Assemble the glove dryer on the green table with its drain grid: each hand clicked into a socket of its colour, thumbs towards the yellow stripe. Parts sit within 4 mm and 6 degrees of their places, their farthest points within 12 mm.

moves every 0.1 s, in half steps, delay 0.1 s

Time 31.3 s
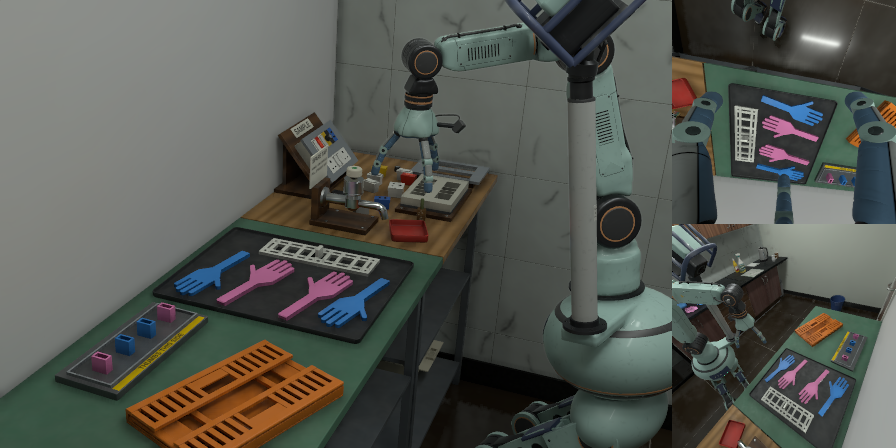C523 R548655692500600500434500425142t500418647i571541647m429541647e634586704

hold
B501501502
B502504506
B504508513
B506512520
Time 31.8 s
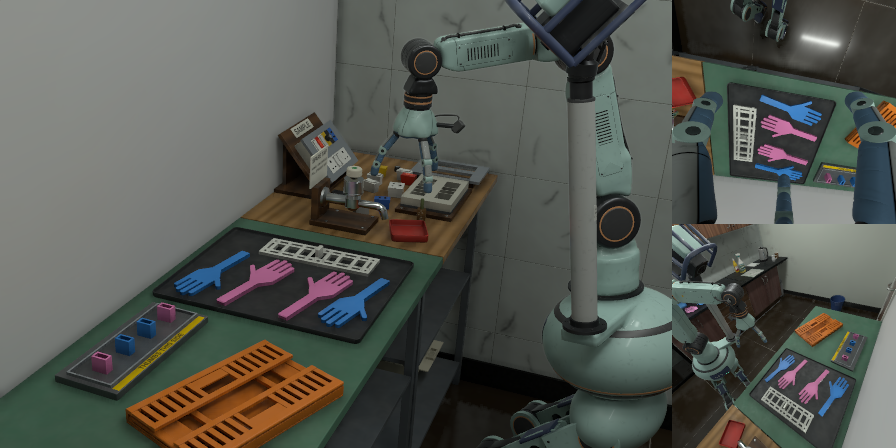C523 R547655690500600500435500424142t500418647i571541647m429541647e634586703

B508517526
B510521532
B511524537
B512526542
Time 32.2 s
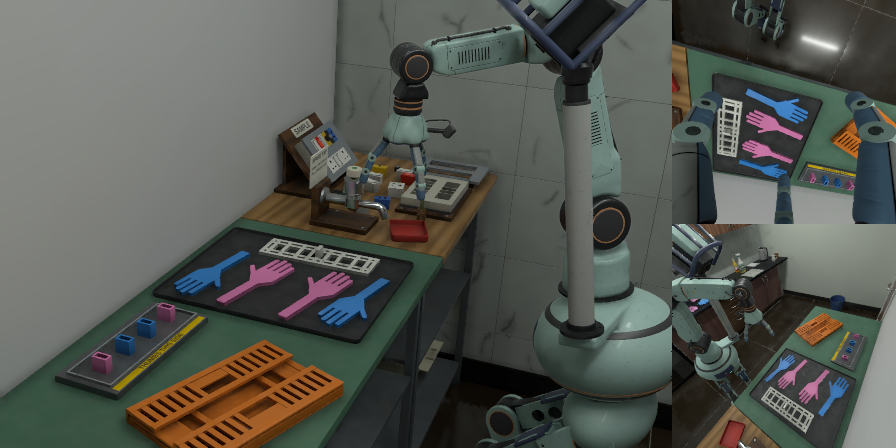C523 R540655678500600500441500419142t500418647i571541647m429541647e626586699

B513529546
B515532550
B516535555
B517537557
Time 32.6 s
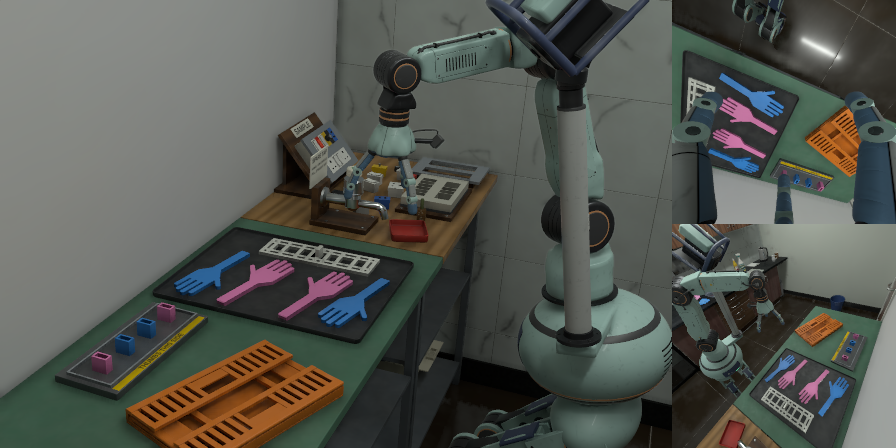C523 R532655656500600500454500411142t500418647i571541647m429541647e614586690

B517538560
B517539561
B517540562
B517539561
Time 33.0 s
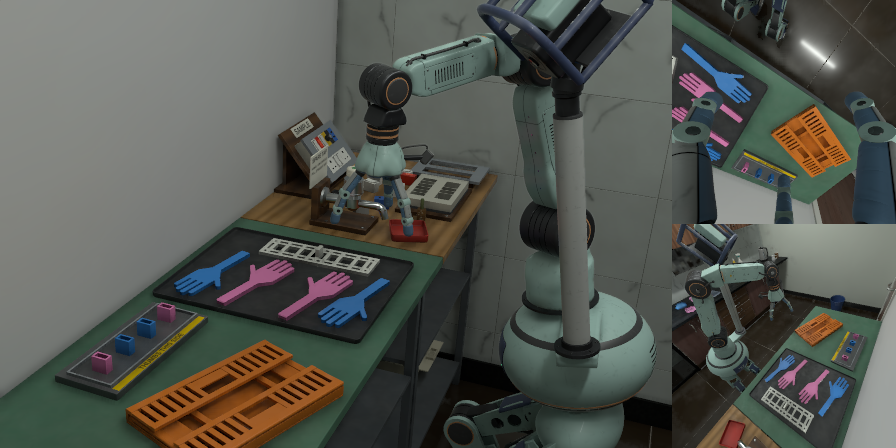C523 R525655627500600500471500404142t500418647i571541647m429541647e601586675

B517538559
B517537559
B516536556
B515534554
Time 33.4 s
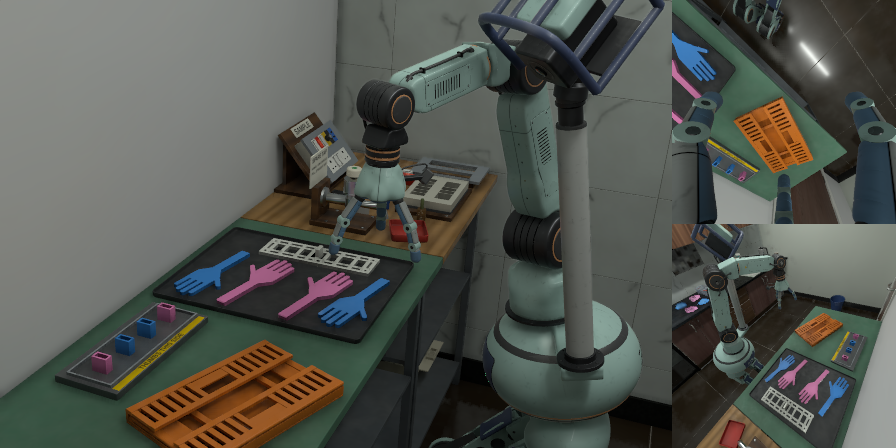C523 R524655597500600500489500401142t500418647i571541647m429541647e589586658

B515532551
B514530547
B512527541
B511523537
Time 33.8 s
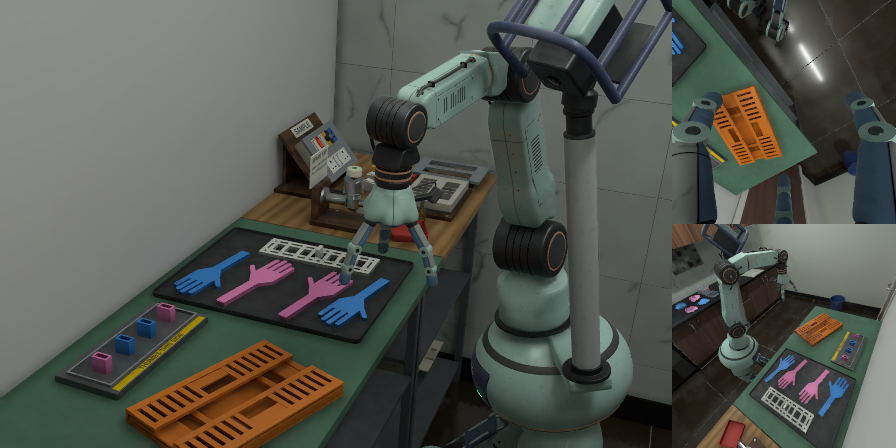C523 R528655573500600500504500400142t500418647i571541647m429541647e583586642

B509519532
B508516526
B506513519
B504508512
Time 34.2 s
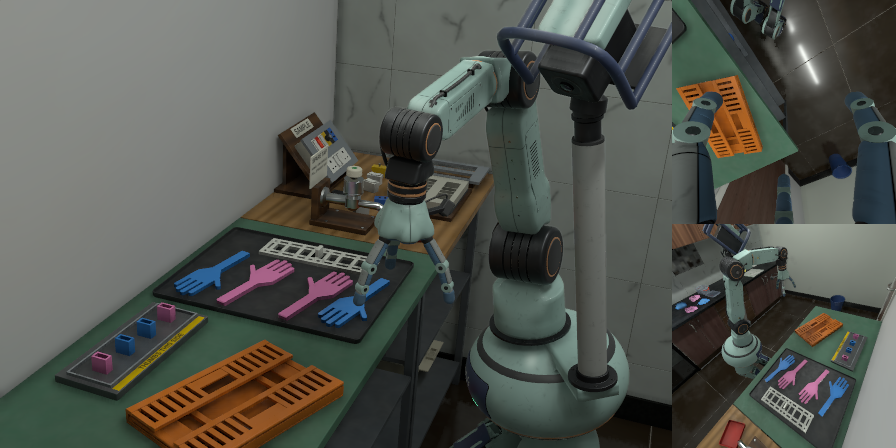C523 R532655558500600500513500401142t500418647i571541647m429541647e580586632

B502504506
hold
hold
hold
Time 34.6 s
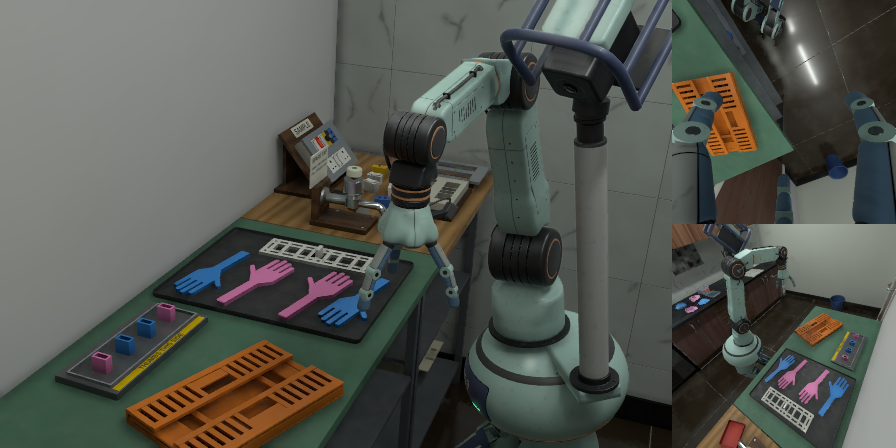C523 R532655556500600500514500401142t500418647i571541647m429541647e579586629

R500500502t500501500i499500500m501500500
R497504520500506500500t500512500i490494500m510494500
R494510540500514500500
R489516562500528500500t500510499i491495499m509495499
R486518577502542500500t500507499i491495499m509495499
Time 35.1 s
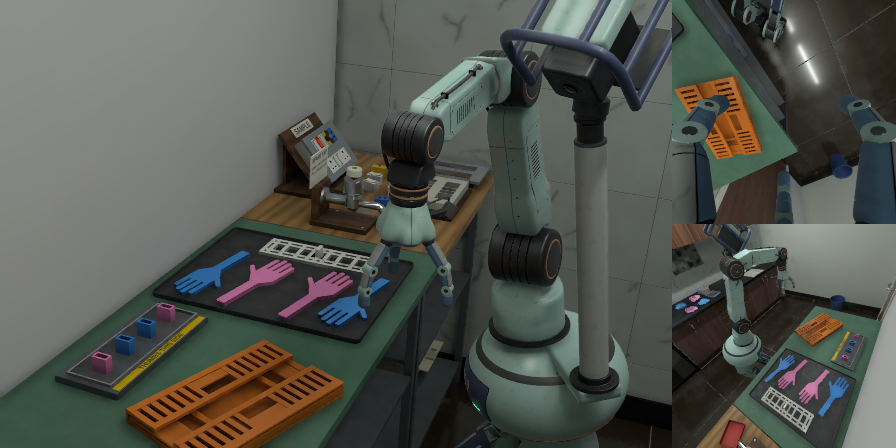C523 R532656560500600500509500400128t500428647i563536647m437536647e581586632

R486520585502554502500t500506500i490495500m510495500
R486522589502560502500t500505500i490494500m510494500
R486522589502562502500t500506500i489494500m511494500
R486520583502562500500t500507500i490494500m510494500
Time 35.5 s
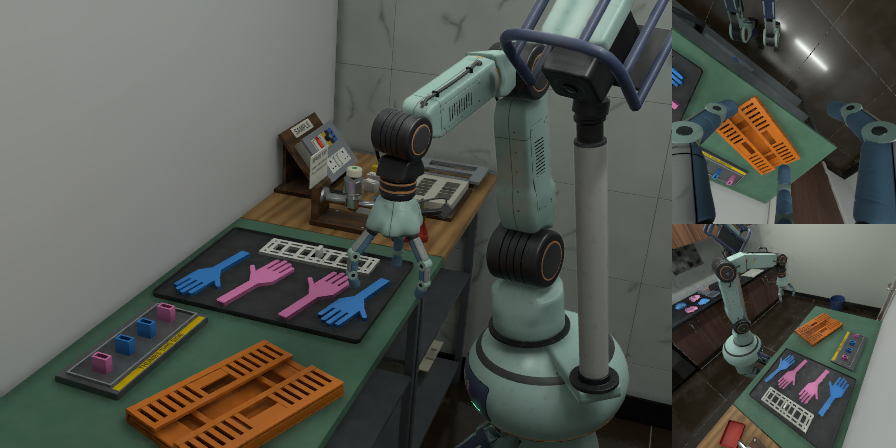C523 R528661581500600501466500406104t500437647i550529647m450529647e589583643

R484520579502560500500t500508500i490494500m510494500
R484522581502562502500t500508500i490494500m510494500
R486520581502562502500t500509500i490494500m510494500
R488520580502562502500t500509500i490494500m510494500
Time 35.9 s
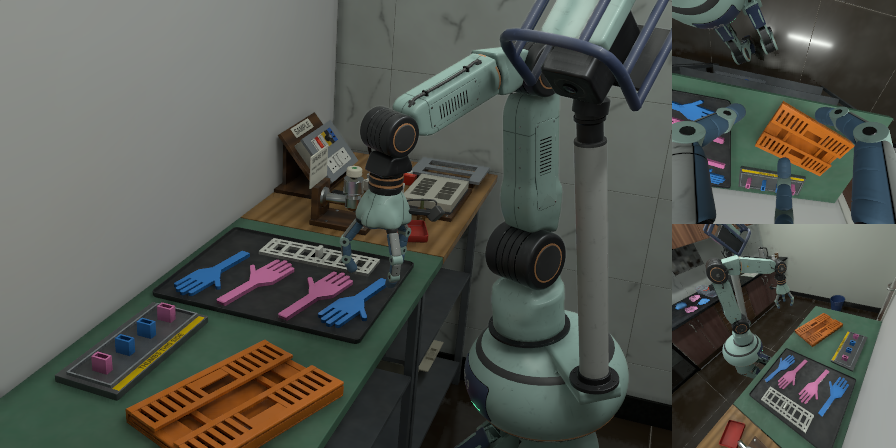C523 R525665596500600501431501428082t500445647i540523647m460523647e595583645

R486520577504562500500t500510500i490494500m510494500
R486520575504560500500t500512500i496497500m504497500
R486520577502562502500t500512500i496497500m504497500
R486520577502562502500t500512500i497499500m503499500
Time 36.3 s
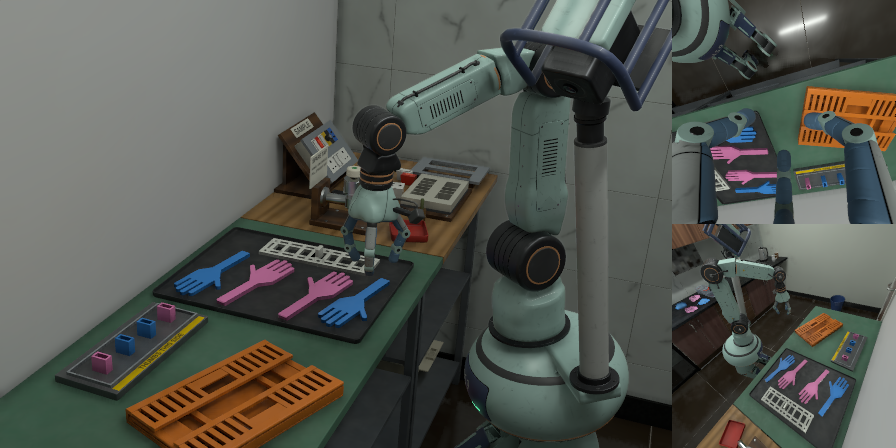C523 R522670613500600502406501467057t500457647i529517647m471517647e600583645

R486518575502562502500t500503499i493496498m507497498
R486520575504562502500t500511496i482490493m518490493
R486520573504560500500t500504499i496498499m504497499
R486518573502560500500t500511497i490494496m510494496
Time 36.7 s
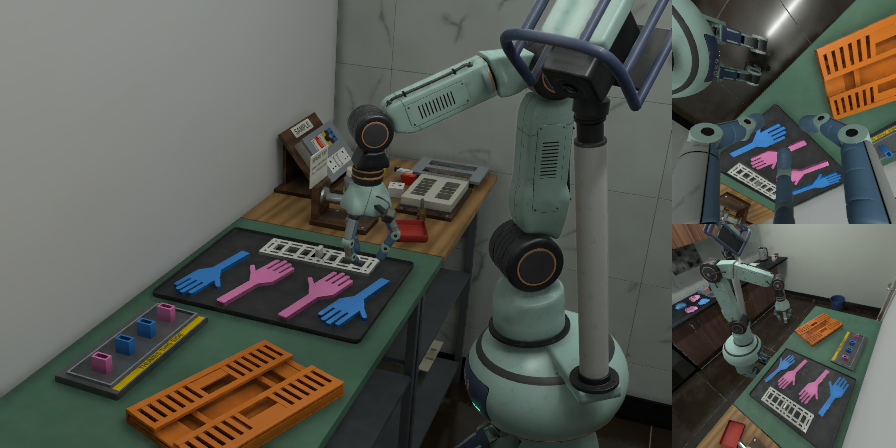C523 R520674630500600503401500514039t500468645i521512645m478513645e601583641

R486518573502562502500t500497503i510506504m490505504
R486518573502562502500i509505503m491505503
R486520573502562502500t500495502
R486520573504560500500
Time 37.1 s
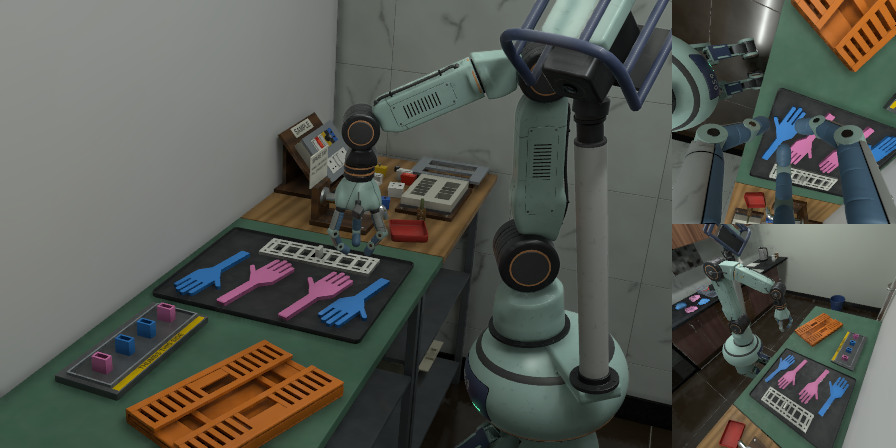C523 R517678647501600503418500558037t500471646i522513646m478513646e597583638

R486520573504560500500
R486518575502562502500
R486520575502562502500
R486520575502562502500
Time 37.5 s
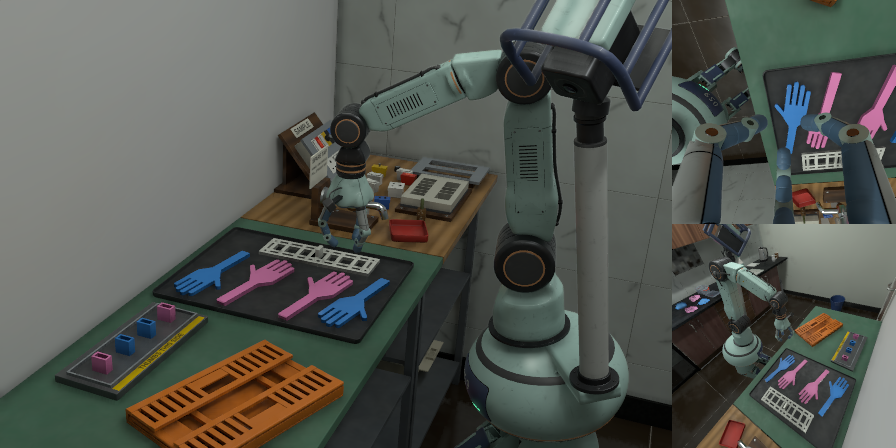C523 R514682663502600503453499588044t500470646i526515646m474515646e588584638

R486518575502560502500
R486520575502562500500
R486520573504560500500
R486520575504560500500
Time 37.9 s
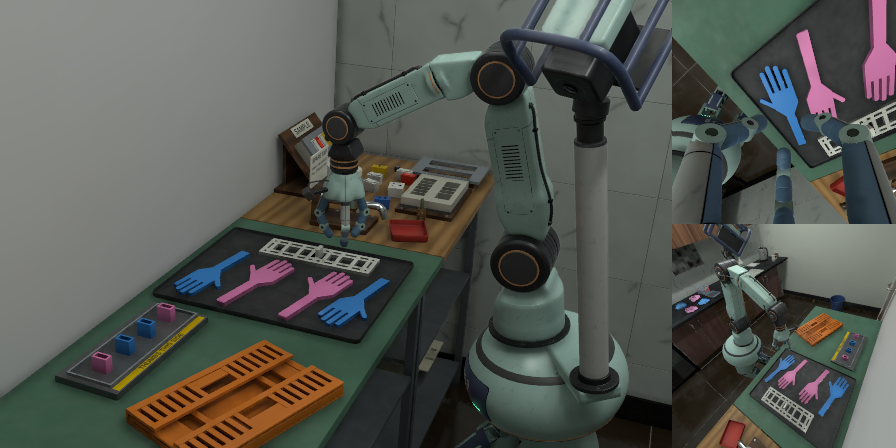C523 R511687680503600502499498600044t500470646i526515646m474515646e578586642

R488518576502560502500
R488520576502562502500
R486520577502562502500
R484520579502562502500
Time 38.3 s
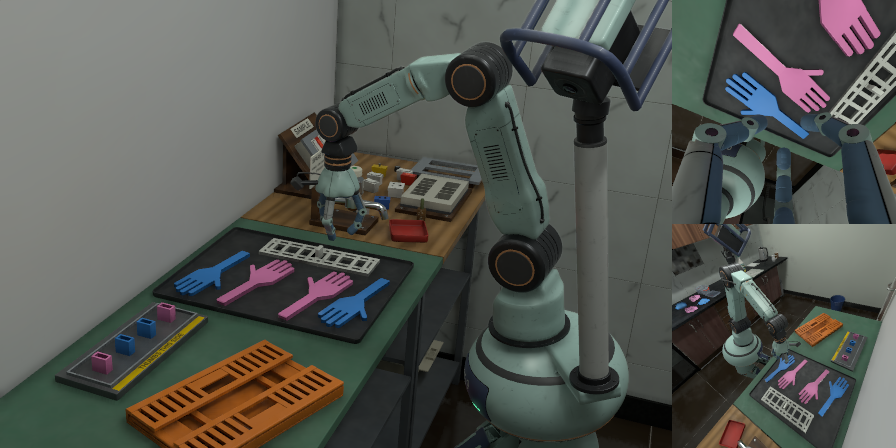C523 R508692698504600501550497587044t500470646i526515646m474515646e567590652

R486522579502562502500
R486522581502560502500
R486522583502560502500
R486526587502562502500
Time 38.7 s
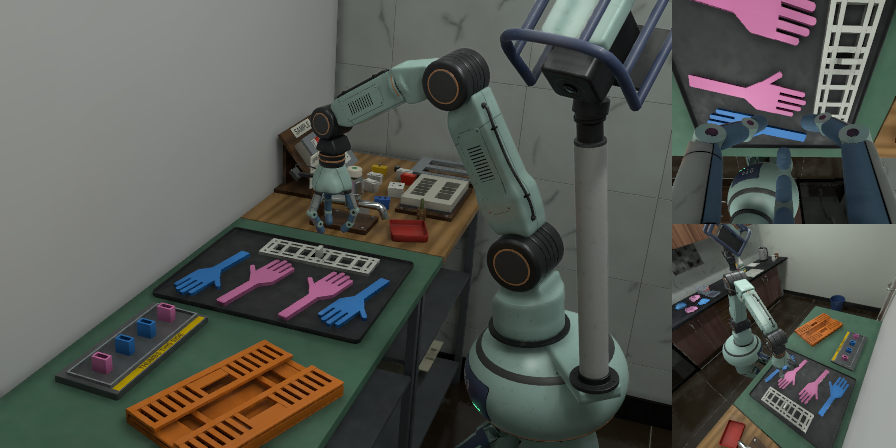C523 R505696716503600500583498555044t500470646i526515646m474515646e559596664

R488528583502562502500
R488528578502562502500
R489526566502560502500
R491526556502560502500
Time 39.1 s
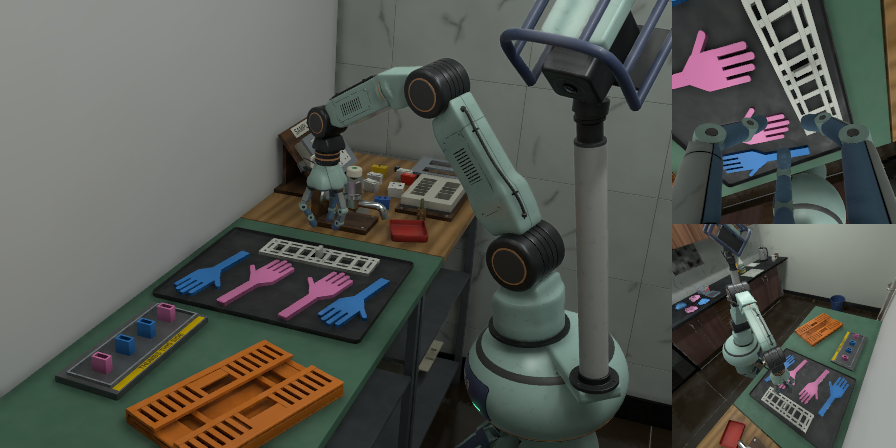C523 R502702732502600499599498517044t500470646i526515646m474515646e554602673

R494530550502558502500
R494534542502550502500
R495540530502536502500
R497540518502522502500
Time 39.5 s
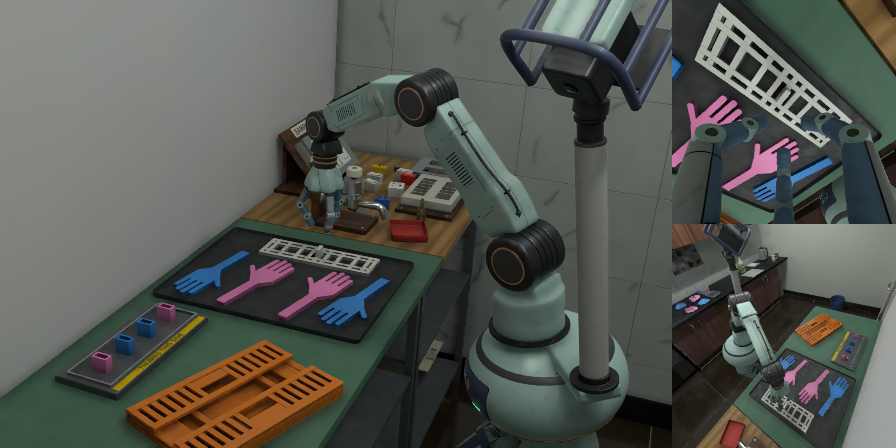C523 R501708743501600499597499474044t500470646i526515646m474515646e550609682

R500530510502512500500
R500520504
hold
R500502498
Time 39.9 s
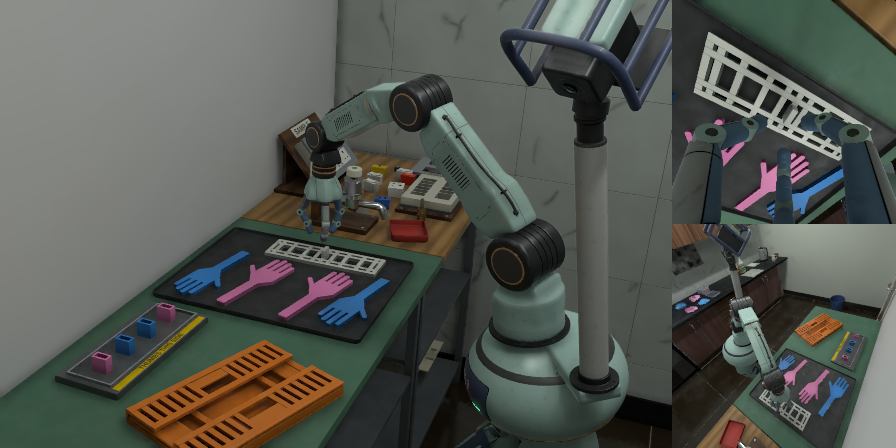C523 R500715746500600500593500463044t500470646i526515646m474515646e549613685

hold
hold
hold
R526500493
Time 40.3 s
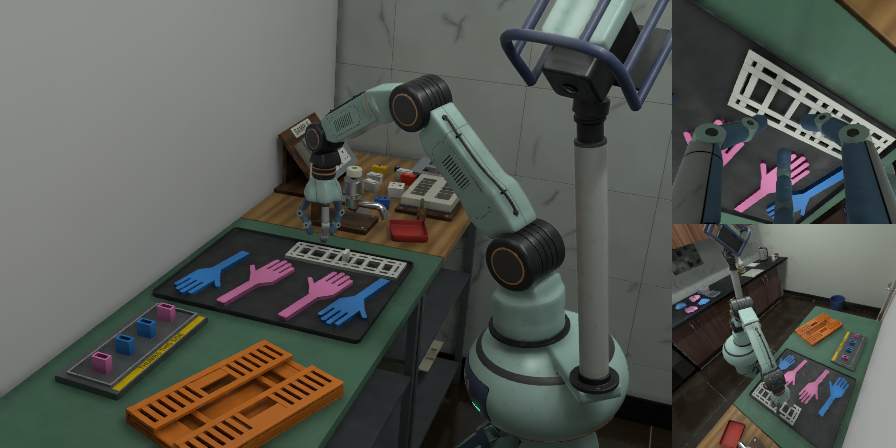C523 R500715746500600500593500464044t500470646i526515646m474515646e549613685

R553500489500500502500
R563498485
R559500485
R545502488
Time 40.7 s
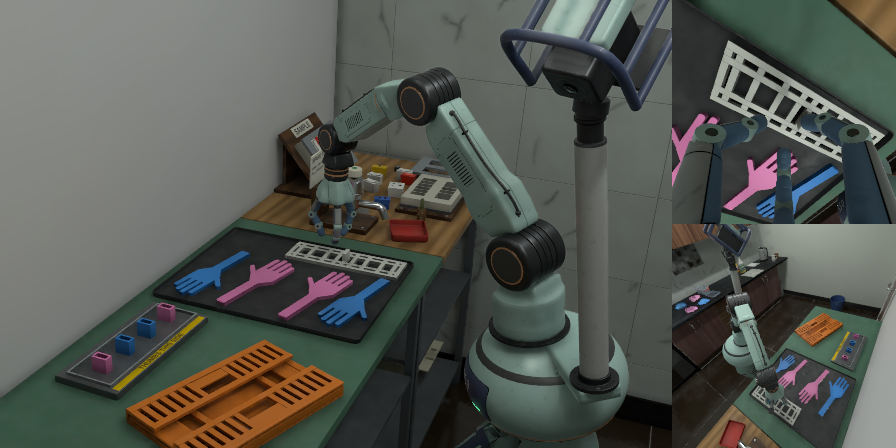C523 R509715744499600500593501464044t500470646i526515646m474515646e553608682

R528500493
R512500499
hold
R500500500
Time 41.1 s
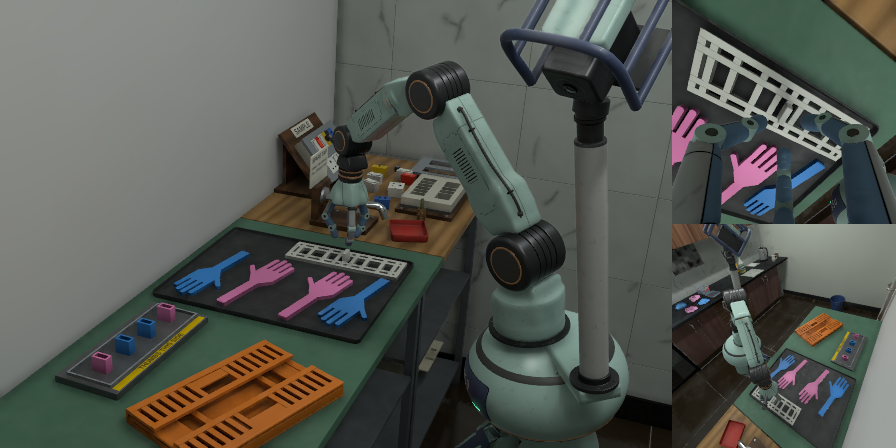C523 R516715742499600500593501464044t500470646i526515646m474515646e556605681

hold
R500502500t500504500i496498500m504498500
R502518502498500498500
R504534504498502498500t500504500i496498500m504498500
R502540504t500504500i496498500m504498500
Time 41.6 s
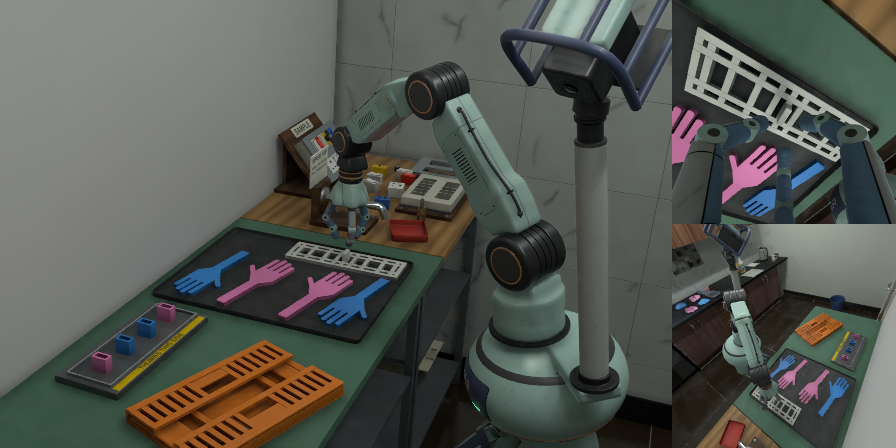C523 R517717742500600500593500464039t500473646i524514646m476514646e556605681

R502538500t500504500i496498500m504498500
R500528500i496498499m504498499
R500518500t500511496i486491493m514492493
R500510500t500504499i494496498m506496498
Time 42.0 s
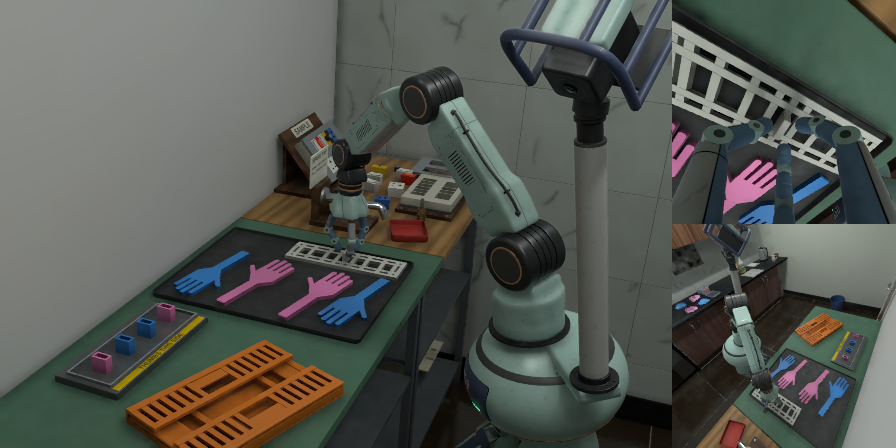C523 R517725742501600499593499463030t500477646i520512646m480511646e553609684

R500504500t500510496i488493494m512493494
Rt500495503i507504504m493504504
Rt500493503i509505504m491505504
Rt500492503i511506505m489506505
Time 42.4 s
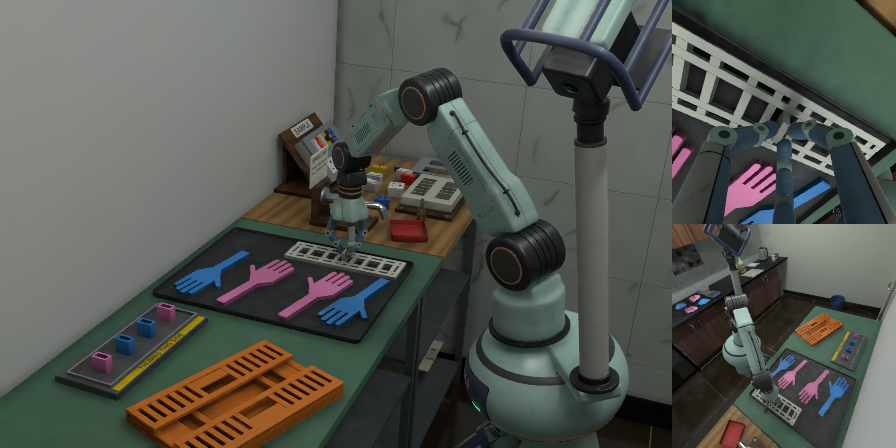C523 R517726742500600499593499463014t500483644i512507643m488507643e553609685

Rt500497501i504502502m496502502
Rt500511500i494496500m506496500
Rt500517497
Rt500518496
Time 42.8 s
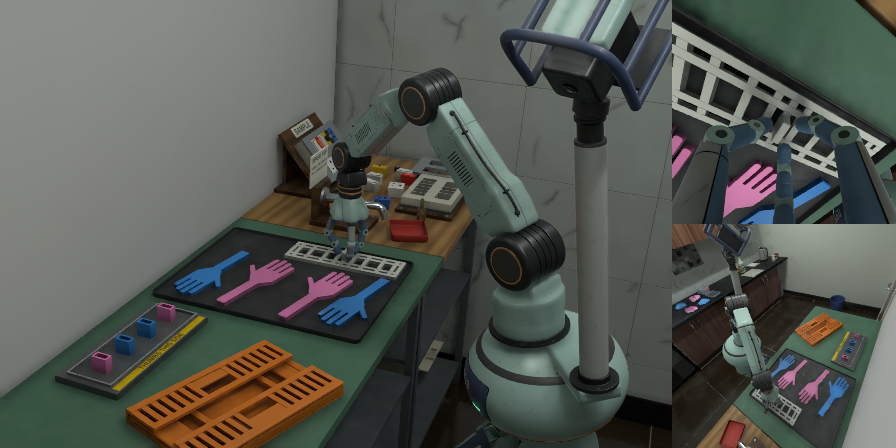C523 R517726742500600499593499463028t500479647i520511648m480511648e553609685

Rt500520492m504498499
Rt500521490i495496498m505495498
Rt500520489i493492496m507492496
Ri492487495m508486495
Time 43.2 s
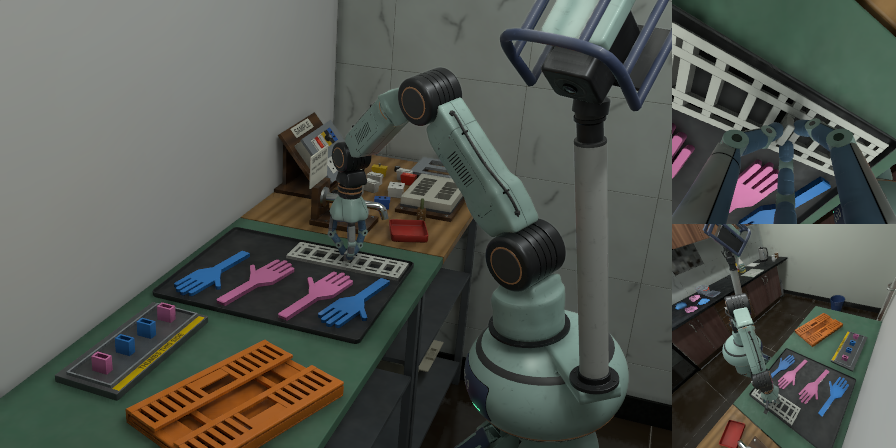C523 R517726742501600499593499463016t500492646i515513648m485513648e553609685

Ri491482493m510481493
Ri491479491m509479491
Rm510479491
hold
hold
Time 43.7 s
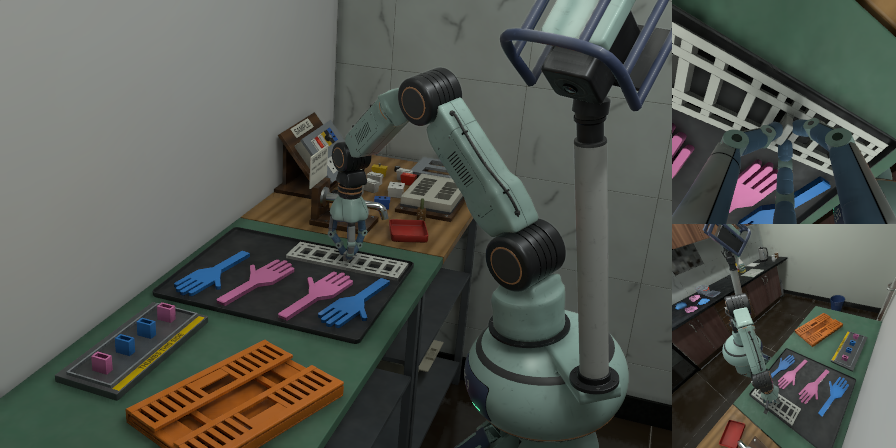C523 R517726742501600499593499463015t500490647i515510647m485510648e553609685

R500480500
R500458500
R502434500500498500500
R504422504
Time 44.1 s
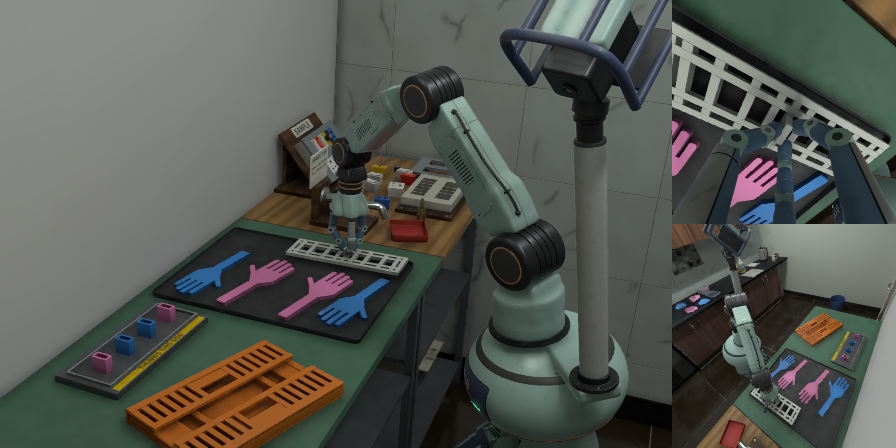C523 R517722743500600500593499463014t500489647i515509647m486510648e554607683

R509432514498494498500
R513454523496490498500
R509478516
hold
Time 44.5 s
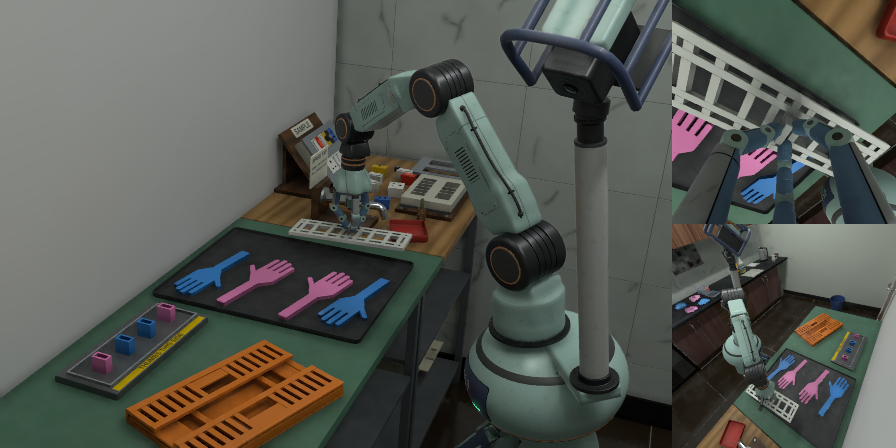C523 R519708745501600498594498467014t500489647i515509647m486509648e558603681

R500500500
hold
hold
hold
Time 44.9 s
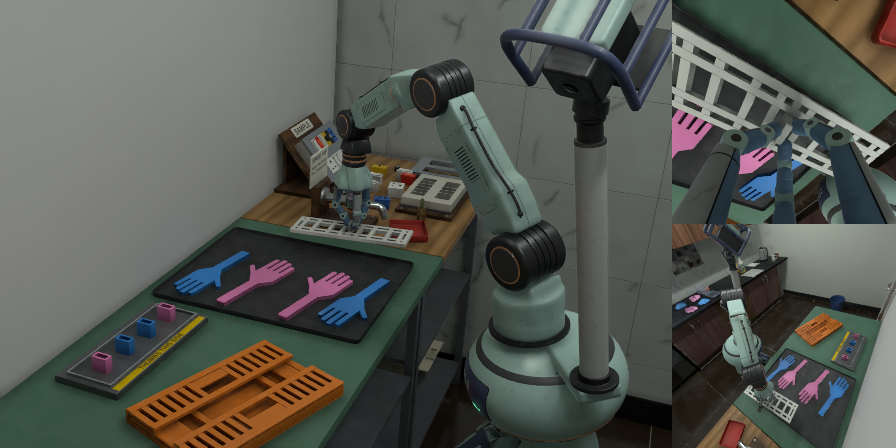C523 R519707746501600498595498468014t500489647i515509647m486509648e558604681

B500500502
B500500508
B500500516
B500500524
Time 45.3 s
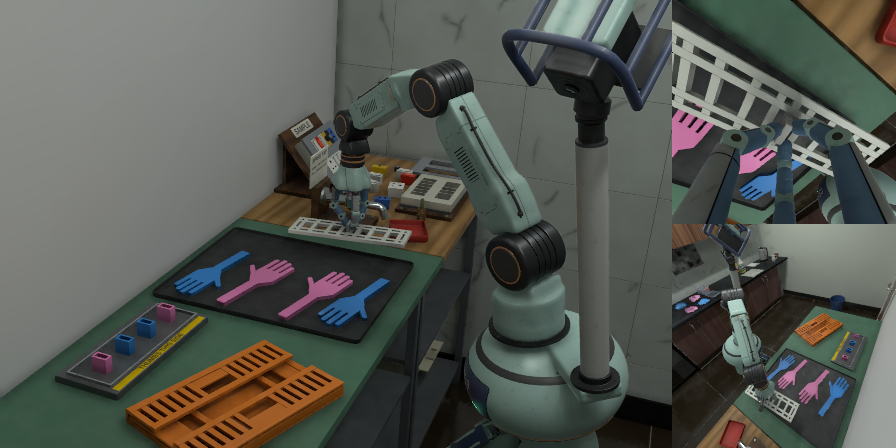C523 R517707745501600498595498469014t500489647i515509647m486509648e558604681

B500500533
B500500540
B500500547
B500500554
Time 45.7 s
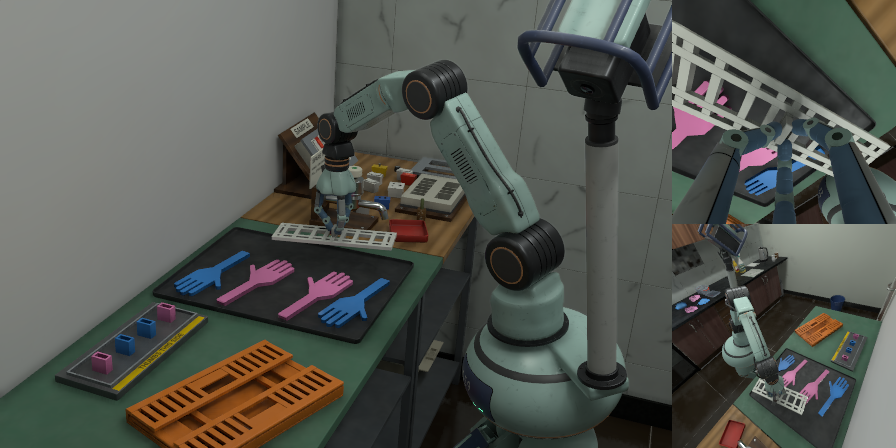C523 R505707734502600498598498482014t500489647i515509647m486509648e553604676

B500500561
B500500566
B500500570
B500500574
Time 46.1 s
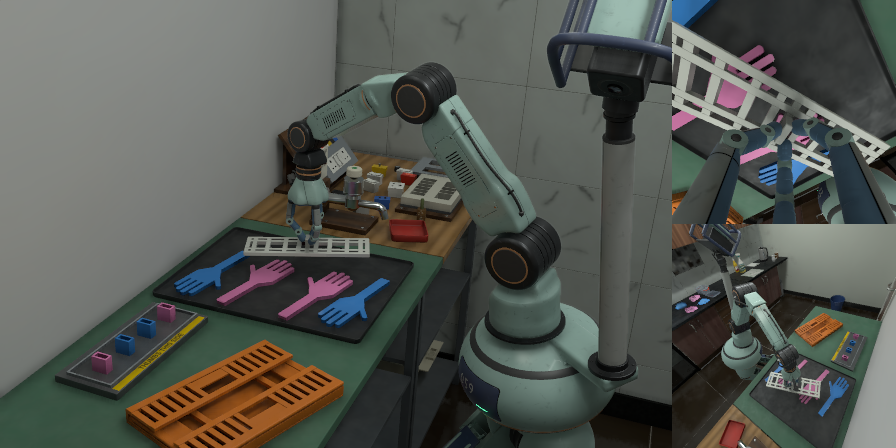C523 R490707718502600498600498498014t500489647i515509647m486509648e548604670

B500500579
B500500581
B500500582
B500500581
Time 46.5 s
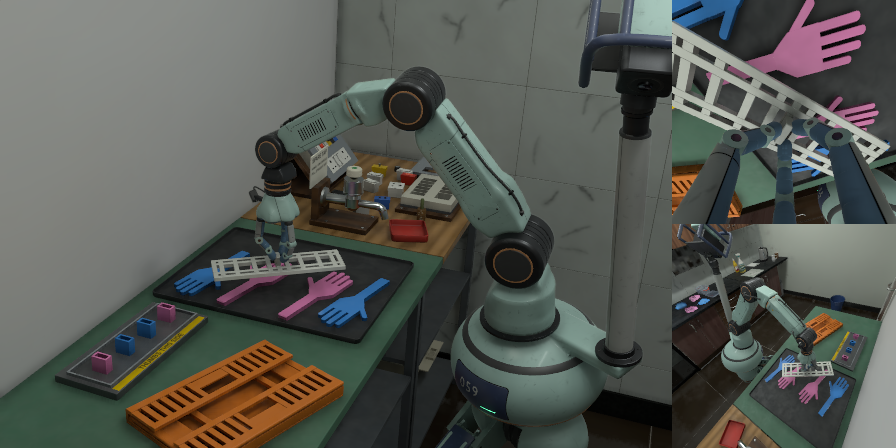C523 R474707691502600499597498522014t500489647i515509647m486509648e542604659

B500500582
B500500580
B500500578
B500500576
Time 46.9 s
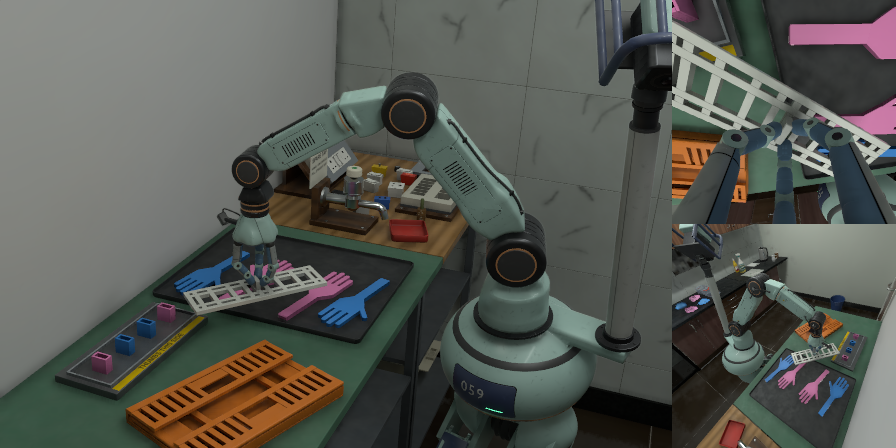C523 R465707657502600500588498548014t500489647i515509647m486509648e539604642

B500500572
B500500568
B500500561
B500500555
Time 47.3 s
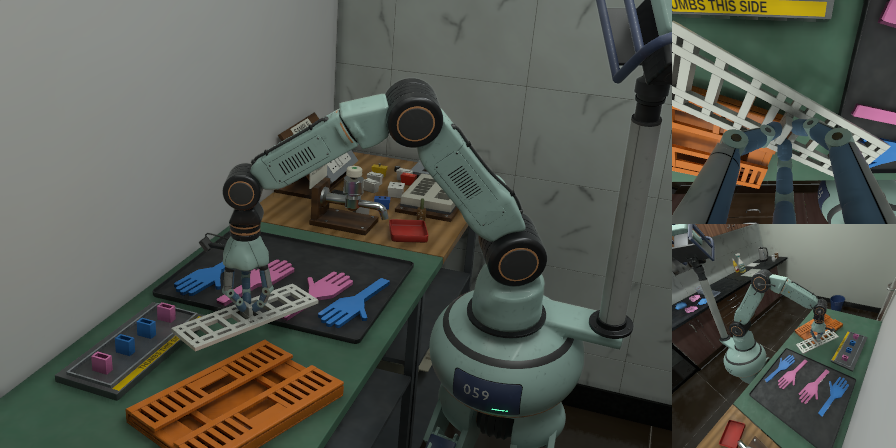C523 R464707633502600500577498564014t500489647i515509647m486509648e539604634

B500500550
B500500543
B500500535
B500500526
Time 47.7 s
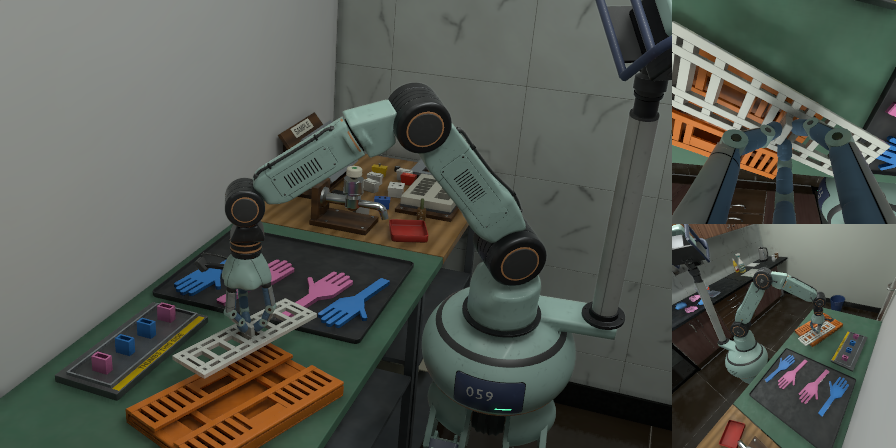C523 R466707614502600500567498574014t500489647i515509647m486509648e541604625

B500500519
B500500511
B503500503
B514498500
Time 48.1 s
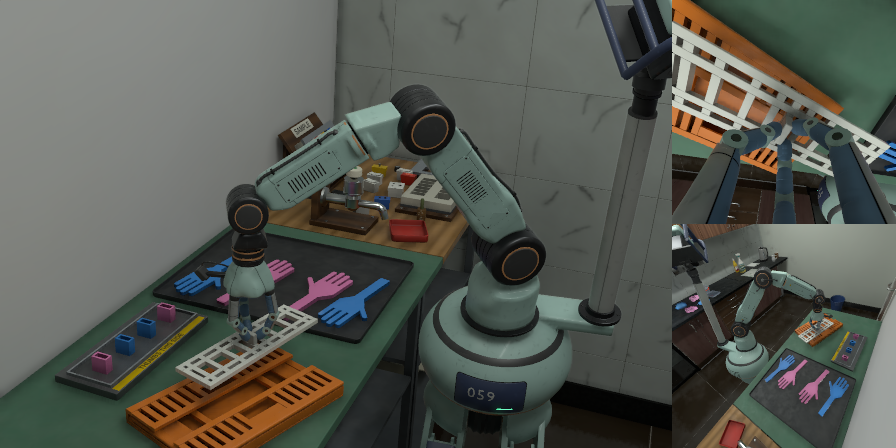C523 R467707608502600501563498577014t500489647i515509647m486509648e542604622

B529495500
B543493500
B552492500
B554491500
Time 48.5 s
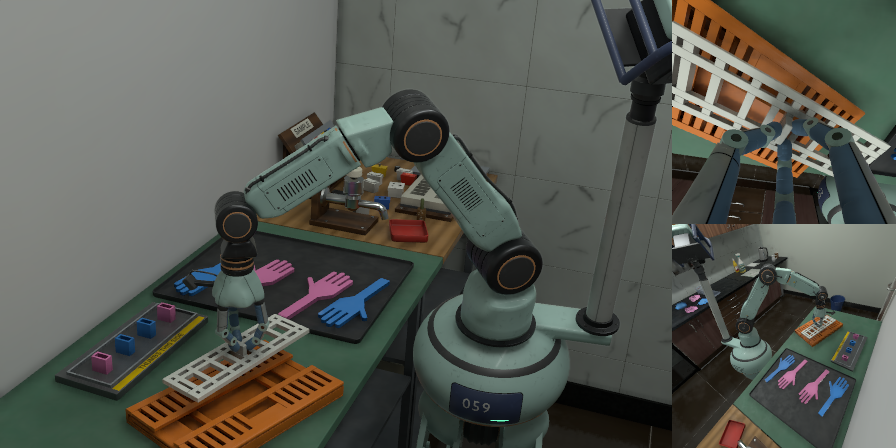C523 R462707596502600500564498577014t500489647i515509647m486509648e538604612

B550492500
B539494500
B524496500
hold
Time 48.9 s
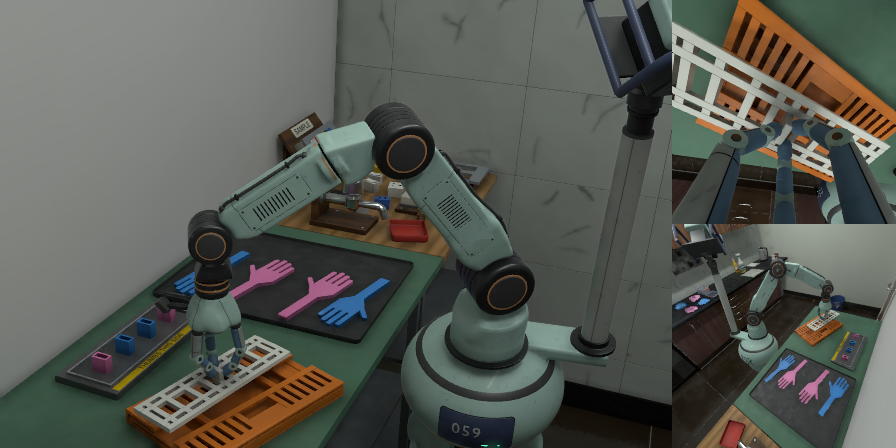C523 R454708576503600501564498577014t500489647i515509647m486509648e530604592

hold
hold
hold
hold
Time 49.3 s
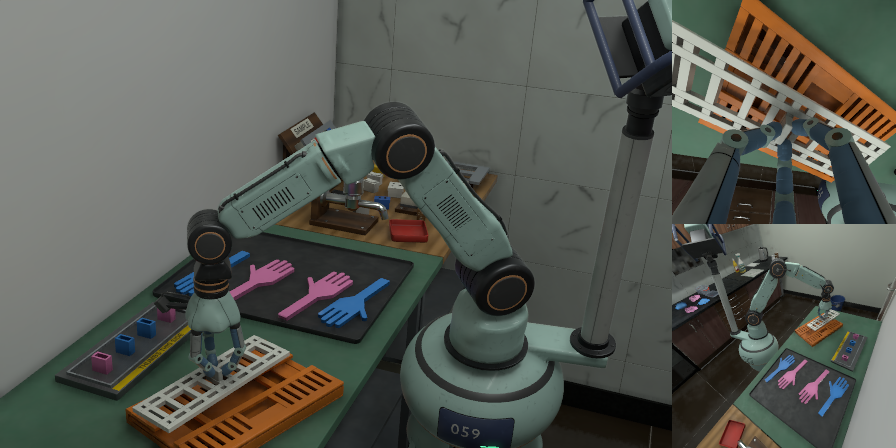C523 R455707577502600500564498577014t500489647i515509647m486509648e529604590

hold
hold
R483496517500498498500
R464494538500494498500
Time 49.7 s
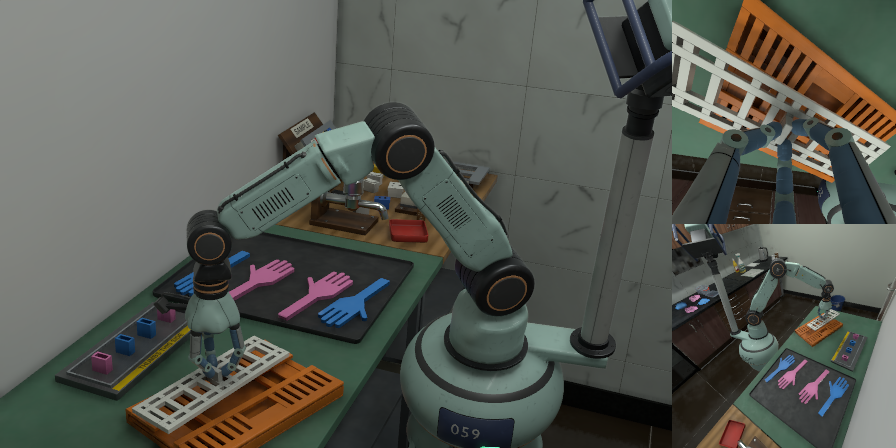C523 R454707577503600500563498577014t500489647i515509647m486509648e529604590

R445492559500492496500
R432490575500490496500
R424490586500488496500
R419490592500486498500
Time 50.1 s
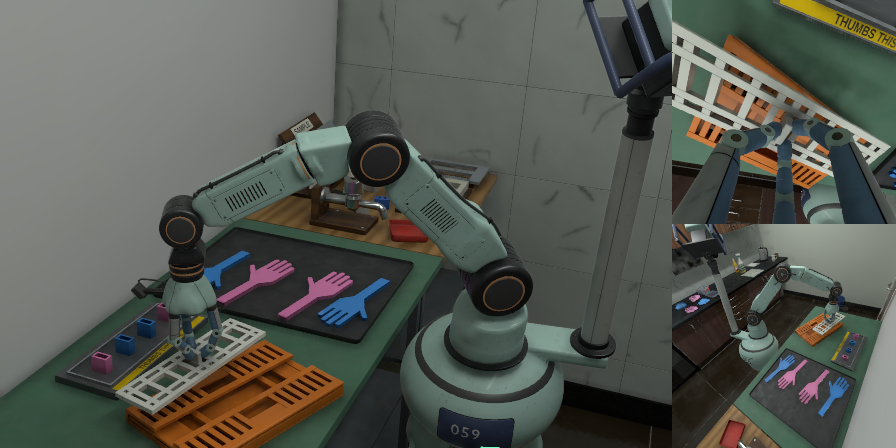C523 R441705590506600501558496581014t500489647i515509647m486509648e520609595

R419492596500486500500
R421492596500486502500
R423496598500486504500
R425500598500488506500
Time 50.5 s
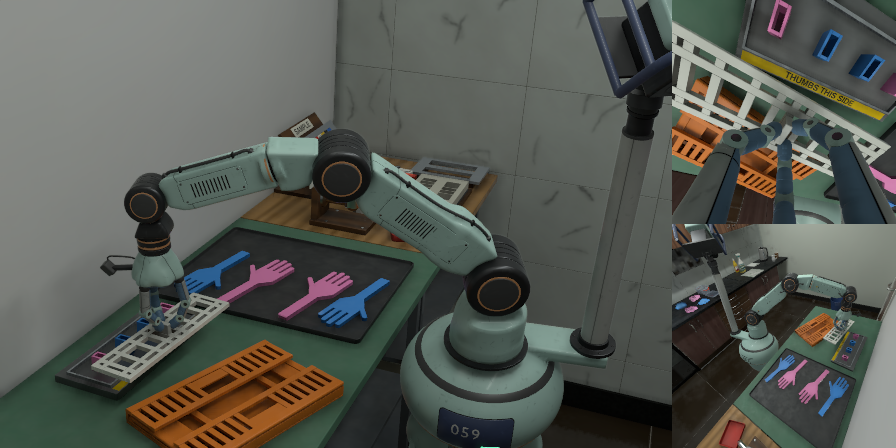C523 R424704611506600501549497587014t500489647i515509647m486509648e507621606

R433506593500488508500
R444514579500488508500
R459522556500492506500
R472528533500496504500
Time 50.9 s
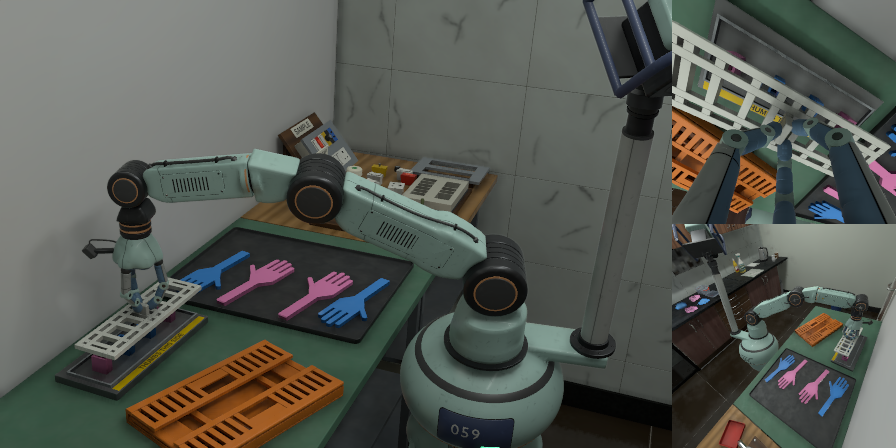C523 R410706630502600500541499591014t500489647i515509647m486509648e497636619

R487524513500498504500
R496518504500498502500
hold
hold
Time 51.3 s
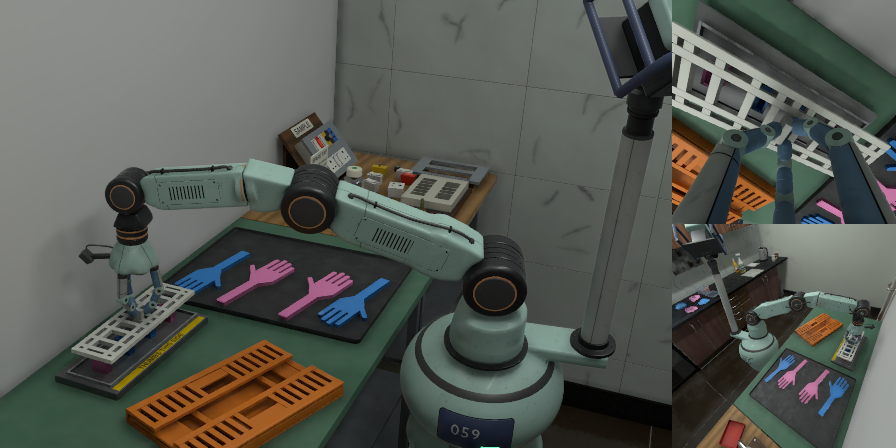C523 R408711633500600500539500592014t500489647i515509647m486509648e494643622

hold
R500500500
R498504500
R498508500498500500500
R496510498498502500500
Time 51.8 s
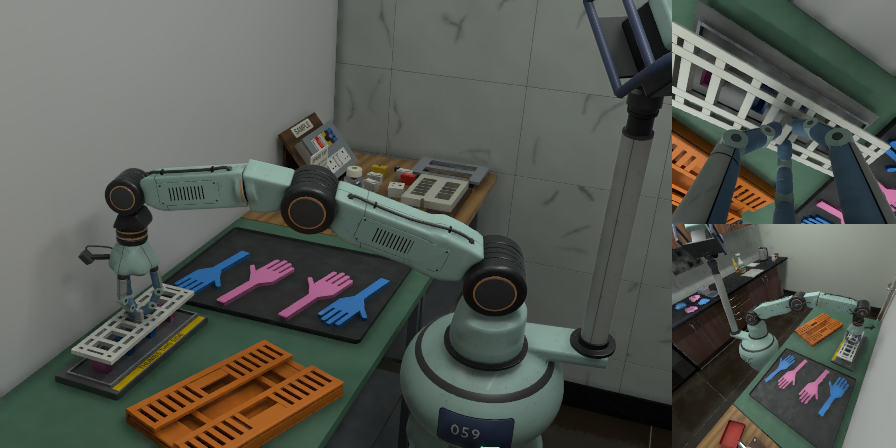C523 R408711633500600500539500592014t500489647i515509647m486509648e494643622

R496508500498502500500
R498508500
R498508500498500500500
R498508498
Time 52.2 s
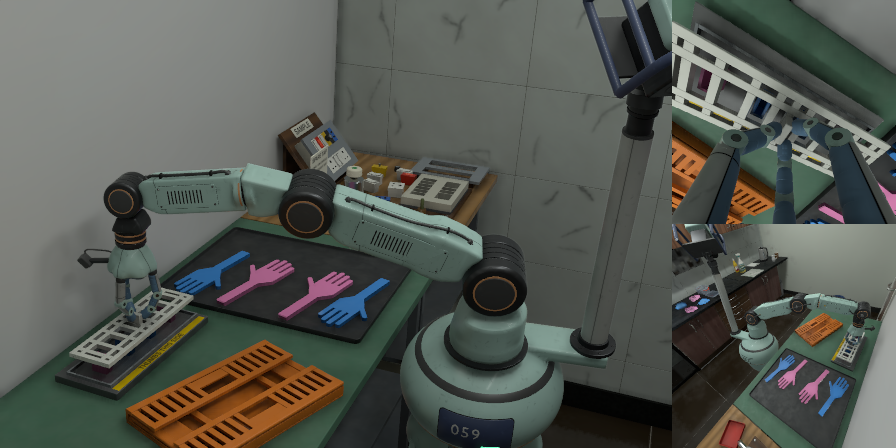C523 R407713633500600499540501592014t500489647i515509647m486509648e493646623

R498508500
R500508500
R500508500
R500508500
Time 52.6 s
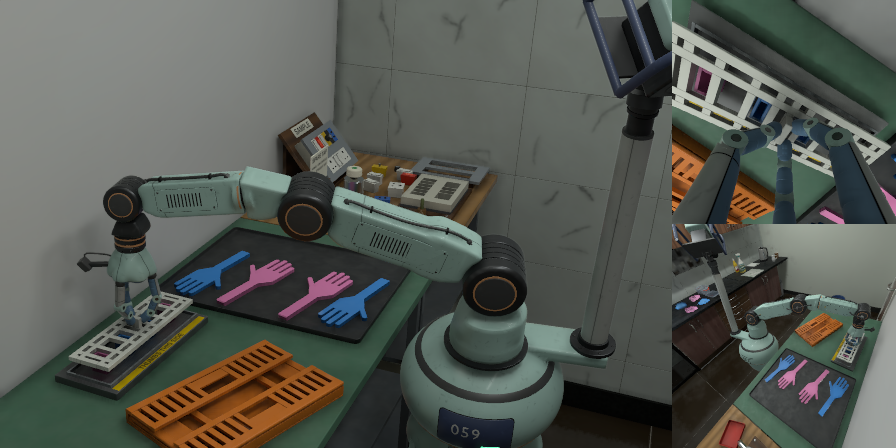C523 R407716633500600498540502592014t500489647i515509647m486509648e493647623

R500508500
R500508500
R500510500
R500510500
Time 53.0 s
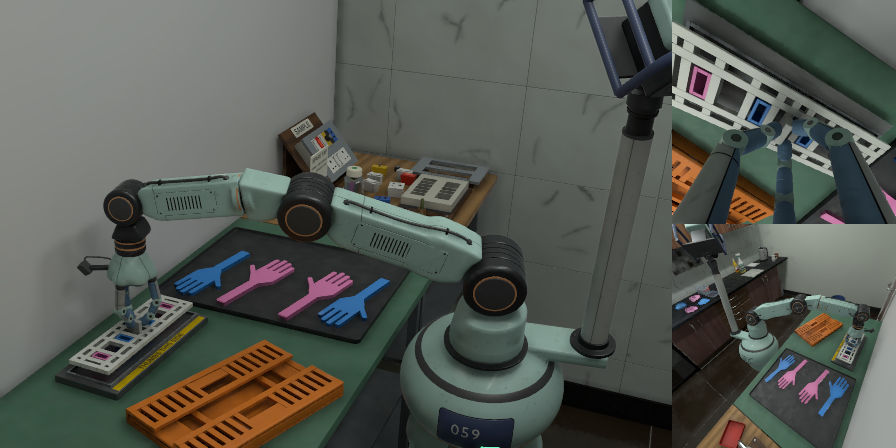C523 R407717633500600498540502592014t500489647i515509647m486509648e493647623

R500510500
R500508500
R500508500
R500508500
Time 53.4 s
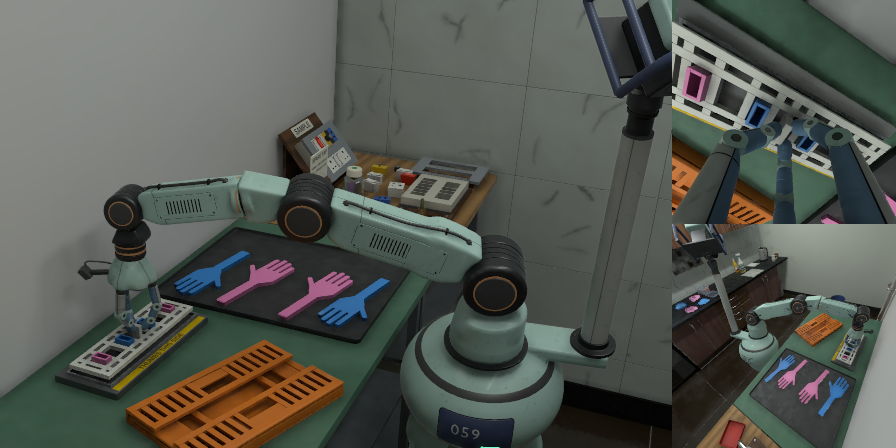C523 R407720633500600498540502592014t500489647i515509647m486509648e492648622

R500510500
R500510500
R500510500
R500508500
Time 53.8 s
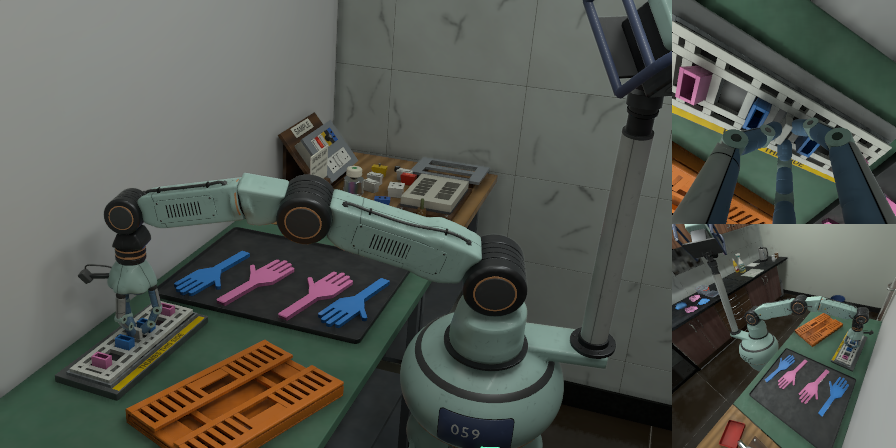C523 R407722633500600498540502592014t500489647i515509647m486509648e492649622

R500508500
R502506500
hold
R500502500
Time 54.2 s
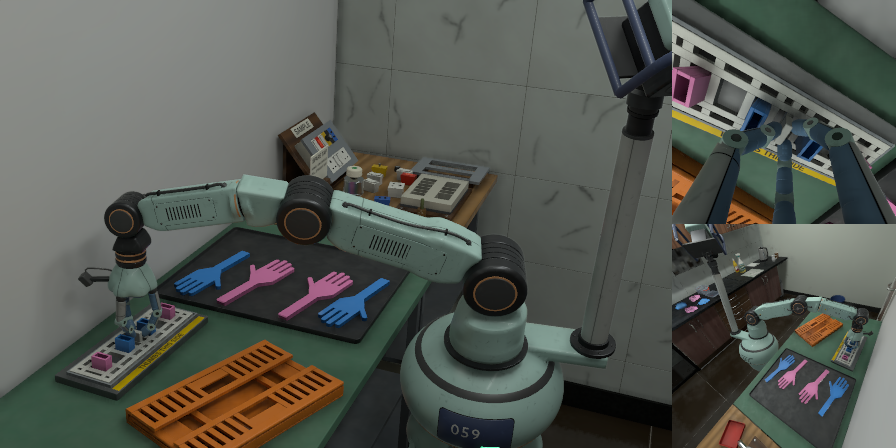C523 R407723633500600498540502592014t500489647i515509647m486509647e492649622

hold
hold
R502502504t500516492i499499500m501499500
R504500506t500505498
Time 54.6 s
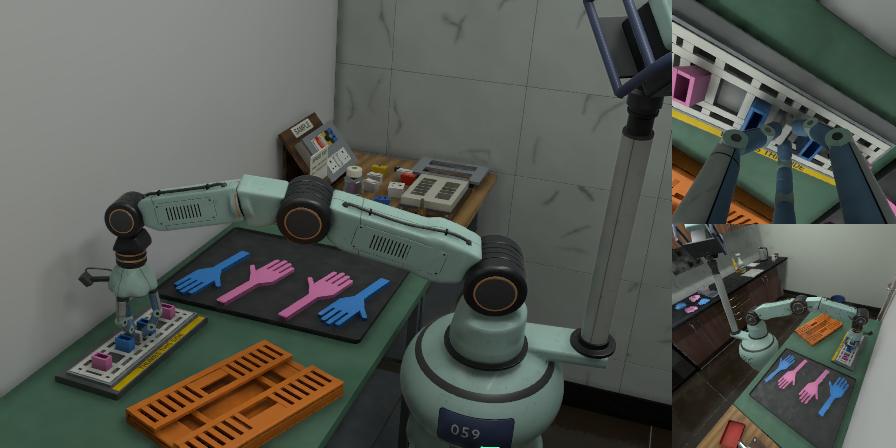C523 R407723633500600498540502592014t500489647i515509647m486509648e492649622

R505484510500504500500t500499500i501500500m499500500
R511464517500508500500t500496500i503499499m497499499
R528452537500520498500t500495499i505501499m495501499
R547452562500536496500t500491498m494502499
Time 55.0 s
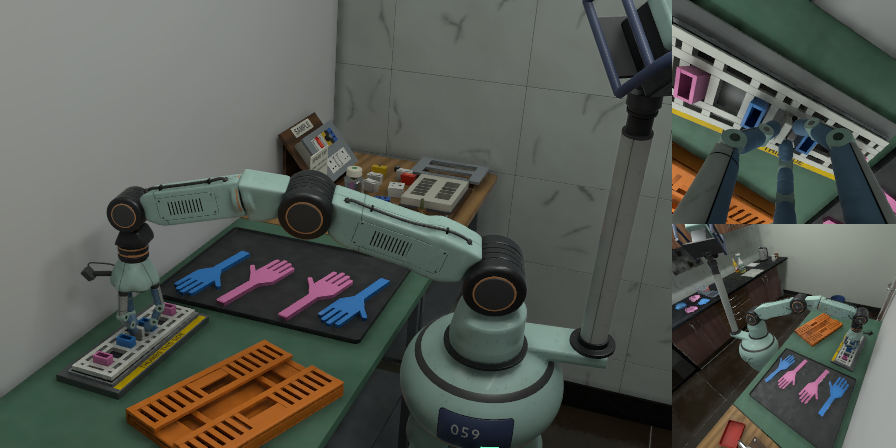C523 R408720635500600498543502590019t500486648i516510648m484511648e493645623

R564466585500548494500t500494498i501500500m498500500
R575482600500556494500t500496498m500499500
R579496602500560494500t500500499
R581500602500560494500t500502500m501499499
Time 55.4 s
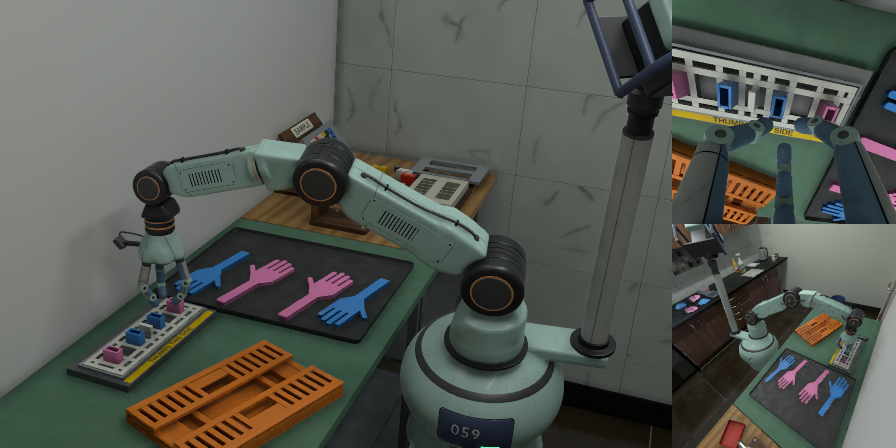C523 R423712655503600497574500567029t500476646i519511647m481511647e503627632

R583502602500560496500
R583504602502558498500
R583504600504556498500
R583504598504556498500
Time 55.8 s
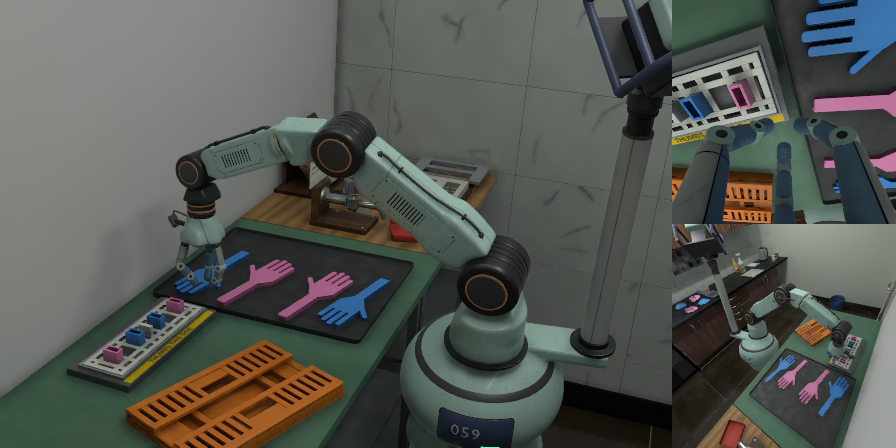C523 R440713674503600496595498532027t500478646i518511647m482511646e510620639

R583506596504554500500
R585508596504554500500
R585508596504556500500
R585508596504558500500
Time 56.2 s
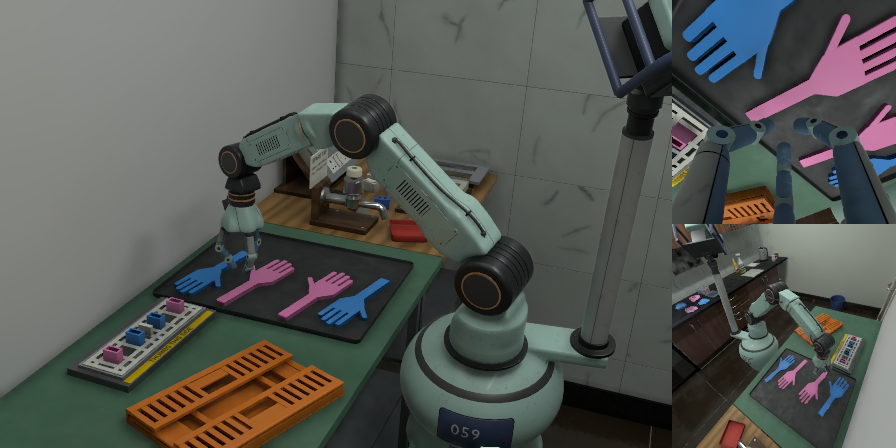C523 R458714696501600497600498491027t500479646i518511647m482511646e519614648

R578514590504554500500
R568522579504548500500
R547532554502534500500
R526536531502520500500
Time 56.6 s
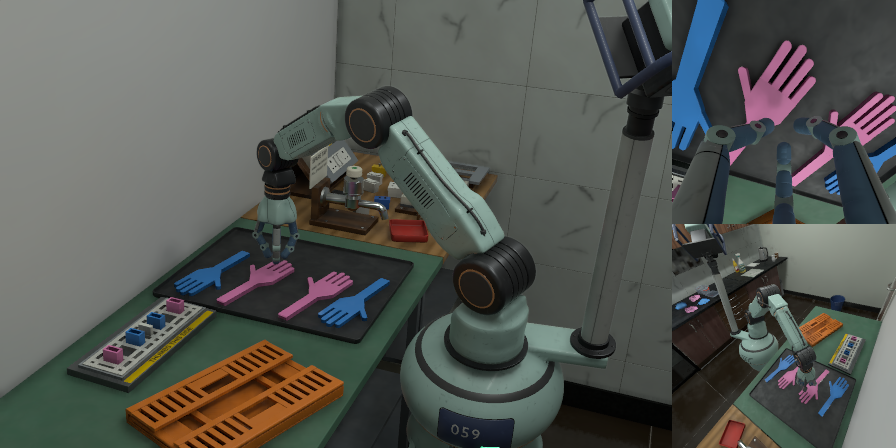C523 R477718717500600499586500449027t500479646i518511647m482511646e526614660

R511530515
R504520504502502498500
hold
R500502500500500500500
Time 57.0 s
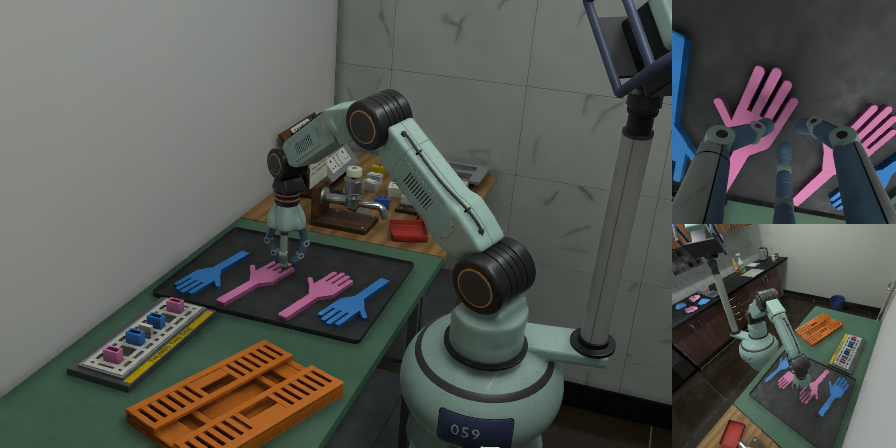C523 R479724720500600500583500444027t500479646i518511647m482511646e526616662

hold
hold
Rt500487500i509505499m490506500
Rt500479502
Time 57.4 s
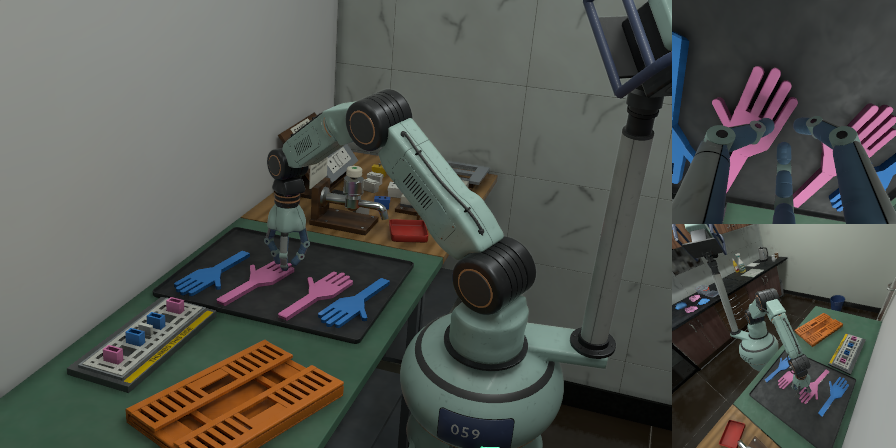C523 R479724720500600499583500444027t500479646i518511647m482511646e526616662

Rt500474503i510506500m489506500
Rt500474501i509505500m490506500
Rt500475498m493504500
Rt500479498
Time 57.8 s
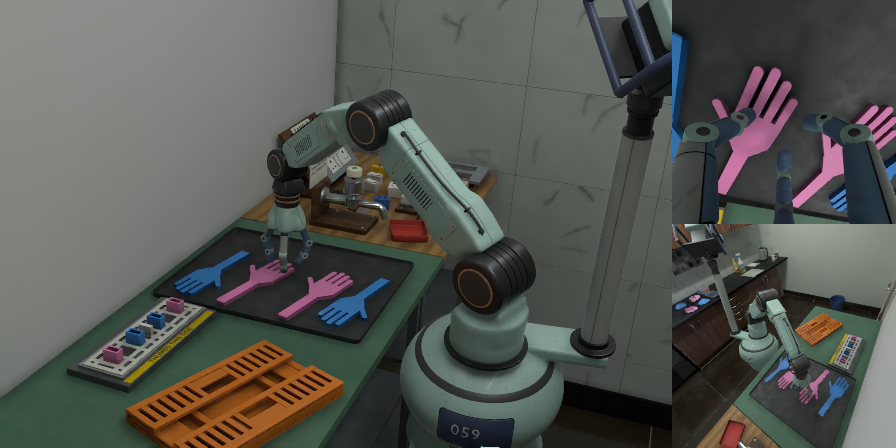C523 R479724720500600500583500444062t500451649i529517647m470517646e526616662

Rt500486499
Rt500491500
Rt500492499
Rt500493499
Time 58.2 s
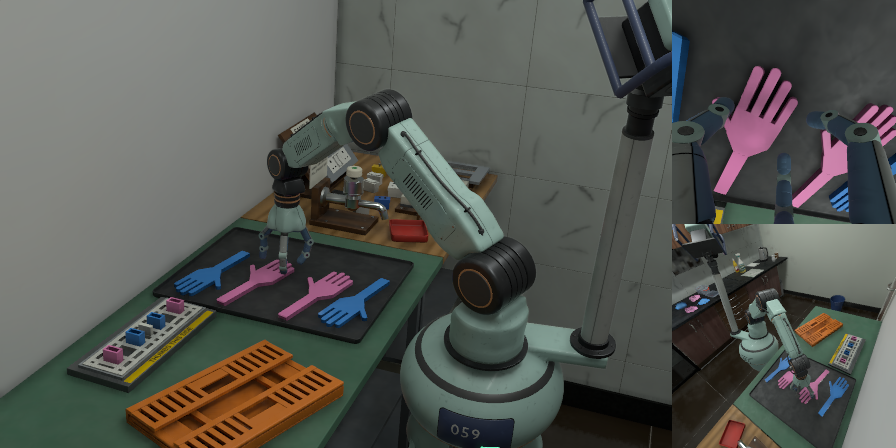C523 R479724720500600500583500444082t500429647i532519646m466520646e526616662

hold
hold
R496510500
R492522502
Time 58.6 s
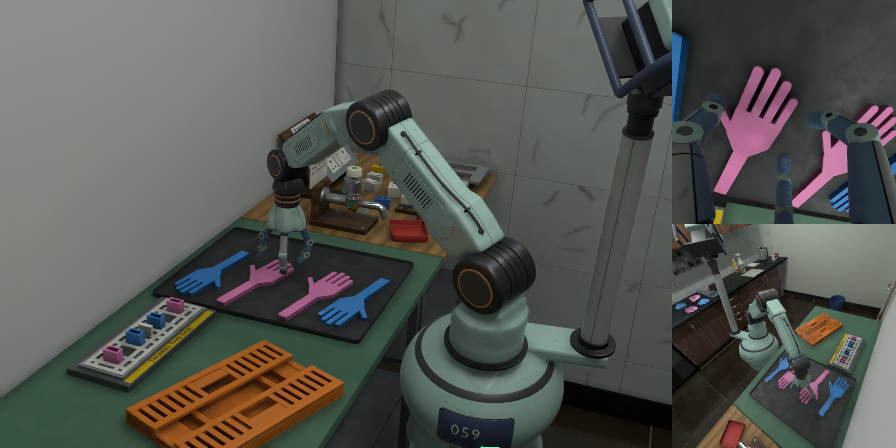C523 R479724720500600500583500444087t500423646i533519646m466520646e526616662

R494526502
R498522500
R500516500
R500512500
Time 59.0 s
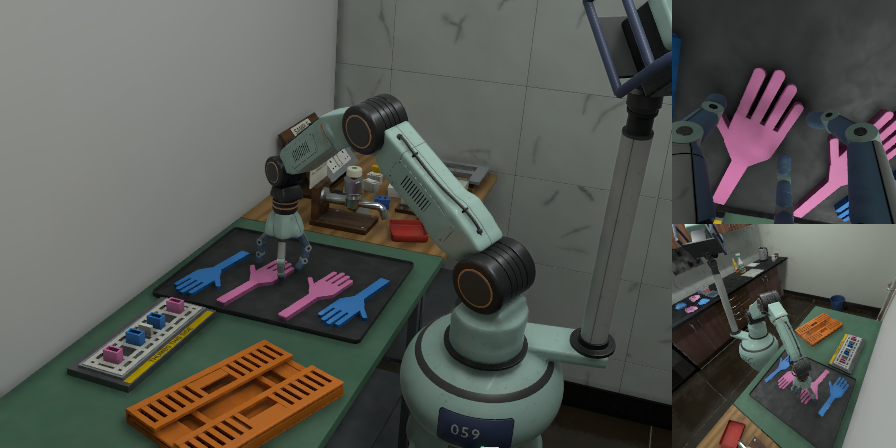C523 R478729720500600499583500444087t500423646i533519646m466520646e524619663

R500508500
hold
hold
hold
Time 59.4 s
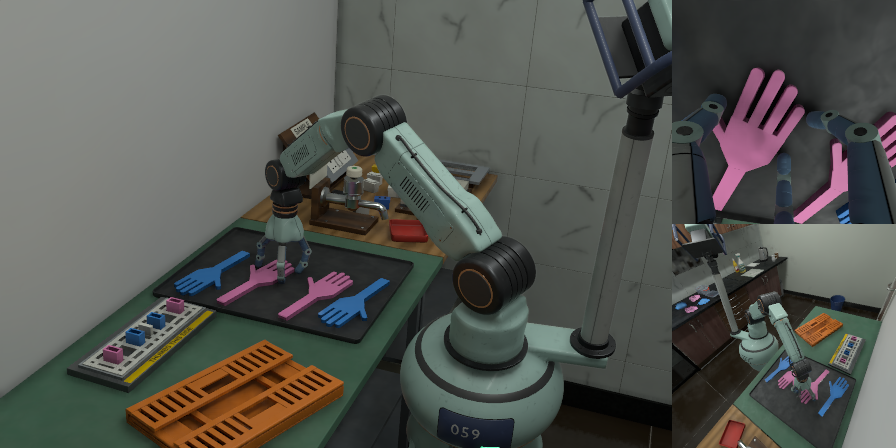C523 R478730720500600499583500444087t500423646i533519646m466520646e524619664

Rt500517502i492495500m508495500
hold
Rt500516501i493496500m507496500
Rt500513499i496498500
Rt500515499i495496500m504498500
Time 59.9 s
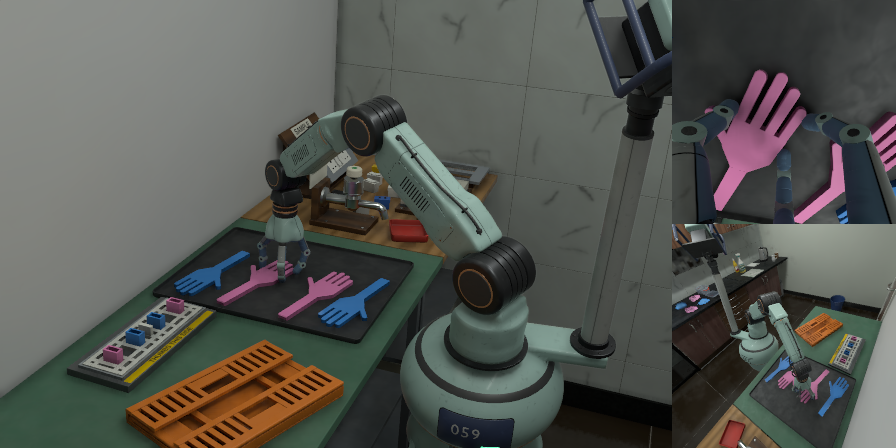C523 R478730720500600500583500444069t500437648i527517647m472517647e524619664

Rt500517498i493493499m506495499
Rt500520498i491489498m507492499
Rt500523497i490485495m508488497
Rt500528497i489481494m509485496
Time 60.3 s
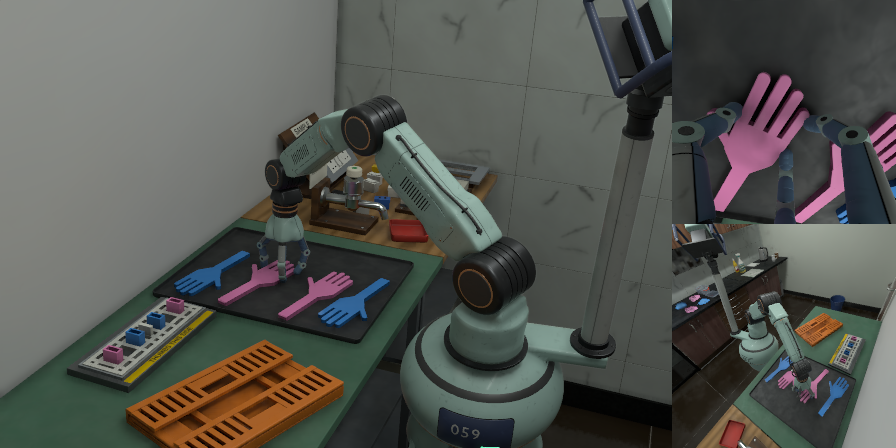C523 R478730720500600500583500444067t500441646i526519648m473519648e524619664

Rt500530496i490479493m510482494
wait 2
Rt500508501i499494499m501495499
R498498500t500514501i498491497m501492498
R496482496502498504500t500520500i498488496m502489497
R491462490502492506500t500526499i497485496m503486496
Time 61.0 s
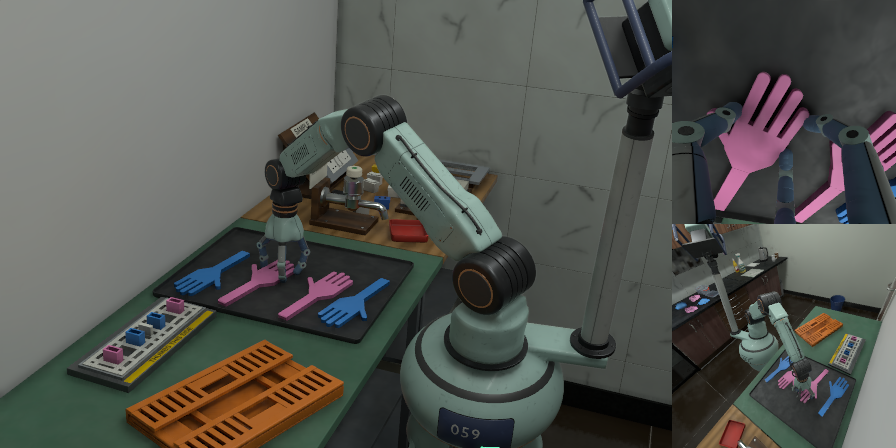C523 R478730720500600500583500444067t500441647i526519647m472519647e524619663

R479442477503480514500t500530497i495482495m504483495
R466430462507468522500t500531496i493480494m506481494
R456428450508458530500
R449432443510452535500
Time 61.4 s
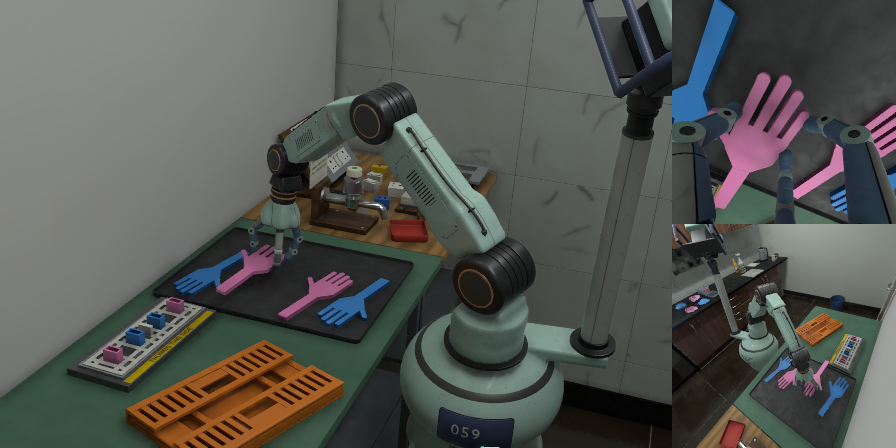C523 R472717714487599503591513460066t500441647i526518646m473518646e528611657

R447440443510450535500
R445444441508450536500
R445448443508450536500
R445450443510450537500
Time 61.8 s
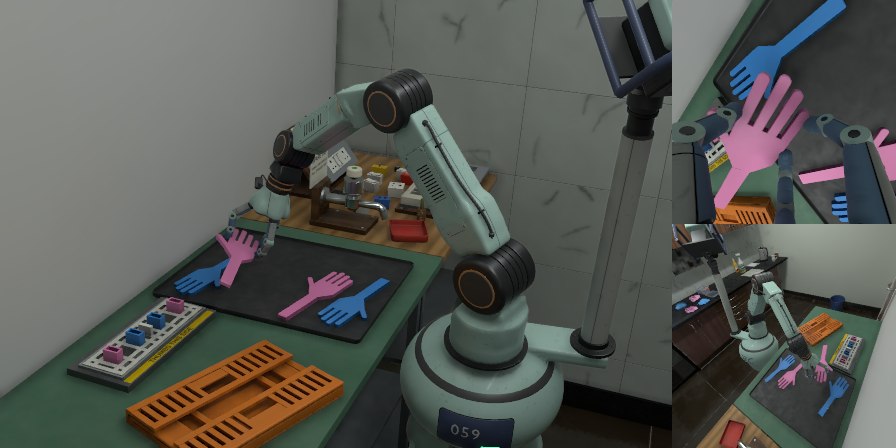C523 R459704701461592501592539497066t500441647i526518646m473518646e533602646

R445452441510448539500
R443454441510448539500
R443454441510450539500
R445456441510452539500
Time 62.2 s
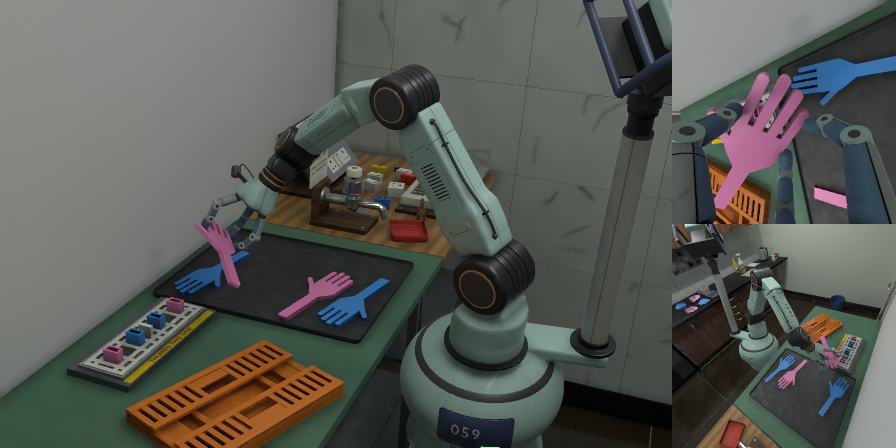C523 R447693688440579489573560533066t500441647i526518646m473518646e536598641

R445456439510452541500
R443458439510452543500
R443460435512454543500
R443460435512454543500
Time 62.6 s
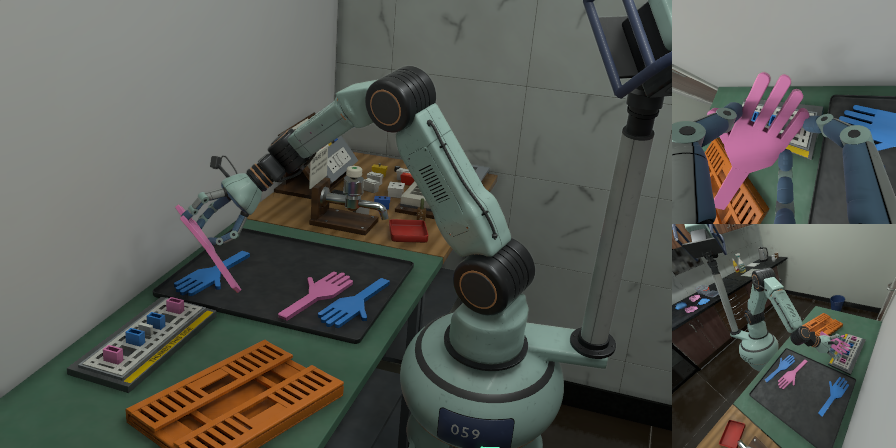C523 R434684675426561471536572559066t500441647i526518646m473518646e534599640

R443462431512456545500
R443466431512456547500
R445468431512458547500
R445468429512460547500
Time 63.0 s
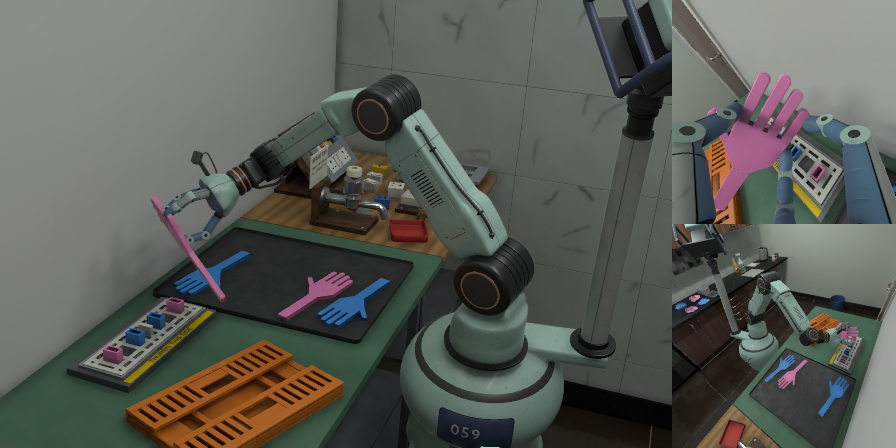C523 R422675659422540451491569571066t500441647i526518646m473518646e528604641

R446470425512460547500
R448472427512462547500
R449474429512462547500
R450476427512462547500
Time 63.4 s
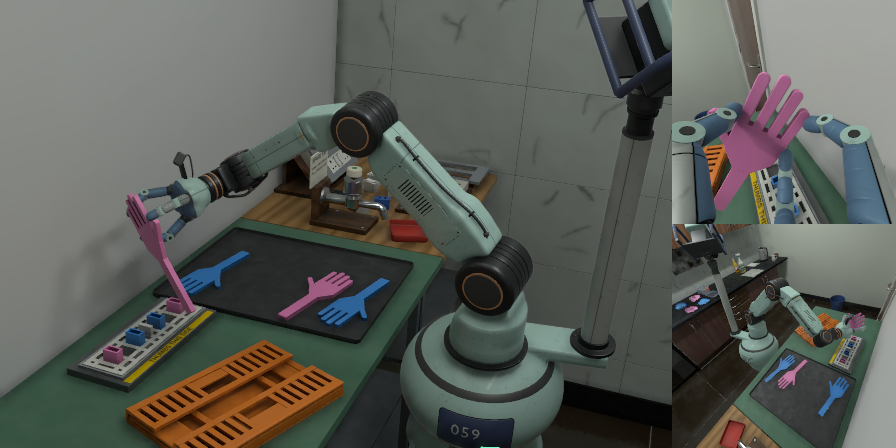C523 R410668643429520432448551568066t500441647i526518646m473518646e518612641

R452478425514462549500
R457482432514466549500
R465492438512470547500
R473504447510476541500
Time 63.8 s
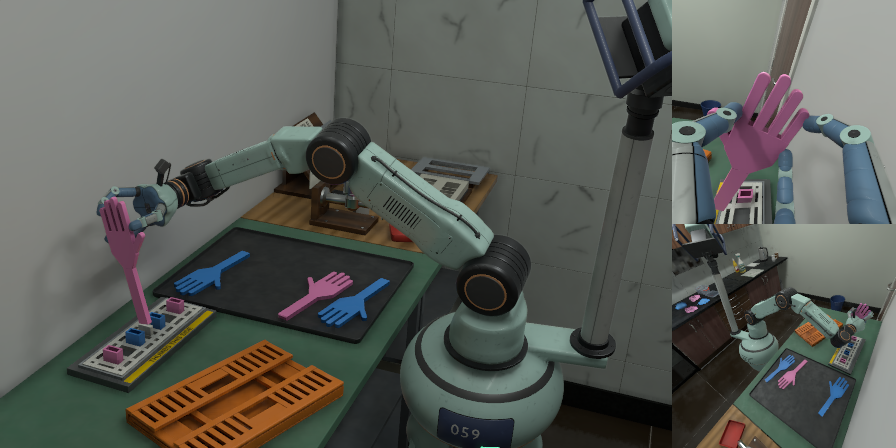C523 R400663626446506416418520554066t500441647i526518646m473518646e507626641

R480518459508482530500
R487528473505488520500
R493528488501494510500
R498518498
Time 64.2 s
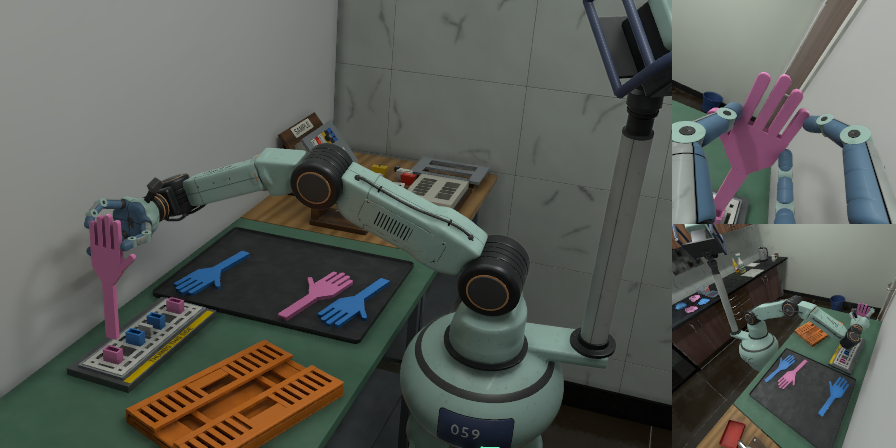C523 R396667618457501410410499543066t500441647i526518646m473518646e499639641

R500508500
hold
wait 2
R500502500
R502504502500498500500
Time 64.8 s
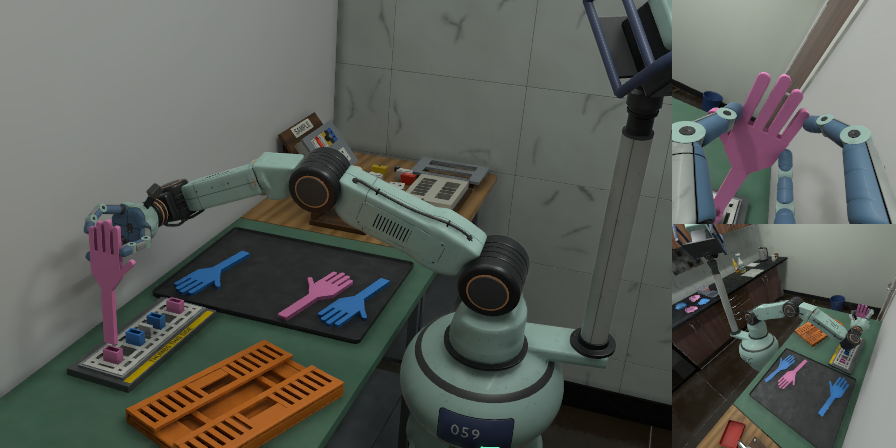C523 R396669618457501410410499543066t500441647i526518646m473518646e498641641

R502506502
R500508502
R500508500
R500508500500498498500
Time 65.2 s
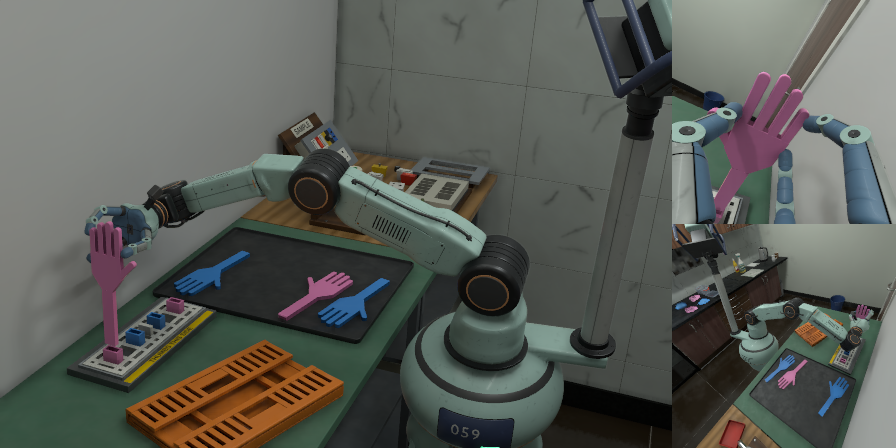C523 R396671618458501409409499542066t500441647i526518646m473518646e498642642

R502508500
R500508500
R500508500
R500508500
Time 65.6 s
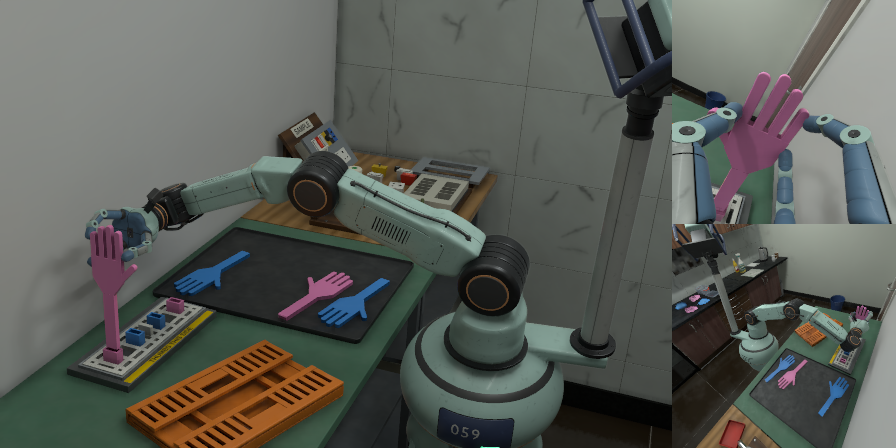C523 R396672618459501409409499541066t500441647i526518646m473518646e498643642

R500510500
R500510500
R500508500
hold
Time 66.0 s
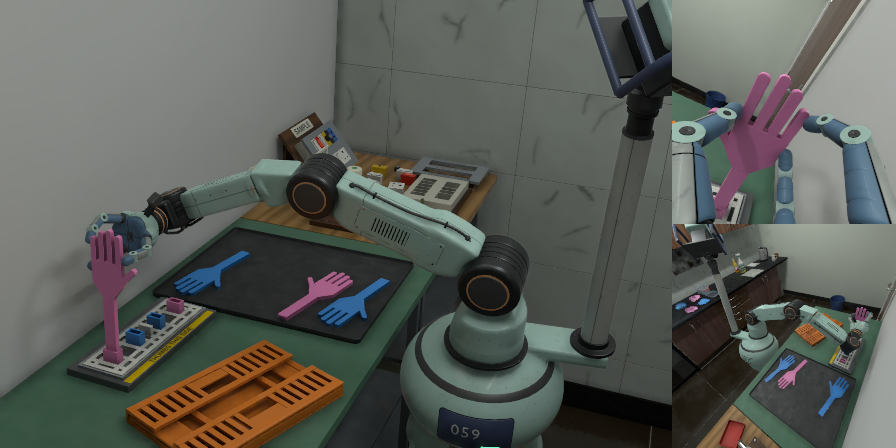C523 R396674619459501409409499541066t500441647i526518646m473518646e497644642

hold
hold
R500508500
R500518500
R500524500
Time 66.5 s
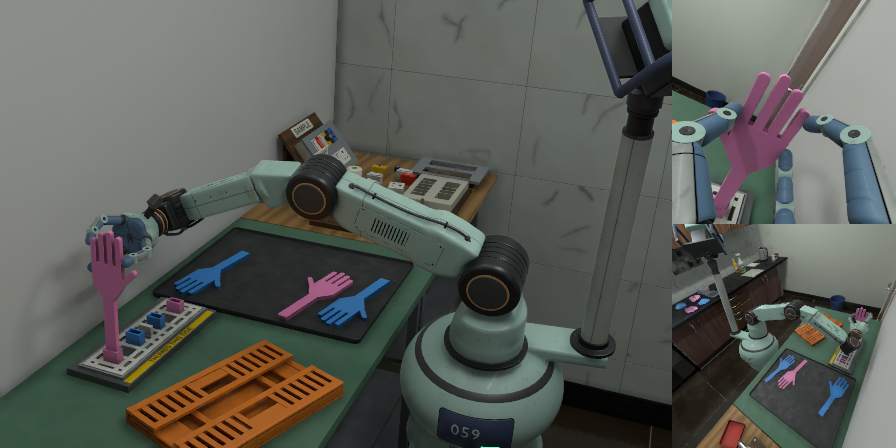C523 R396675618459501409409499541066t500441647i526518646m473518646e497645642

R500524500
R500522500
R500520500
R500522500
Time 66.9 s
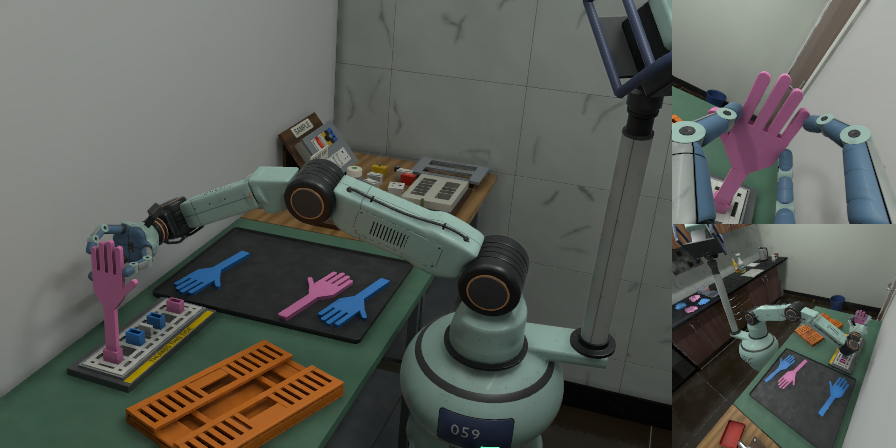C523 R396680618459501409409499541066t500441647i526518646m473518646e496647643

R498524500
R498520500
R498514500
R498504500t500512499i493495500m497494502
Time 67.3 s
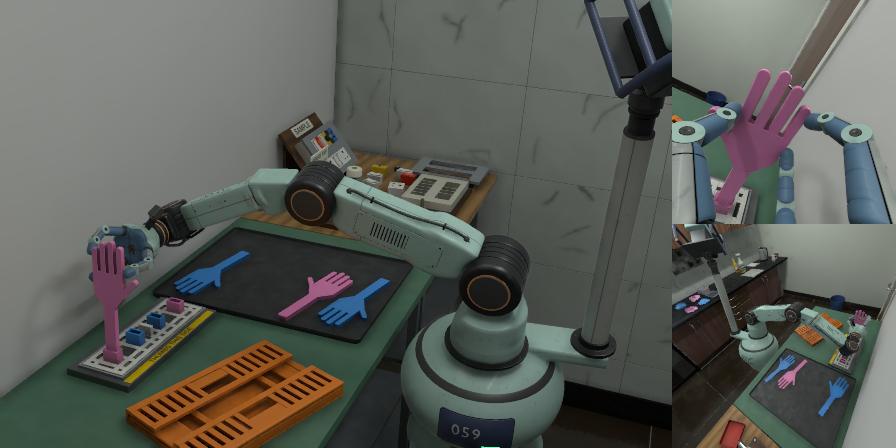C523 R396681618459500409409500541066t500441647i529517647m476518645e496648643

R500494500t500518499i490492500m495492503
R500494500t500524497m495488502
Rt500527497i491486498m498485501
Rt500531496i491482495m501483498
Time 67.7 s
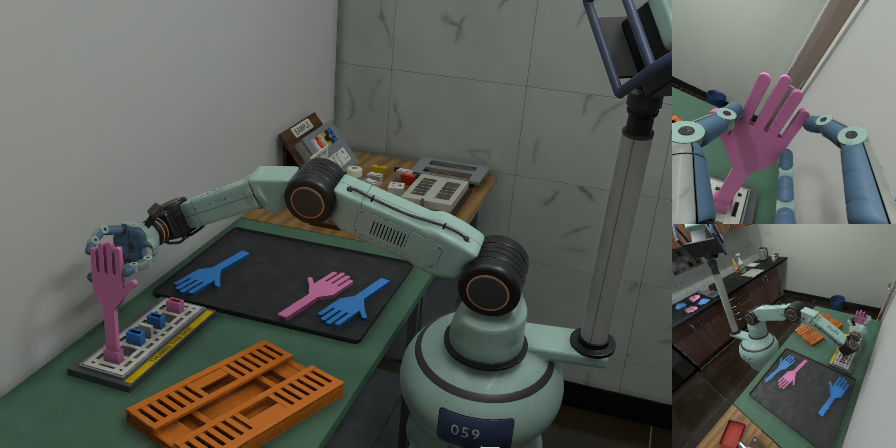C523 R396680618458501409409500542067t500442646i525519648m471519649e496647642

Ri493480494m504481495
R500500500
hold
R500498500
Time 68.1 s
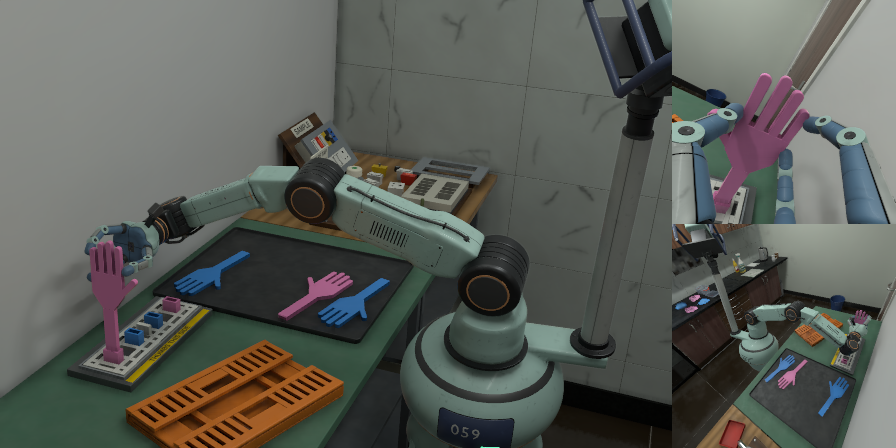C523 R396680618458501409409499542066t500443646i524520648m471519649e496647642

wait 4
R502498502
hold
hold
hold
Rt500489500i508505500m494503500
Rt500486499i512507500m491505500
Rt500483498m489506500
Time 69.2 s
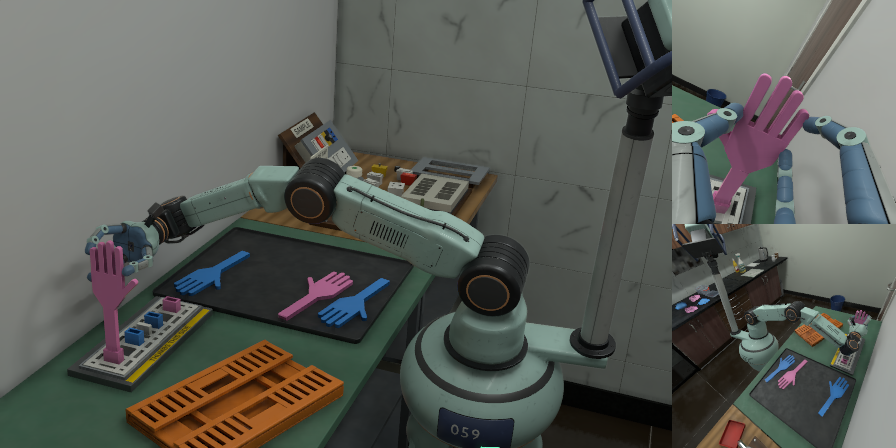C523 R396679619459501409409499541071t500439647i526521648m470520648e496647643

Rt500487498i507504500m493504500
Rt500494500i500497499m500499499
Ri498495499m504496499
Rt500498502i498494499m504496499
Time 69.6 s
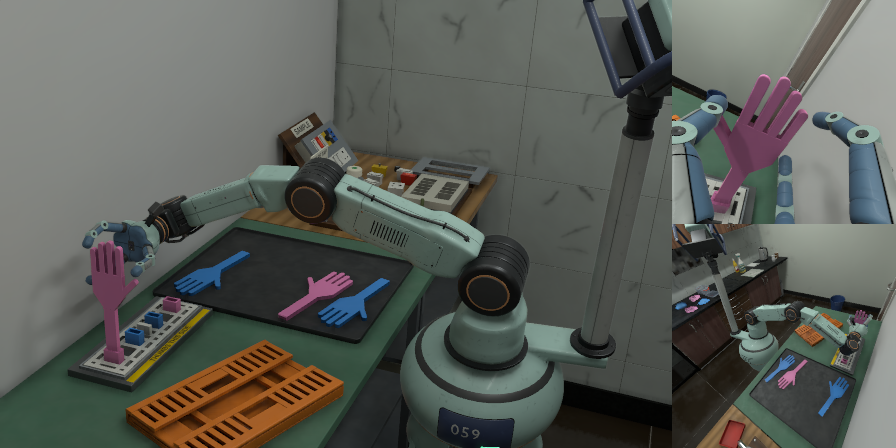C523 R396679619459501409409499541094t500424645i535525648m462524648e496647643

Rt500498501m503497499
hold
Ri499498499
Ri498497499
Ri497496498
R502498502
R505498520502500500500i497496498
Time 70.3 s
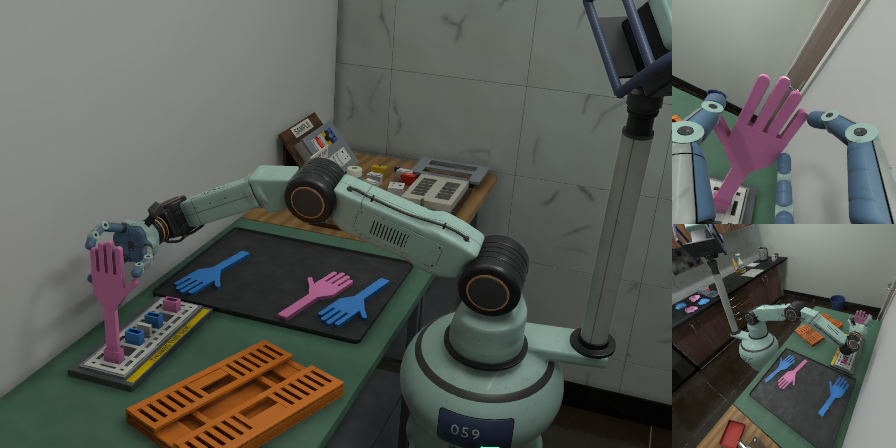C523 R396679619459501409409499541088t500422646i533519647m466520647e496647643

R510500541506500498500i498497499
R514504549510498497500i500500501
R509504528t500501500i502502502
Ri502503501
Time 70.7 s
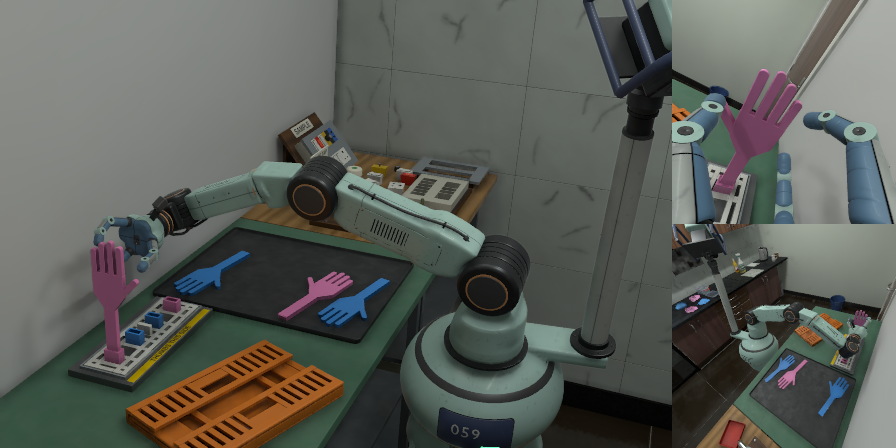C523 R398679626459505409409499541085t500422646i530516645m466520647e498647646

hold
hold
R505498520502500498500
R510498541508500496500
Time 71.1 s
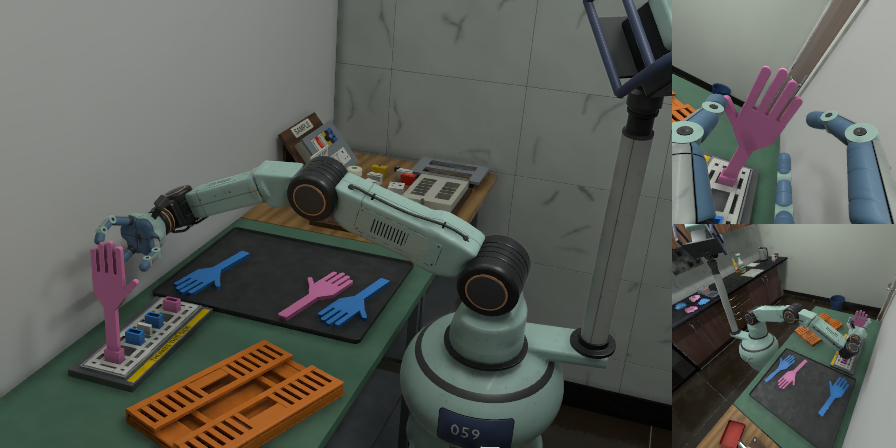C523 R399680626459506409409499541087t500423646i532519646m466520647e498647647

R517506561520498493500
R526514573533496490500
R532522576545494484500
R537526568553494481500
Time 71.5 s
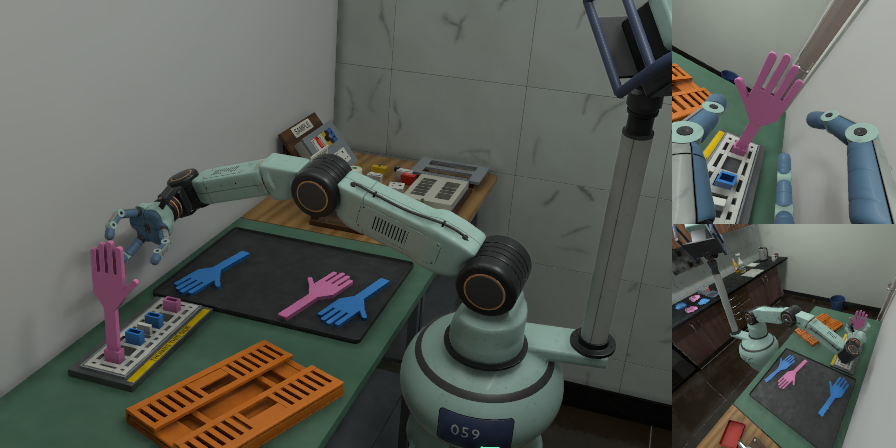C523 R402682639462521410408498539087t500423646i532519646m466520647e500647653

R537532560557494479500
R537534556559494479500
R535536554559494479500
R535536552557494479500
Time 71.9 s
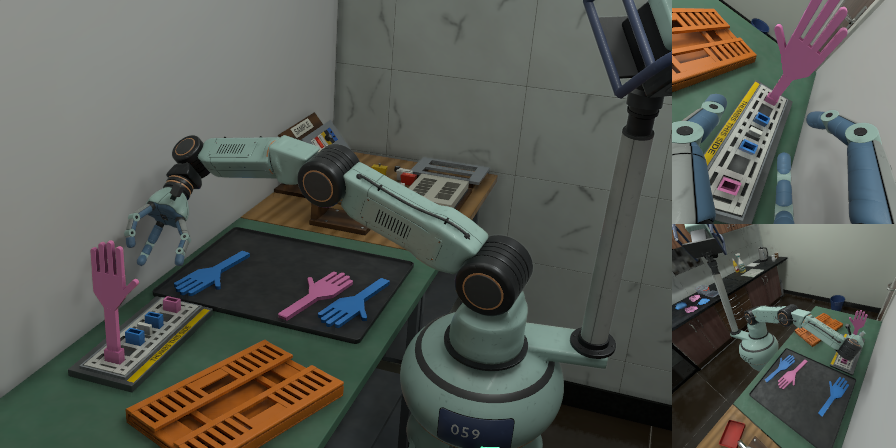C523 R411689653472560425406497533087t500423646i532519646m466520647e503643655

R536538548553494481500
R534538546549496482500
R528532537541496486500
R523524529531496490500
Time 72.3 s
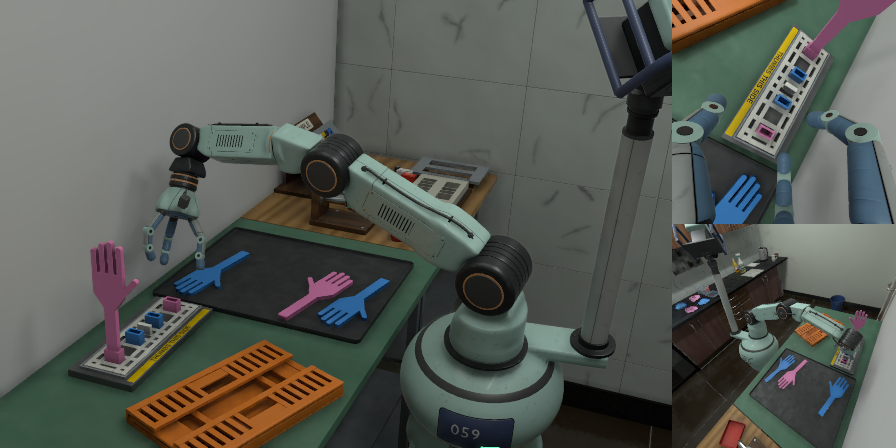C523 R419698665485587454404499529087t500423646i532519646m466520647e504636651

R513514517516498493500
hold
hold
hold
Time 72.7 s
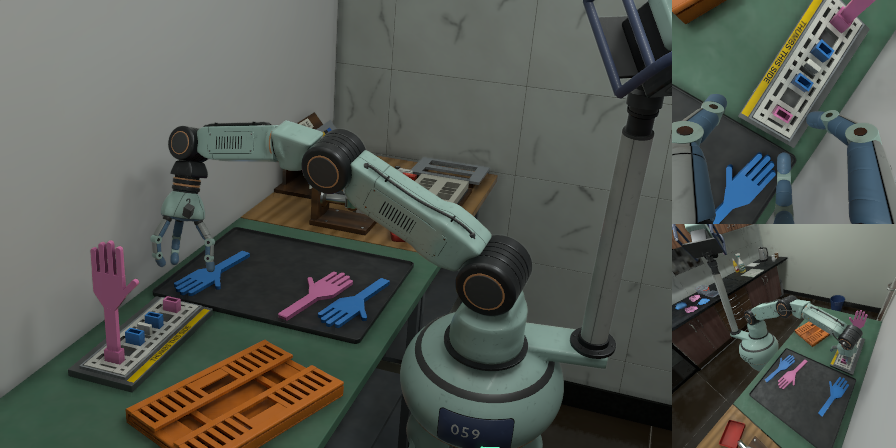C523 R423702670490594466404500527087t500423646i532519646m466520647e505634649

hold
hold
R498502496
hold
hold
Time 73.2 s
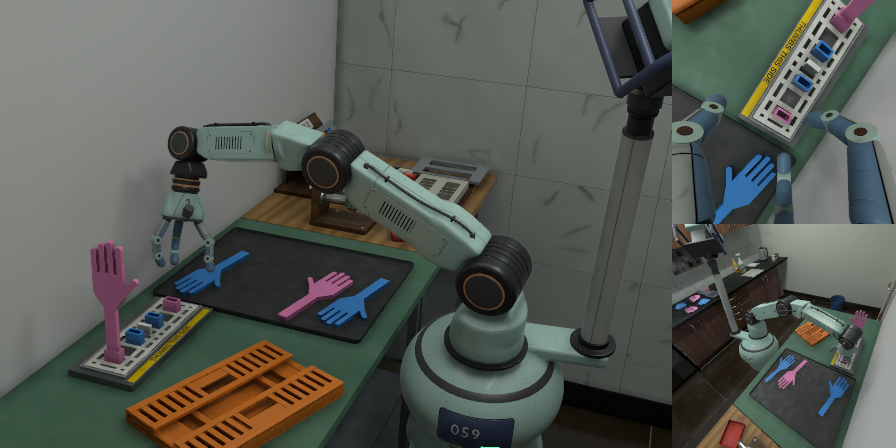C523 R422702669490594466404500527087t500423646i532519646m466520647e504634649

hold
B499500500
B491502500
B476505500
B462507500
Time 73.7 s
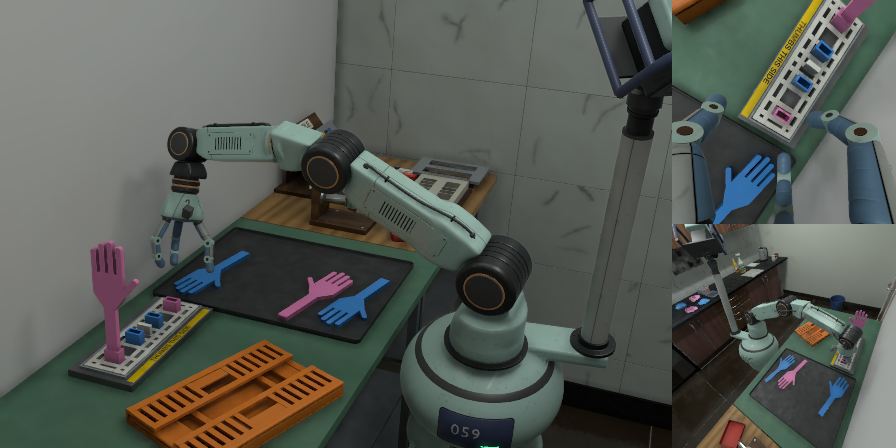C523 R422702670491594467404500527087t500423646i532519646m466520647e505634650

B452509500
B451509500
B457508500
B470505500
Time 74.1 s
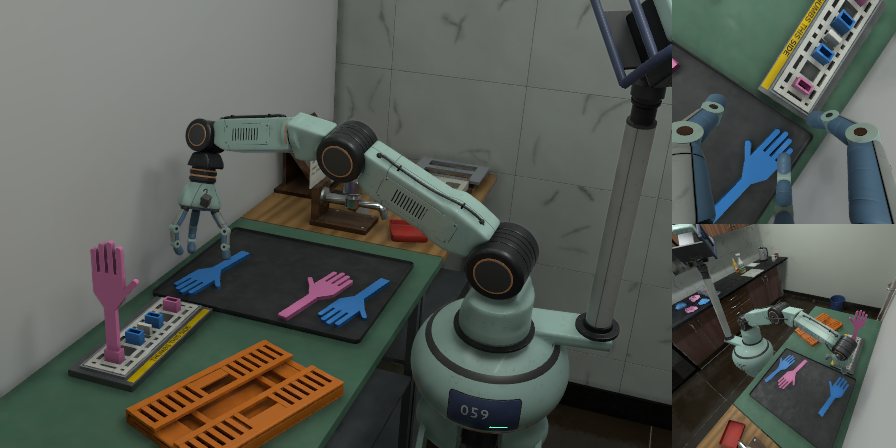C523 R431702688490594466404500527087t500423646i532519646m466520647e513634668

B487502500
hold
hold
hold
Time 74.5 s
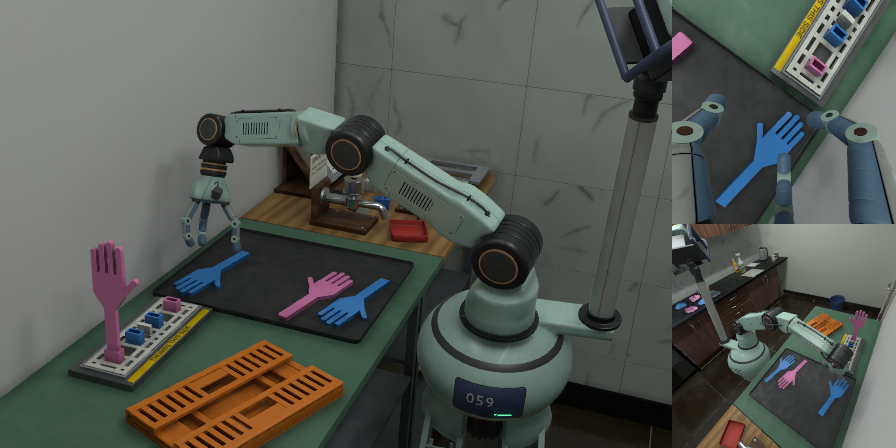C523 R434702696490594466404500527087t500423646i532519646m466520647e516634675

hold
hold
hold
R509512512512498497500
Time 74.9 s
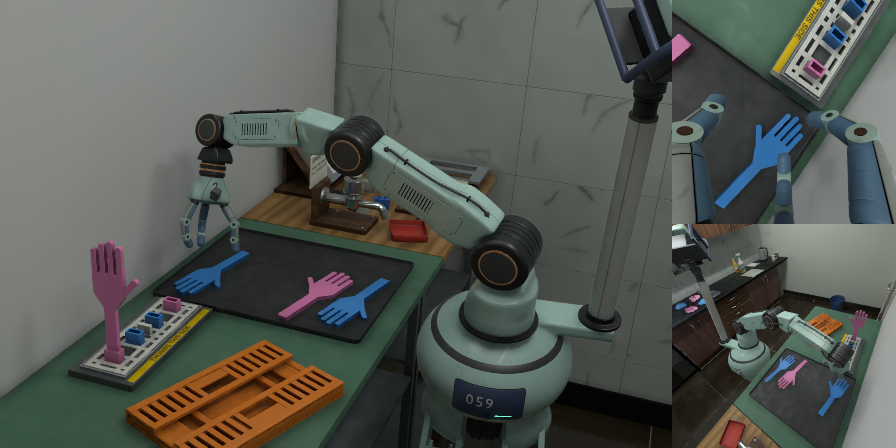C523 R433702695490594466404500527087t500423646i532519646m466520647e516634675

R519524525524498491500
R523534529537496486500
R522538531545496482500
R520542531547494482500
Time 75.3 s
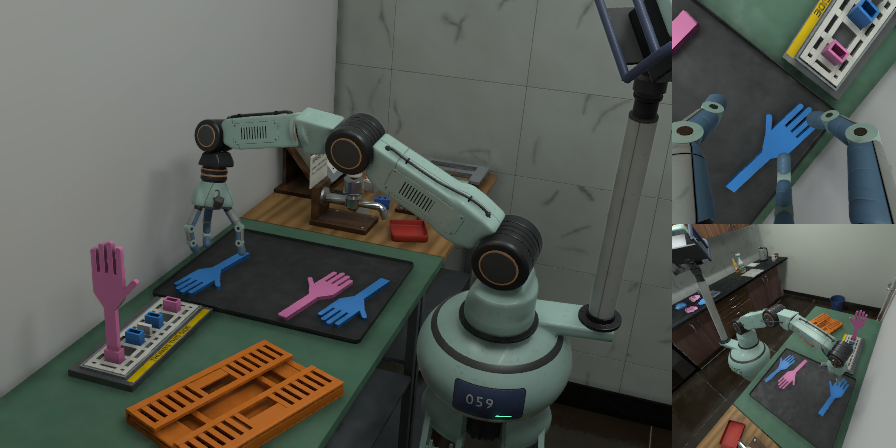C523 R437707700497598481403502525087t500423646i532519646m466520647e516632672

R519546529543494484500
R515546521531498490500
R511544515520498493500
R506532508
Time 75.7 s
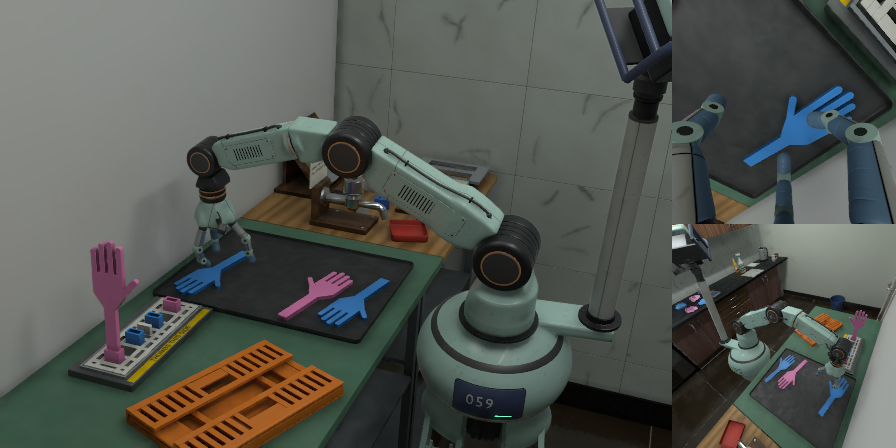C523 R441716706508599510403505522087t500423646i532519646m466520647e514632666

R504520504504500498500
hold
hold
hold
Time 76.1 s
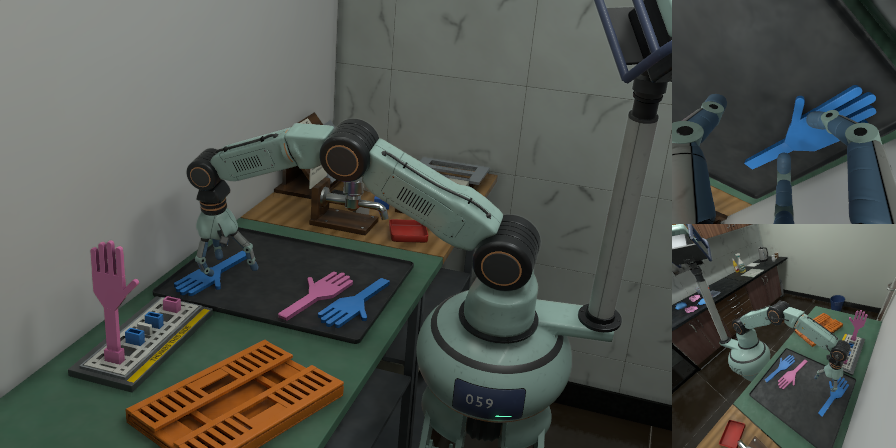C523 R443721708510598515403506522087t500423646i532519646m466520647e513633665

hold
R500514500
R500526498500502500500
R500528498
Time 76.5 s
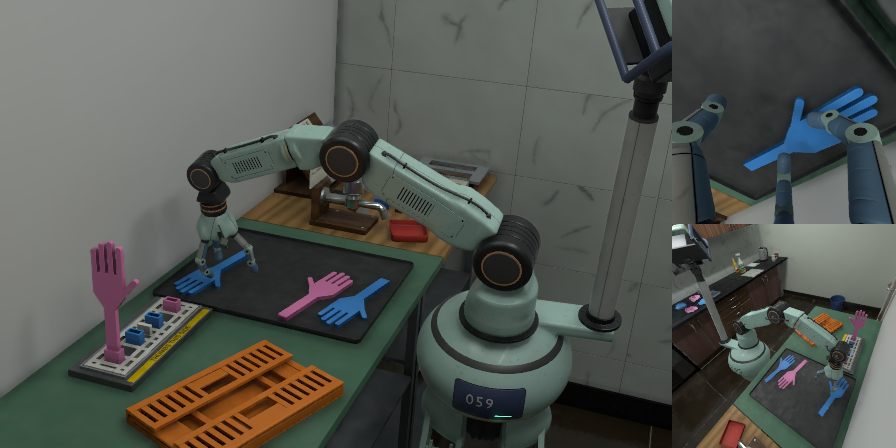C523 R443723708510598515403506522087t500423646i532519646m466520647e512633665

R500522500
R500518500
R502514500
R508506502
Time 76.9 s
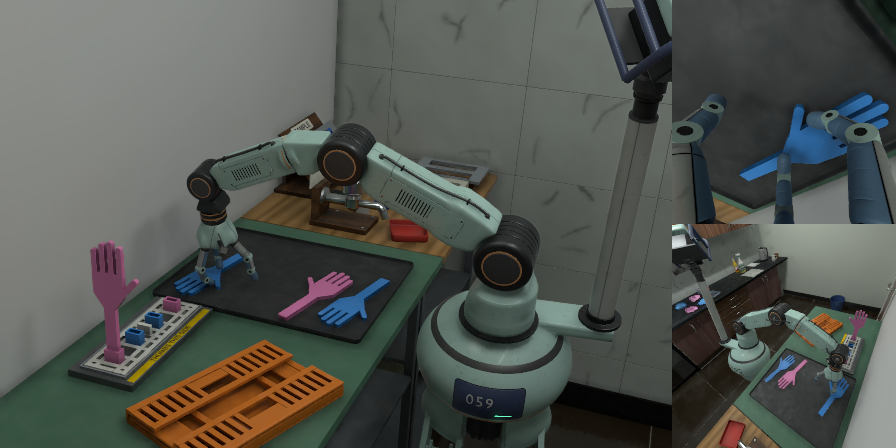C523 R443727708510598515403506523087t500423646i532519646m466520647e511635665

R516502507
R523500511
R533500514
R537500514i500499501
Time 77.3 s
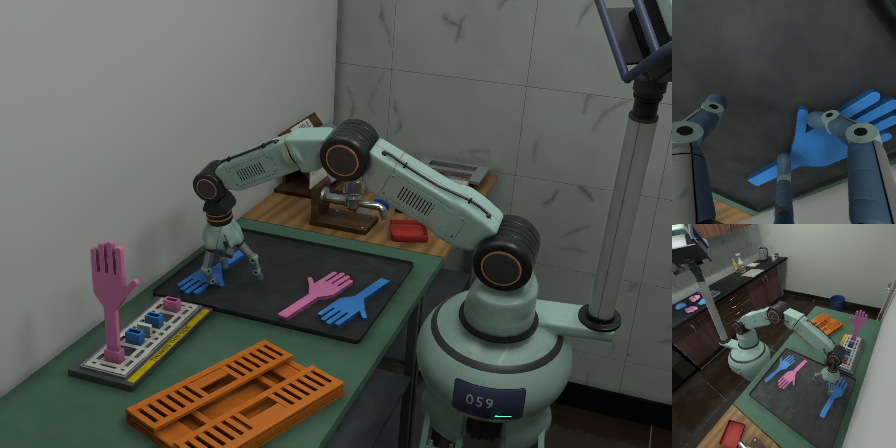C523 R447728709510598515403506523087t500423646i532519646m466520647e513633665

R535500514
R527500511
R520500509
R510496504i500499500
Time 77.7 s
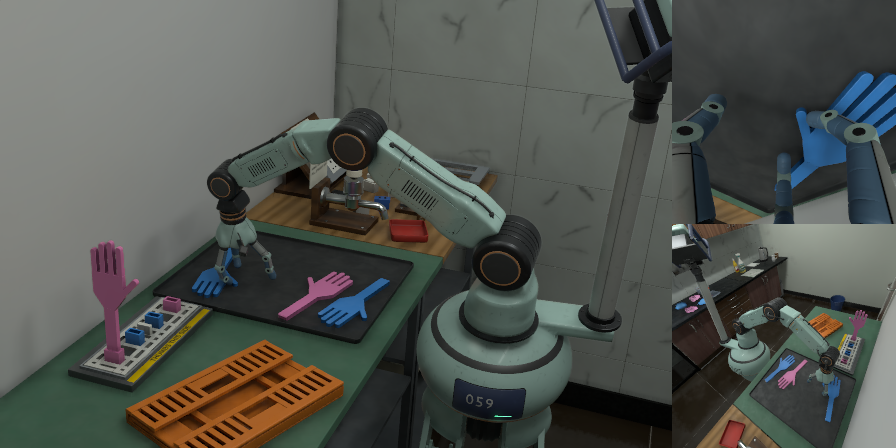C523 R454728712509598515403506523087t500423646i532519647m466520647e516627666

R502492500
R498480498i500500499
R490470498498500500500
R458478492492500504500
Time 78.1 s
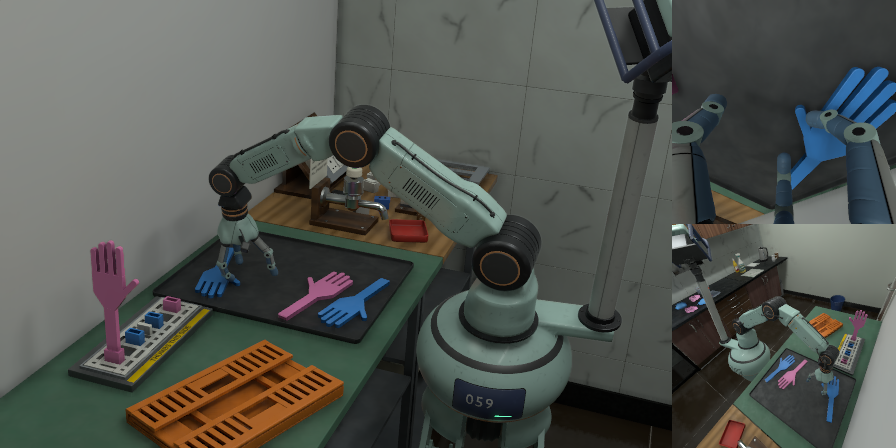C523 R454725712510598515403506523087t500423646i532518647m466520647e517626665

R427494484486500507500i500501500
R413504480483500511500
R415504480483500511500
R437502485488500509500
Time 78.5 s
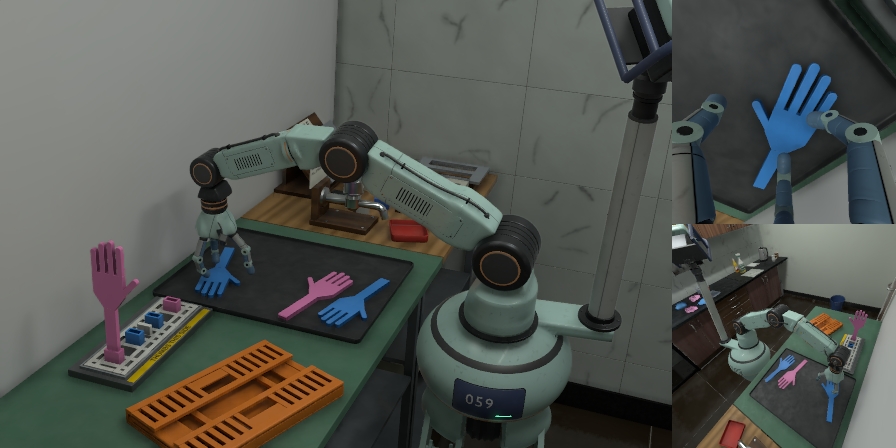C523 R438723708504600505403503523087t500423646i532519646m466520647e513635669

R458502492492500508500
R480500495
R494500500
R498500500
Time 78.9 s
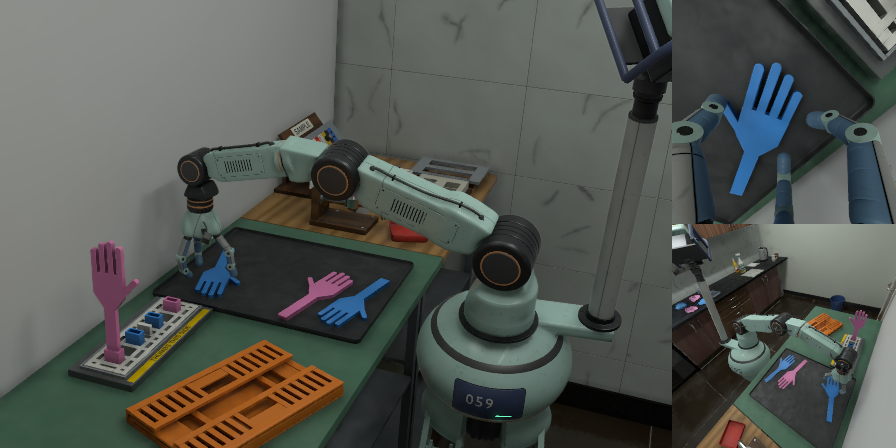C523 R431724706500600500403500523087t500423646i532519646m466520647e509646672

hold
R500502498500496500500
R498506492500486500500
R497512486502476500500
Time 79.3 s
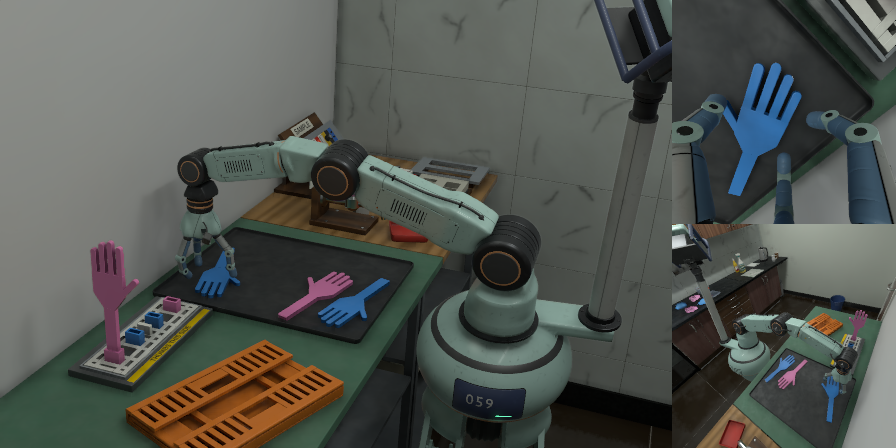C523 R430724706500600500402500520087t500423646i532519646m466520647e509646672

R497516490502482500500
R500516496
R502518500
R500520500
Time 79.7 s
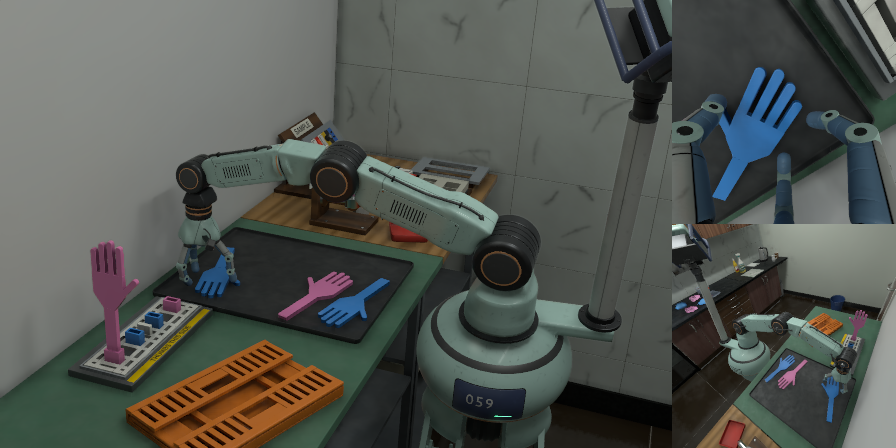C523 R430728704500600501401500510087t500423646i532519646m466520647e508646670

R498516500
R500512500
hold
R500504500
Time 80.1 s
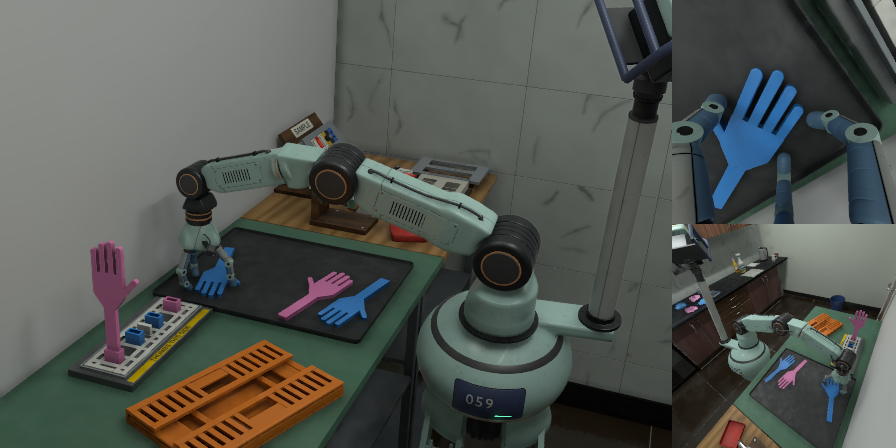C523 R430730704500600501401500510087t500423646i532519646m466520647e508648670

hold
hold
hold
Rt500517502i492495500m508495500
hold
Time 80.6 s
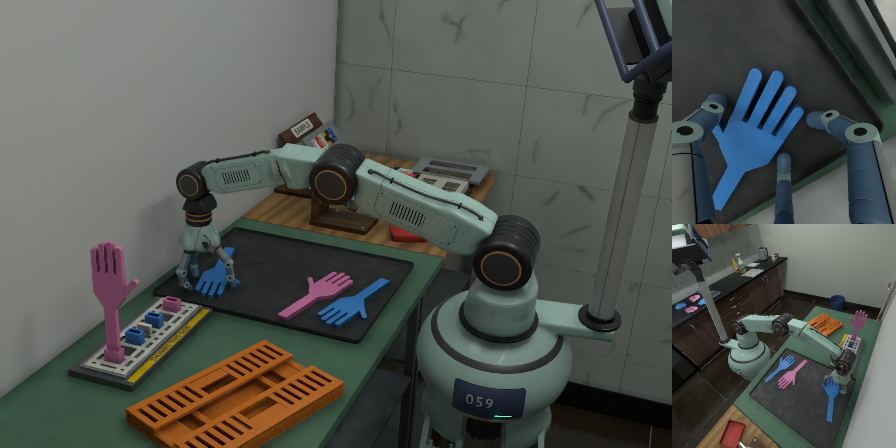C523 R430731704500600501401500510087t500423646i532519646m466520647e508648670

Rt500516501
Rt500513499i496498500
Rt500515498i495496499m504498499
Rt500517498i493492499m505496498
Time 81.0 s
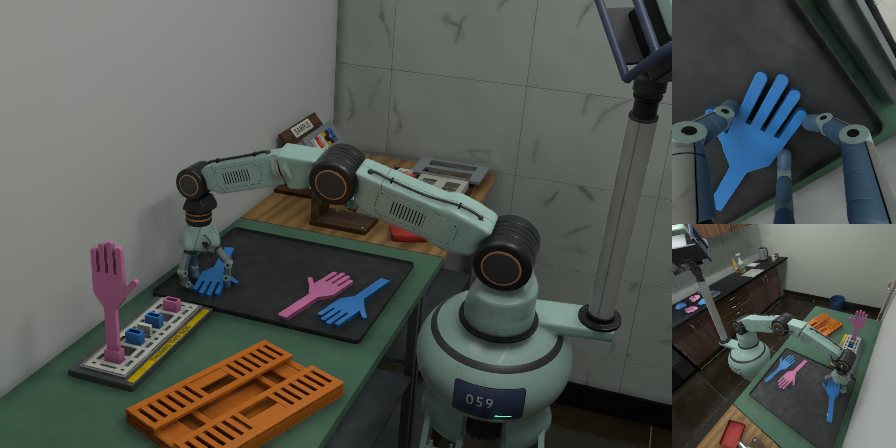C523 R430731704500600501401500510068t500438648i527517647m472517647e508648670

Rt500520497i492488497m507492497
Rt500525497i491484496m507488496
Rt500529496i490481494m508485495
Rt500530496i490479493m509482494
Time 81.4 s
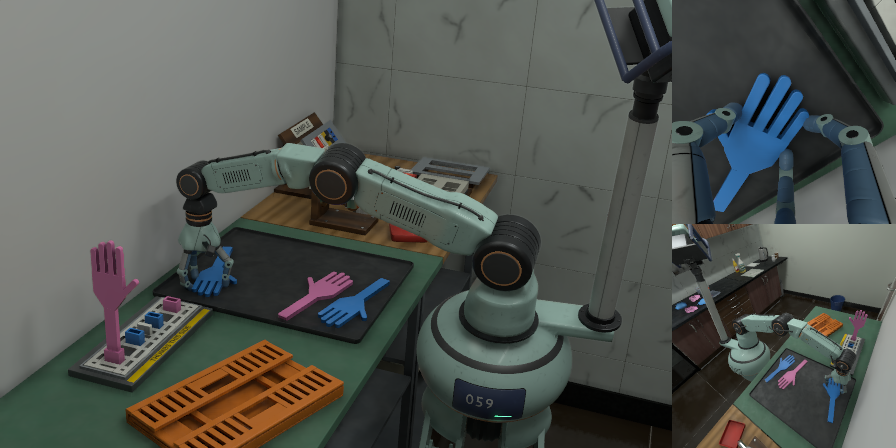C523 R430731704500600500401500510066t500442646i526519648m473519647e508648670

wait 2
R500480498498500500500
R498454492494500502500
R495428480484502505500
R490412463474504509500
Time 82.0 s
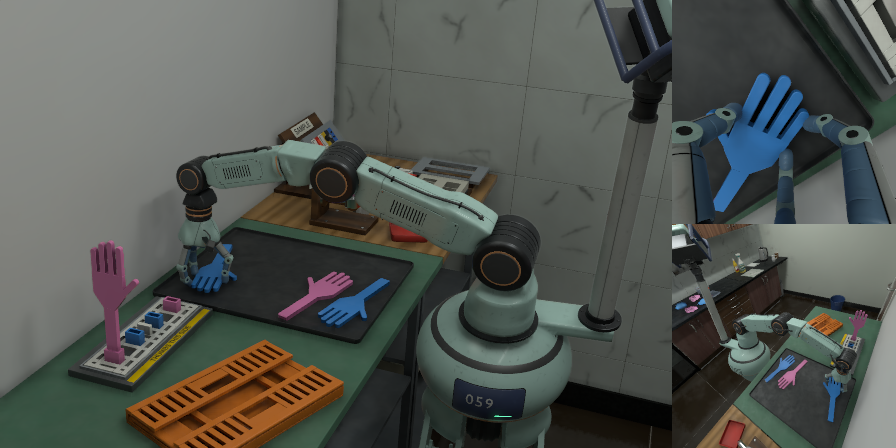C523 R430726703499600498401500510066t500442646i526518647m473519647e508646671

R483404445459506512500
R479400431449508515500
R476402423441510517500
R474404419437510519500
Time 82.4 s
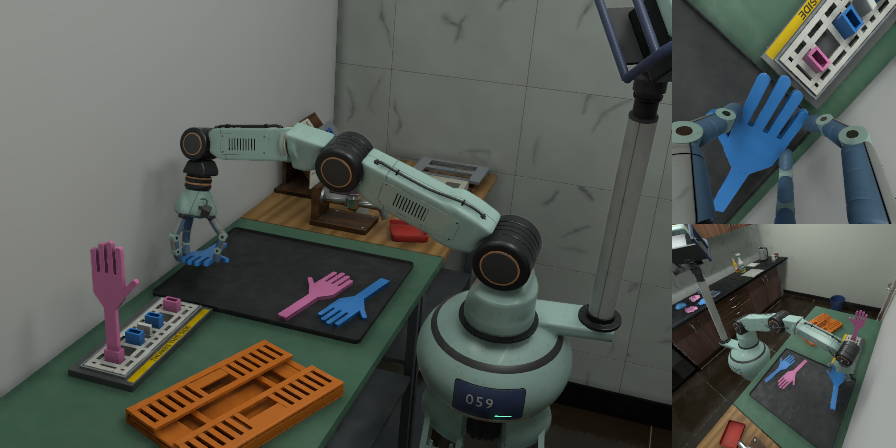C523 R426706692490595471402494516066t500442646i526518647m473519647e511641673

R472410419439508517500
R470408412439508515500
R466412410441506515500
R465418408441506513500t500511501i498493498m501494499
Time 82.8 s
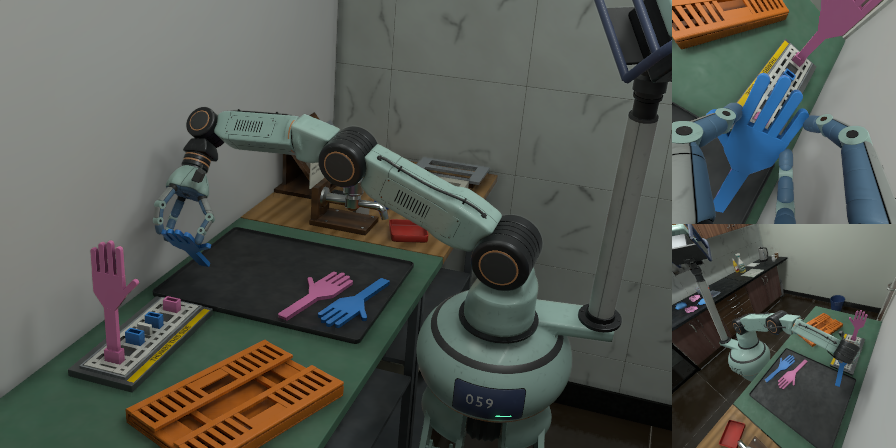C523 R419685673475572435404492527066t500442646i526518647m473519647e513640675

R461428404437506513500t500516501i497489497m501491499
R457440400435504515500t500521501i496485496m502488498
R459460406441504515500t500524500i495482495m504485498
R462480414445504513500t500528499i493480495m505482497
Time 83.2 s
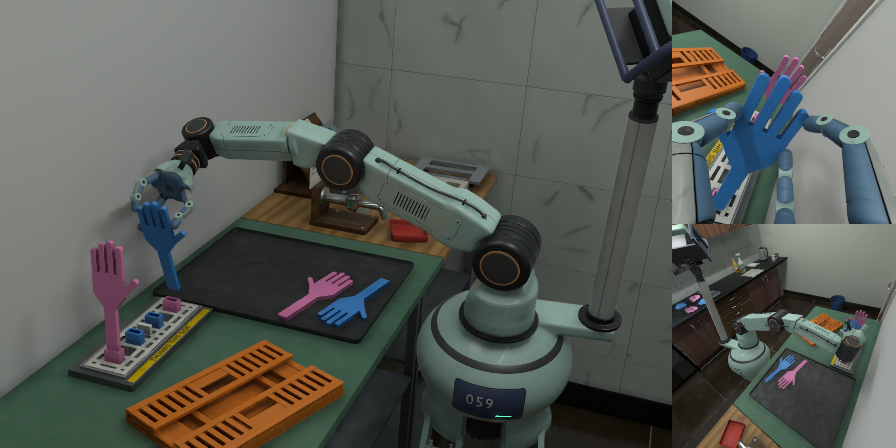C523 R410668652467534412406496534067t500441647i526518647m472518647e511641672

R473506437459504510500t500531496i491480494m507480495
R482524459472502507500
R491524478484502505500
R496518492
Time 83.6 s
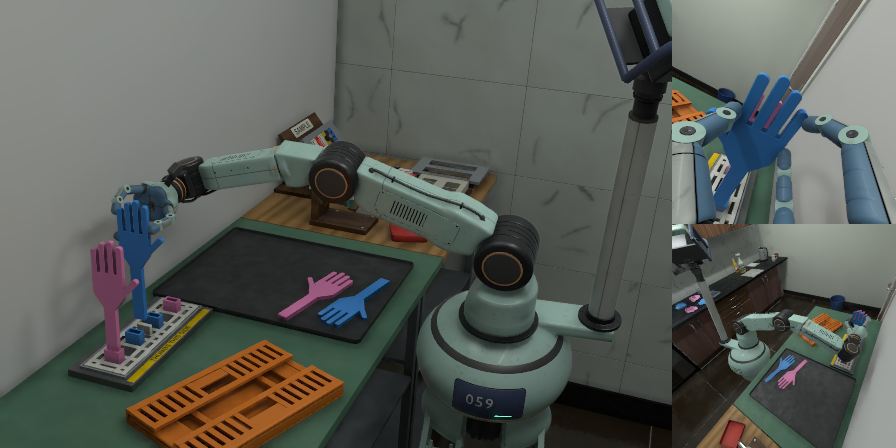C523 R404667637463503407407499537066t500440647i525517647m472517648e507646666

R500508498t500513499i500494500m503497498
Rt500520498i500492500m505496497
R500500500t500523497i499489499m506495496
Rt500528497i497484497m506490496
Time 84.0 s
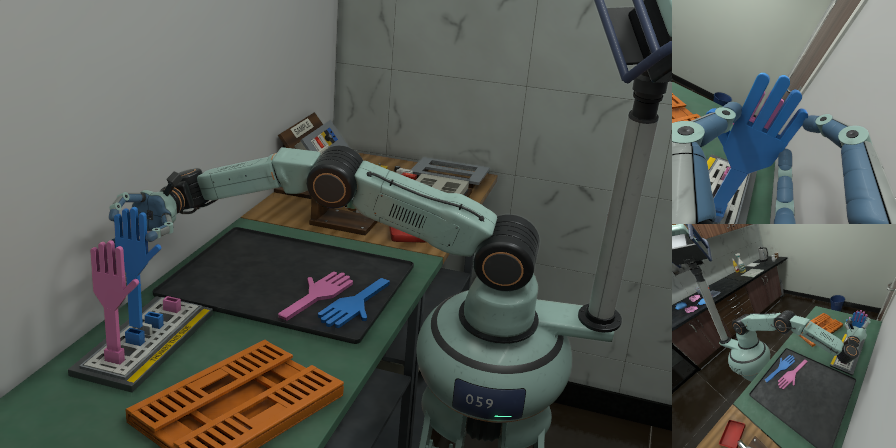C523 R403670636462501407407499538067t500441646i526519648m473519647e506647665

Rt500530496i494481495m506484496
R500504500498500500500t500530495i492479494m506481496
R500508500
R498508498498502500500
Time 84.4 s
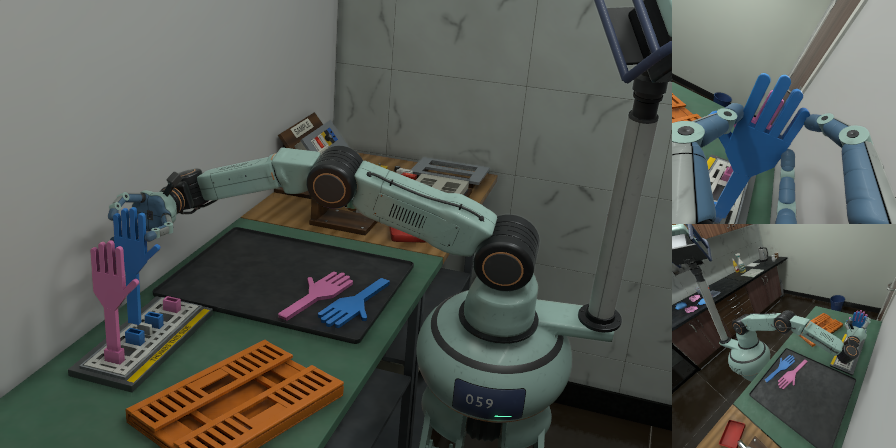C523 R403670636462500407407500538066t500443646i527519648m474520646e506648665

R498508498496502500500
R500508500
R500508500
R500508500
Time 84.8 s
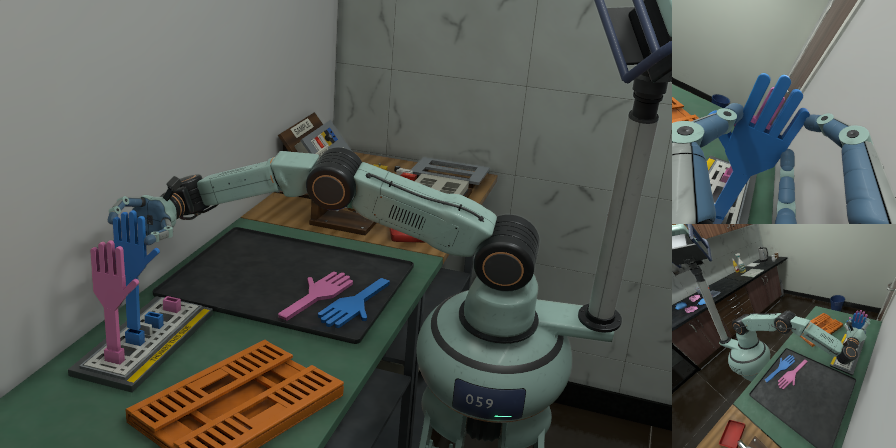C523 R403672636461498408408500539066t500443646i527519648m474520646e506648665

R500510500
R500512500
R500516500t500507501i496494498m498493501
Rt500512502i493491497m497489501
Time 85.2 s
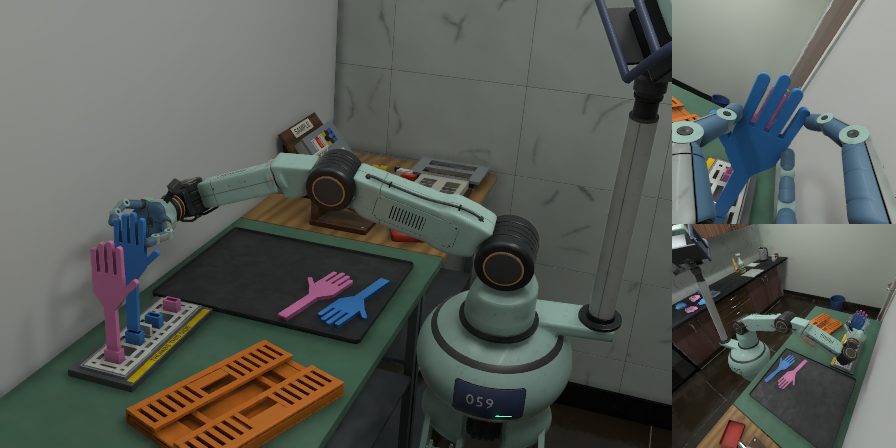C523 R403673636461498408408500539066t500442646i528518648m475520646e506649665

R498500500t500518501i490488495m495487500
Rt500524500i487486494m495487500
Rt500529498i487485494m496486499
Rt500531496i489482493m499484497
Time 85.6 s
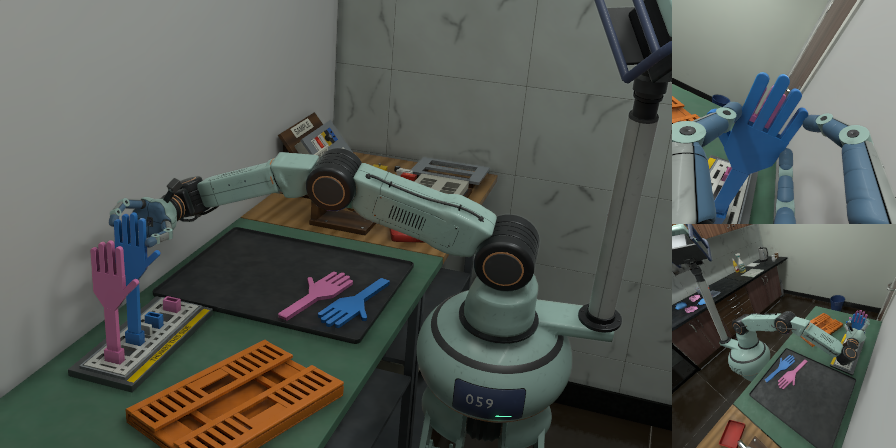C523 R403673636461498408408500539066t500441647i525518647m472519648e506649665

hold
hold
R500492498
R500486500500502498500
R502482500
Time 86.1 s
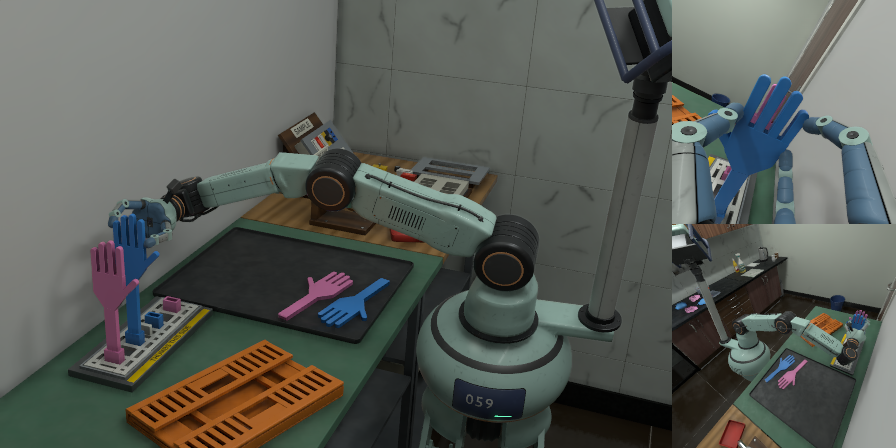C523 R403673636461499408408500539066t500442647i524519647m471519647e506649665

R502484500t500507499i502493500m505496498
R500490500t500512499i505487501m509493498
Rt500518498m512491497
Rt500524497i502485499m512487496
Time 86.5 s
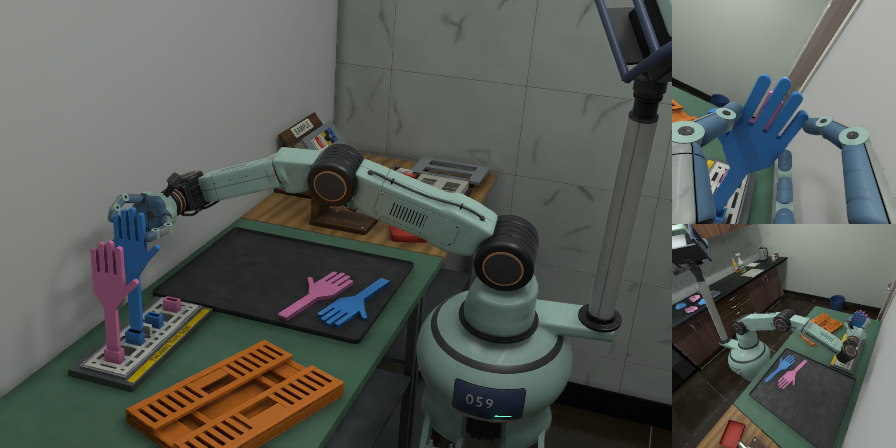C523 R403670636460499408408500540067t500441646i525519647m472519647e507646664

Rt500529497i498483497m510484495
Rt500530496i494481494m507480494
hold
hold
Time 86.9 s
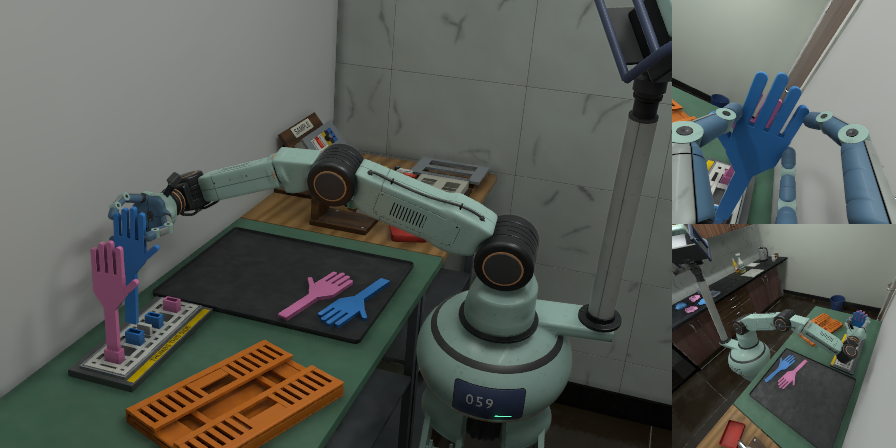C523 R403670636460499408408500540065t500441646i529517649m477520647e507646664

hold
R500498500
R500498502
hold
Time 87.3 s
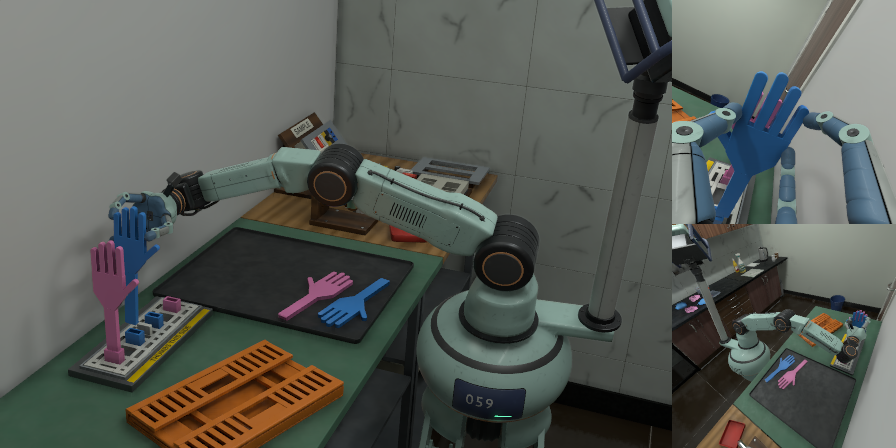C523 R403669636460499408408500540065t500441646i529517648m477520647e507646664

hold
hold
R500502500498500500500
R500506500496500498500
R500508498
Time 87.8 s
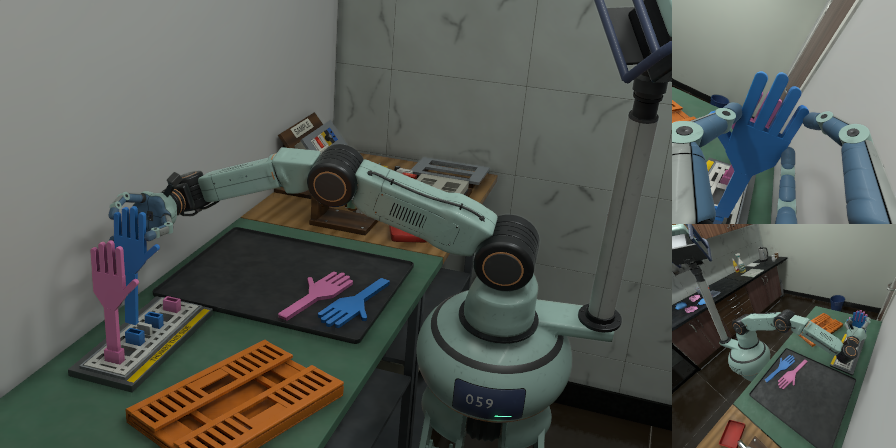C523 R403670636460498408408501540065t500441646i529517648m477520646e506647665

R500508498496500498500
R502508498496500496500
R502508500496500496500
R500508500
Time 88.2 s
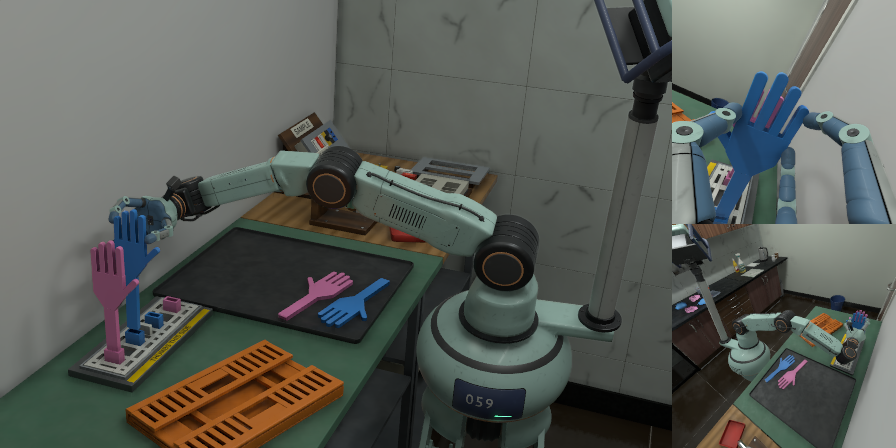C523 R403672636460497408408505540065t500441646i529517648m477520646e506648664

R500508500
R500508500
R500508500
R500510500
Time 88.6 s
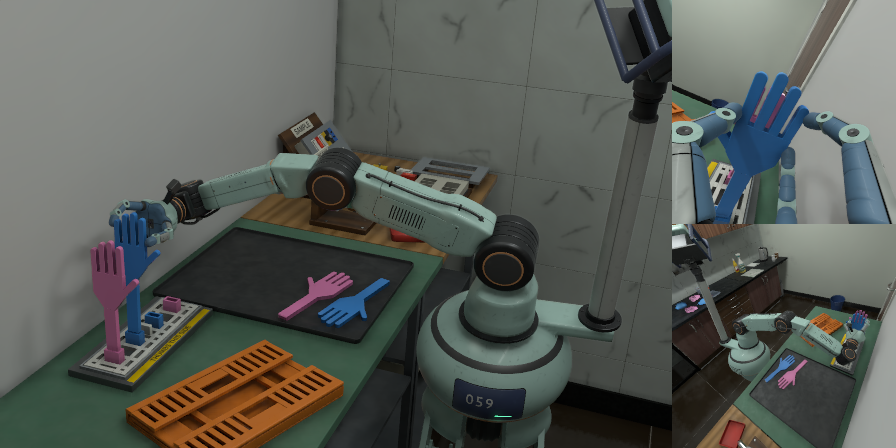C523 R403674636460496408408505540065t500441646i529517648m477520646e506648664

R500512500
R500508500
hold
hold
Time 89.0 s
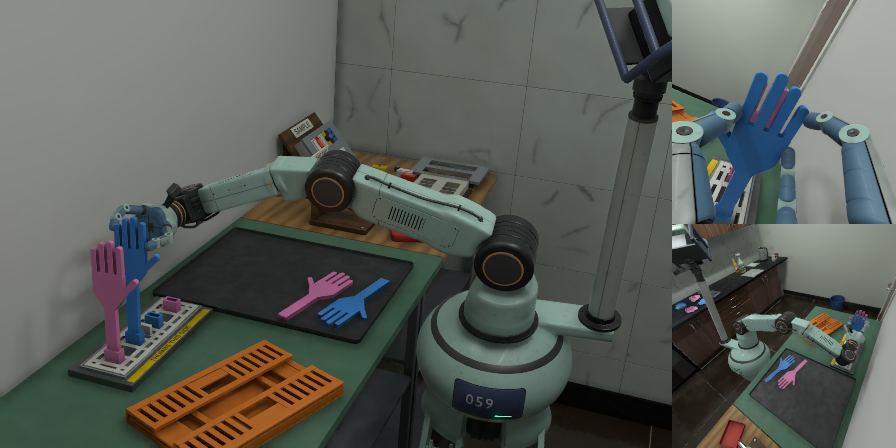C523 R403676636460496408408505540065t500441646i529517648m477520646e505650665

R500510500
R500520500
R500522500
R500522498
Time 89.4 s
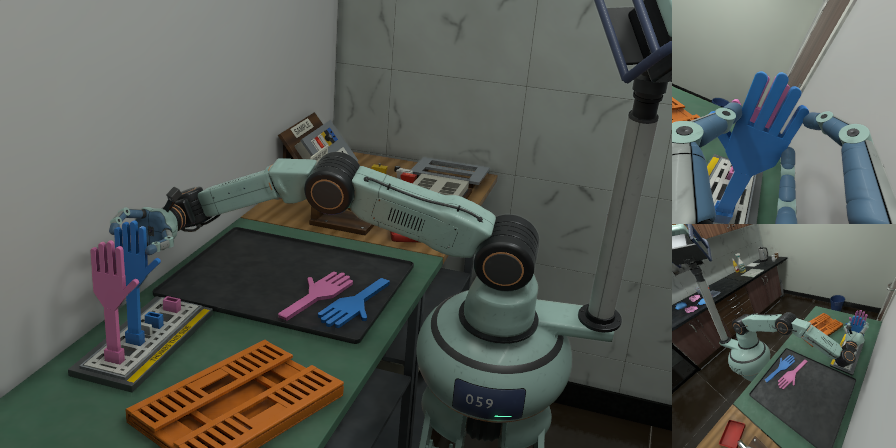C523 R403679636460496408408505540065t500441646i529517648m477520646e505651665

R500522498
R500522500
R500522500
R498524500
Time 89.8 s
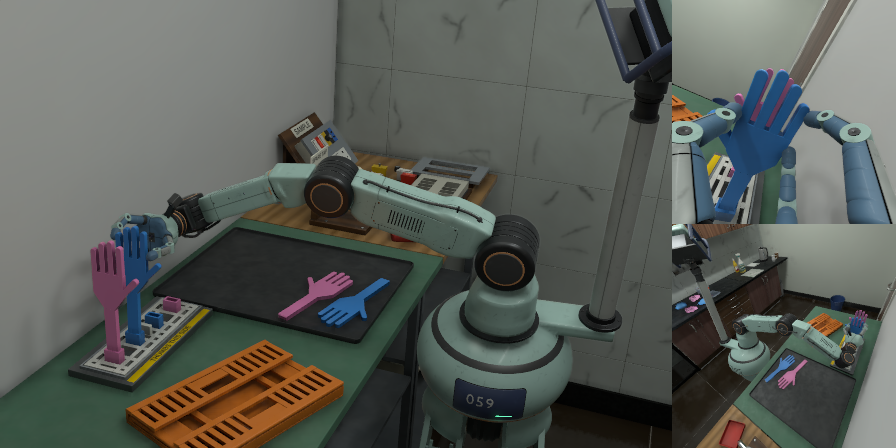C523 R404681636460496408408505539065t500441646i531516648m479519646e505653665

R498520500
R498514500
R498504500
R498494500
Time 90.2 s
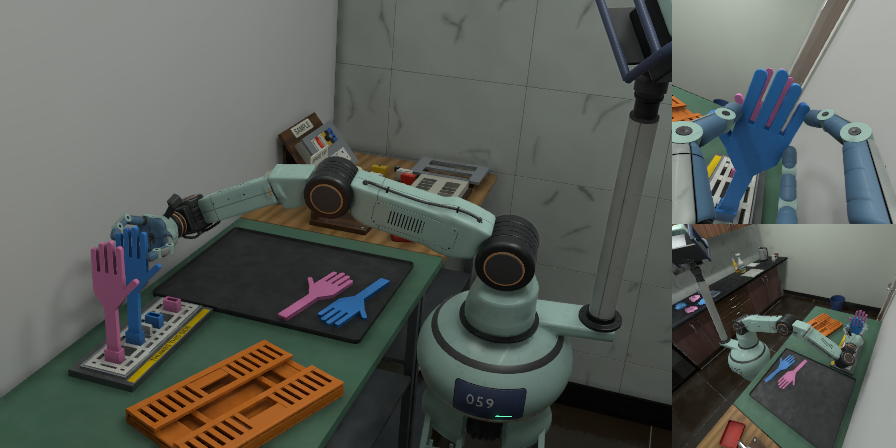C523 R403681636460496408408506539065t500441646i532516648m480520646e504653665

R500494500
hold
hold
R500496500
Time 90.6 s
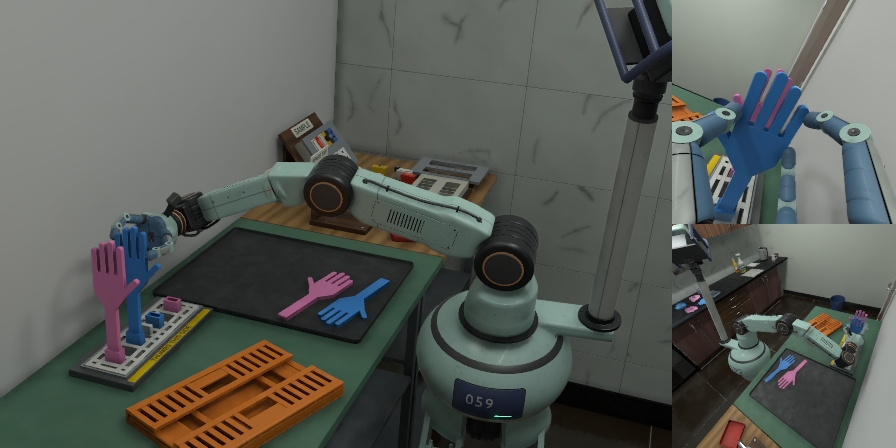C523 R403681636460496408408506540065t500441646i530516648m478519646e505652665

hold
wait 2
Rt500489500i512507500m488507500
Rt500486499
Rt500483497i513507500m488507500
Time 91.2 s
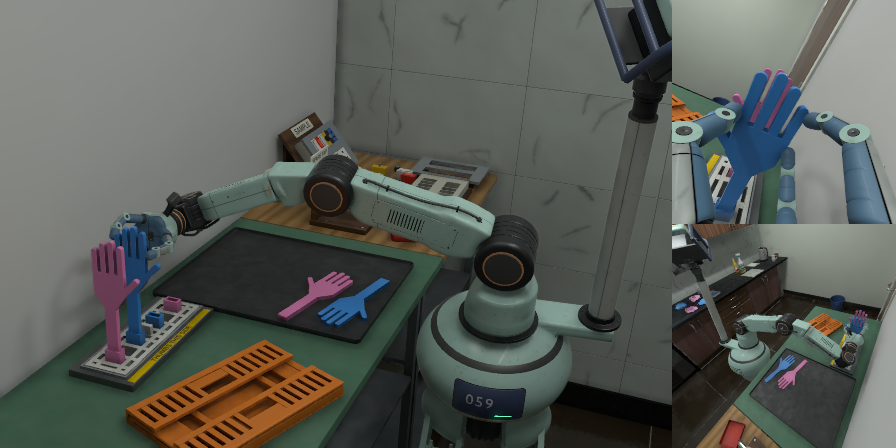C523 R403680636460497408408505540067t500440646i529517648m476520646e505652665

Rt500487498i510505500m487507500
Rt500495501i501501499m493501500
Rt500500502i497498499m497498500
Rt500499502i495498499m500496500
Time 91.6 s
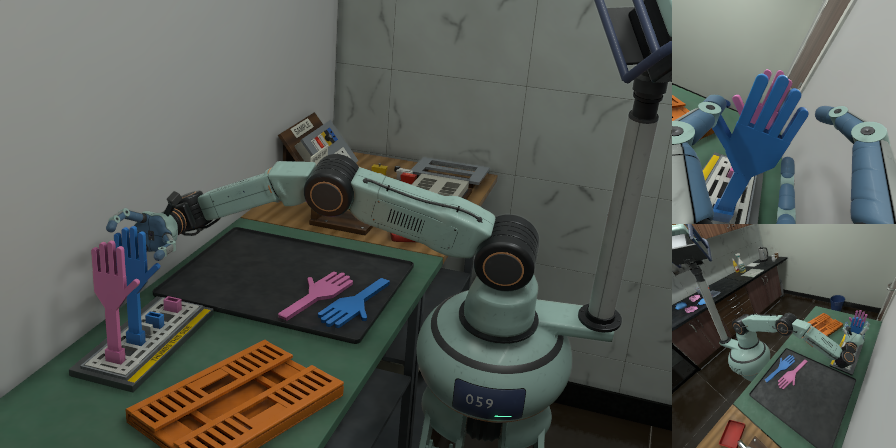C523 R403680636460496408408505540099t500423645i542524647m461527646e505652665

Rm501496501
hold
Rm500498500
Rt500501500
hold
R502500504
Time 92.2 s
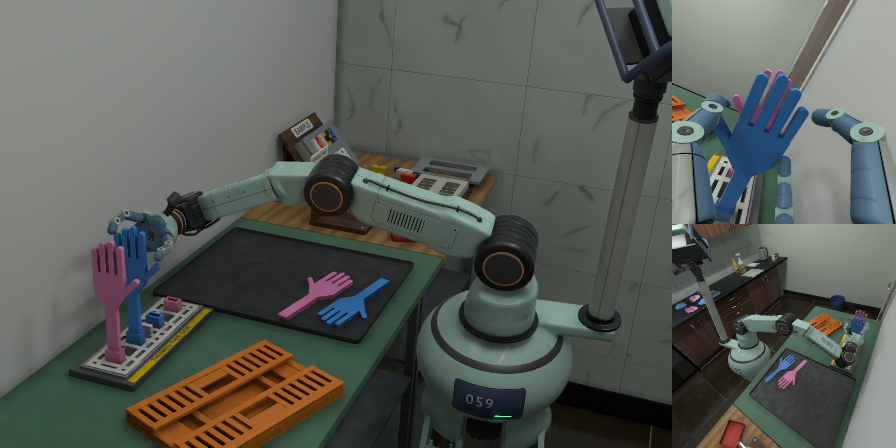C523 R403680636460496408408505540095t500422646i538522647m461523647e505652665

R507500518502500498500
R516502537504500496500m500498500
R533508552512500493500m500499500
R553514557523500489500
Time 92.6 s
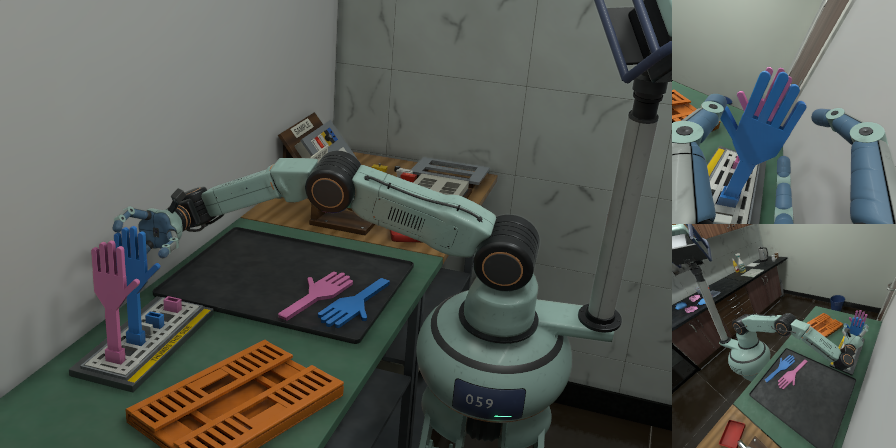C523 R406681641460499408408506540095t500422646i538522647m461522647e506651667

R577520558533498484500m500501500
R595528553541498478500
R604532547545498474500
R606534539545498474500
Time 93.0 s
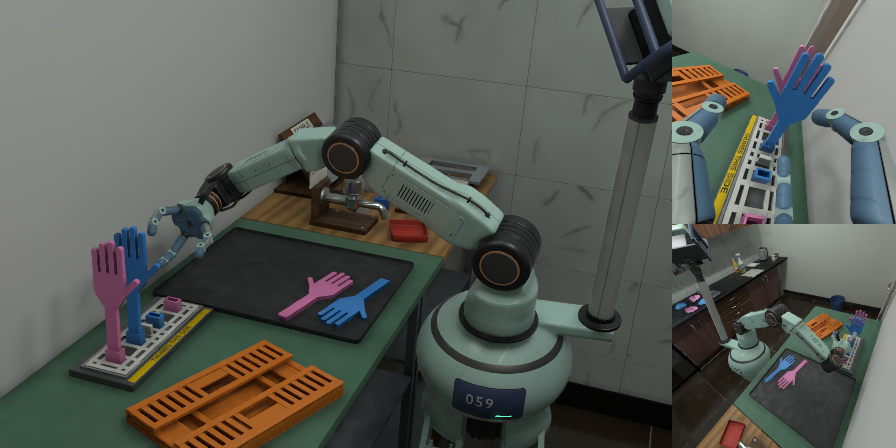C523 R424687653462527412409508541095t500422646i538522647m461522647e514633670

R606534535547498474500
R608536535549498474500
R608536533549500474500
R607536531547502474500
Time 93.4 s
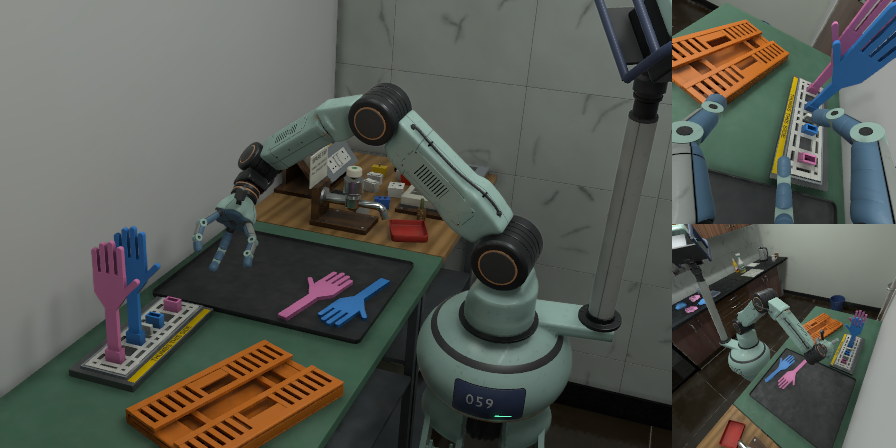C523 R448695661470561427411510544095t500422646i538522647m461522647e527614666

R609536531547502476500
R609536531545502478500
R609536529545504478500
R609536527547506478500
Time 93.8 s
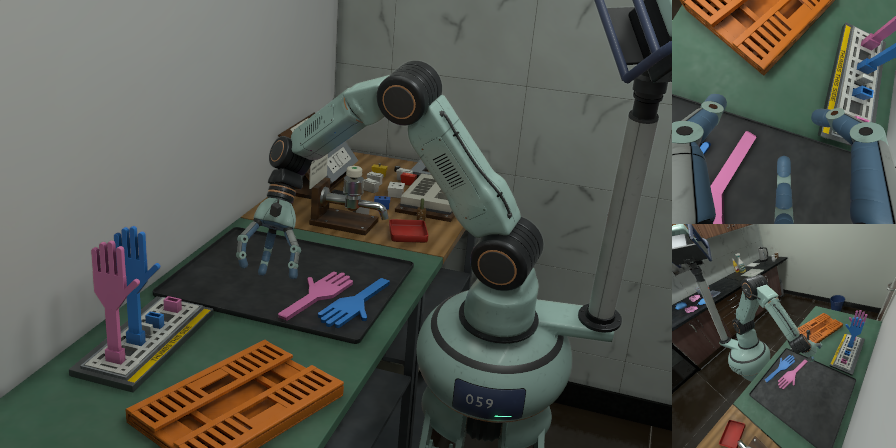C523 R472704669481586452414509550095t500422646i538522647m461522647e540601658

R609538525547506478500
R605540525547504478500
R591542523543504482500
R573544518535504486500
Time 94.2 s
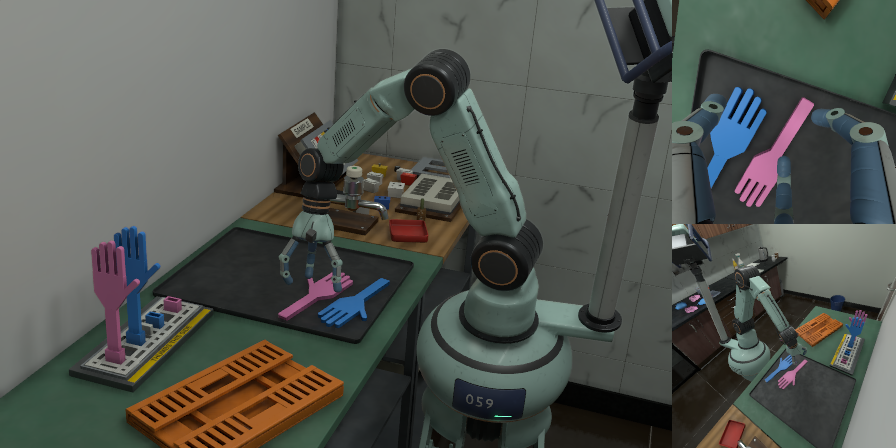C523 R496713675494598484417503555095t500422646i538522647m461522647e551593648

R547544512525502489500
R526540507514500493500
R512530503
R504518500502500498500
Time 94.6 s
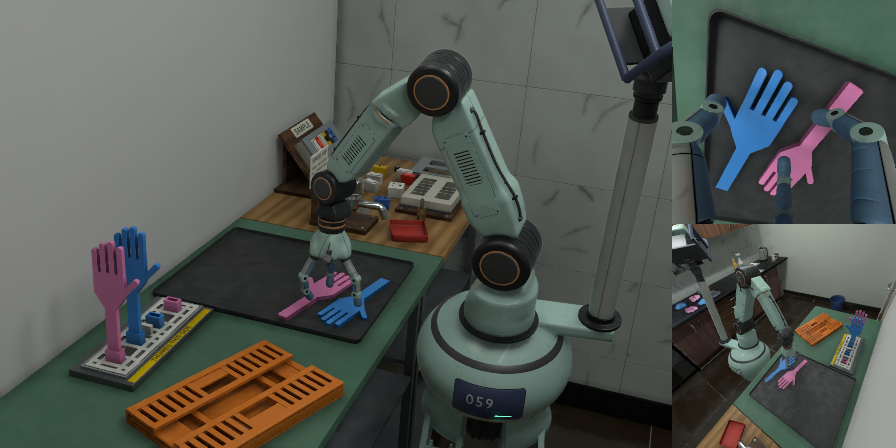C523 R505721678500600499417500556095t500422646i538522647m461522647e552592645

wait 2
R500500500
hold
R500504500
R500514500502502500500
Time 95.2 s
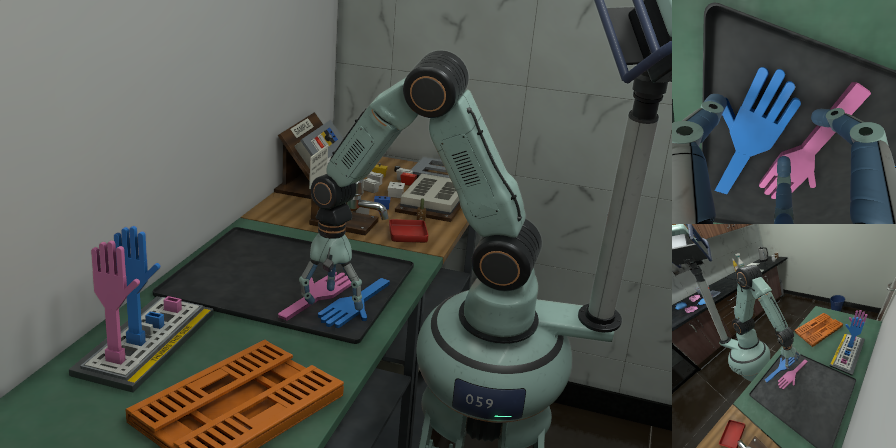C523 R506723678500600500417500556095t500422646i538522647m461522647e550593645

R500524502502504500500
R498526502
R500524500
R500516500
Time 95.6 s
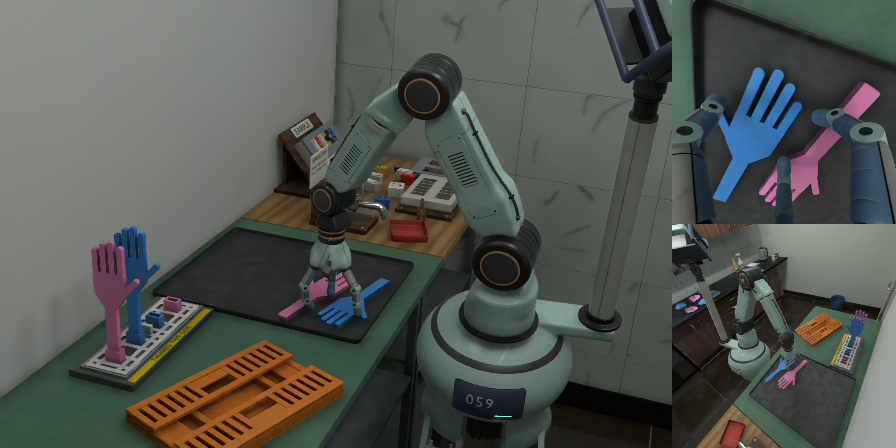C523 R506727678500600500418500558095t500422646i538522647m461522647e547595646

R500510500
R500506500
R500504500
hold
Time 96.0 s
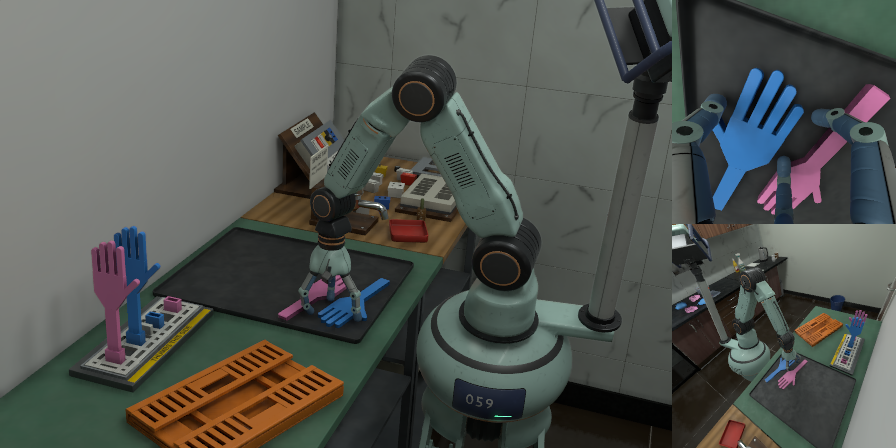C523 R506730678500600500418500558095t500422646i538522647m461522647e545596647

hold
Rt500510501i492495500m508495500
Rt500517502i489493500m512493500
Rt500517501i489493500m512493500
Rt500515500i492496500
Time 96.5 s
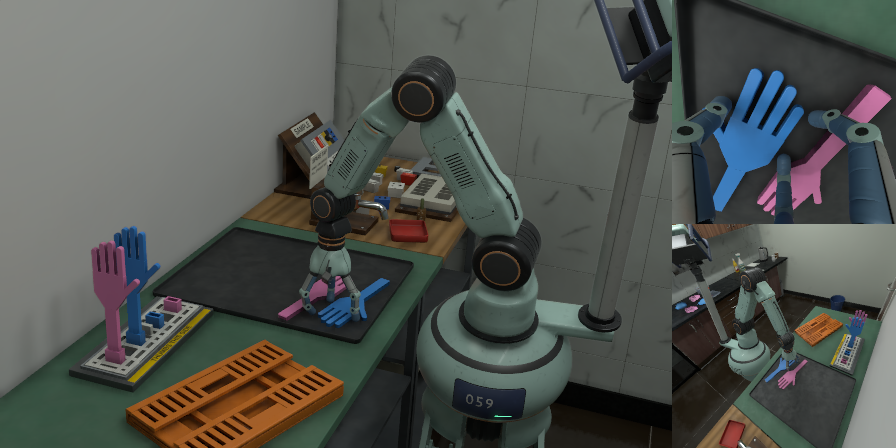C523 R506730678500600500418500558080t500431647i532519647m467519647e545596647

Rt500515499i493496500m505497500
Rt500518498i490493498m506496499
Rt500520498i488489497m509492498
Rt500523497i488485495m511488496
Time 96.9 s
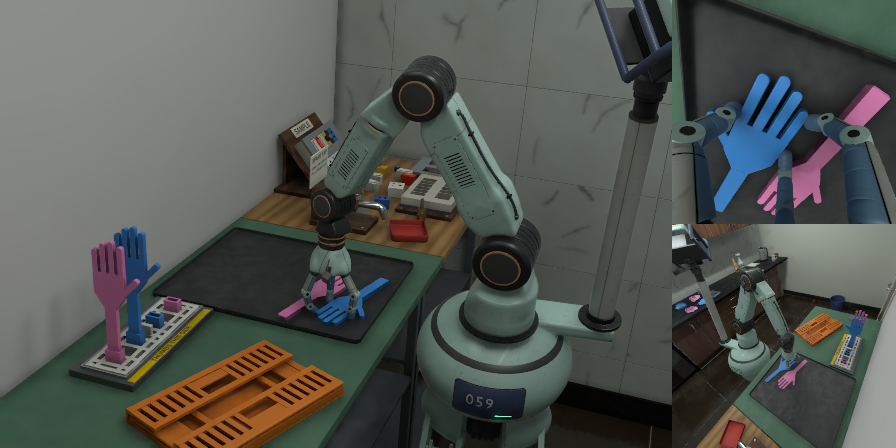C523 R506730678500600500418500558069t500441647i527519648m471519648e545596647

Rt500527497i488482494m512485495
Rt500530496i490479494m512482494
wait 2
R496482500
R490462498496500500500
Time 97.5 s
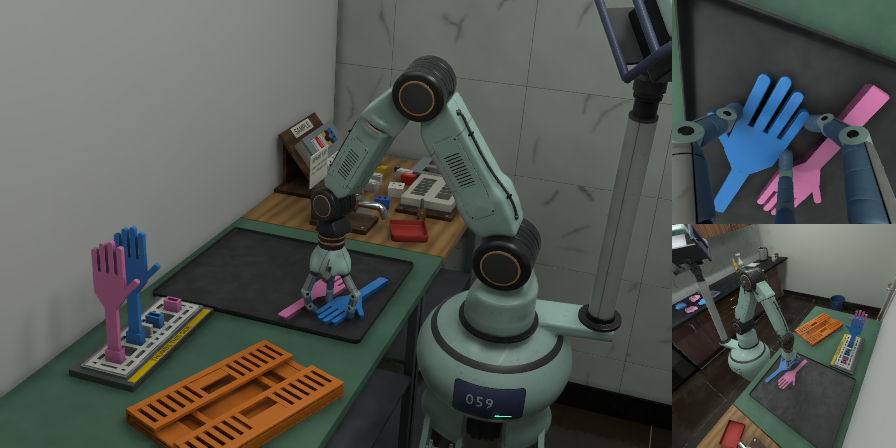C523 R506730678500600500418500558067t500442646i527519648m472519648e545596647

R476442495490498503500
R458430492482496507500
R434424489471494511500
R417424486463492514500
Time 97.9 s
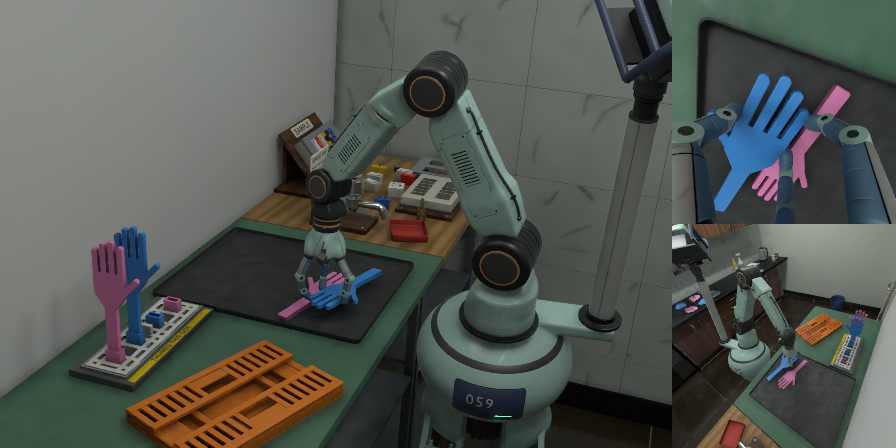C523 R500719677497600493418502557067t500442646i527519648m473519648e551593646

R407430483459492516500
R401434481457492518500
R397438481455492520500
R397440481453492520500
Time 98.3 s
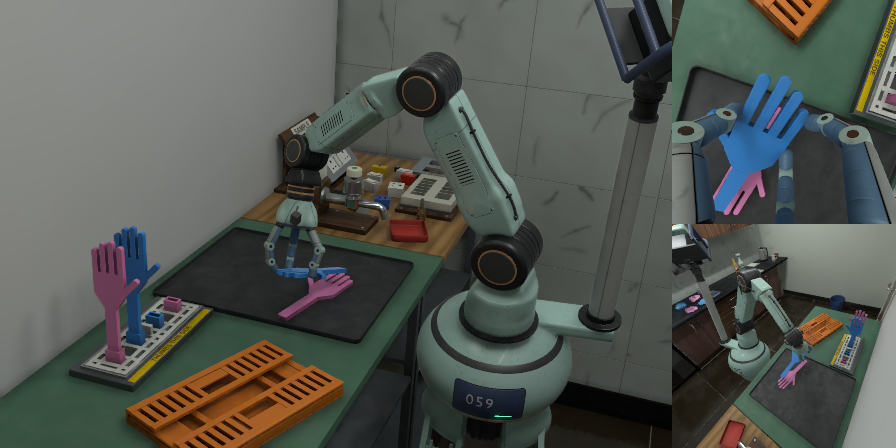C523 R481703673487593465414508551067t500442646i527519648m473519648e547595652

R399442479455494522500
R399444479455494524500
R397446477455494524500
R395446477453496524500
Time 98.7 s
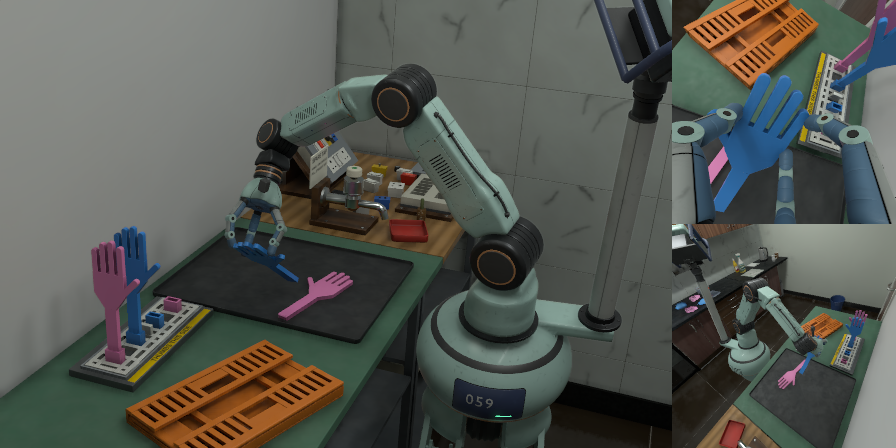C523 R458689667477573436410510543067t500442646i527519648m473519648e536604662

R397448475453496524500
R397448473453498526500
R397450473453498526500
R397452471455500526500
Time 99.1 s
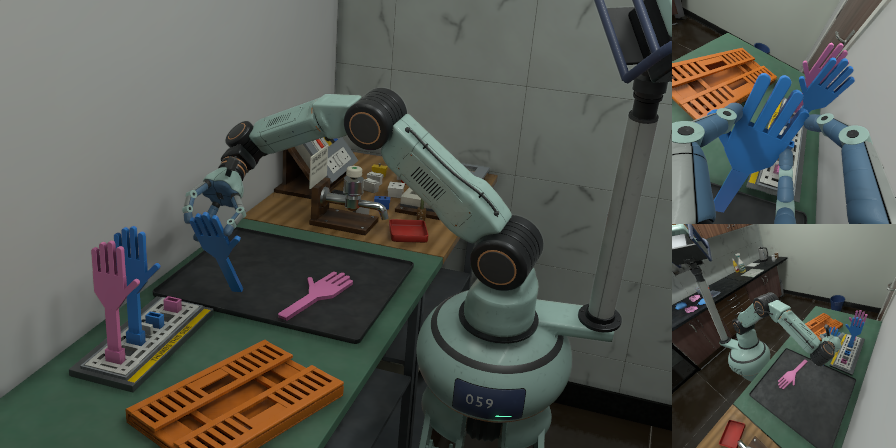C523 R435676661469543415407507537067t500442646i527519648m473519648e523620670

R405460471459504524500
R419472472463506522500
R441498481471506517500
R463522488481504511500
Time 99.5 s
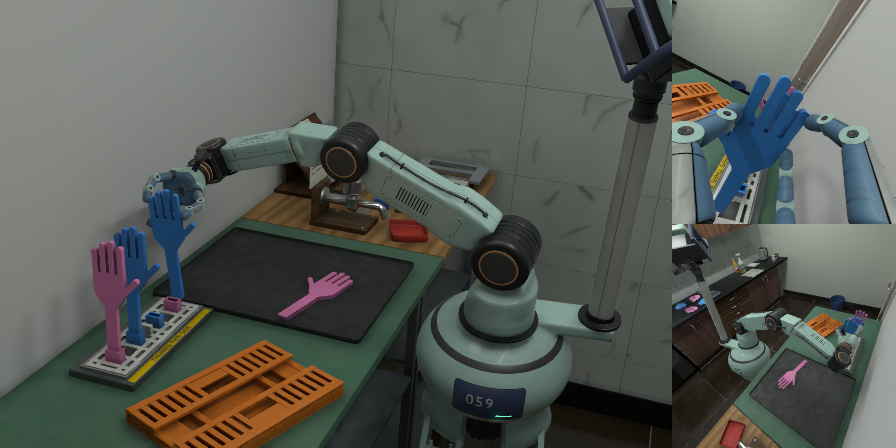C523 R415666655464511407407502536067t500442646i527519648m473519648e512639674

R482526495
R494518498496502502500
R498510498
hold
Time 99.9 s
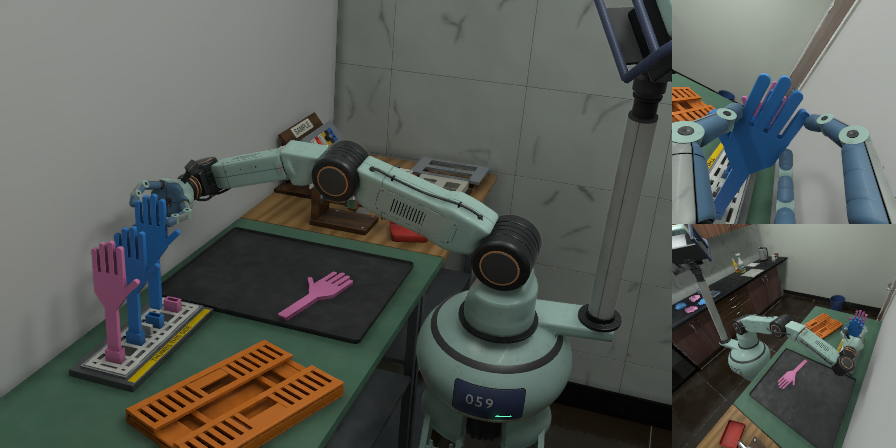C523 R410670654462501407407500538067t500442646i527519648m473519648e509648674

hold
hold
hold
R502504498498504502500
R502508496
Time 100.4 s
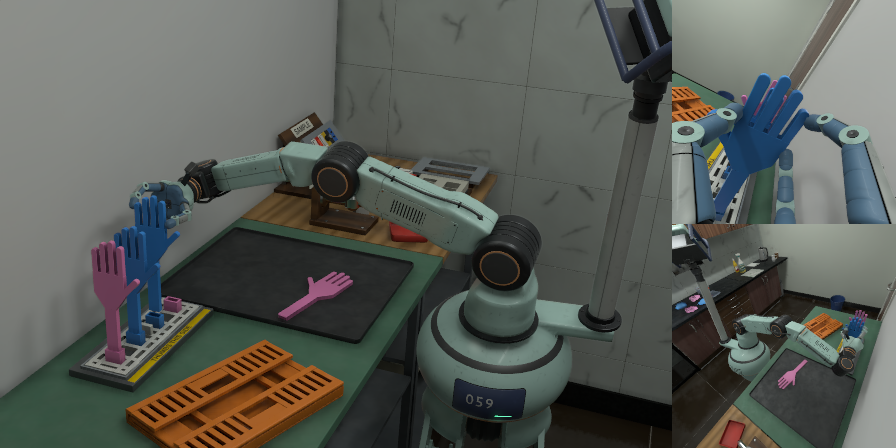C523 R410671654462501407407500538067t500442646i527519648m473519648e509648674

R502508496498504502500
R500508498
R500508500500500500500
R500510500
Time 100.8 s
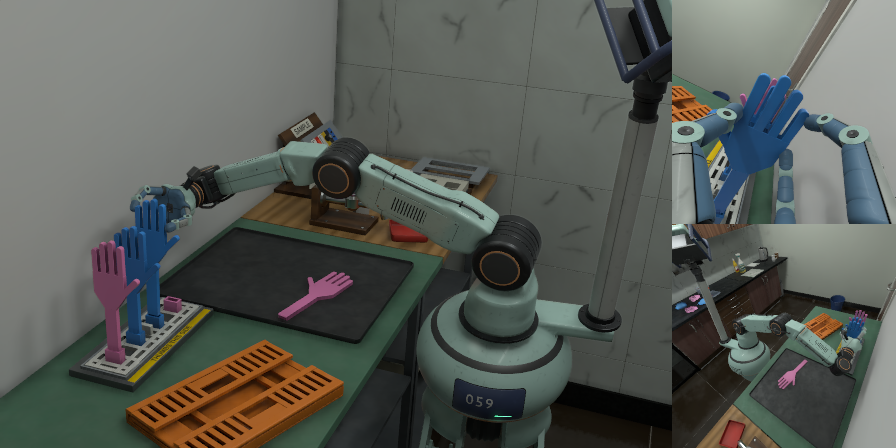C523 R410672653459499409409499541067t500442646i527519648m473519648e509646673

R500510500
R500510500
hold
hold
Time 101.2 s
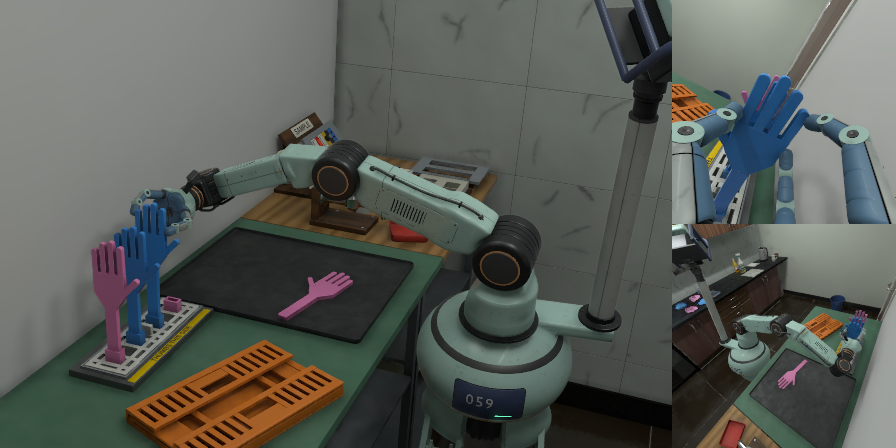C523 R410674653460499408408499540067t500442646i527519648m473519648e509647673

hold
R500510500
R500520500
R500524500
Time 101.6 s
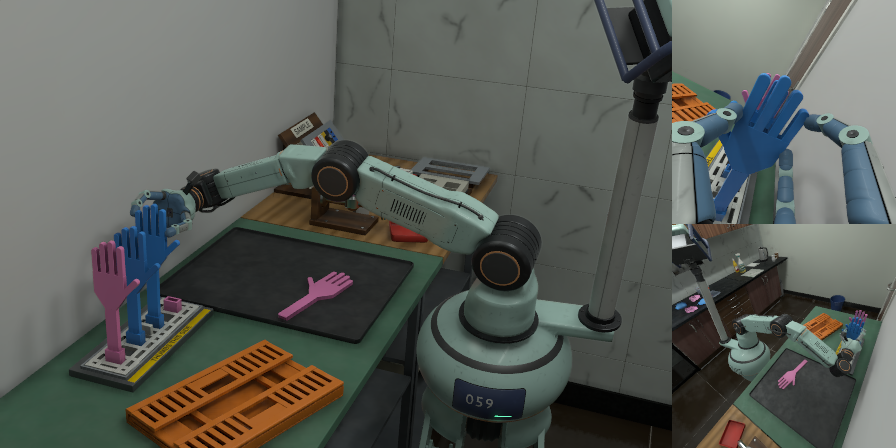C523 R410675653460499408408499540067t500442646i527519648m473519648e509647673

R500522500
R500522500
R500520502
R500524502
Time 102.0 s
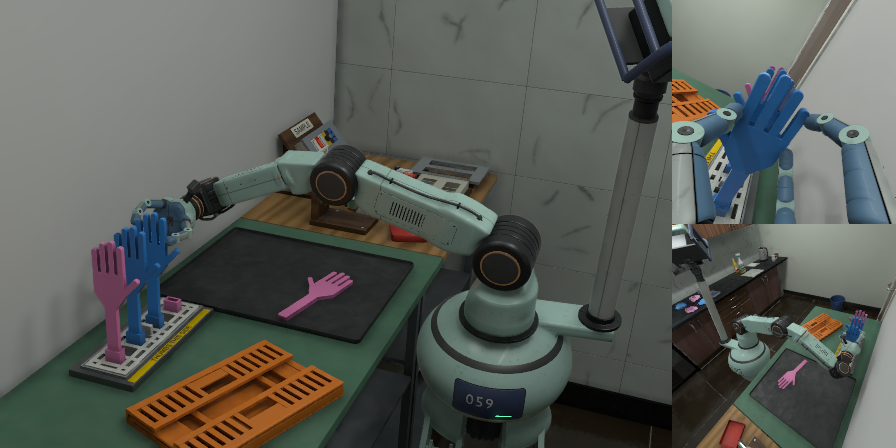C523 R410680653460499408408499540067t500442646i528519648m474519647e508650674

R498524500t500510500i493492496m499493498
R498520500t500515501i491490496m498490498
R498514502t500520500m496486497
R498502502t500526499m497486497
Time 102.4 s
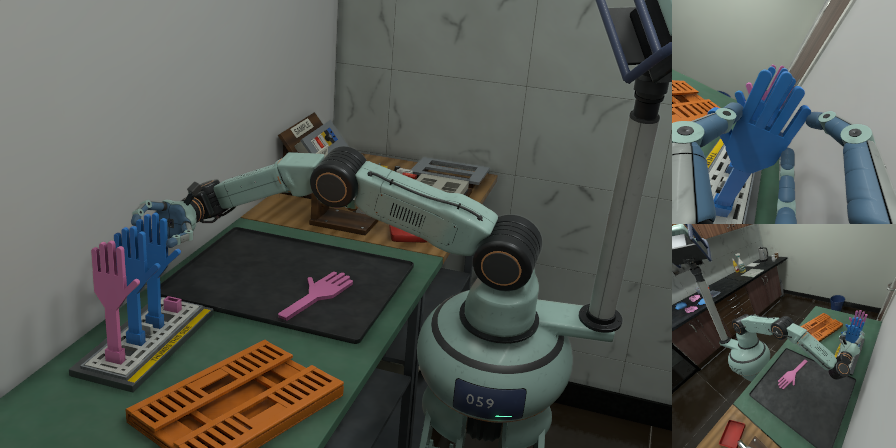C523 R410681653460498409408500540068t500441646i531519648m475520647e508651674

R498494502t500529497i490490496m499485497
R498494502t500531496m502483497
hold
R500498502
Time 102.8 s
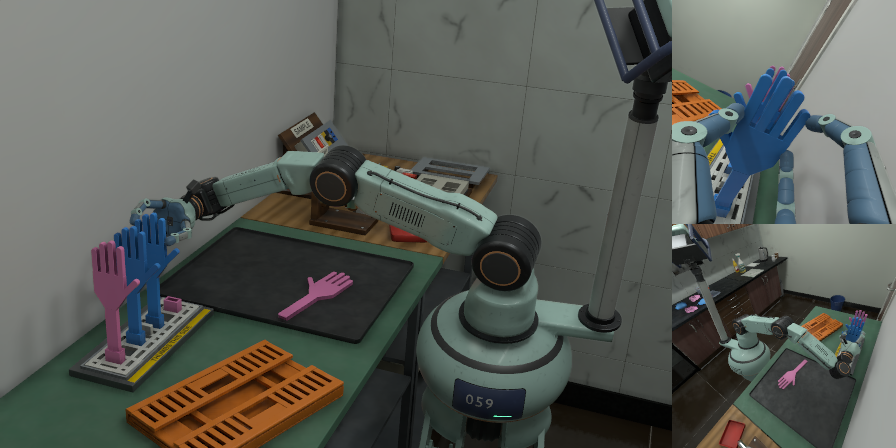C523 R410680653460499408408500540068t500444647i527521648m471521647e508650674

hold
Rt500489500i510506500m490506500
Rt500487499i514508500m486508500
Rt500484498i515508500m485509500
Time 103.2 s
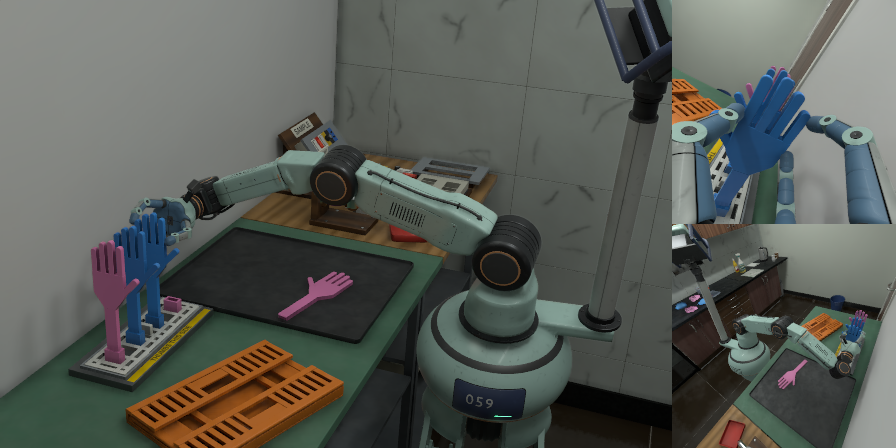C523 R410679653460499408408499540074t500441647i529523647m468522647e508650674

Rt500488499i512505500m488507500
Rt500494500i504498499m497500499
Rt500496501i500495499m501496499
Rt500496500
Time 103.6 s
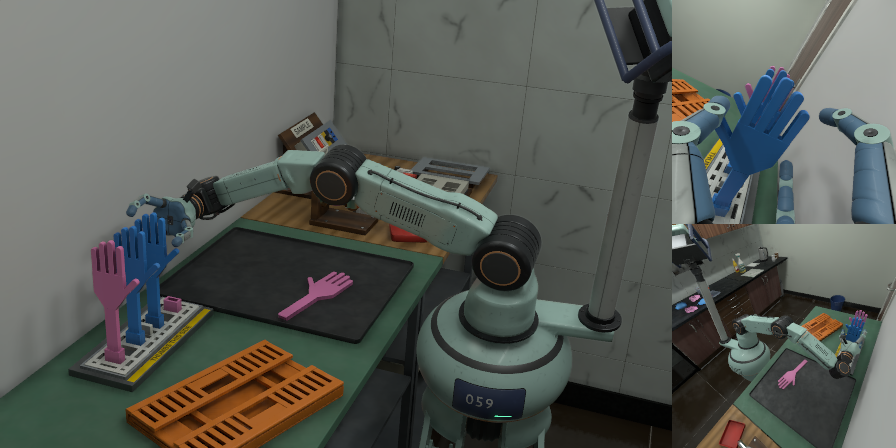C523 R410679653460499408408499540102t500426646i542528647m456529647e508650674

Rt500496500i498497500m502497500
Rt500498500i499498500
hold
hold
R505500520498502496500
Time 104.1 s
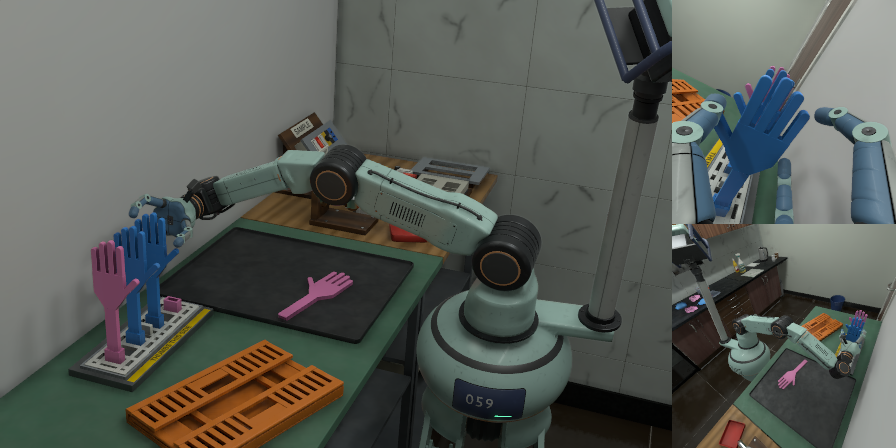C523 R410679653460499408408499540100t500422646i541524647m458525647e508650674

R512498541498506492500
R521498555495514480500
R529500558492522468500
R535502552488528457500
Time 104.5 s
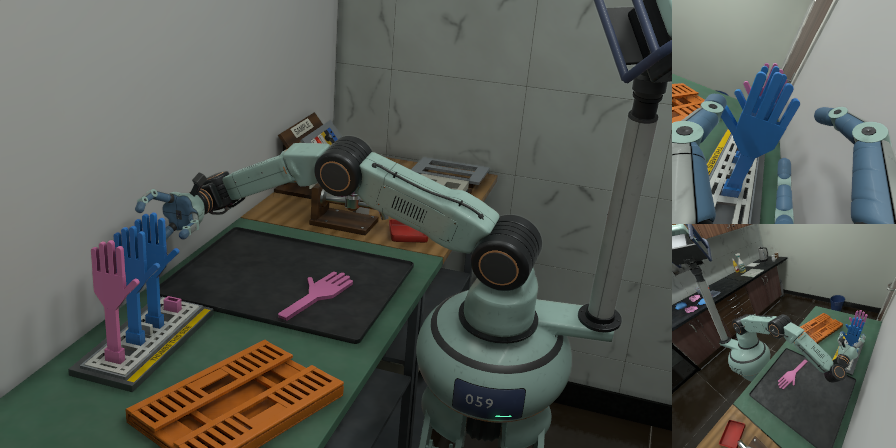C523 R413679662453501412412511547100t500422646i541524647m458525647e511646676

R538504542486532451500
R536504534487534449500
R537506530489534449500
R539506528489534449500
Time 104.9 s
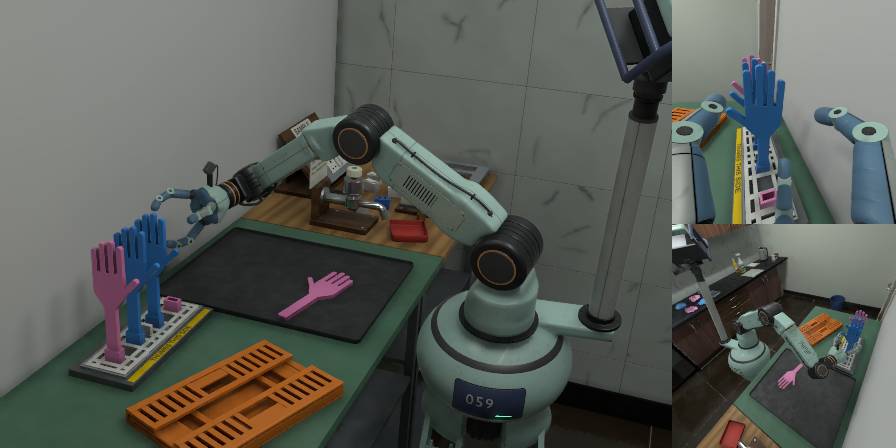C523 R421681672435513425436544563100t500422646i541523647m458525647e520627675

R543508526487534449500
R547510524486534451500
R553512527488536451500
R557514527488538451500
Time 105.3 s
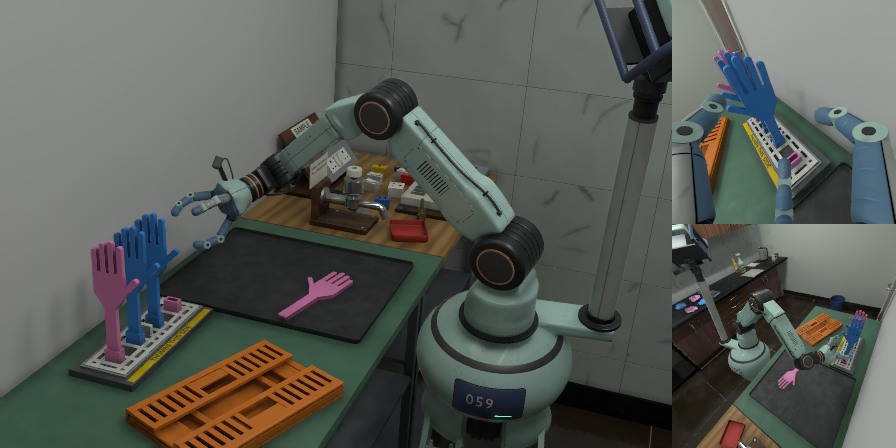C523 R431683678425532442476569569100t500422646i541523647m458525647e530612670

R563514527488540451500
R569516527488540453500
R575520528490540453500
R579522530490542455500
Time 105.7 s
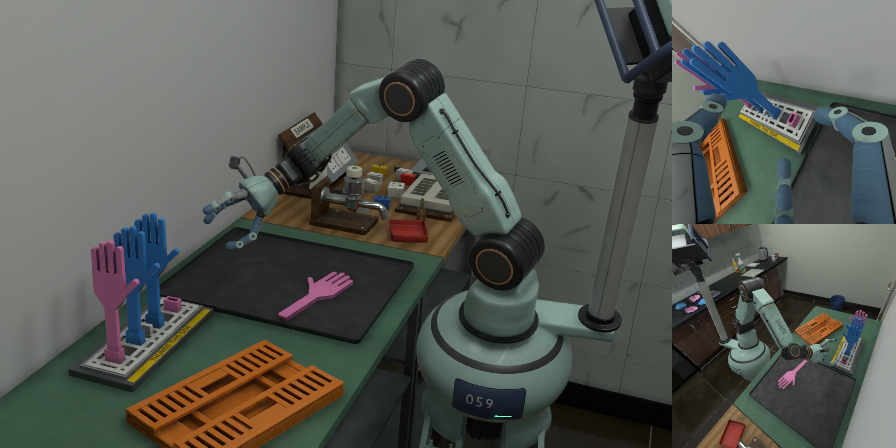C523 R445687685426554460522575562100t500422646i541523647m458525647e541601664

R585524530490544455500
R589526530490544455500
R589528528490544455500
R587530528490546457500
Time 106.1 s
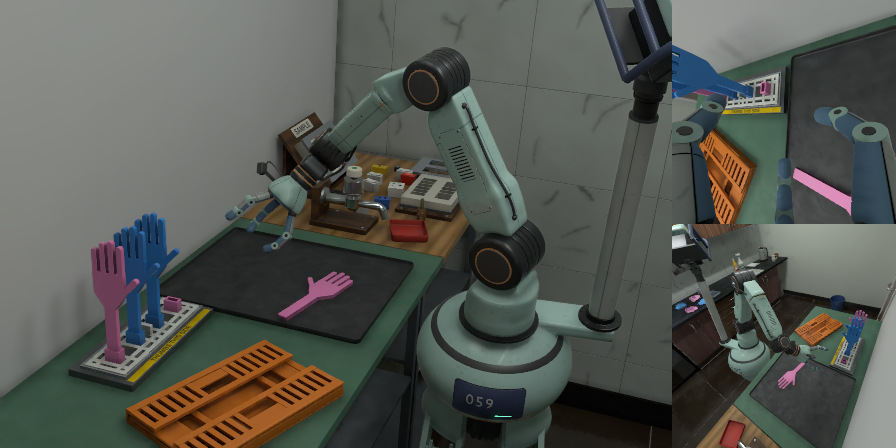C523 R465693691436574478563566542100t500422646i541523647m458525647e552593657

R587532528492548458500
R585534526492548460500
R583536524492548462500
R579536524494550462500
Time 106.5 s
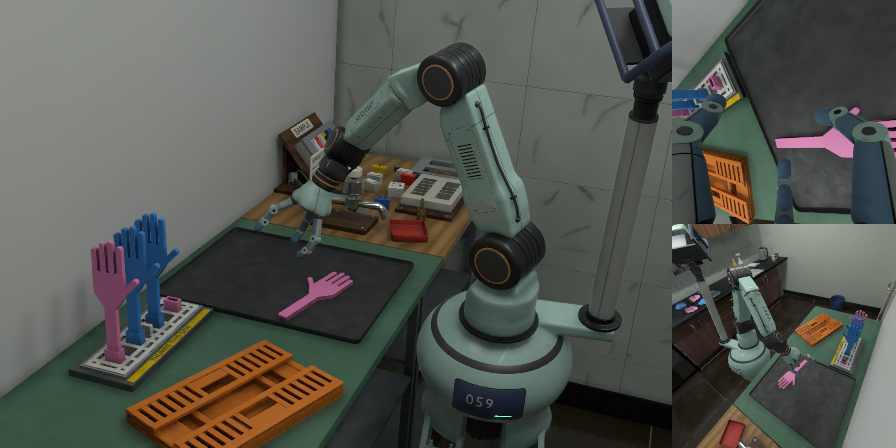C523 R487701698458591494590542505100t500422646i541523647m458525647e559589653

R577538522494552462500
R573540520494550464500
R571546520494552464500
R563548517496548468500
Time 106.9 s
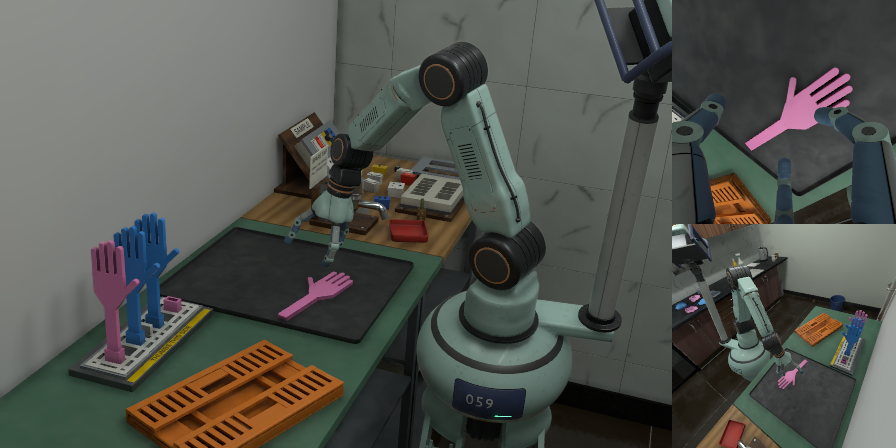C523 R502709702479598500594520472100t500422646i541523647m458525647e559589653

R555552515496542470500
R540550510497530478500
R526544507499520484500
R514532505498510492500
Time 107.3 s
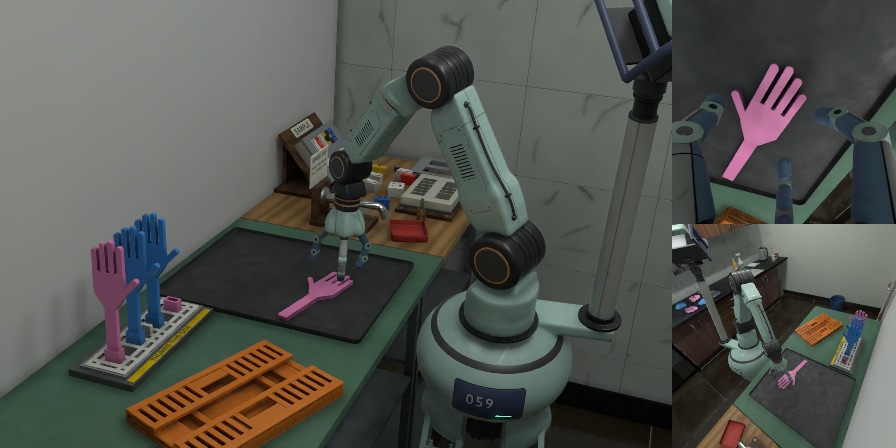C523 R513719705497600501584503446100t500422646i541523647m458525647e554593658

R506520502
R502508500
R500502498
hold
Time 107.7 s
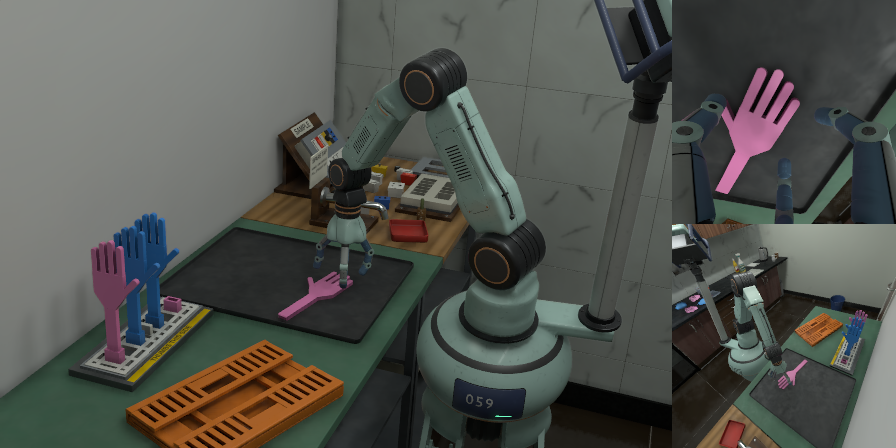C523 R515723706500600500583500444100t500422646i541523647m458525647e551595661

R498500500
hold
hold
R500512500
R498524500498502498500
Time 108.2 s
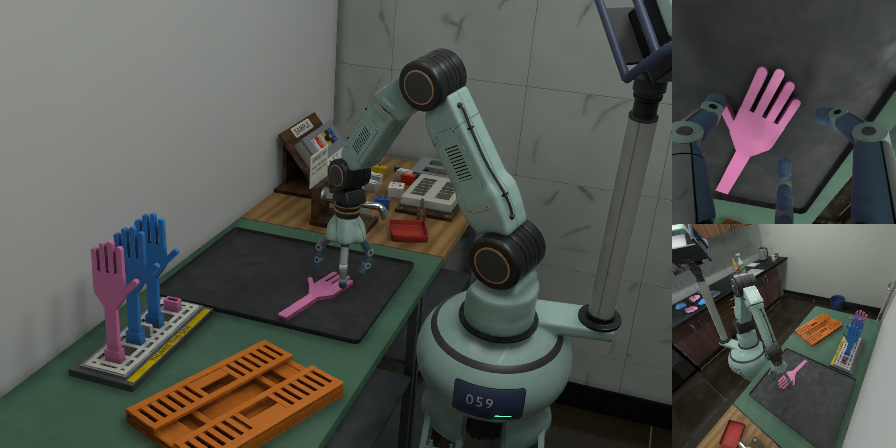C523 R514723706500600500583500444100t500422646i541523647m458525647e551595661

R498526502
R500524502500500500500
R502516500
R500512500
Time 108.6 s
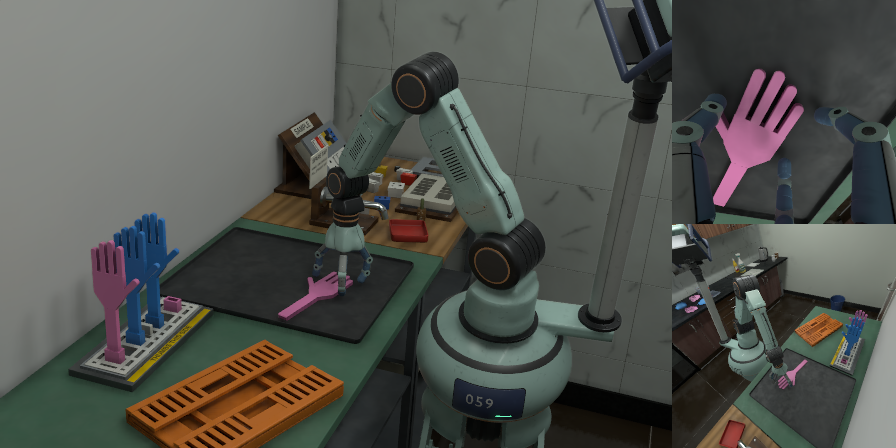C523 R514729706501600499582499443100t500422646i541523647m458525647e548597664

hold
R500502500
hold
hold
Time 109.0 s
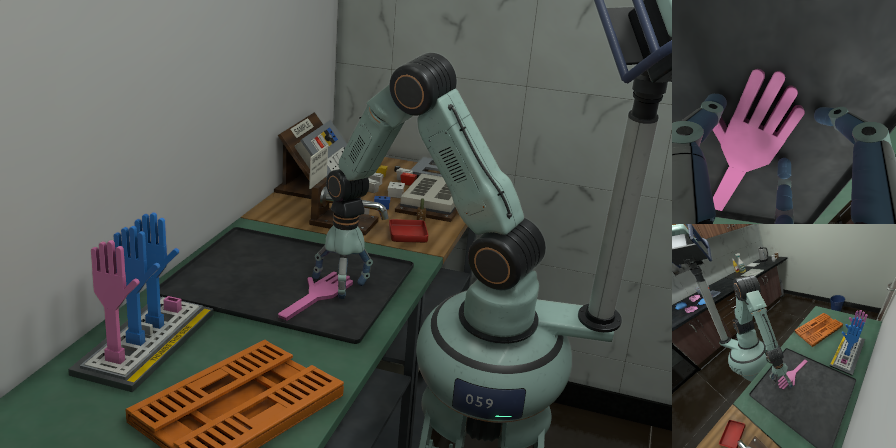C523 R514730706500600500582499443100t500422646i541523647m458525647e547598665

hold
Rt500517502i488493500m512492500
hold
Rt500515501i488493500m512492500
Rt500513499i491495500m508495500
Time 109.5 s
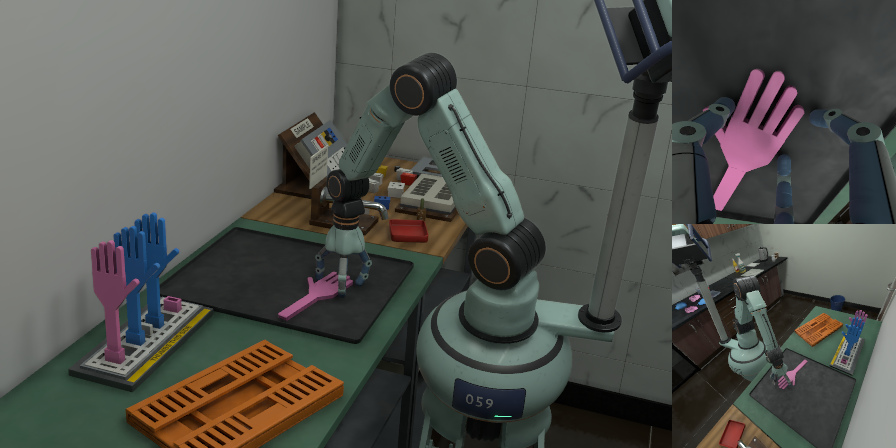C523 R514730706500600500582499443076t500437648i532518647m467519647e547598664

Rt500513498i490494499m507496500
Rt500515498i488492498m510494499
Rt500518498m514491497
Rt500523497m515489495
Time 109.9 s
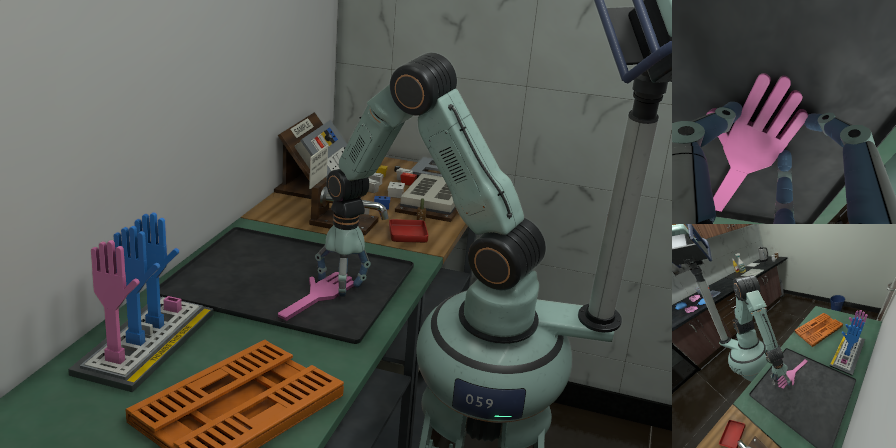C523 R514730706500600500582499443070t500440646i528519648m470519648e547598664

Rt500528497m515487494
R500502500t500530496m514485494
hold
hold
R496482498500496502500
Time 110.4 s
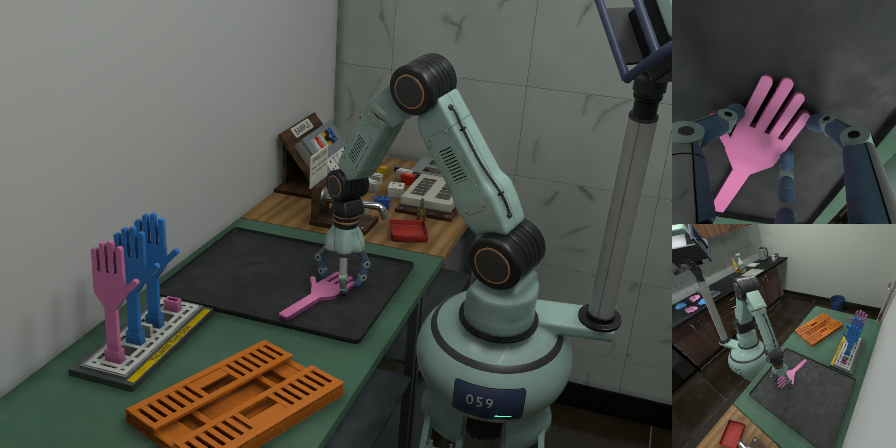C523 R514730706501600500582499443068t500444646i528521649m472521648e547598664

R488460495502490506500
R470442491503480516500
R453430486505468524500
R441426483508456530500
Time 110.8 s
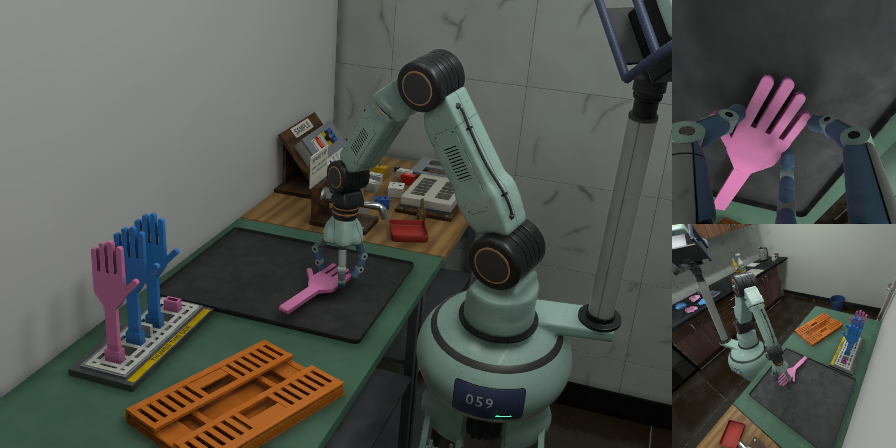C523 R511722705495600501587505450068t500445646i528522649m472521648e551594660

R433430481508450536500
R431436481508450536500
R427440482508450538500
R427446482508450538500
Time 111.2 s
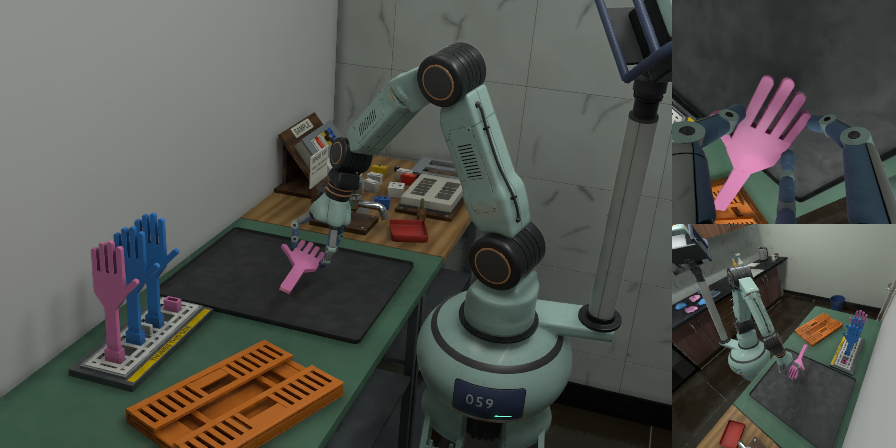C523 R496707701470596501594529484068t500445646i528523649m472522648e559589652

R427446482508448538500
R429448482508448536500
R429450482508448538500
R429454482508450538500
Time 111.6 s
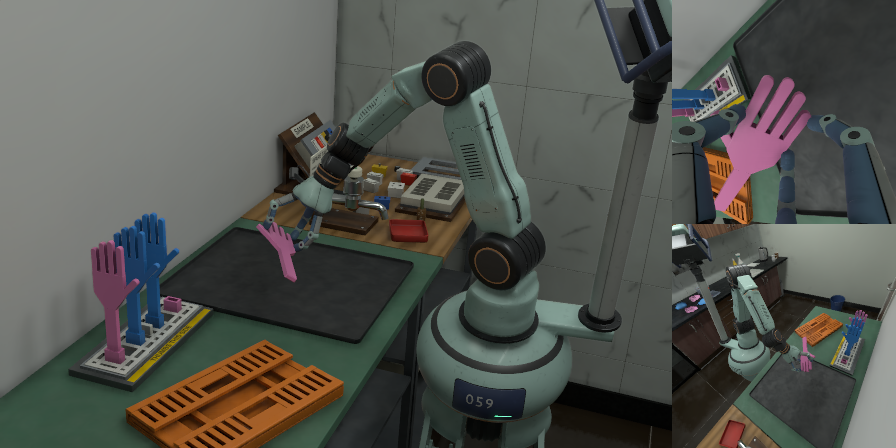C523 R480695697447585491582553521068t500445646i528523649m472522648e560589652

R429454484508450538500
R427454482508450540500
R427456480508450540500
R427458480508452542500
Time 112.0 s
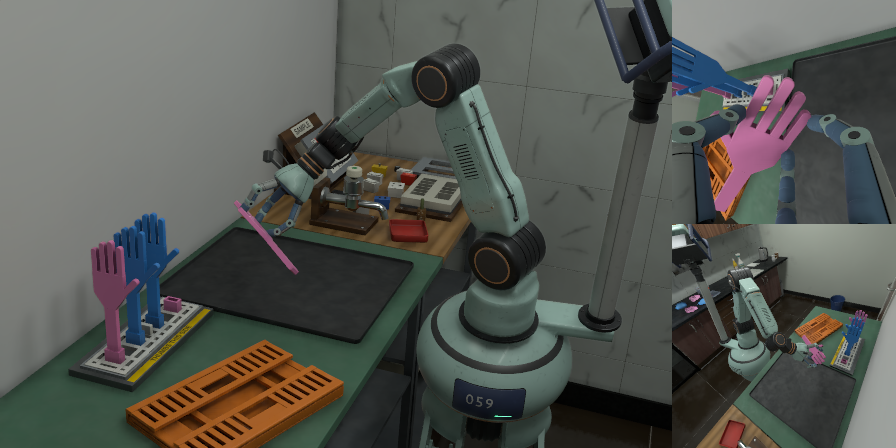C523 R464685692432569474551569551068t500445646i528523649m472522648e555592657

R429458480508452542500
R429460478508454542500
R431464479506456544500
R431468475506456546500
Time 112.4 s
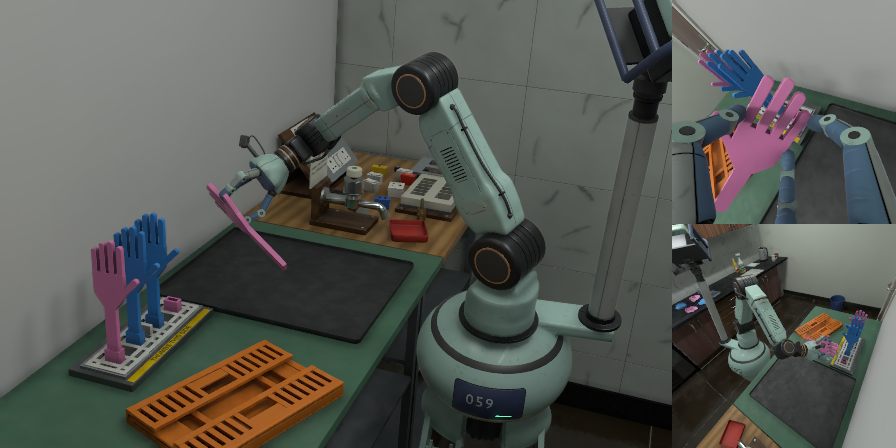C523 R448675687428550452507574567068t500445646i528523649m472522648e546598665

R433472475506458546500
R435474473506460548500
R439478473505462550500
R445482473507464552500
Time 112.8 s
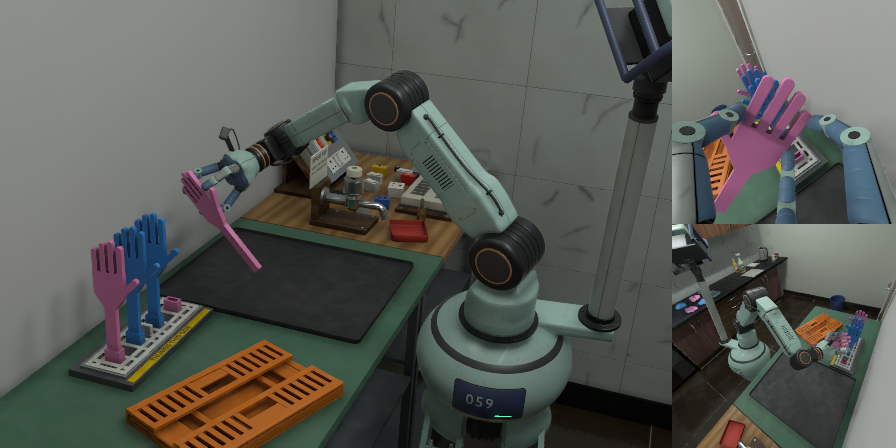C523 R433667681433529431460564566068t500445646i528523649m472522648e534610673

R449484475509466553500
R457488478509468553500
R465494480509472553500
R475504481509476551500
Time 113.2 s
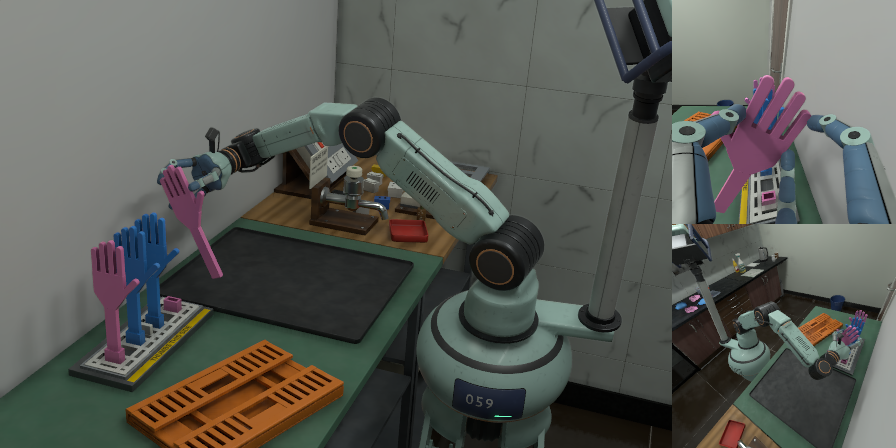C523 R422663675446510416424536554068t500445646i528523649m472522648e522627679

R481512485510478545500
R485524489506482532500
R490532492505488522500
R494528496
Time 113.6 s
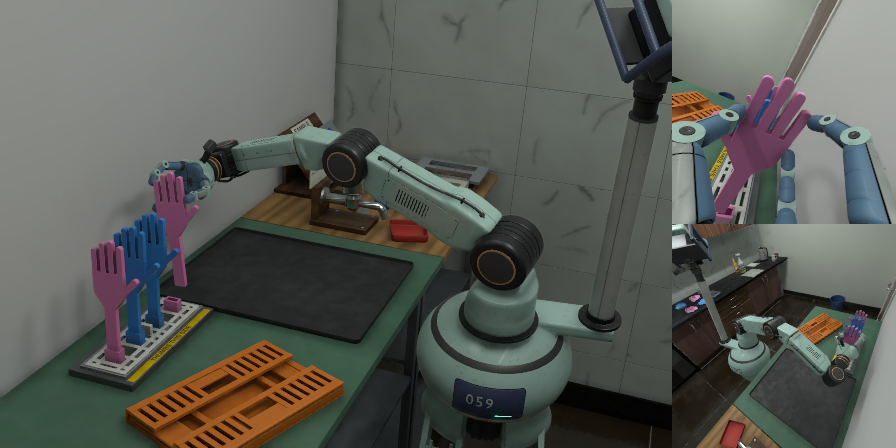C523 R417666671460502409409505540068t500445646i528523649m472522648e514645683

R498516500500500504500
R500508500
hold
hold
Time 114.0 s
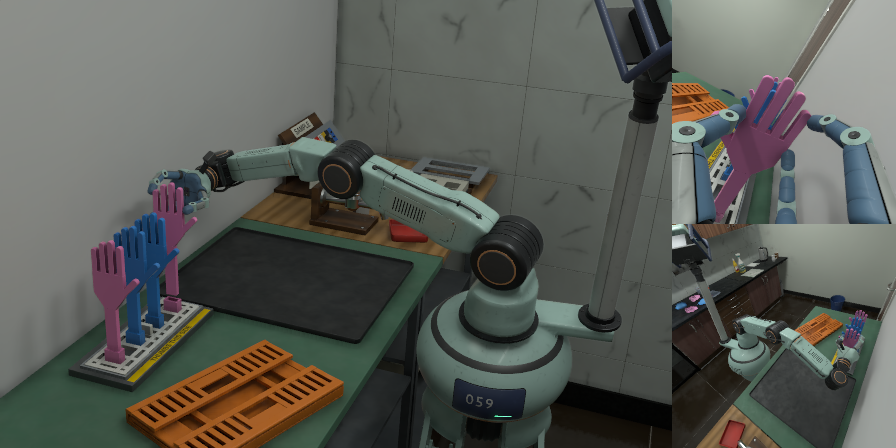C523 R417670671461500408408499539068t500445646i528523649m472522648e513650684

hold
R502500500
R502504500498502502500
R504506500498504502500
R504506500498506502500
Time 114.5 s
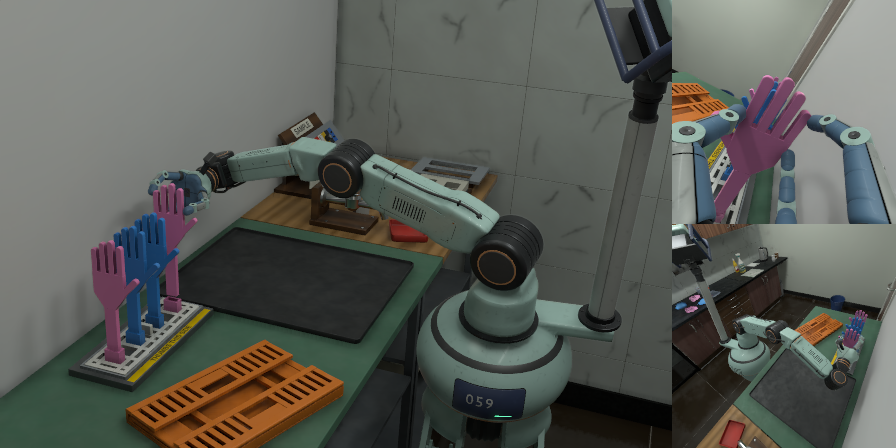C523 R417670671461500408408499539068t500445646i528523649m472522648e513649683

R504506500
R502506500500502500500
R500506500
R498508500
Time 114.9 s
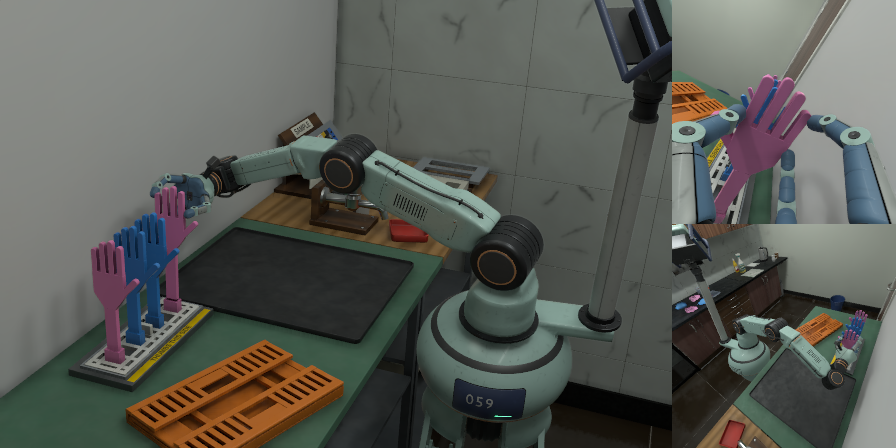C523 R417672671458499409409499542068t500445646i528523649m472522648e513646683

R500510500
R500512500
R500508500
hold
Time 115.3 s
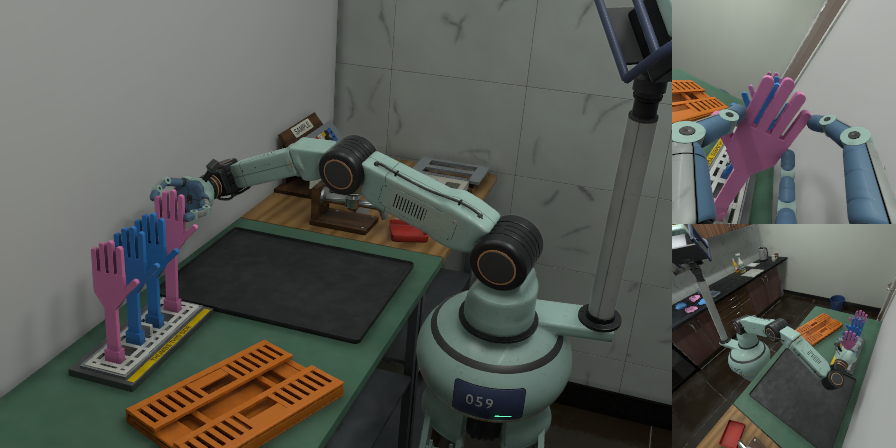C523 R417674671458499409409499542068t500445646i528523649m472522648e513647683

hold
R500510500
R500520500
R500524500
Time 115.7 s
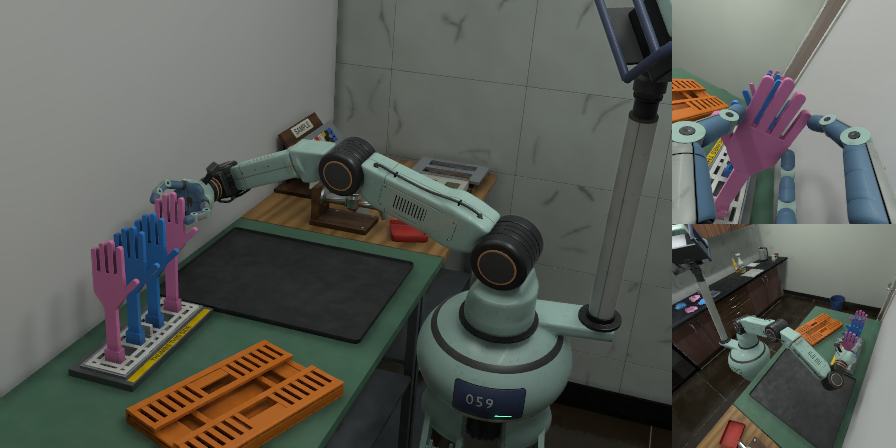C523 R417676671458499409409499542068t500445646i528523649m472522648e513648683

R500522500
R500522498
R500522498
R500524500
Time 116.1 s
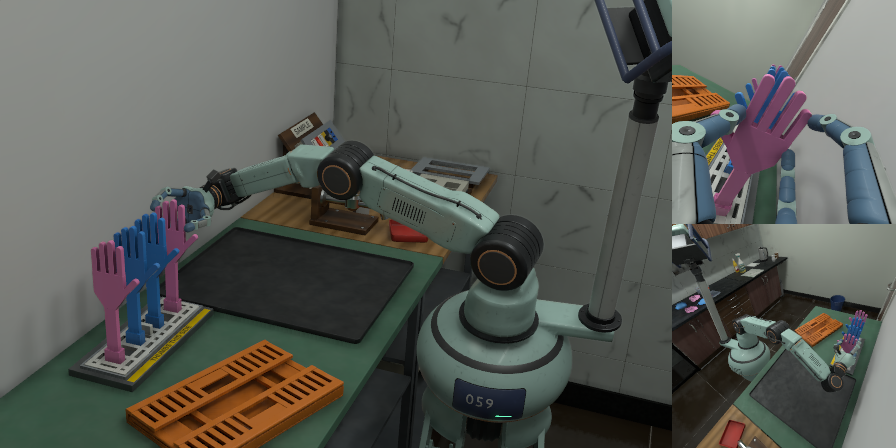C523 R418680671458498409409498542068t500446646i529523649m473522648e512650683

R498522502
hold
R498514500502500500500
R498504500
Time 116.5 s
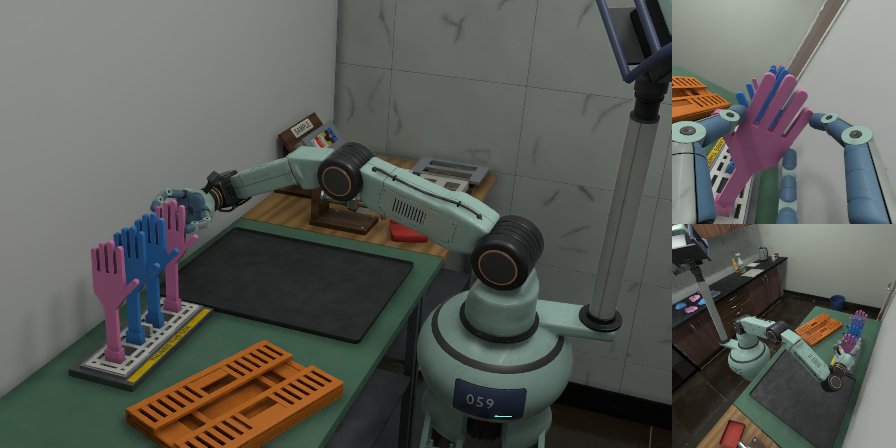C523 R418680671458498409409500542068t500446646i531523649m475523648e512651683

R498492502
R498492502
hold
hold
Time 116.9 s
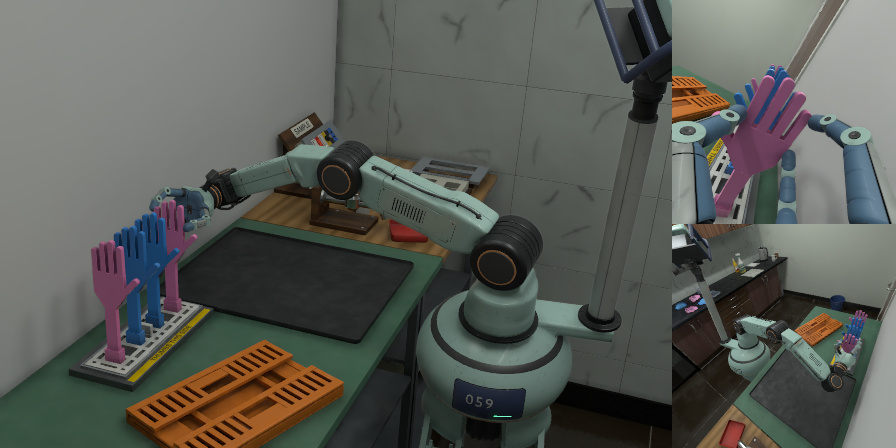C523 R417679671458499409409499542068t500446646i529523649m473523648e512650683

Rt500489500i509505500m490506500
Rt500487500i515508500m485509500
Rt500484499i516508500m484510500
Rt500489499i512505499m485507499
Rt500494501i503498499m495499499
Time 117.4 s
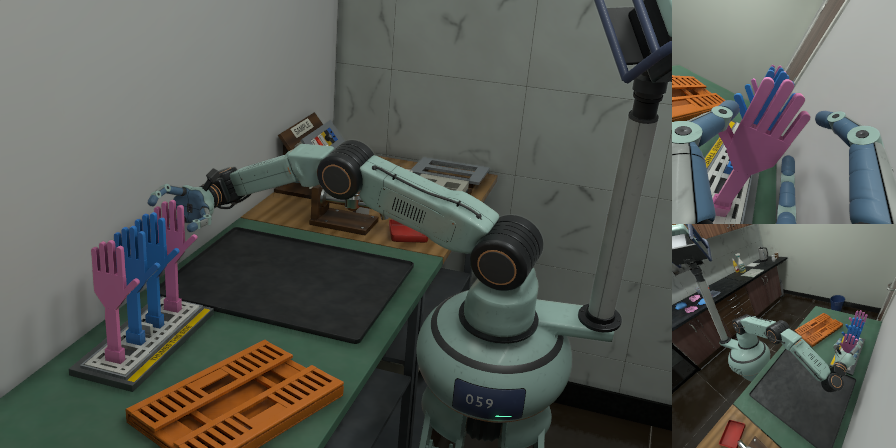C523 R417679671458498409409499542094t500434646i540530649m460530648e512650683

Rt500497501i499495498m500495499
Rt500497501i498494498m502494499
Rt500495500
hold
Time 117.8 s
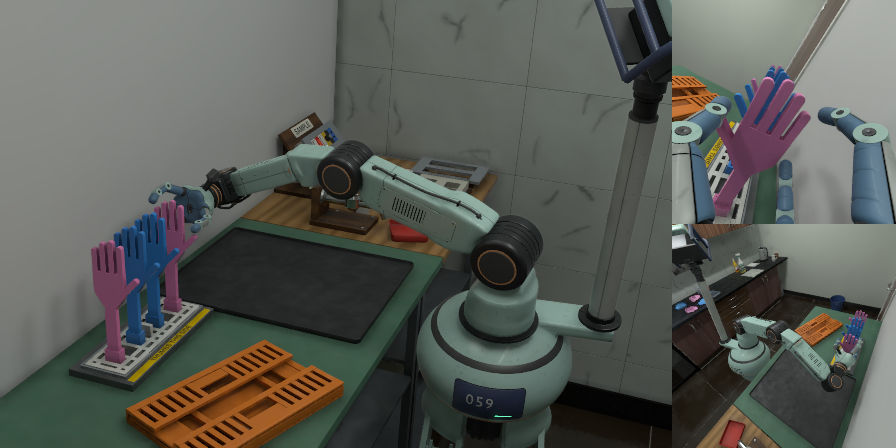C523 R417679671458498409409499542100t500427647i542526647m456528647e512650683

hold
hold
R503498514t500509500i517509500m485508500
R508496530
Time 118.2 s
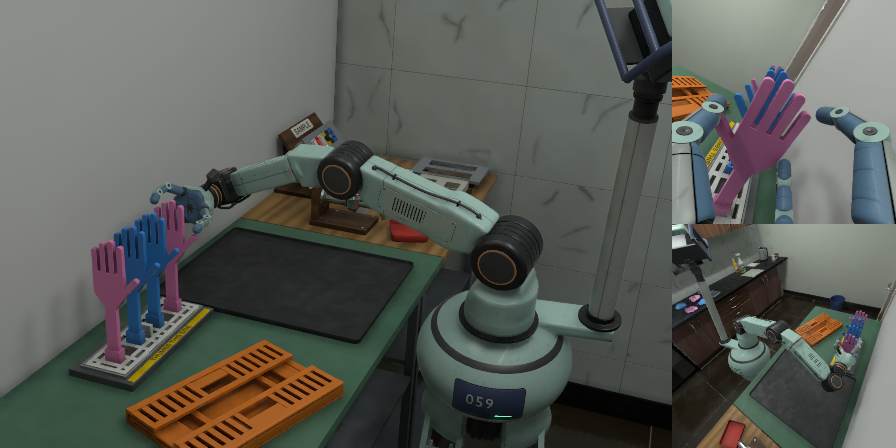C523 R417679671458498409409499542102t500423646i542525647m456526647e512650683

R516488547
R525478555
R532464550
R536450538
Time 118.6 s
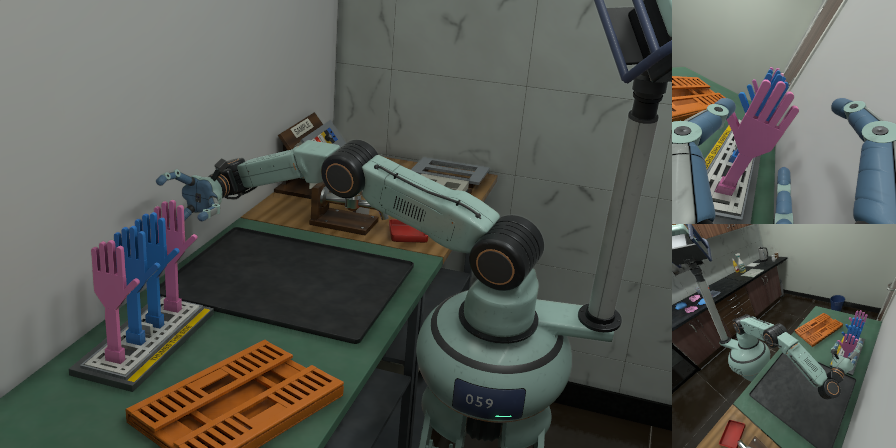C523 R422675681458498409409499542119t500432646i558533647m442534647e515651688

R539442522
R535442512
R528452507
R520466505
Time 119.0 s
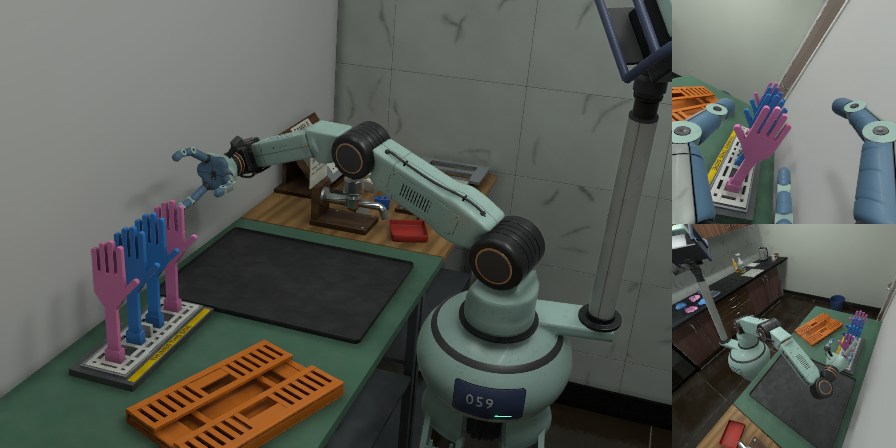C523 R429663686458498409409499542119t500432646i559533647m442534647e520641690

R512482501
R504496500
hold
hold
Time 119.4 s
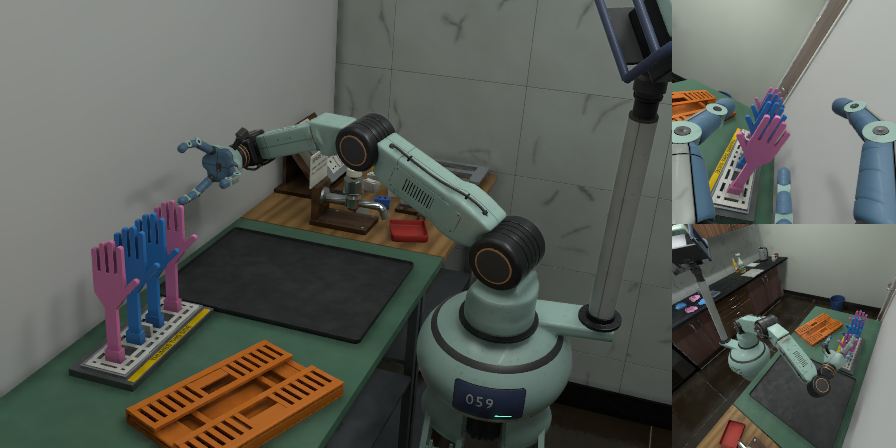C523 R431660686458498409409499542119t500432646i559533647m442534647e522636689

hold
hold
hold
hold
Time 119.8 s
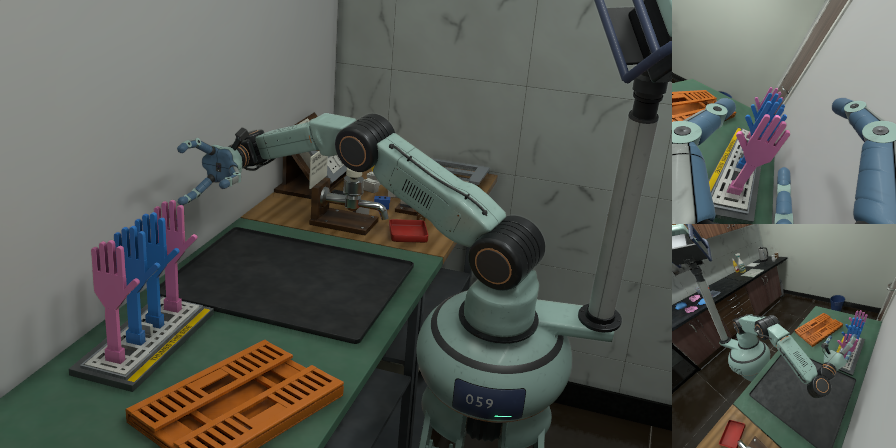C523 R431660686458498409409499542119t500432646i559533647m442534647e522637689

hold
hold
hold
hold
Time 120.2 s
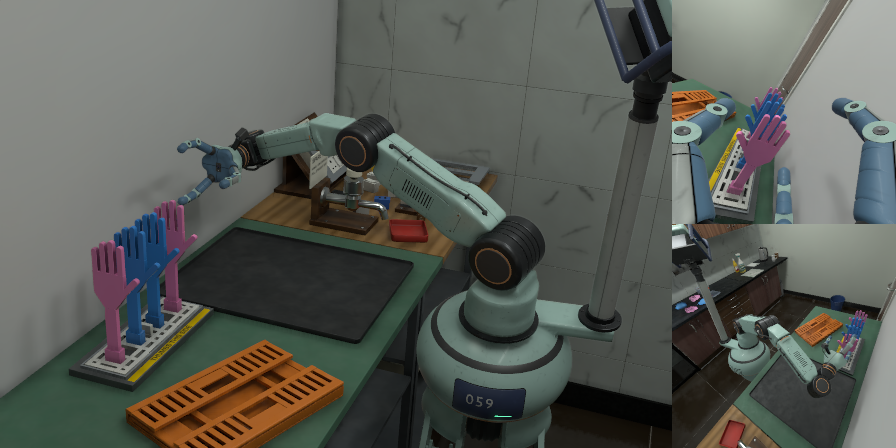C523 R431660686458498409409499542119t500432646i559533647m442534647e522637689

done
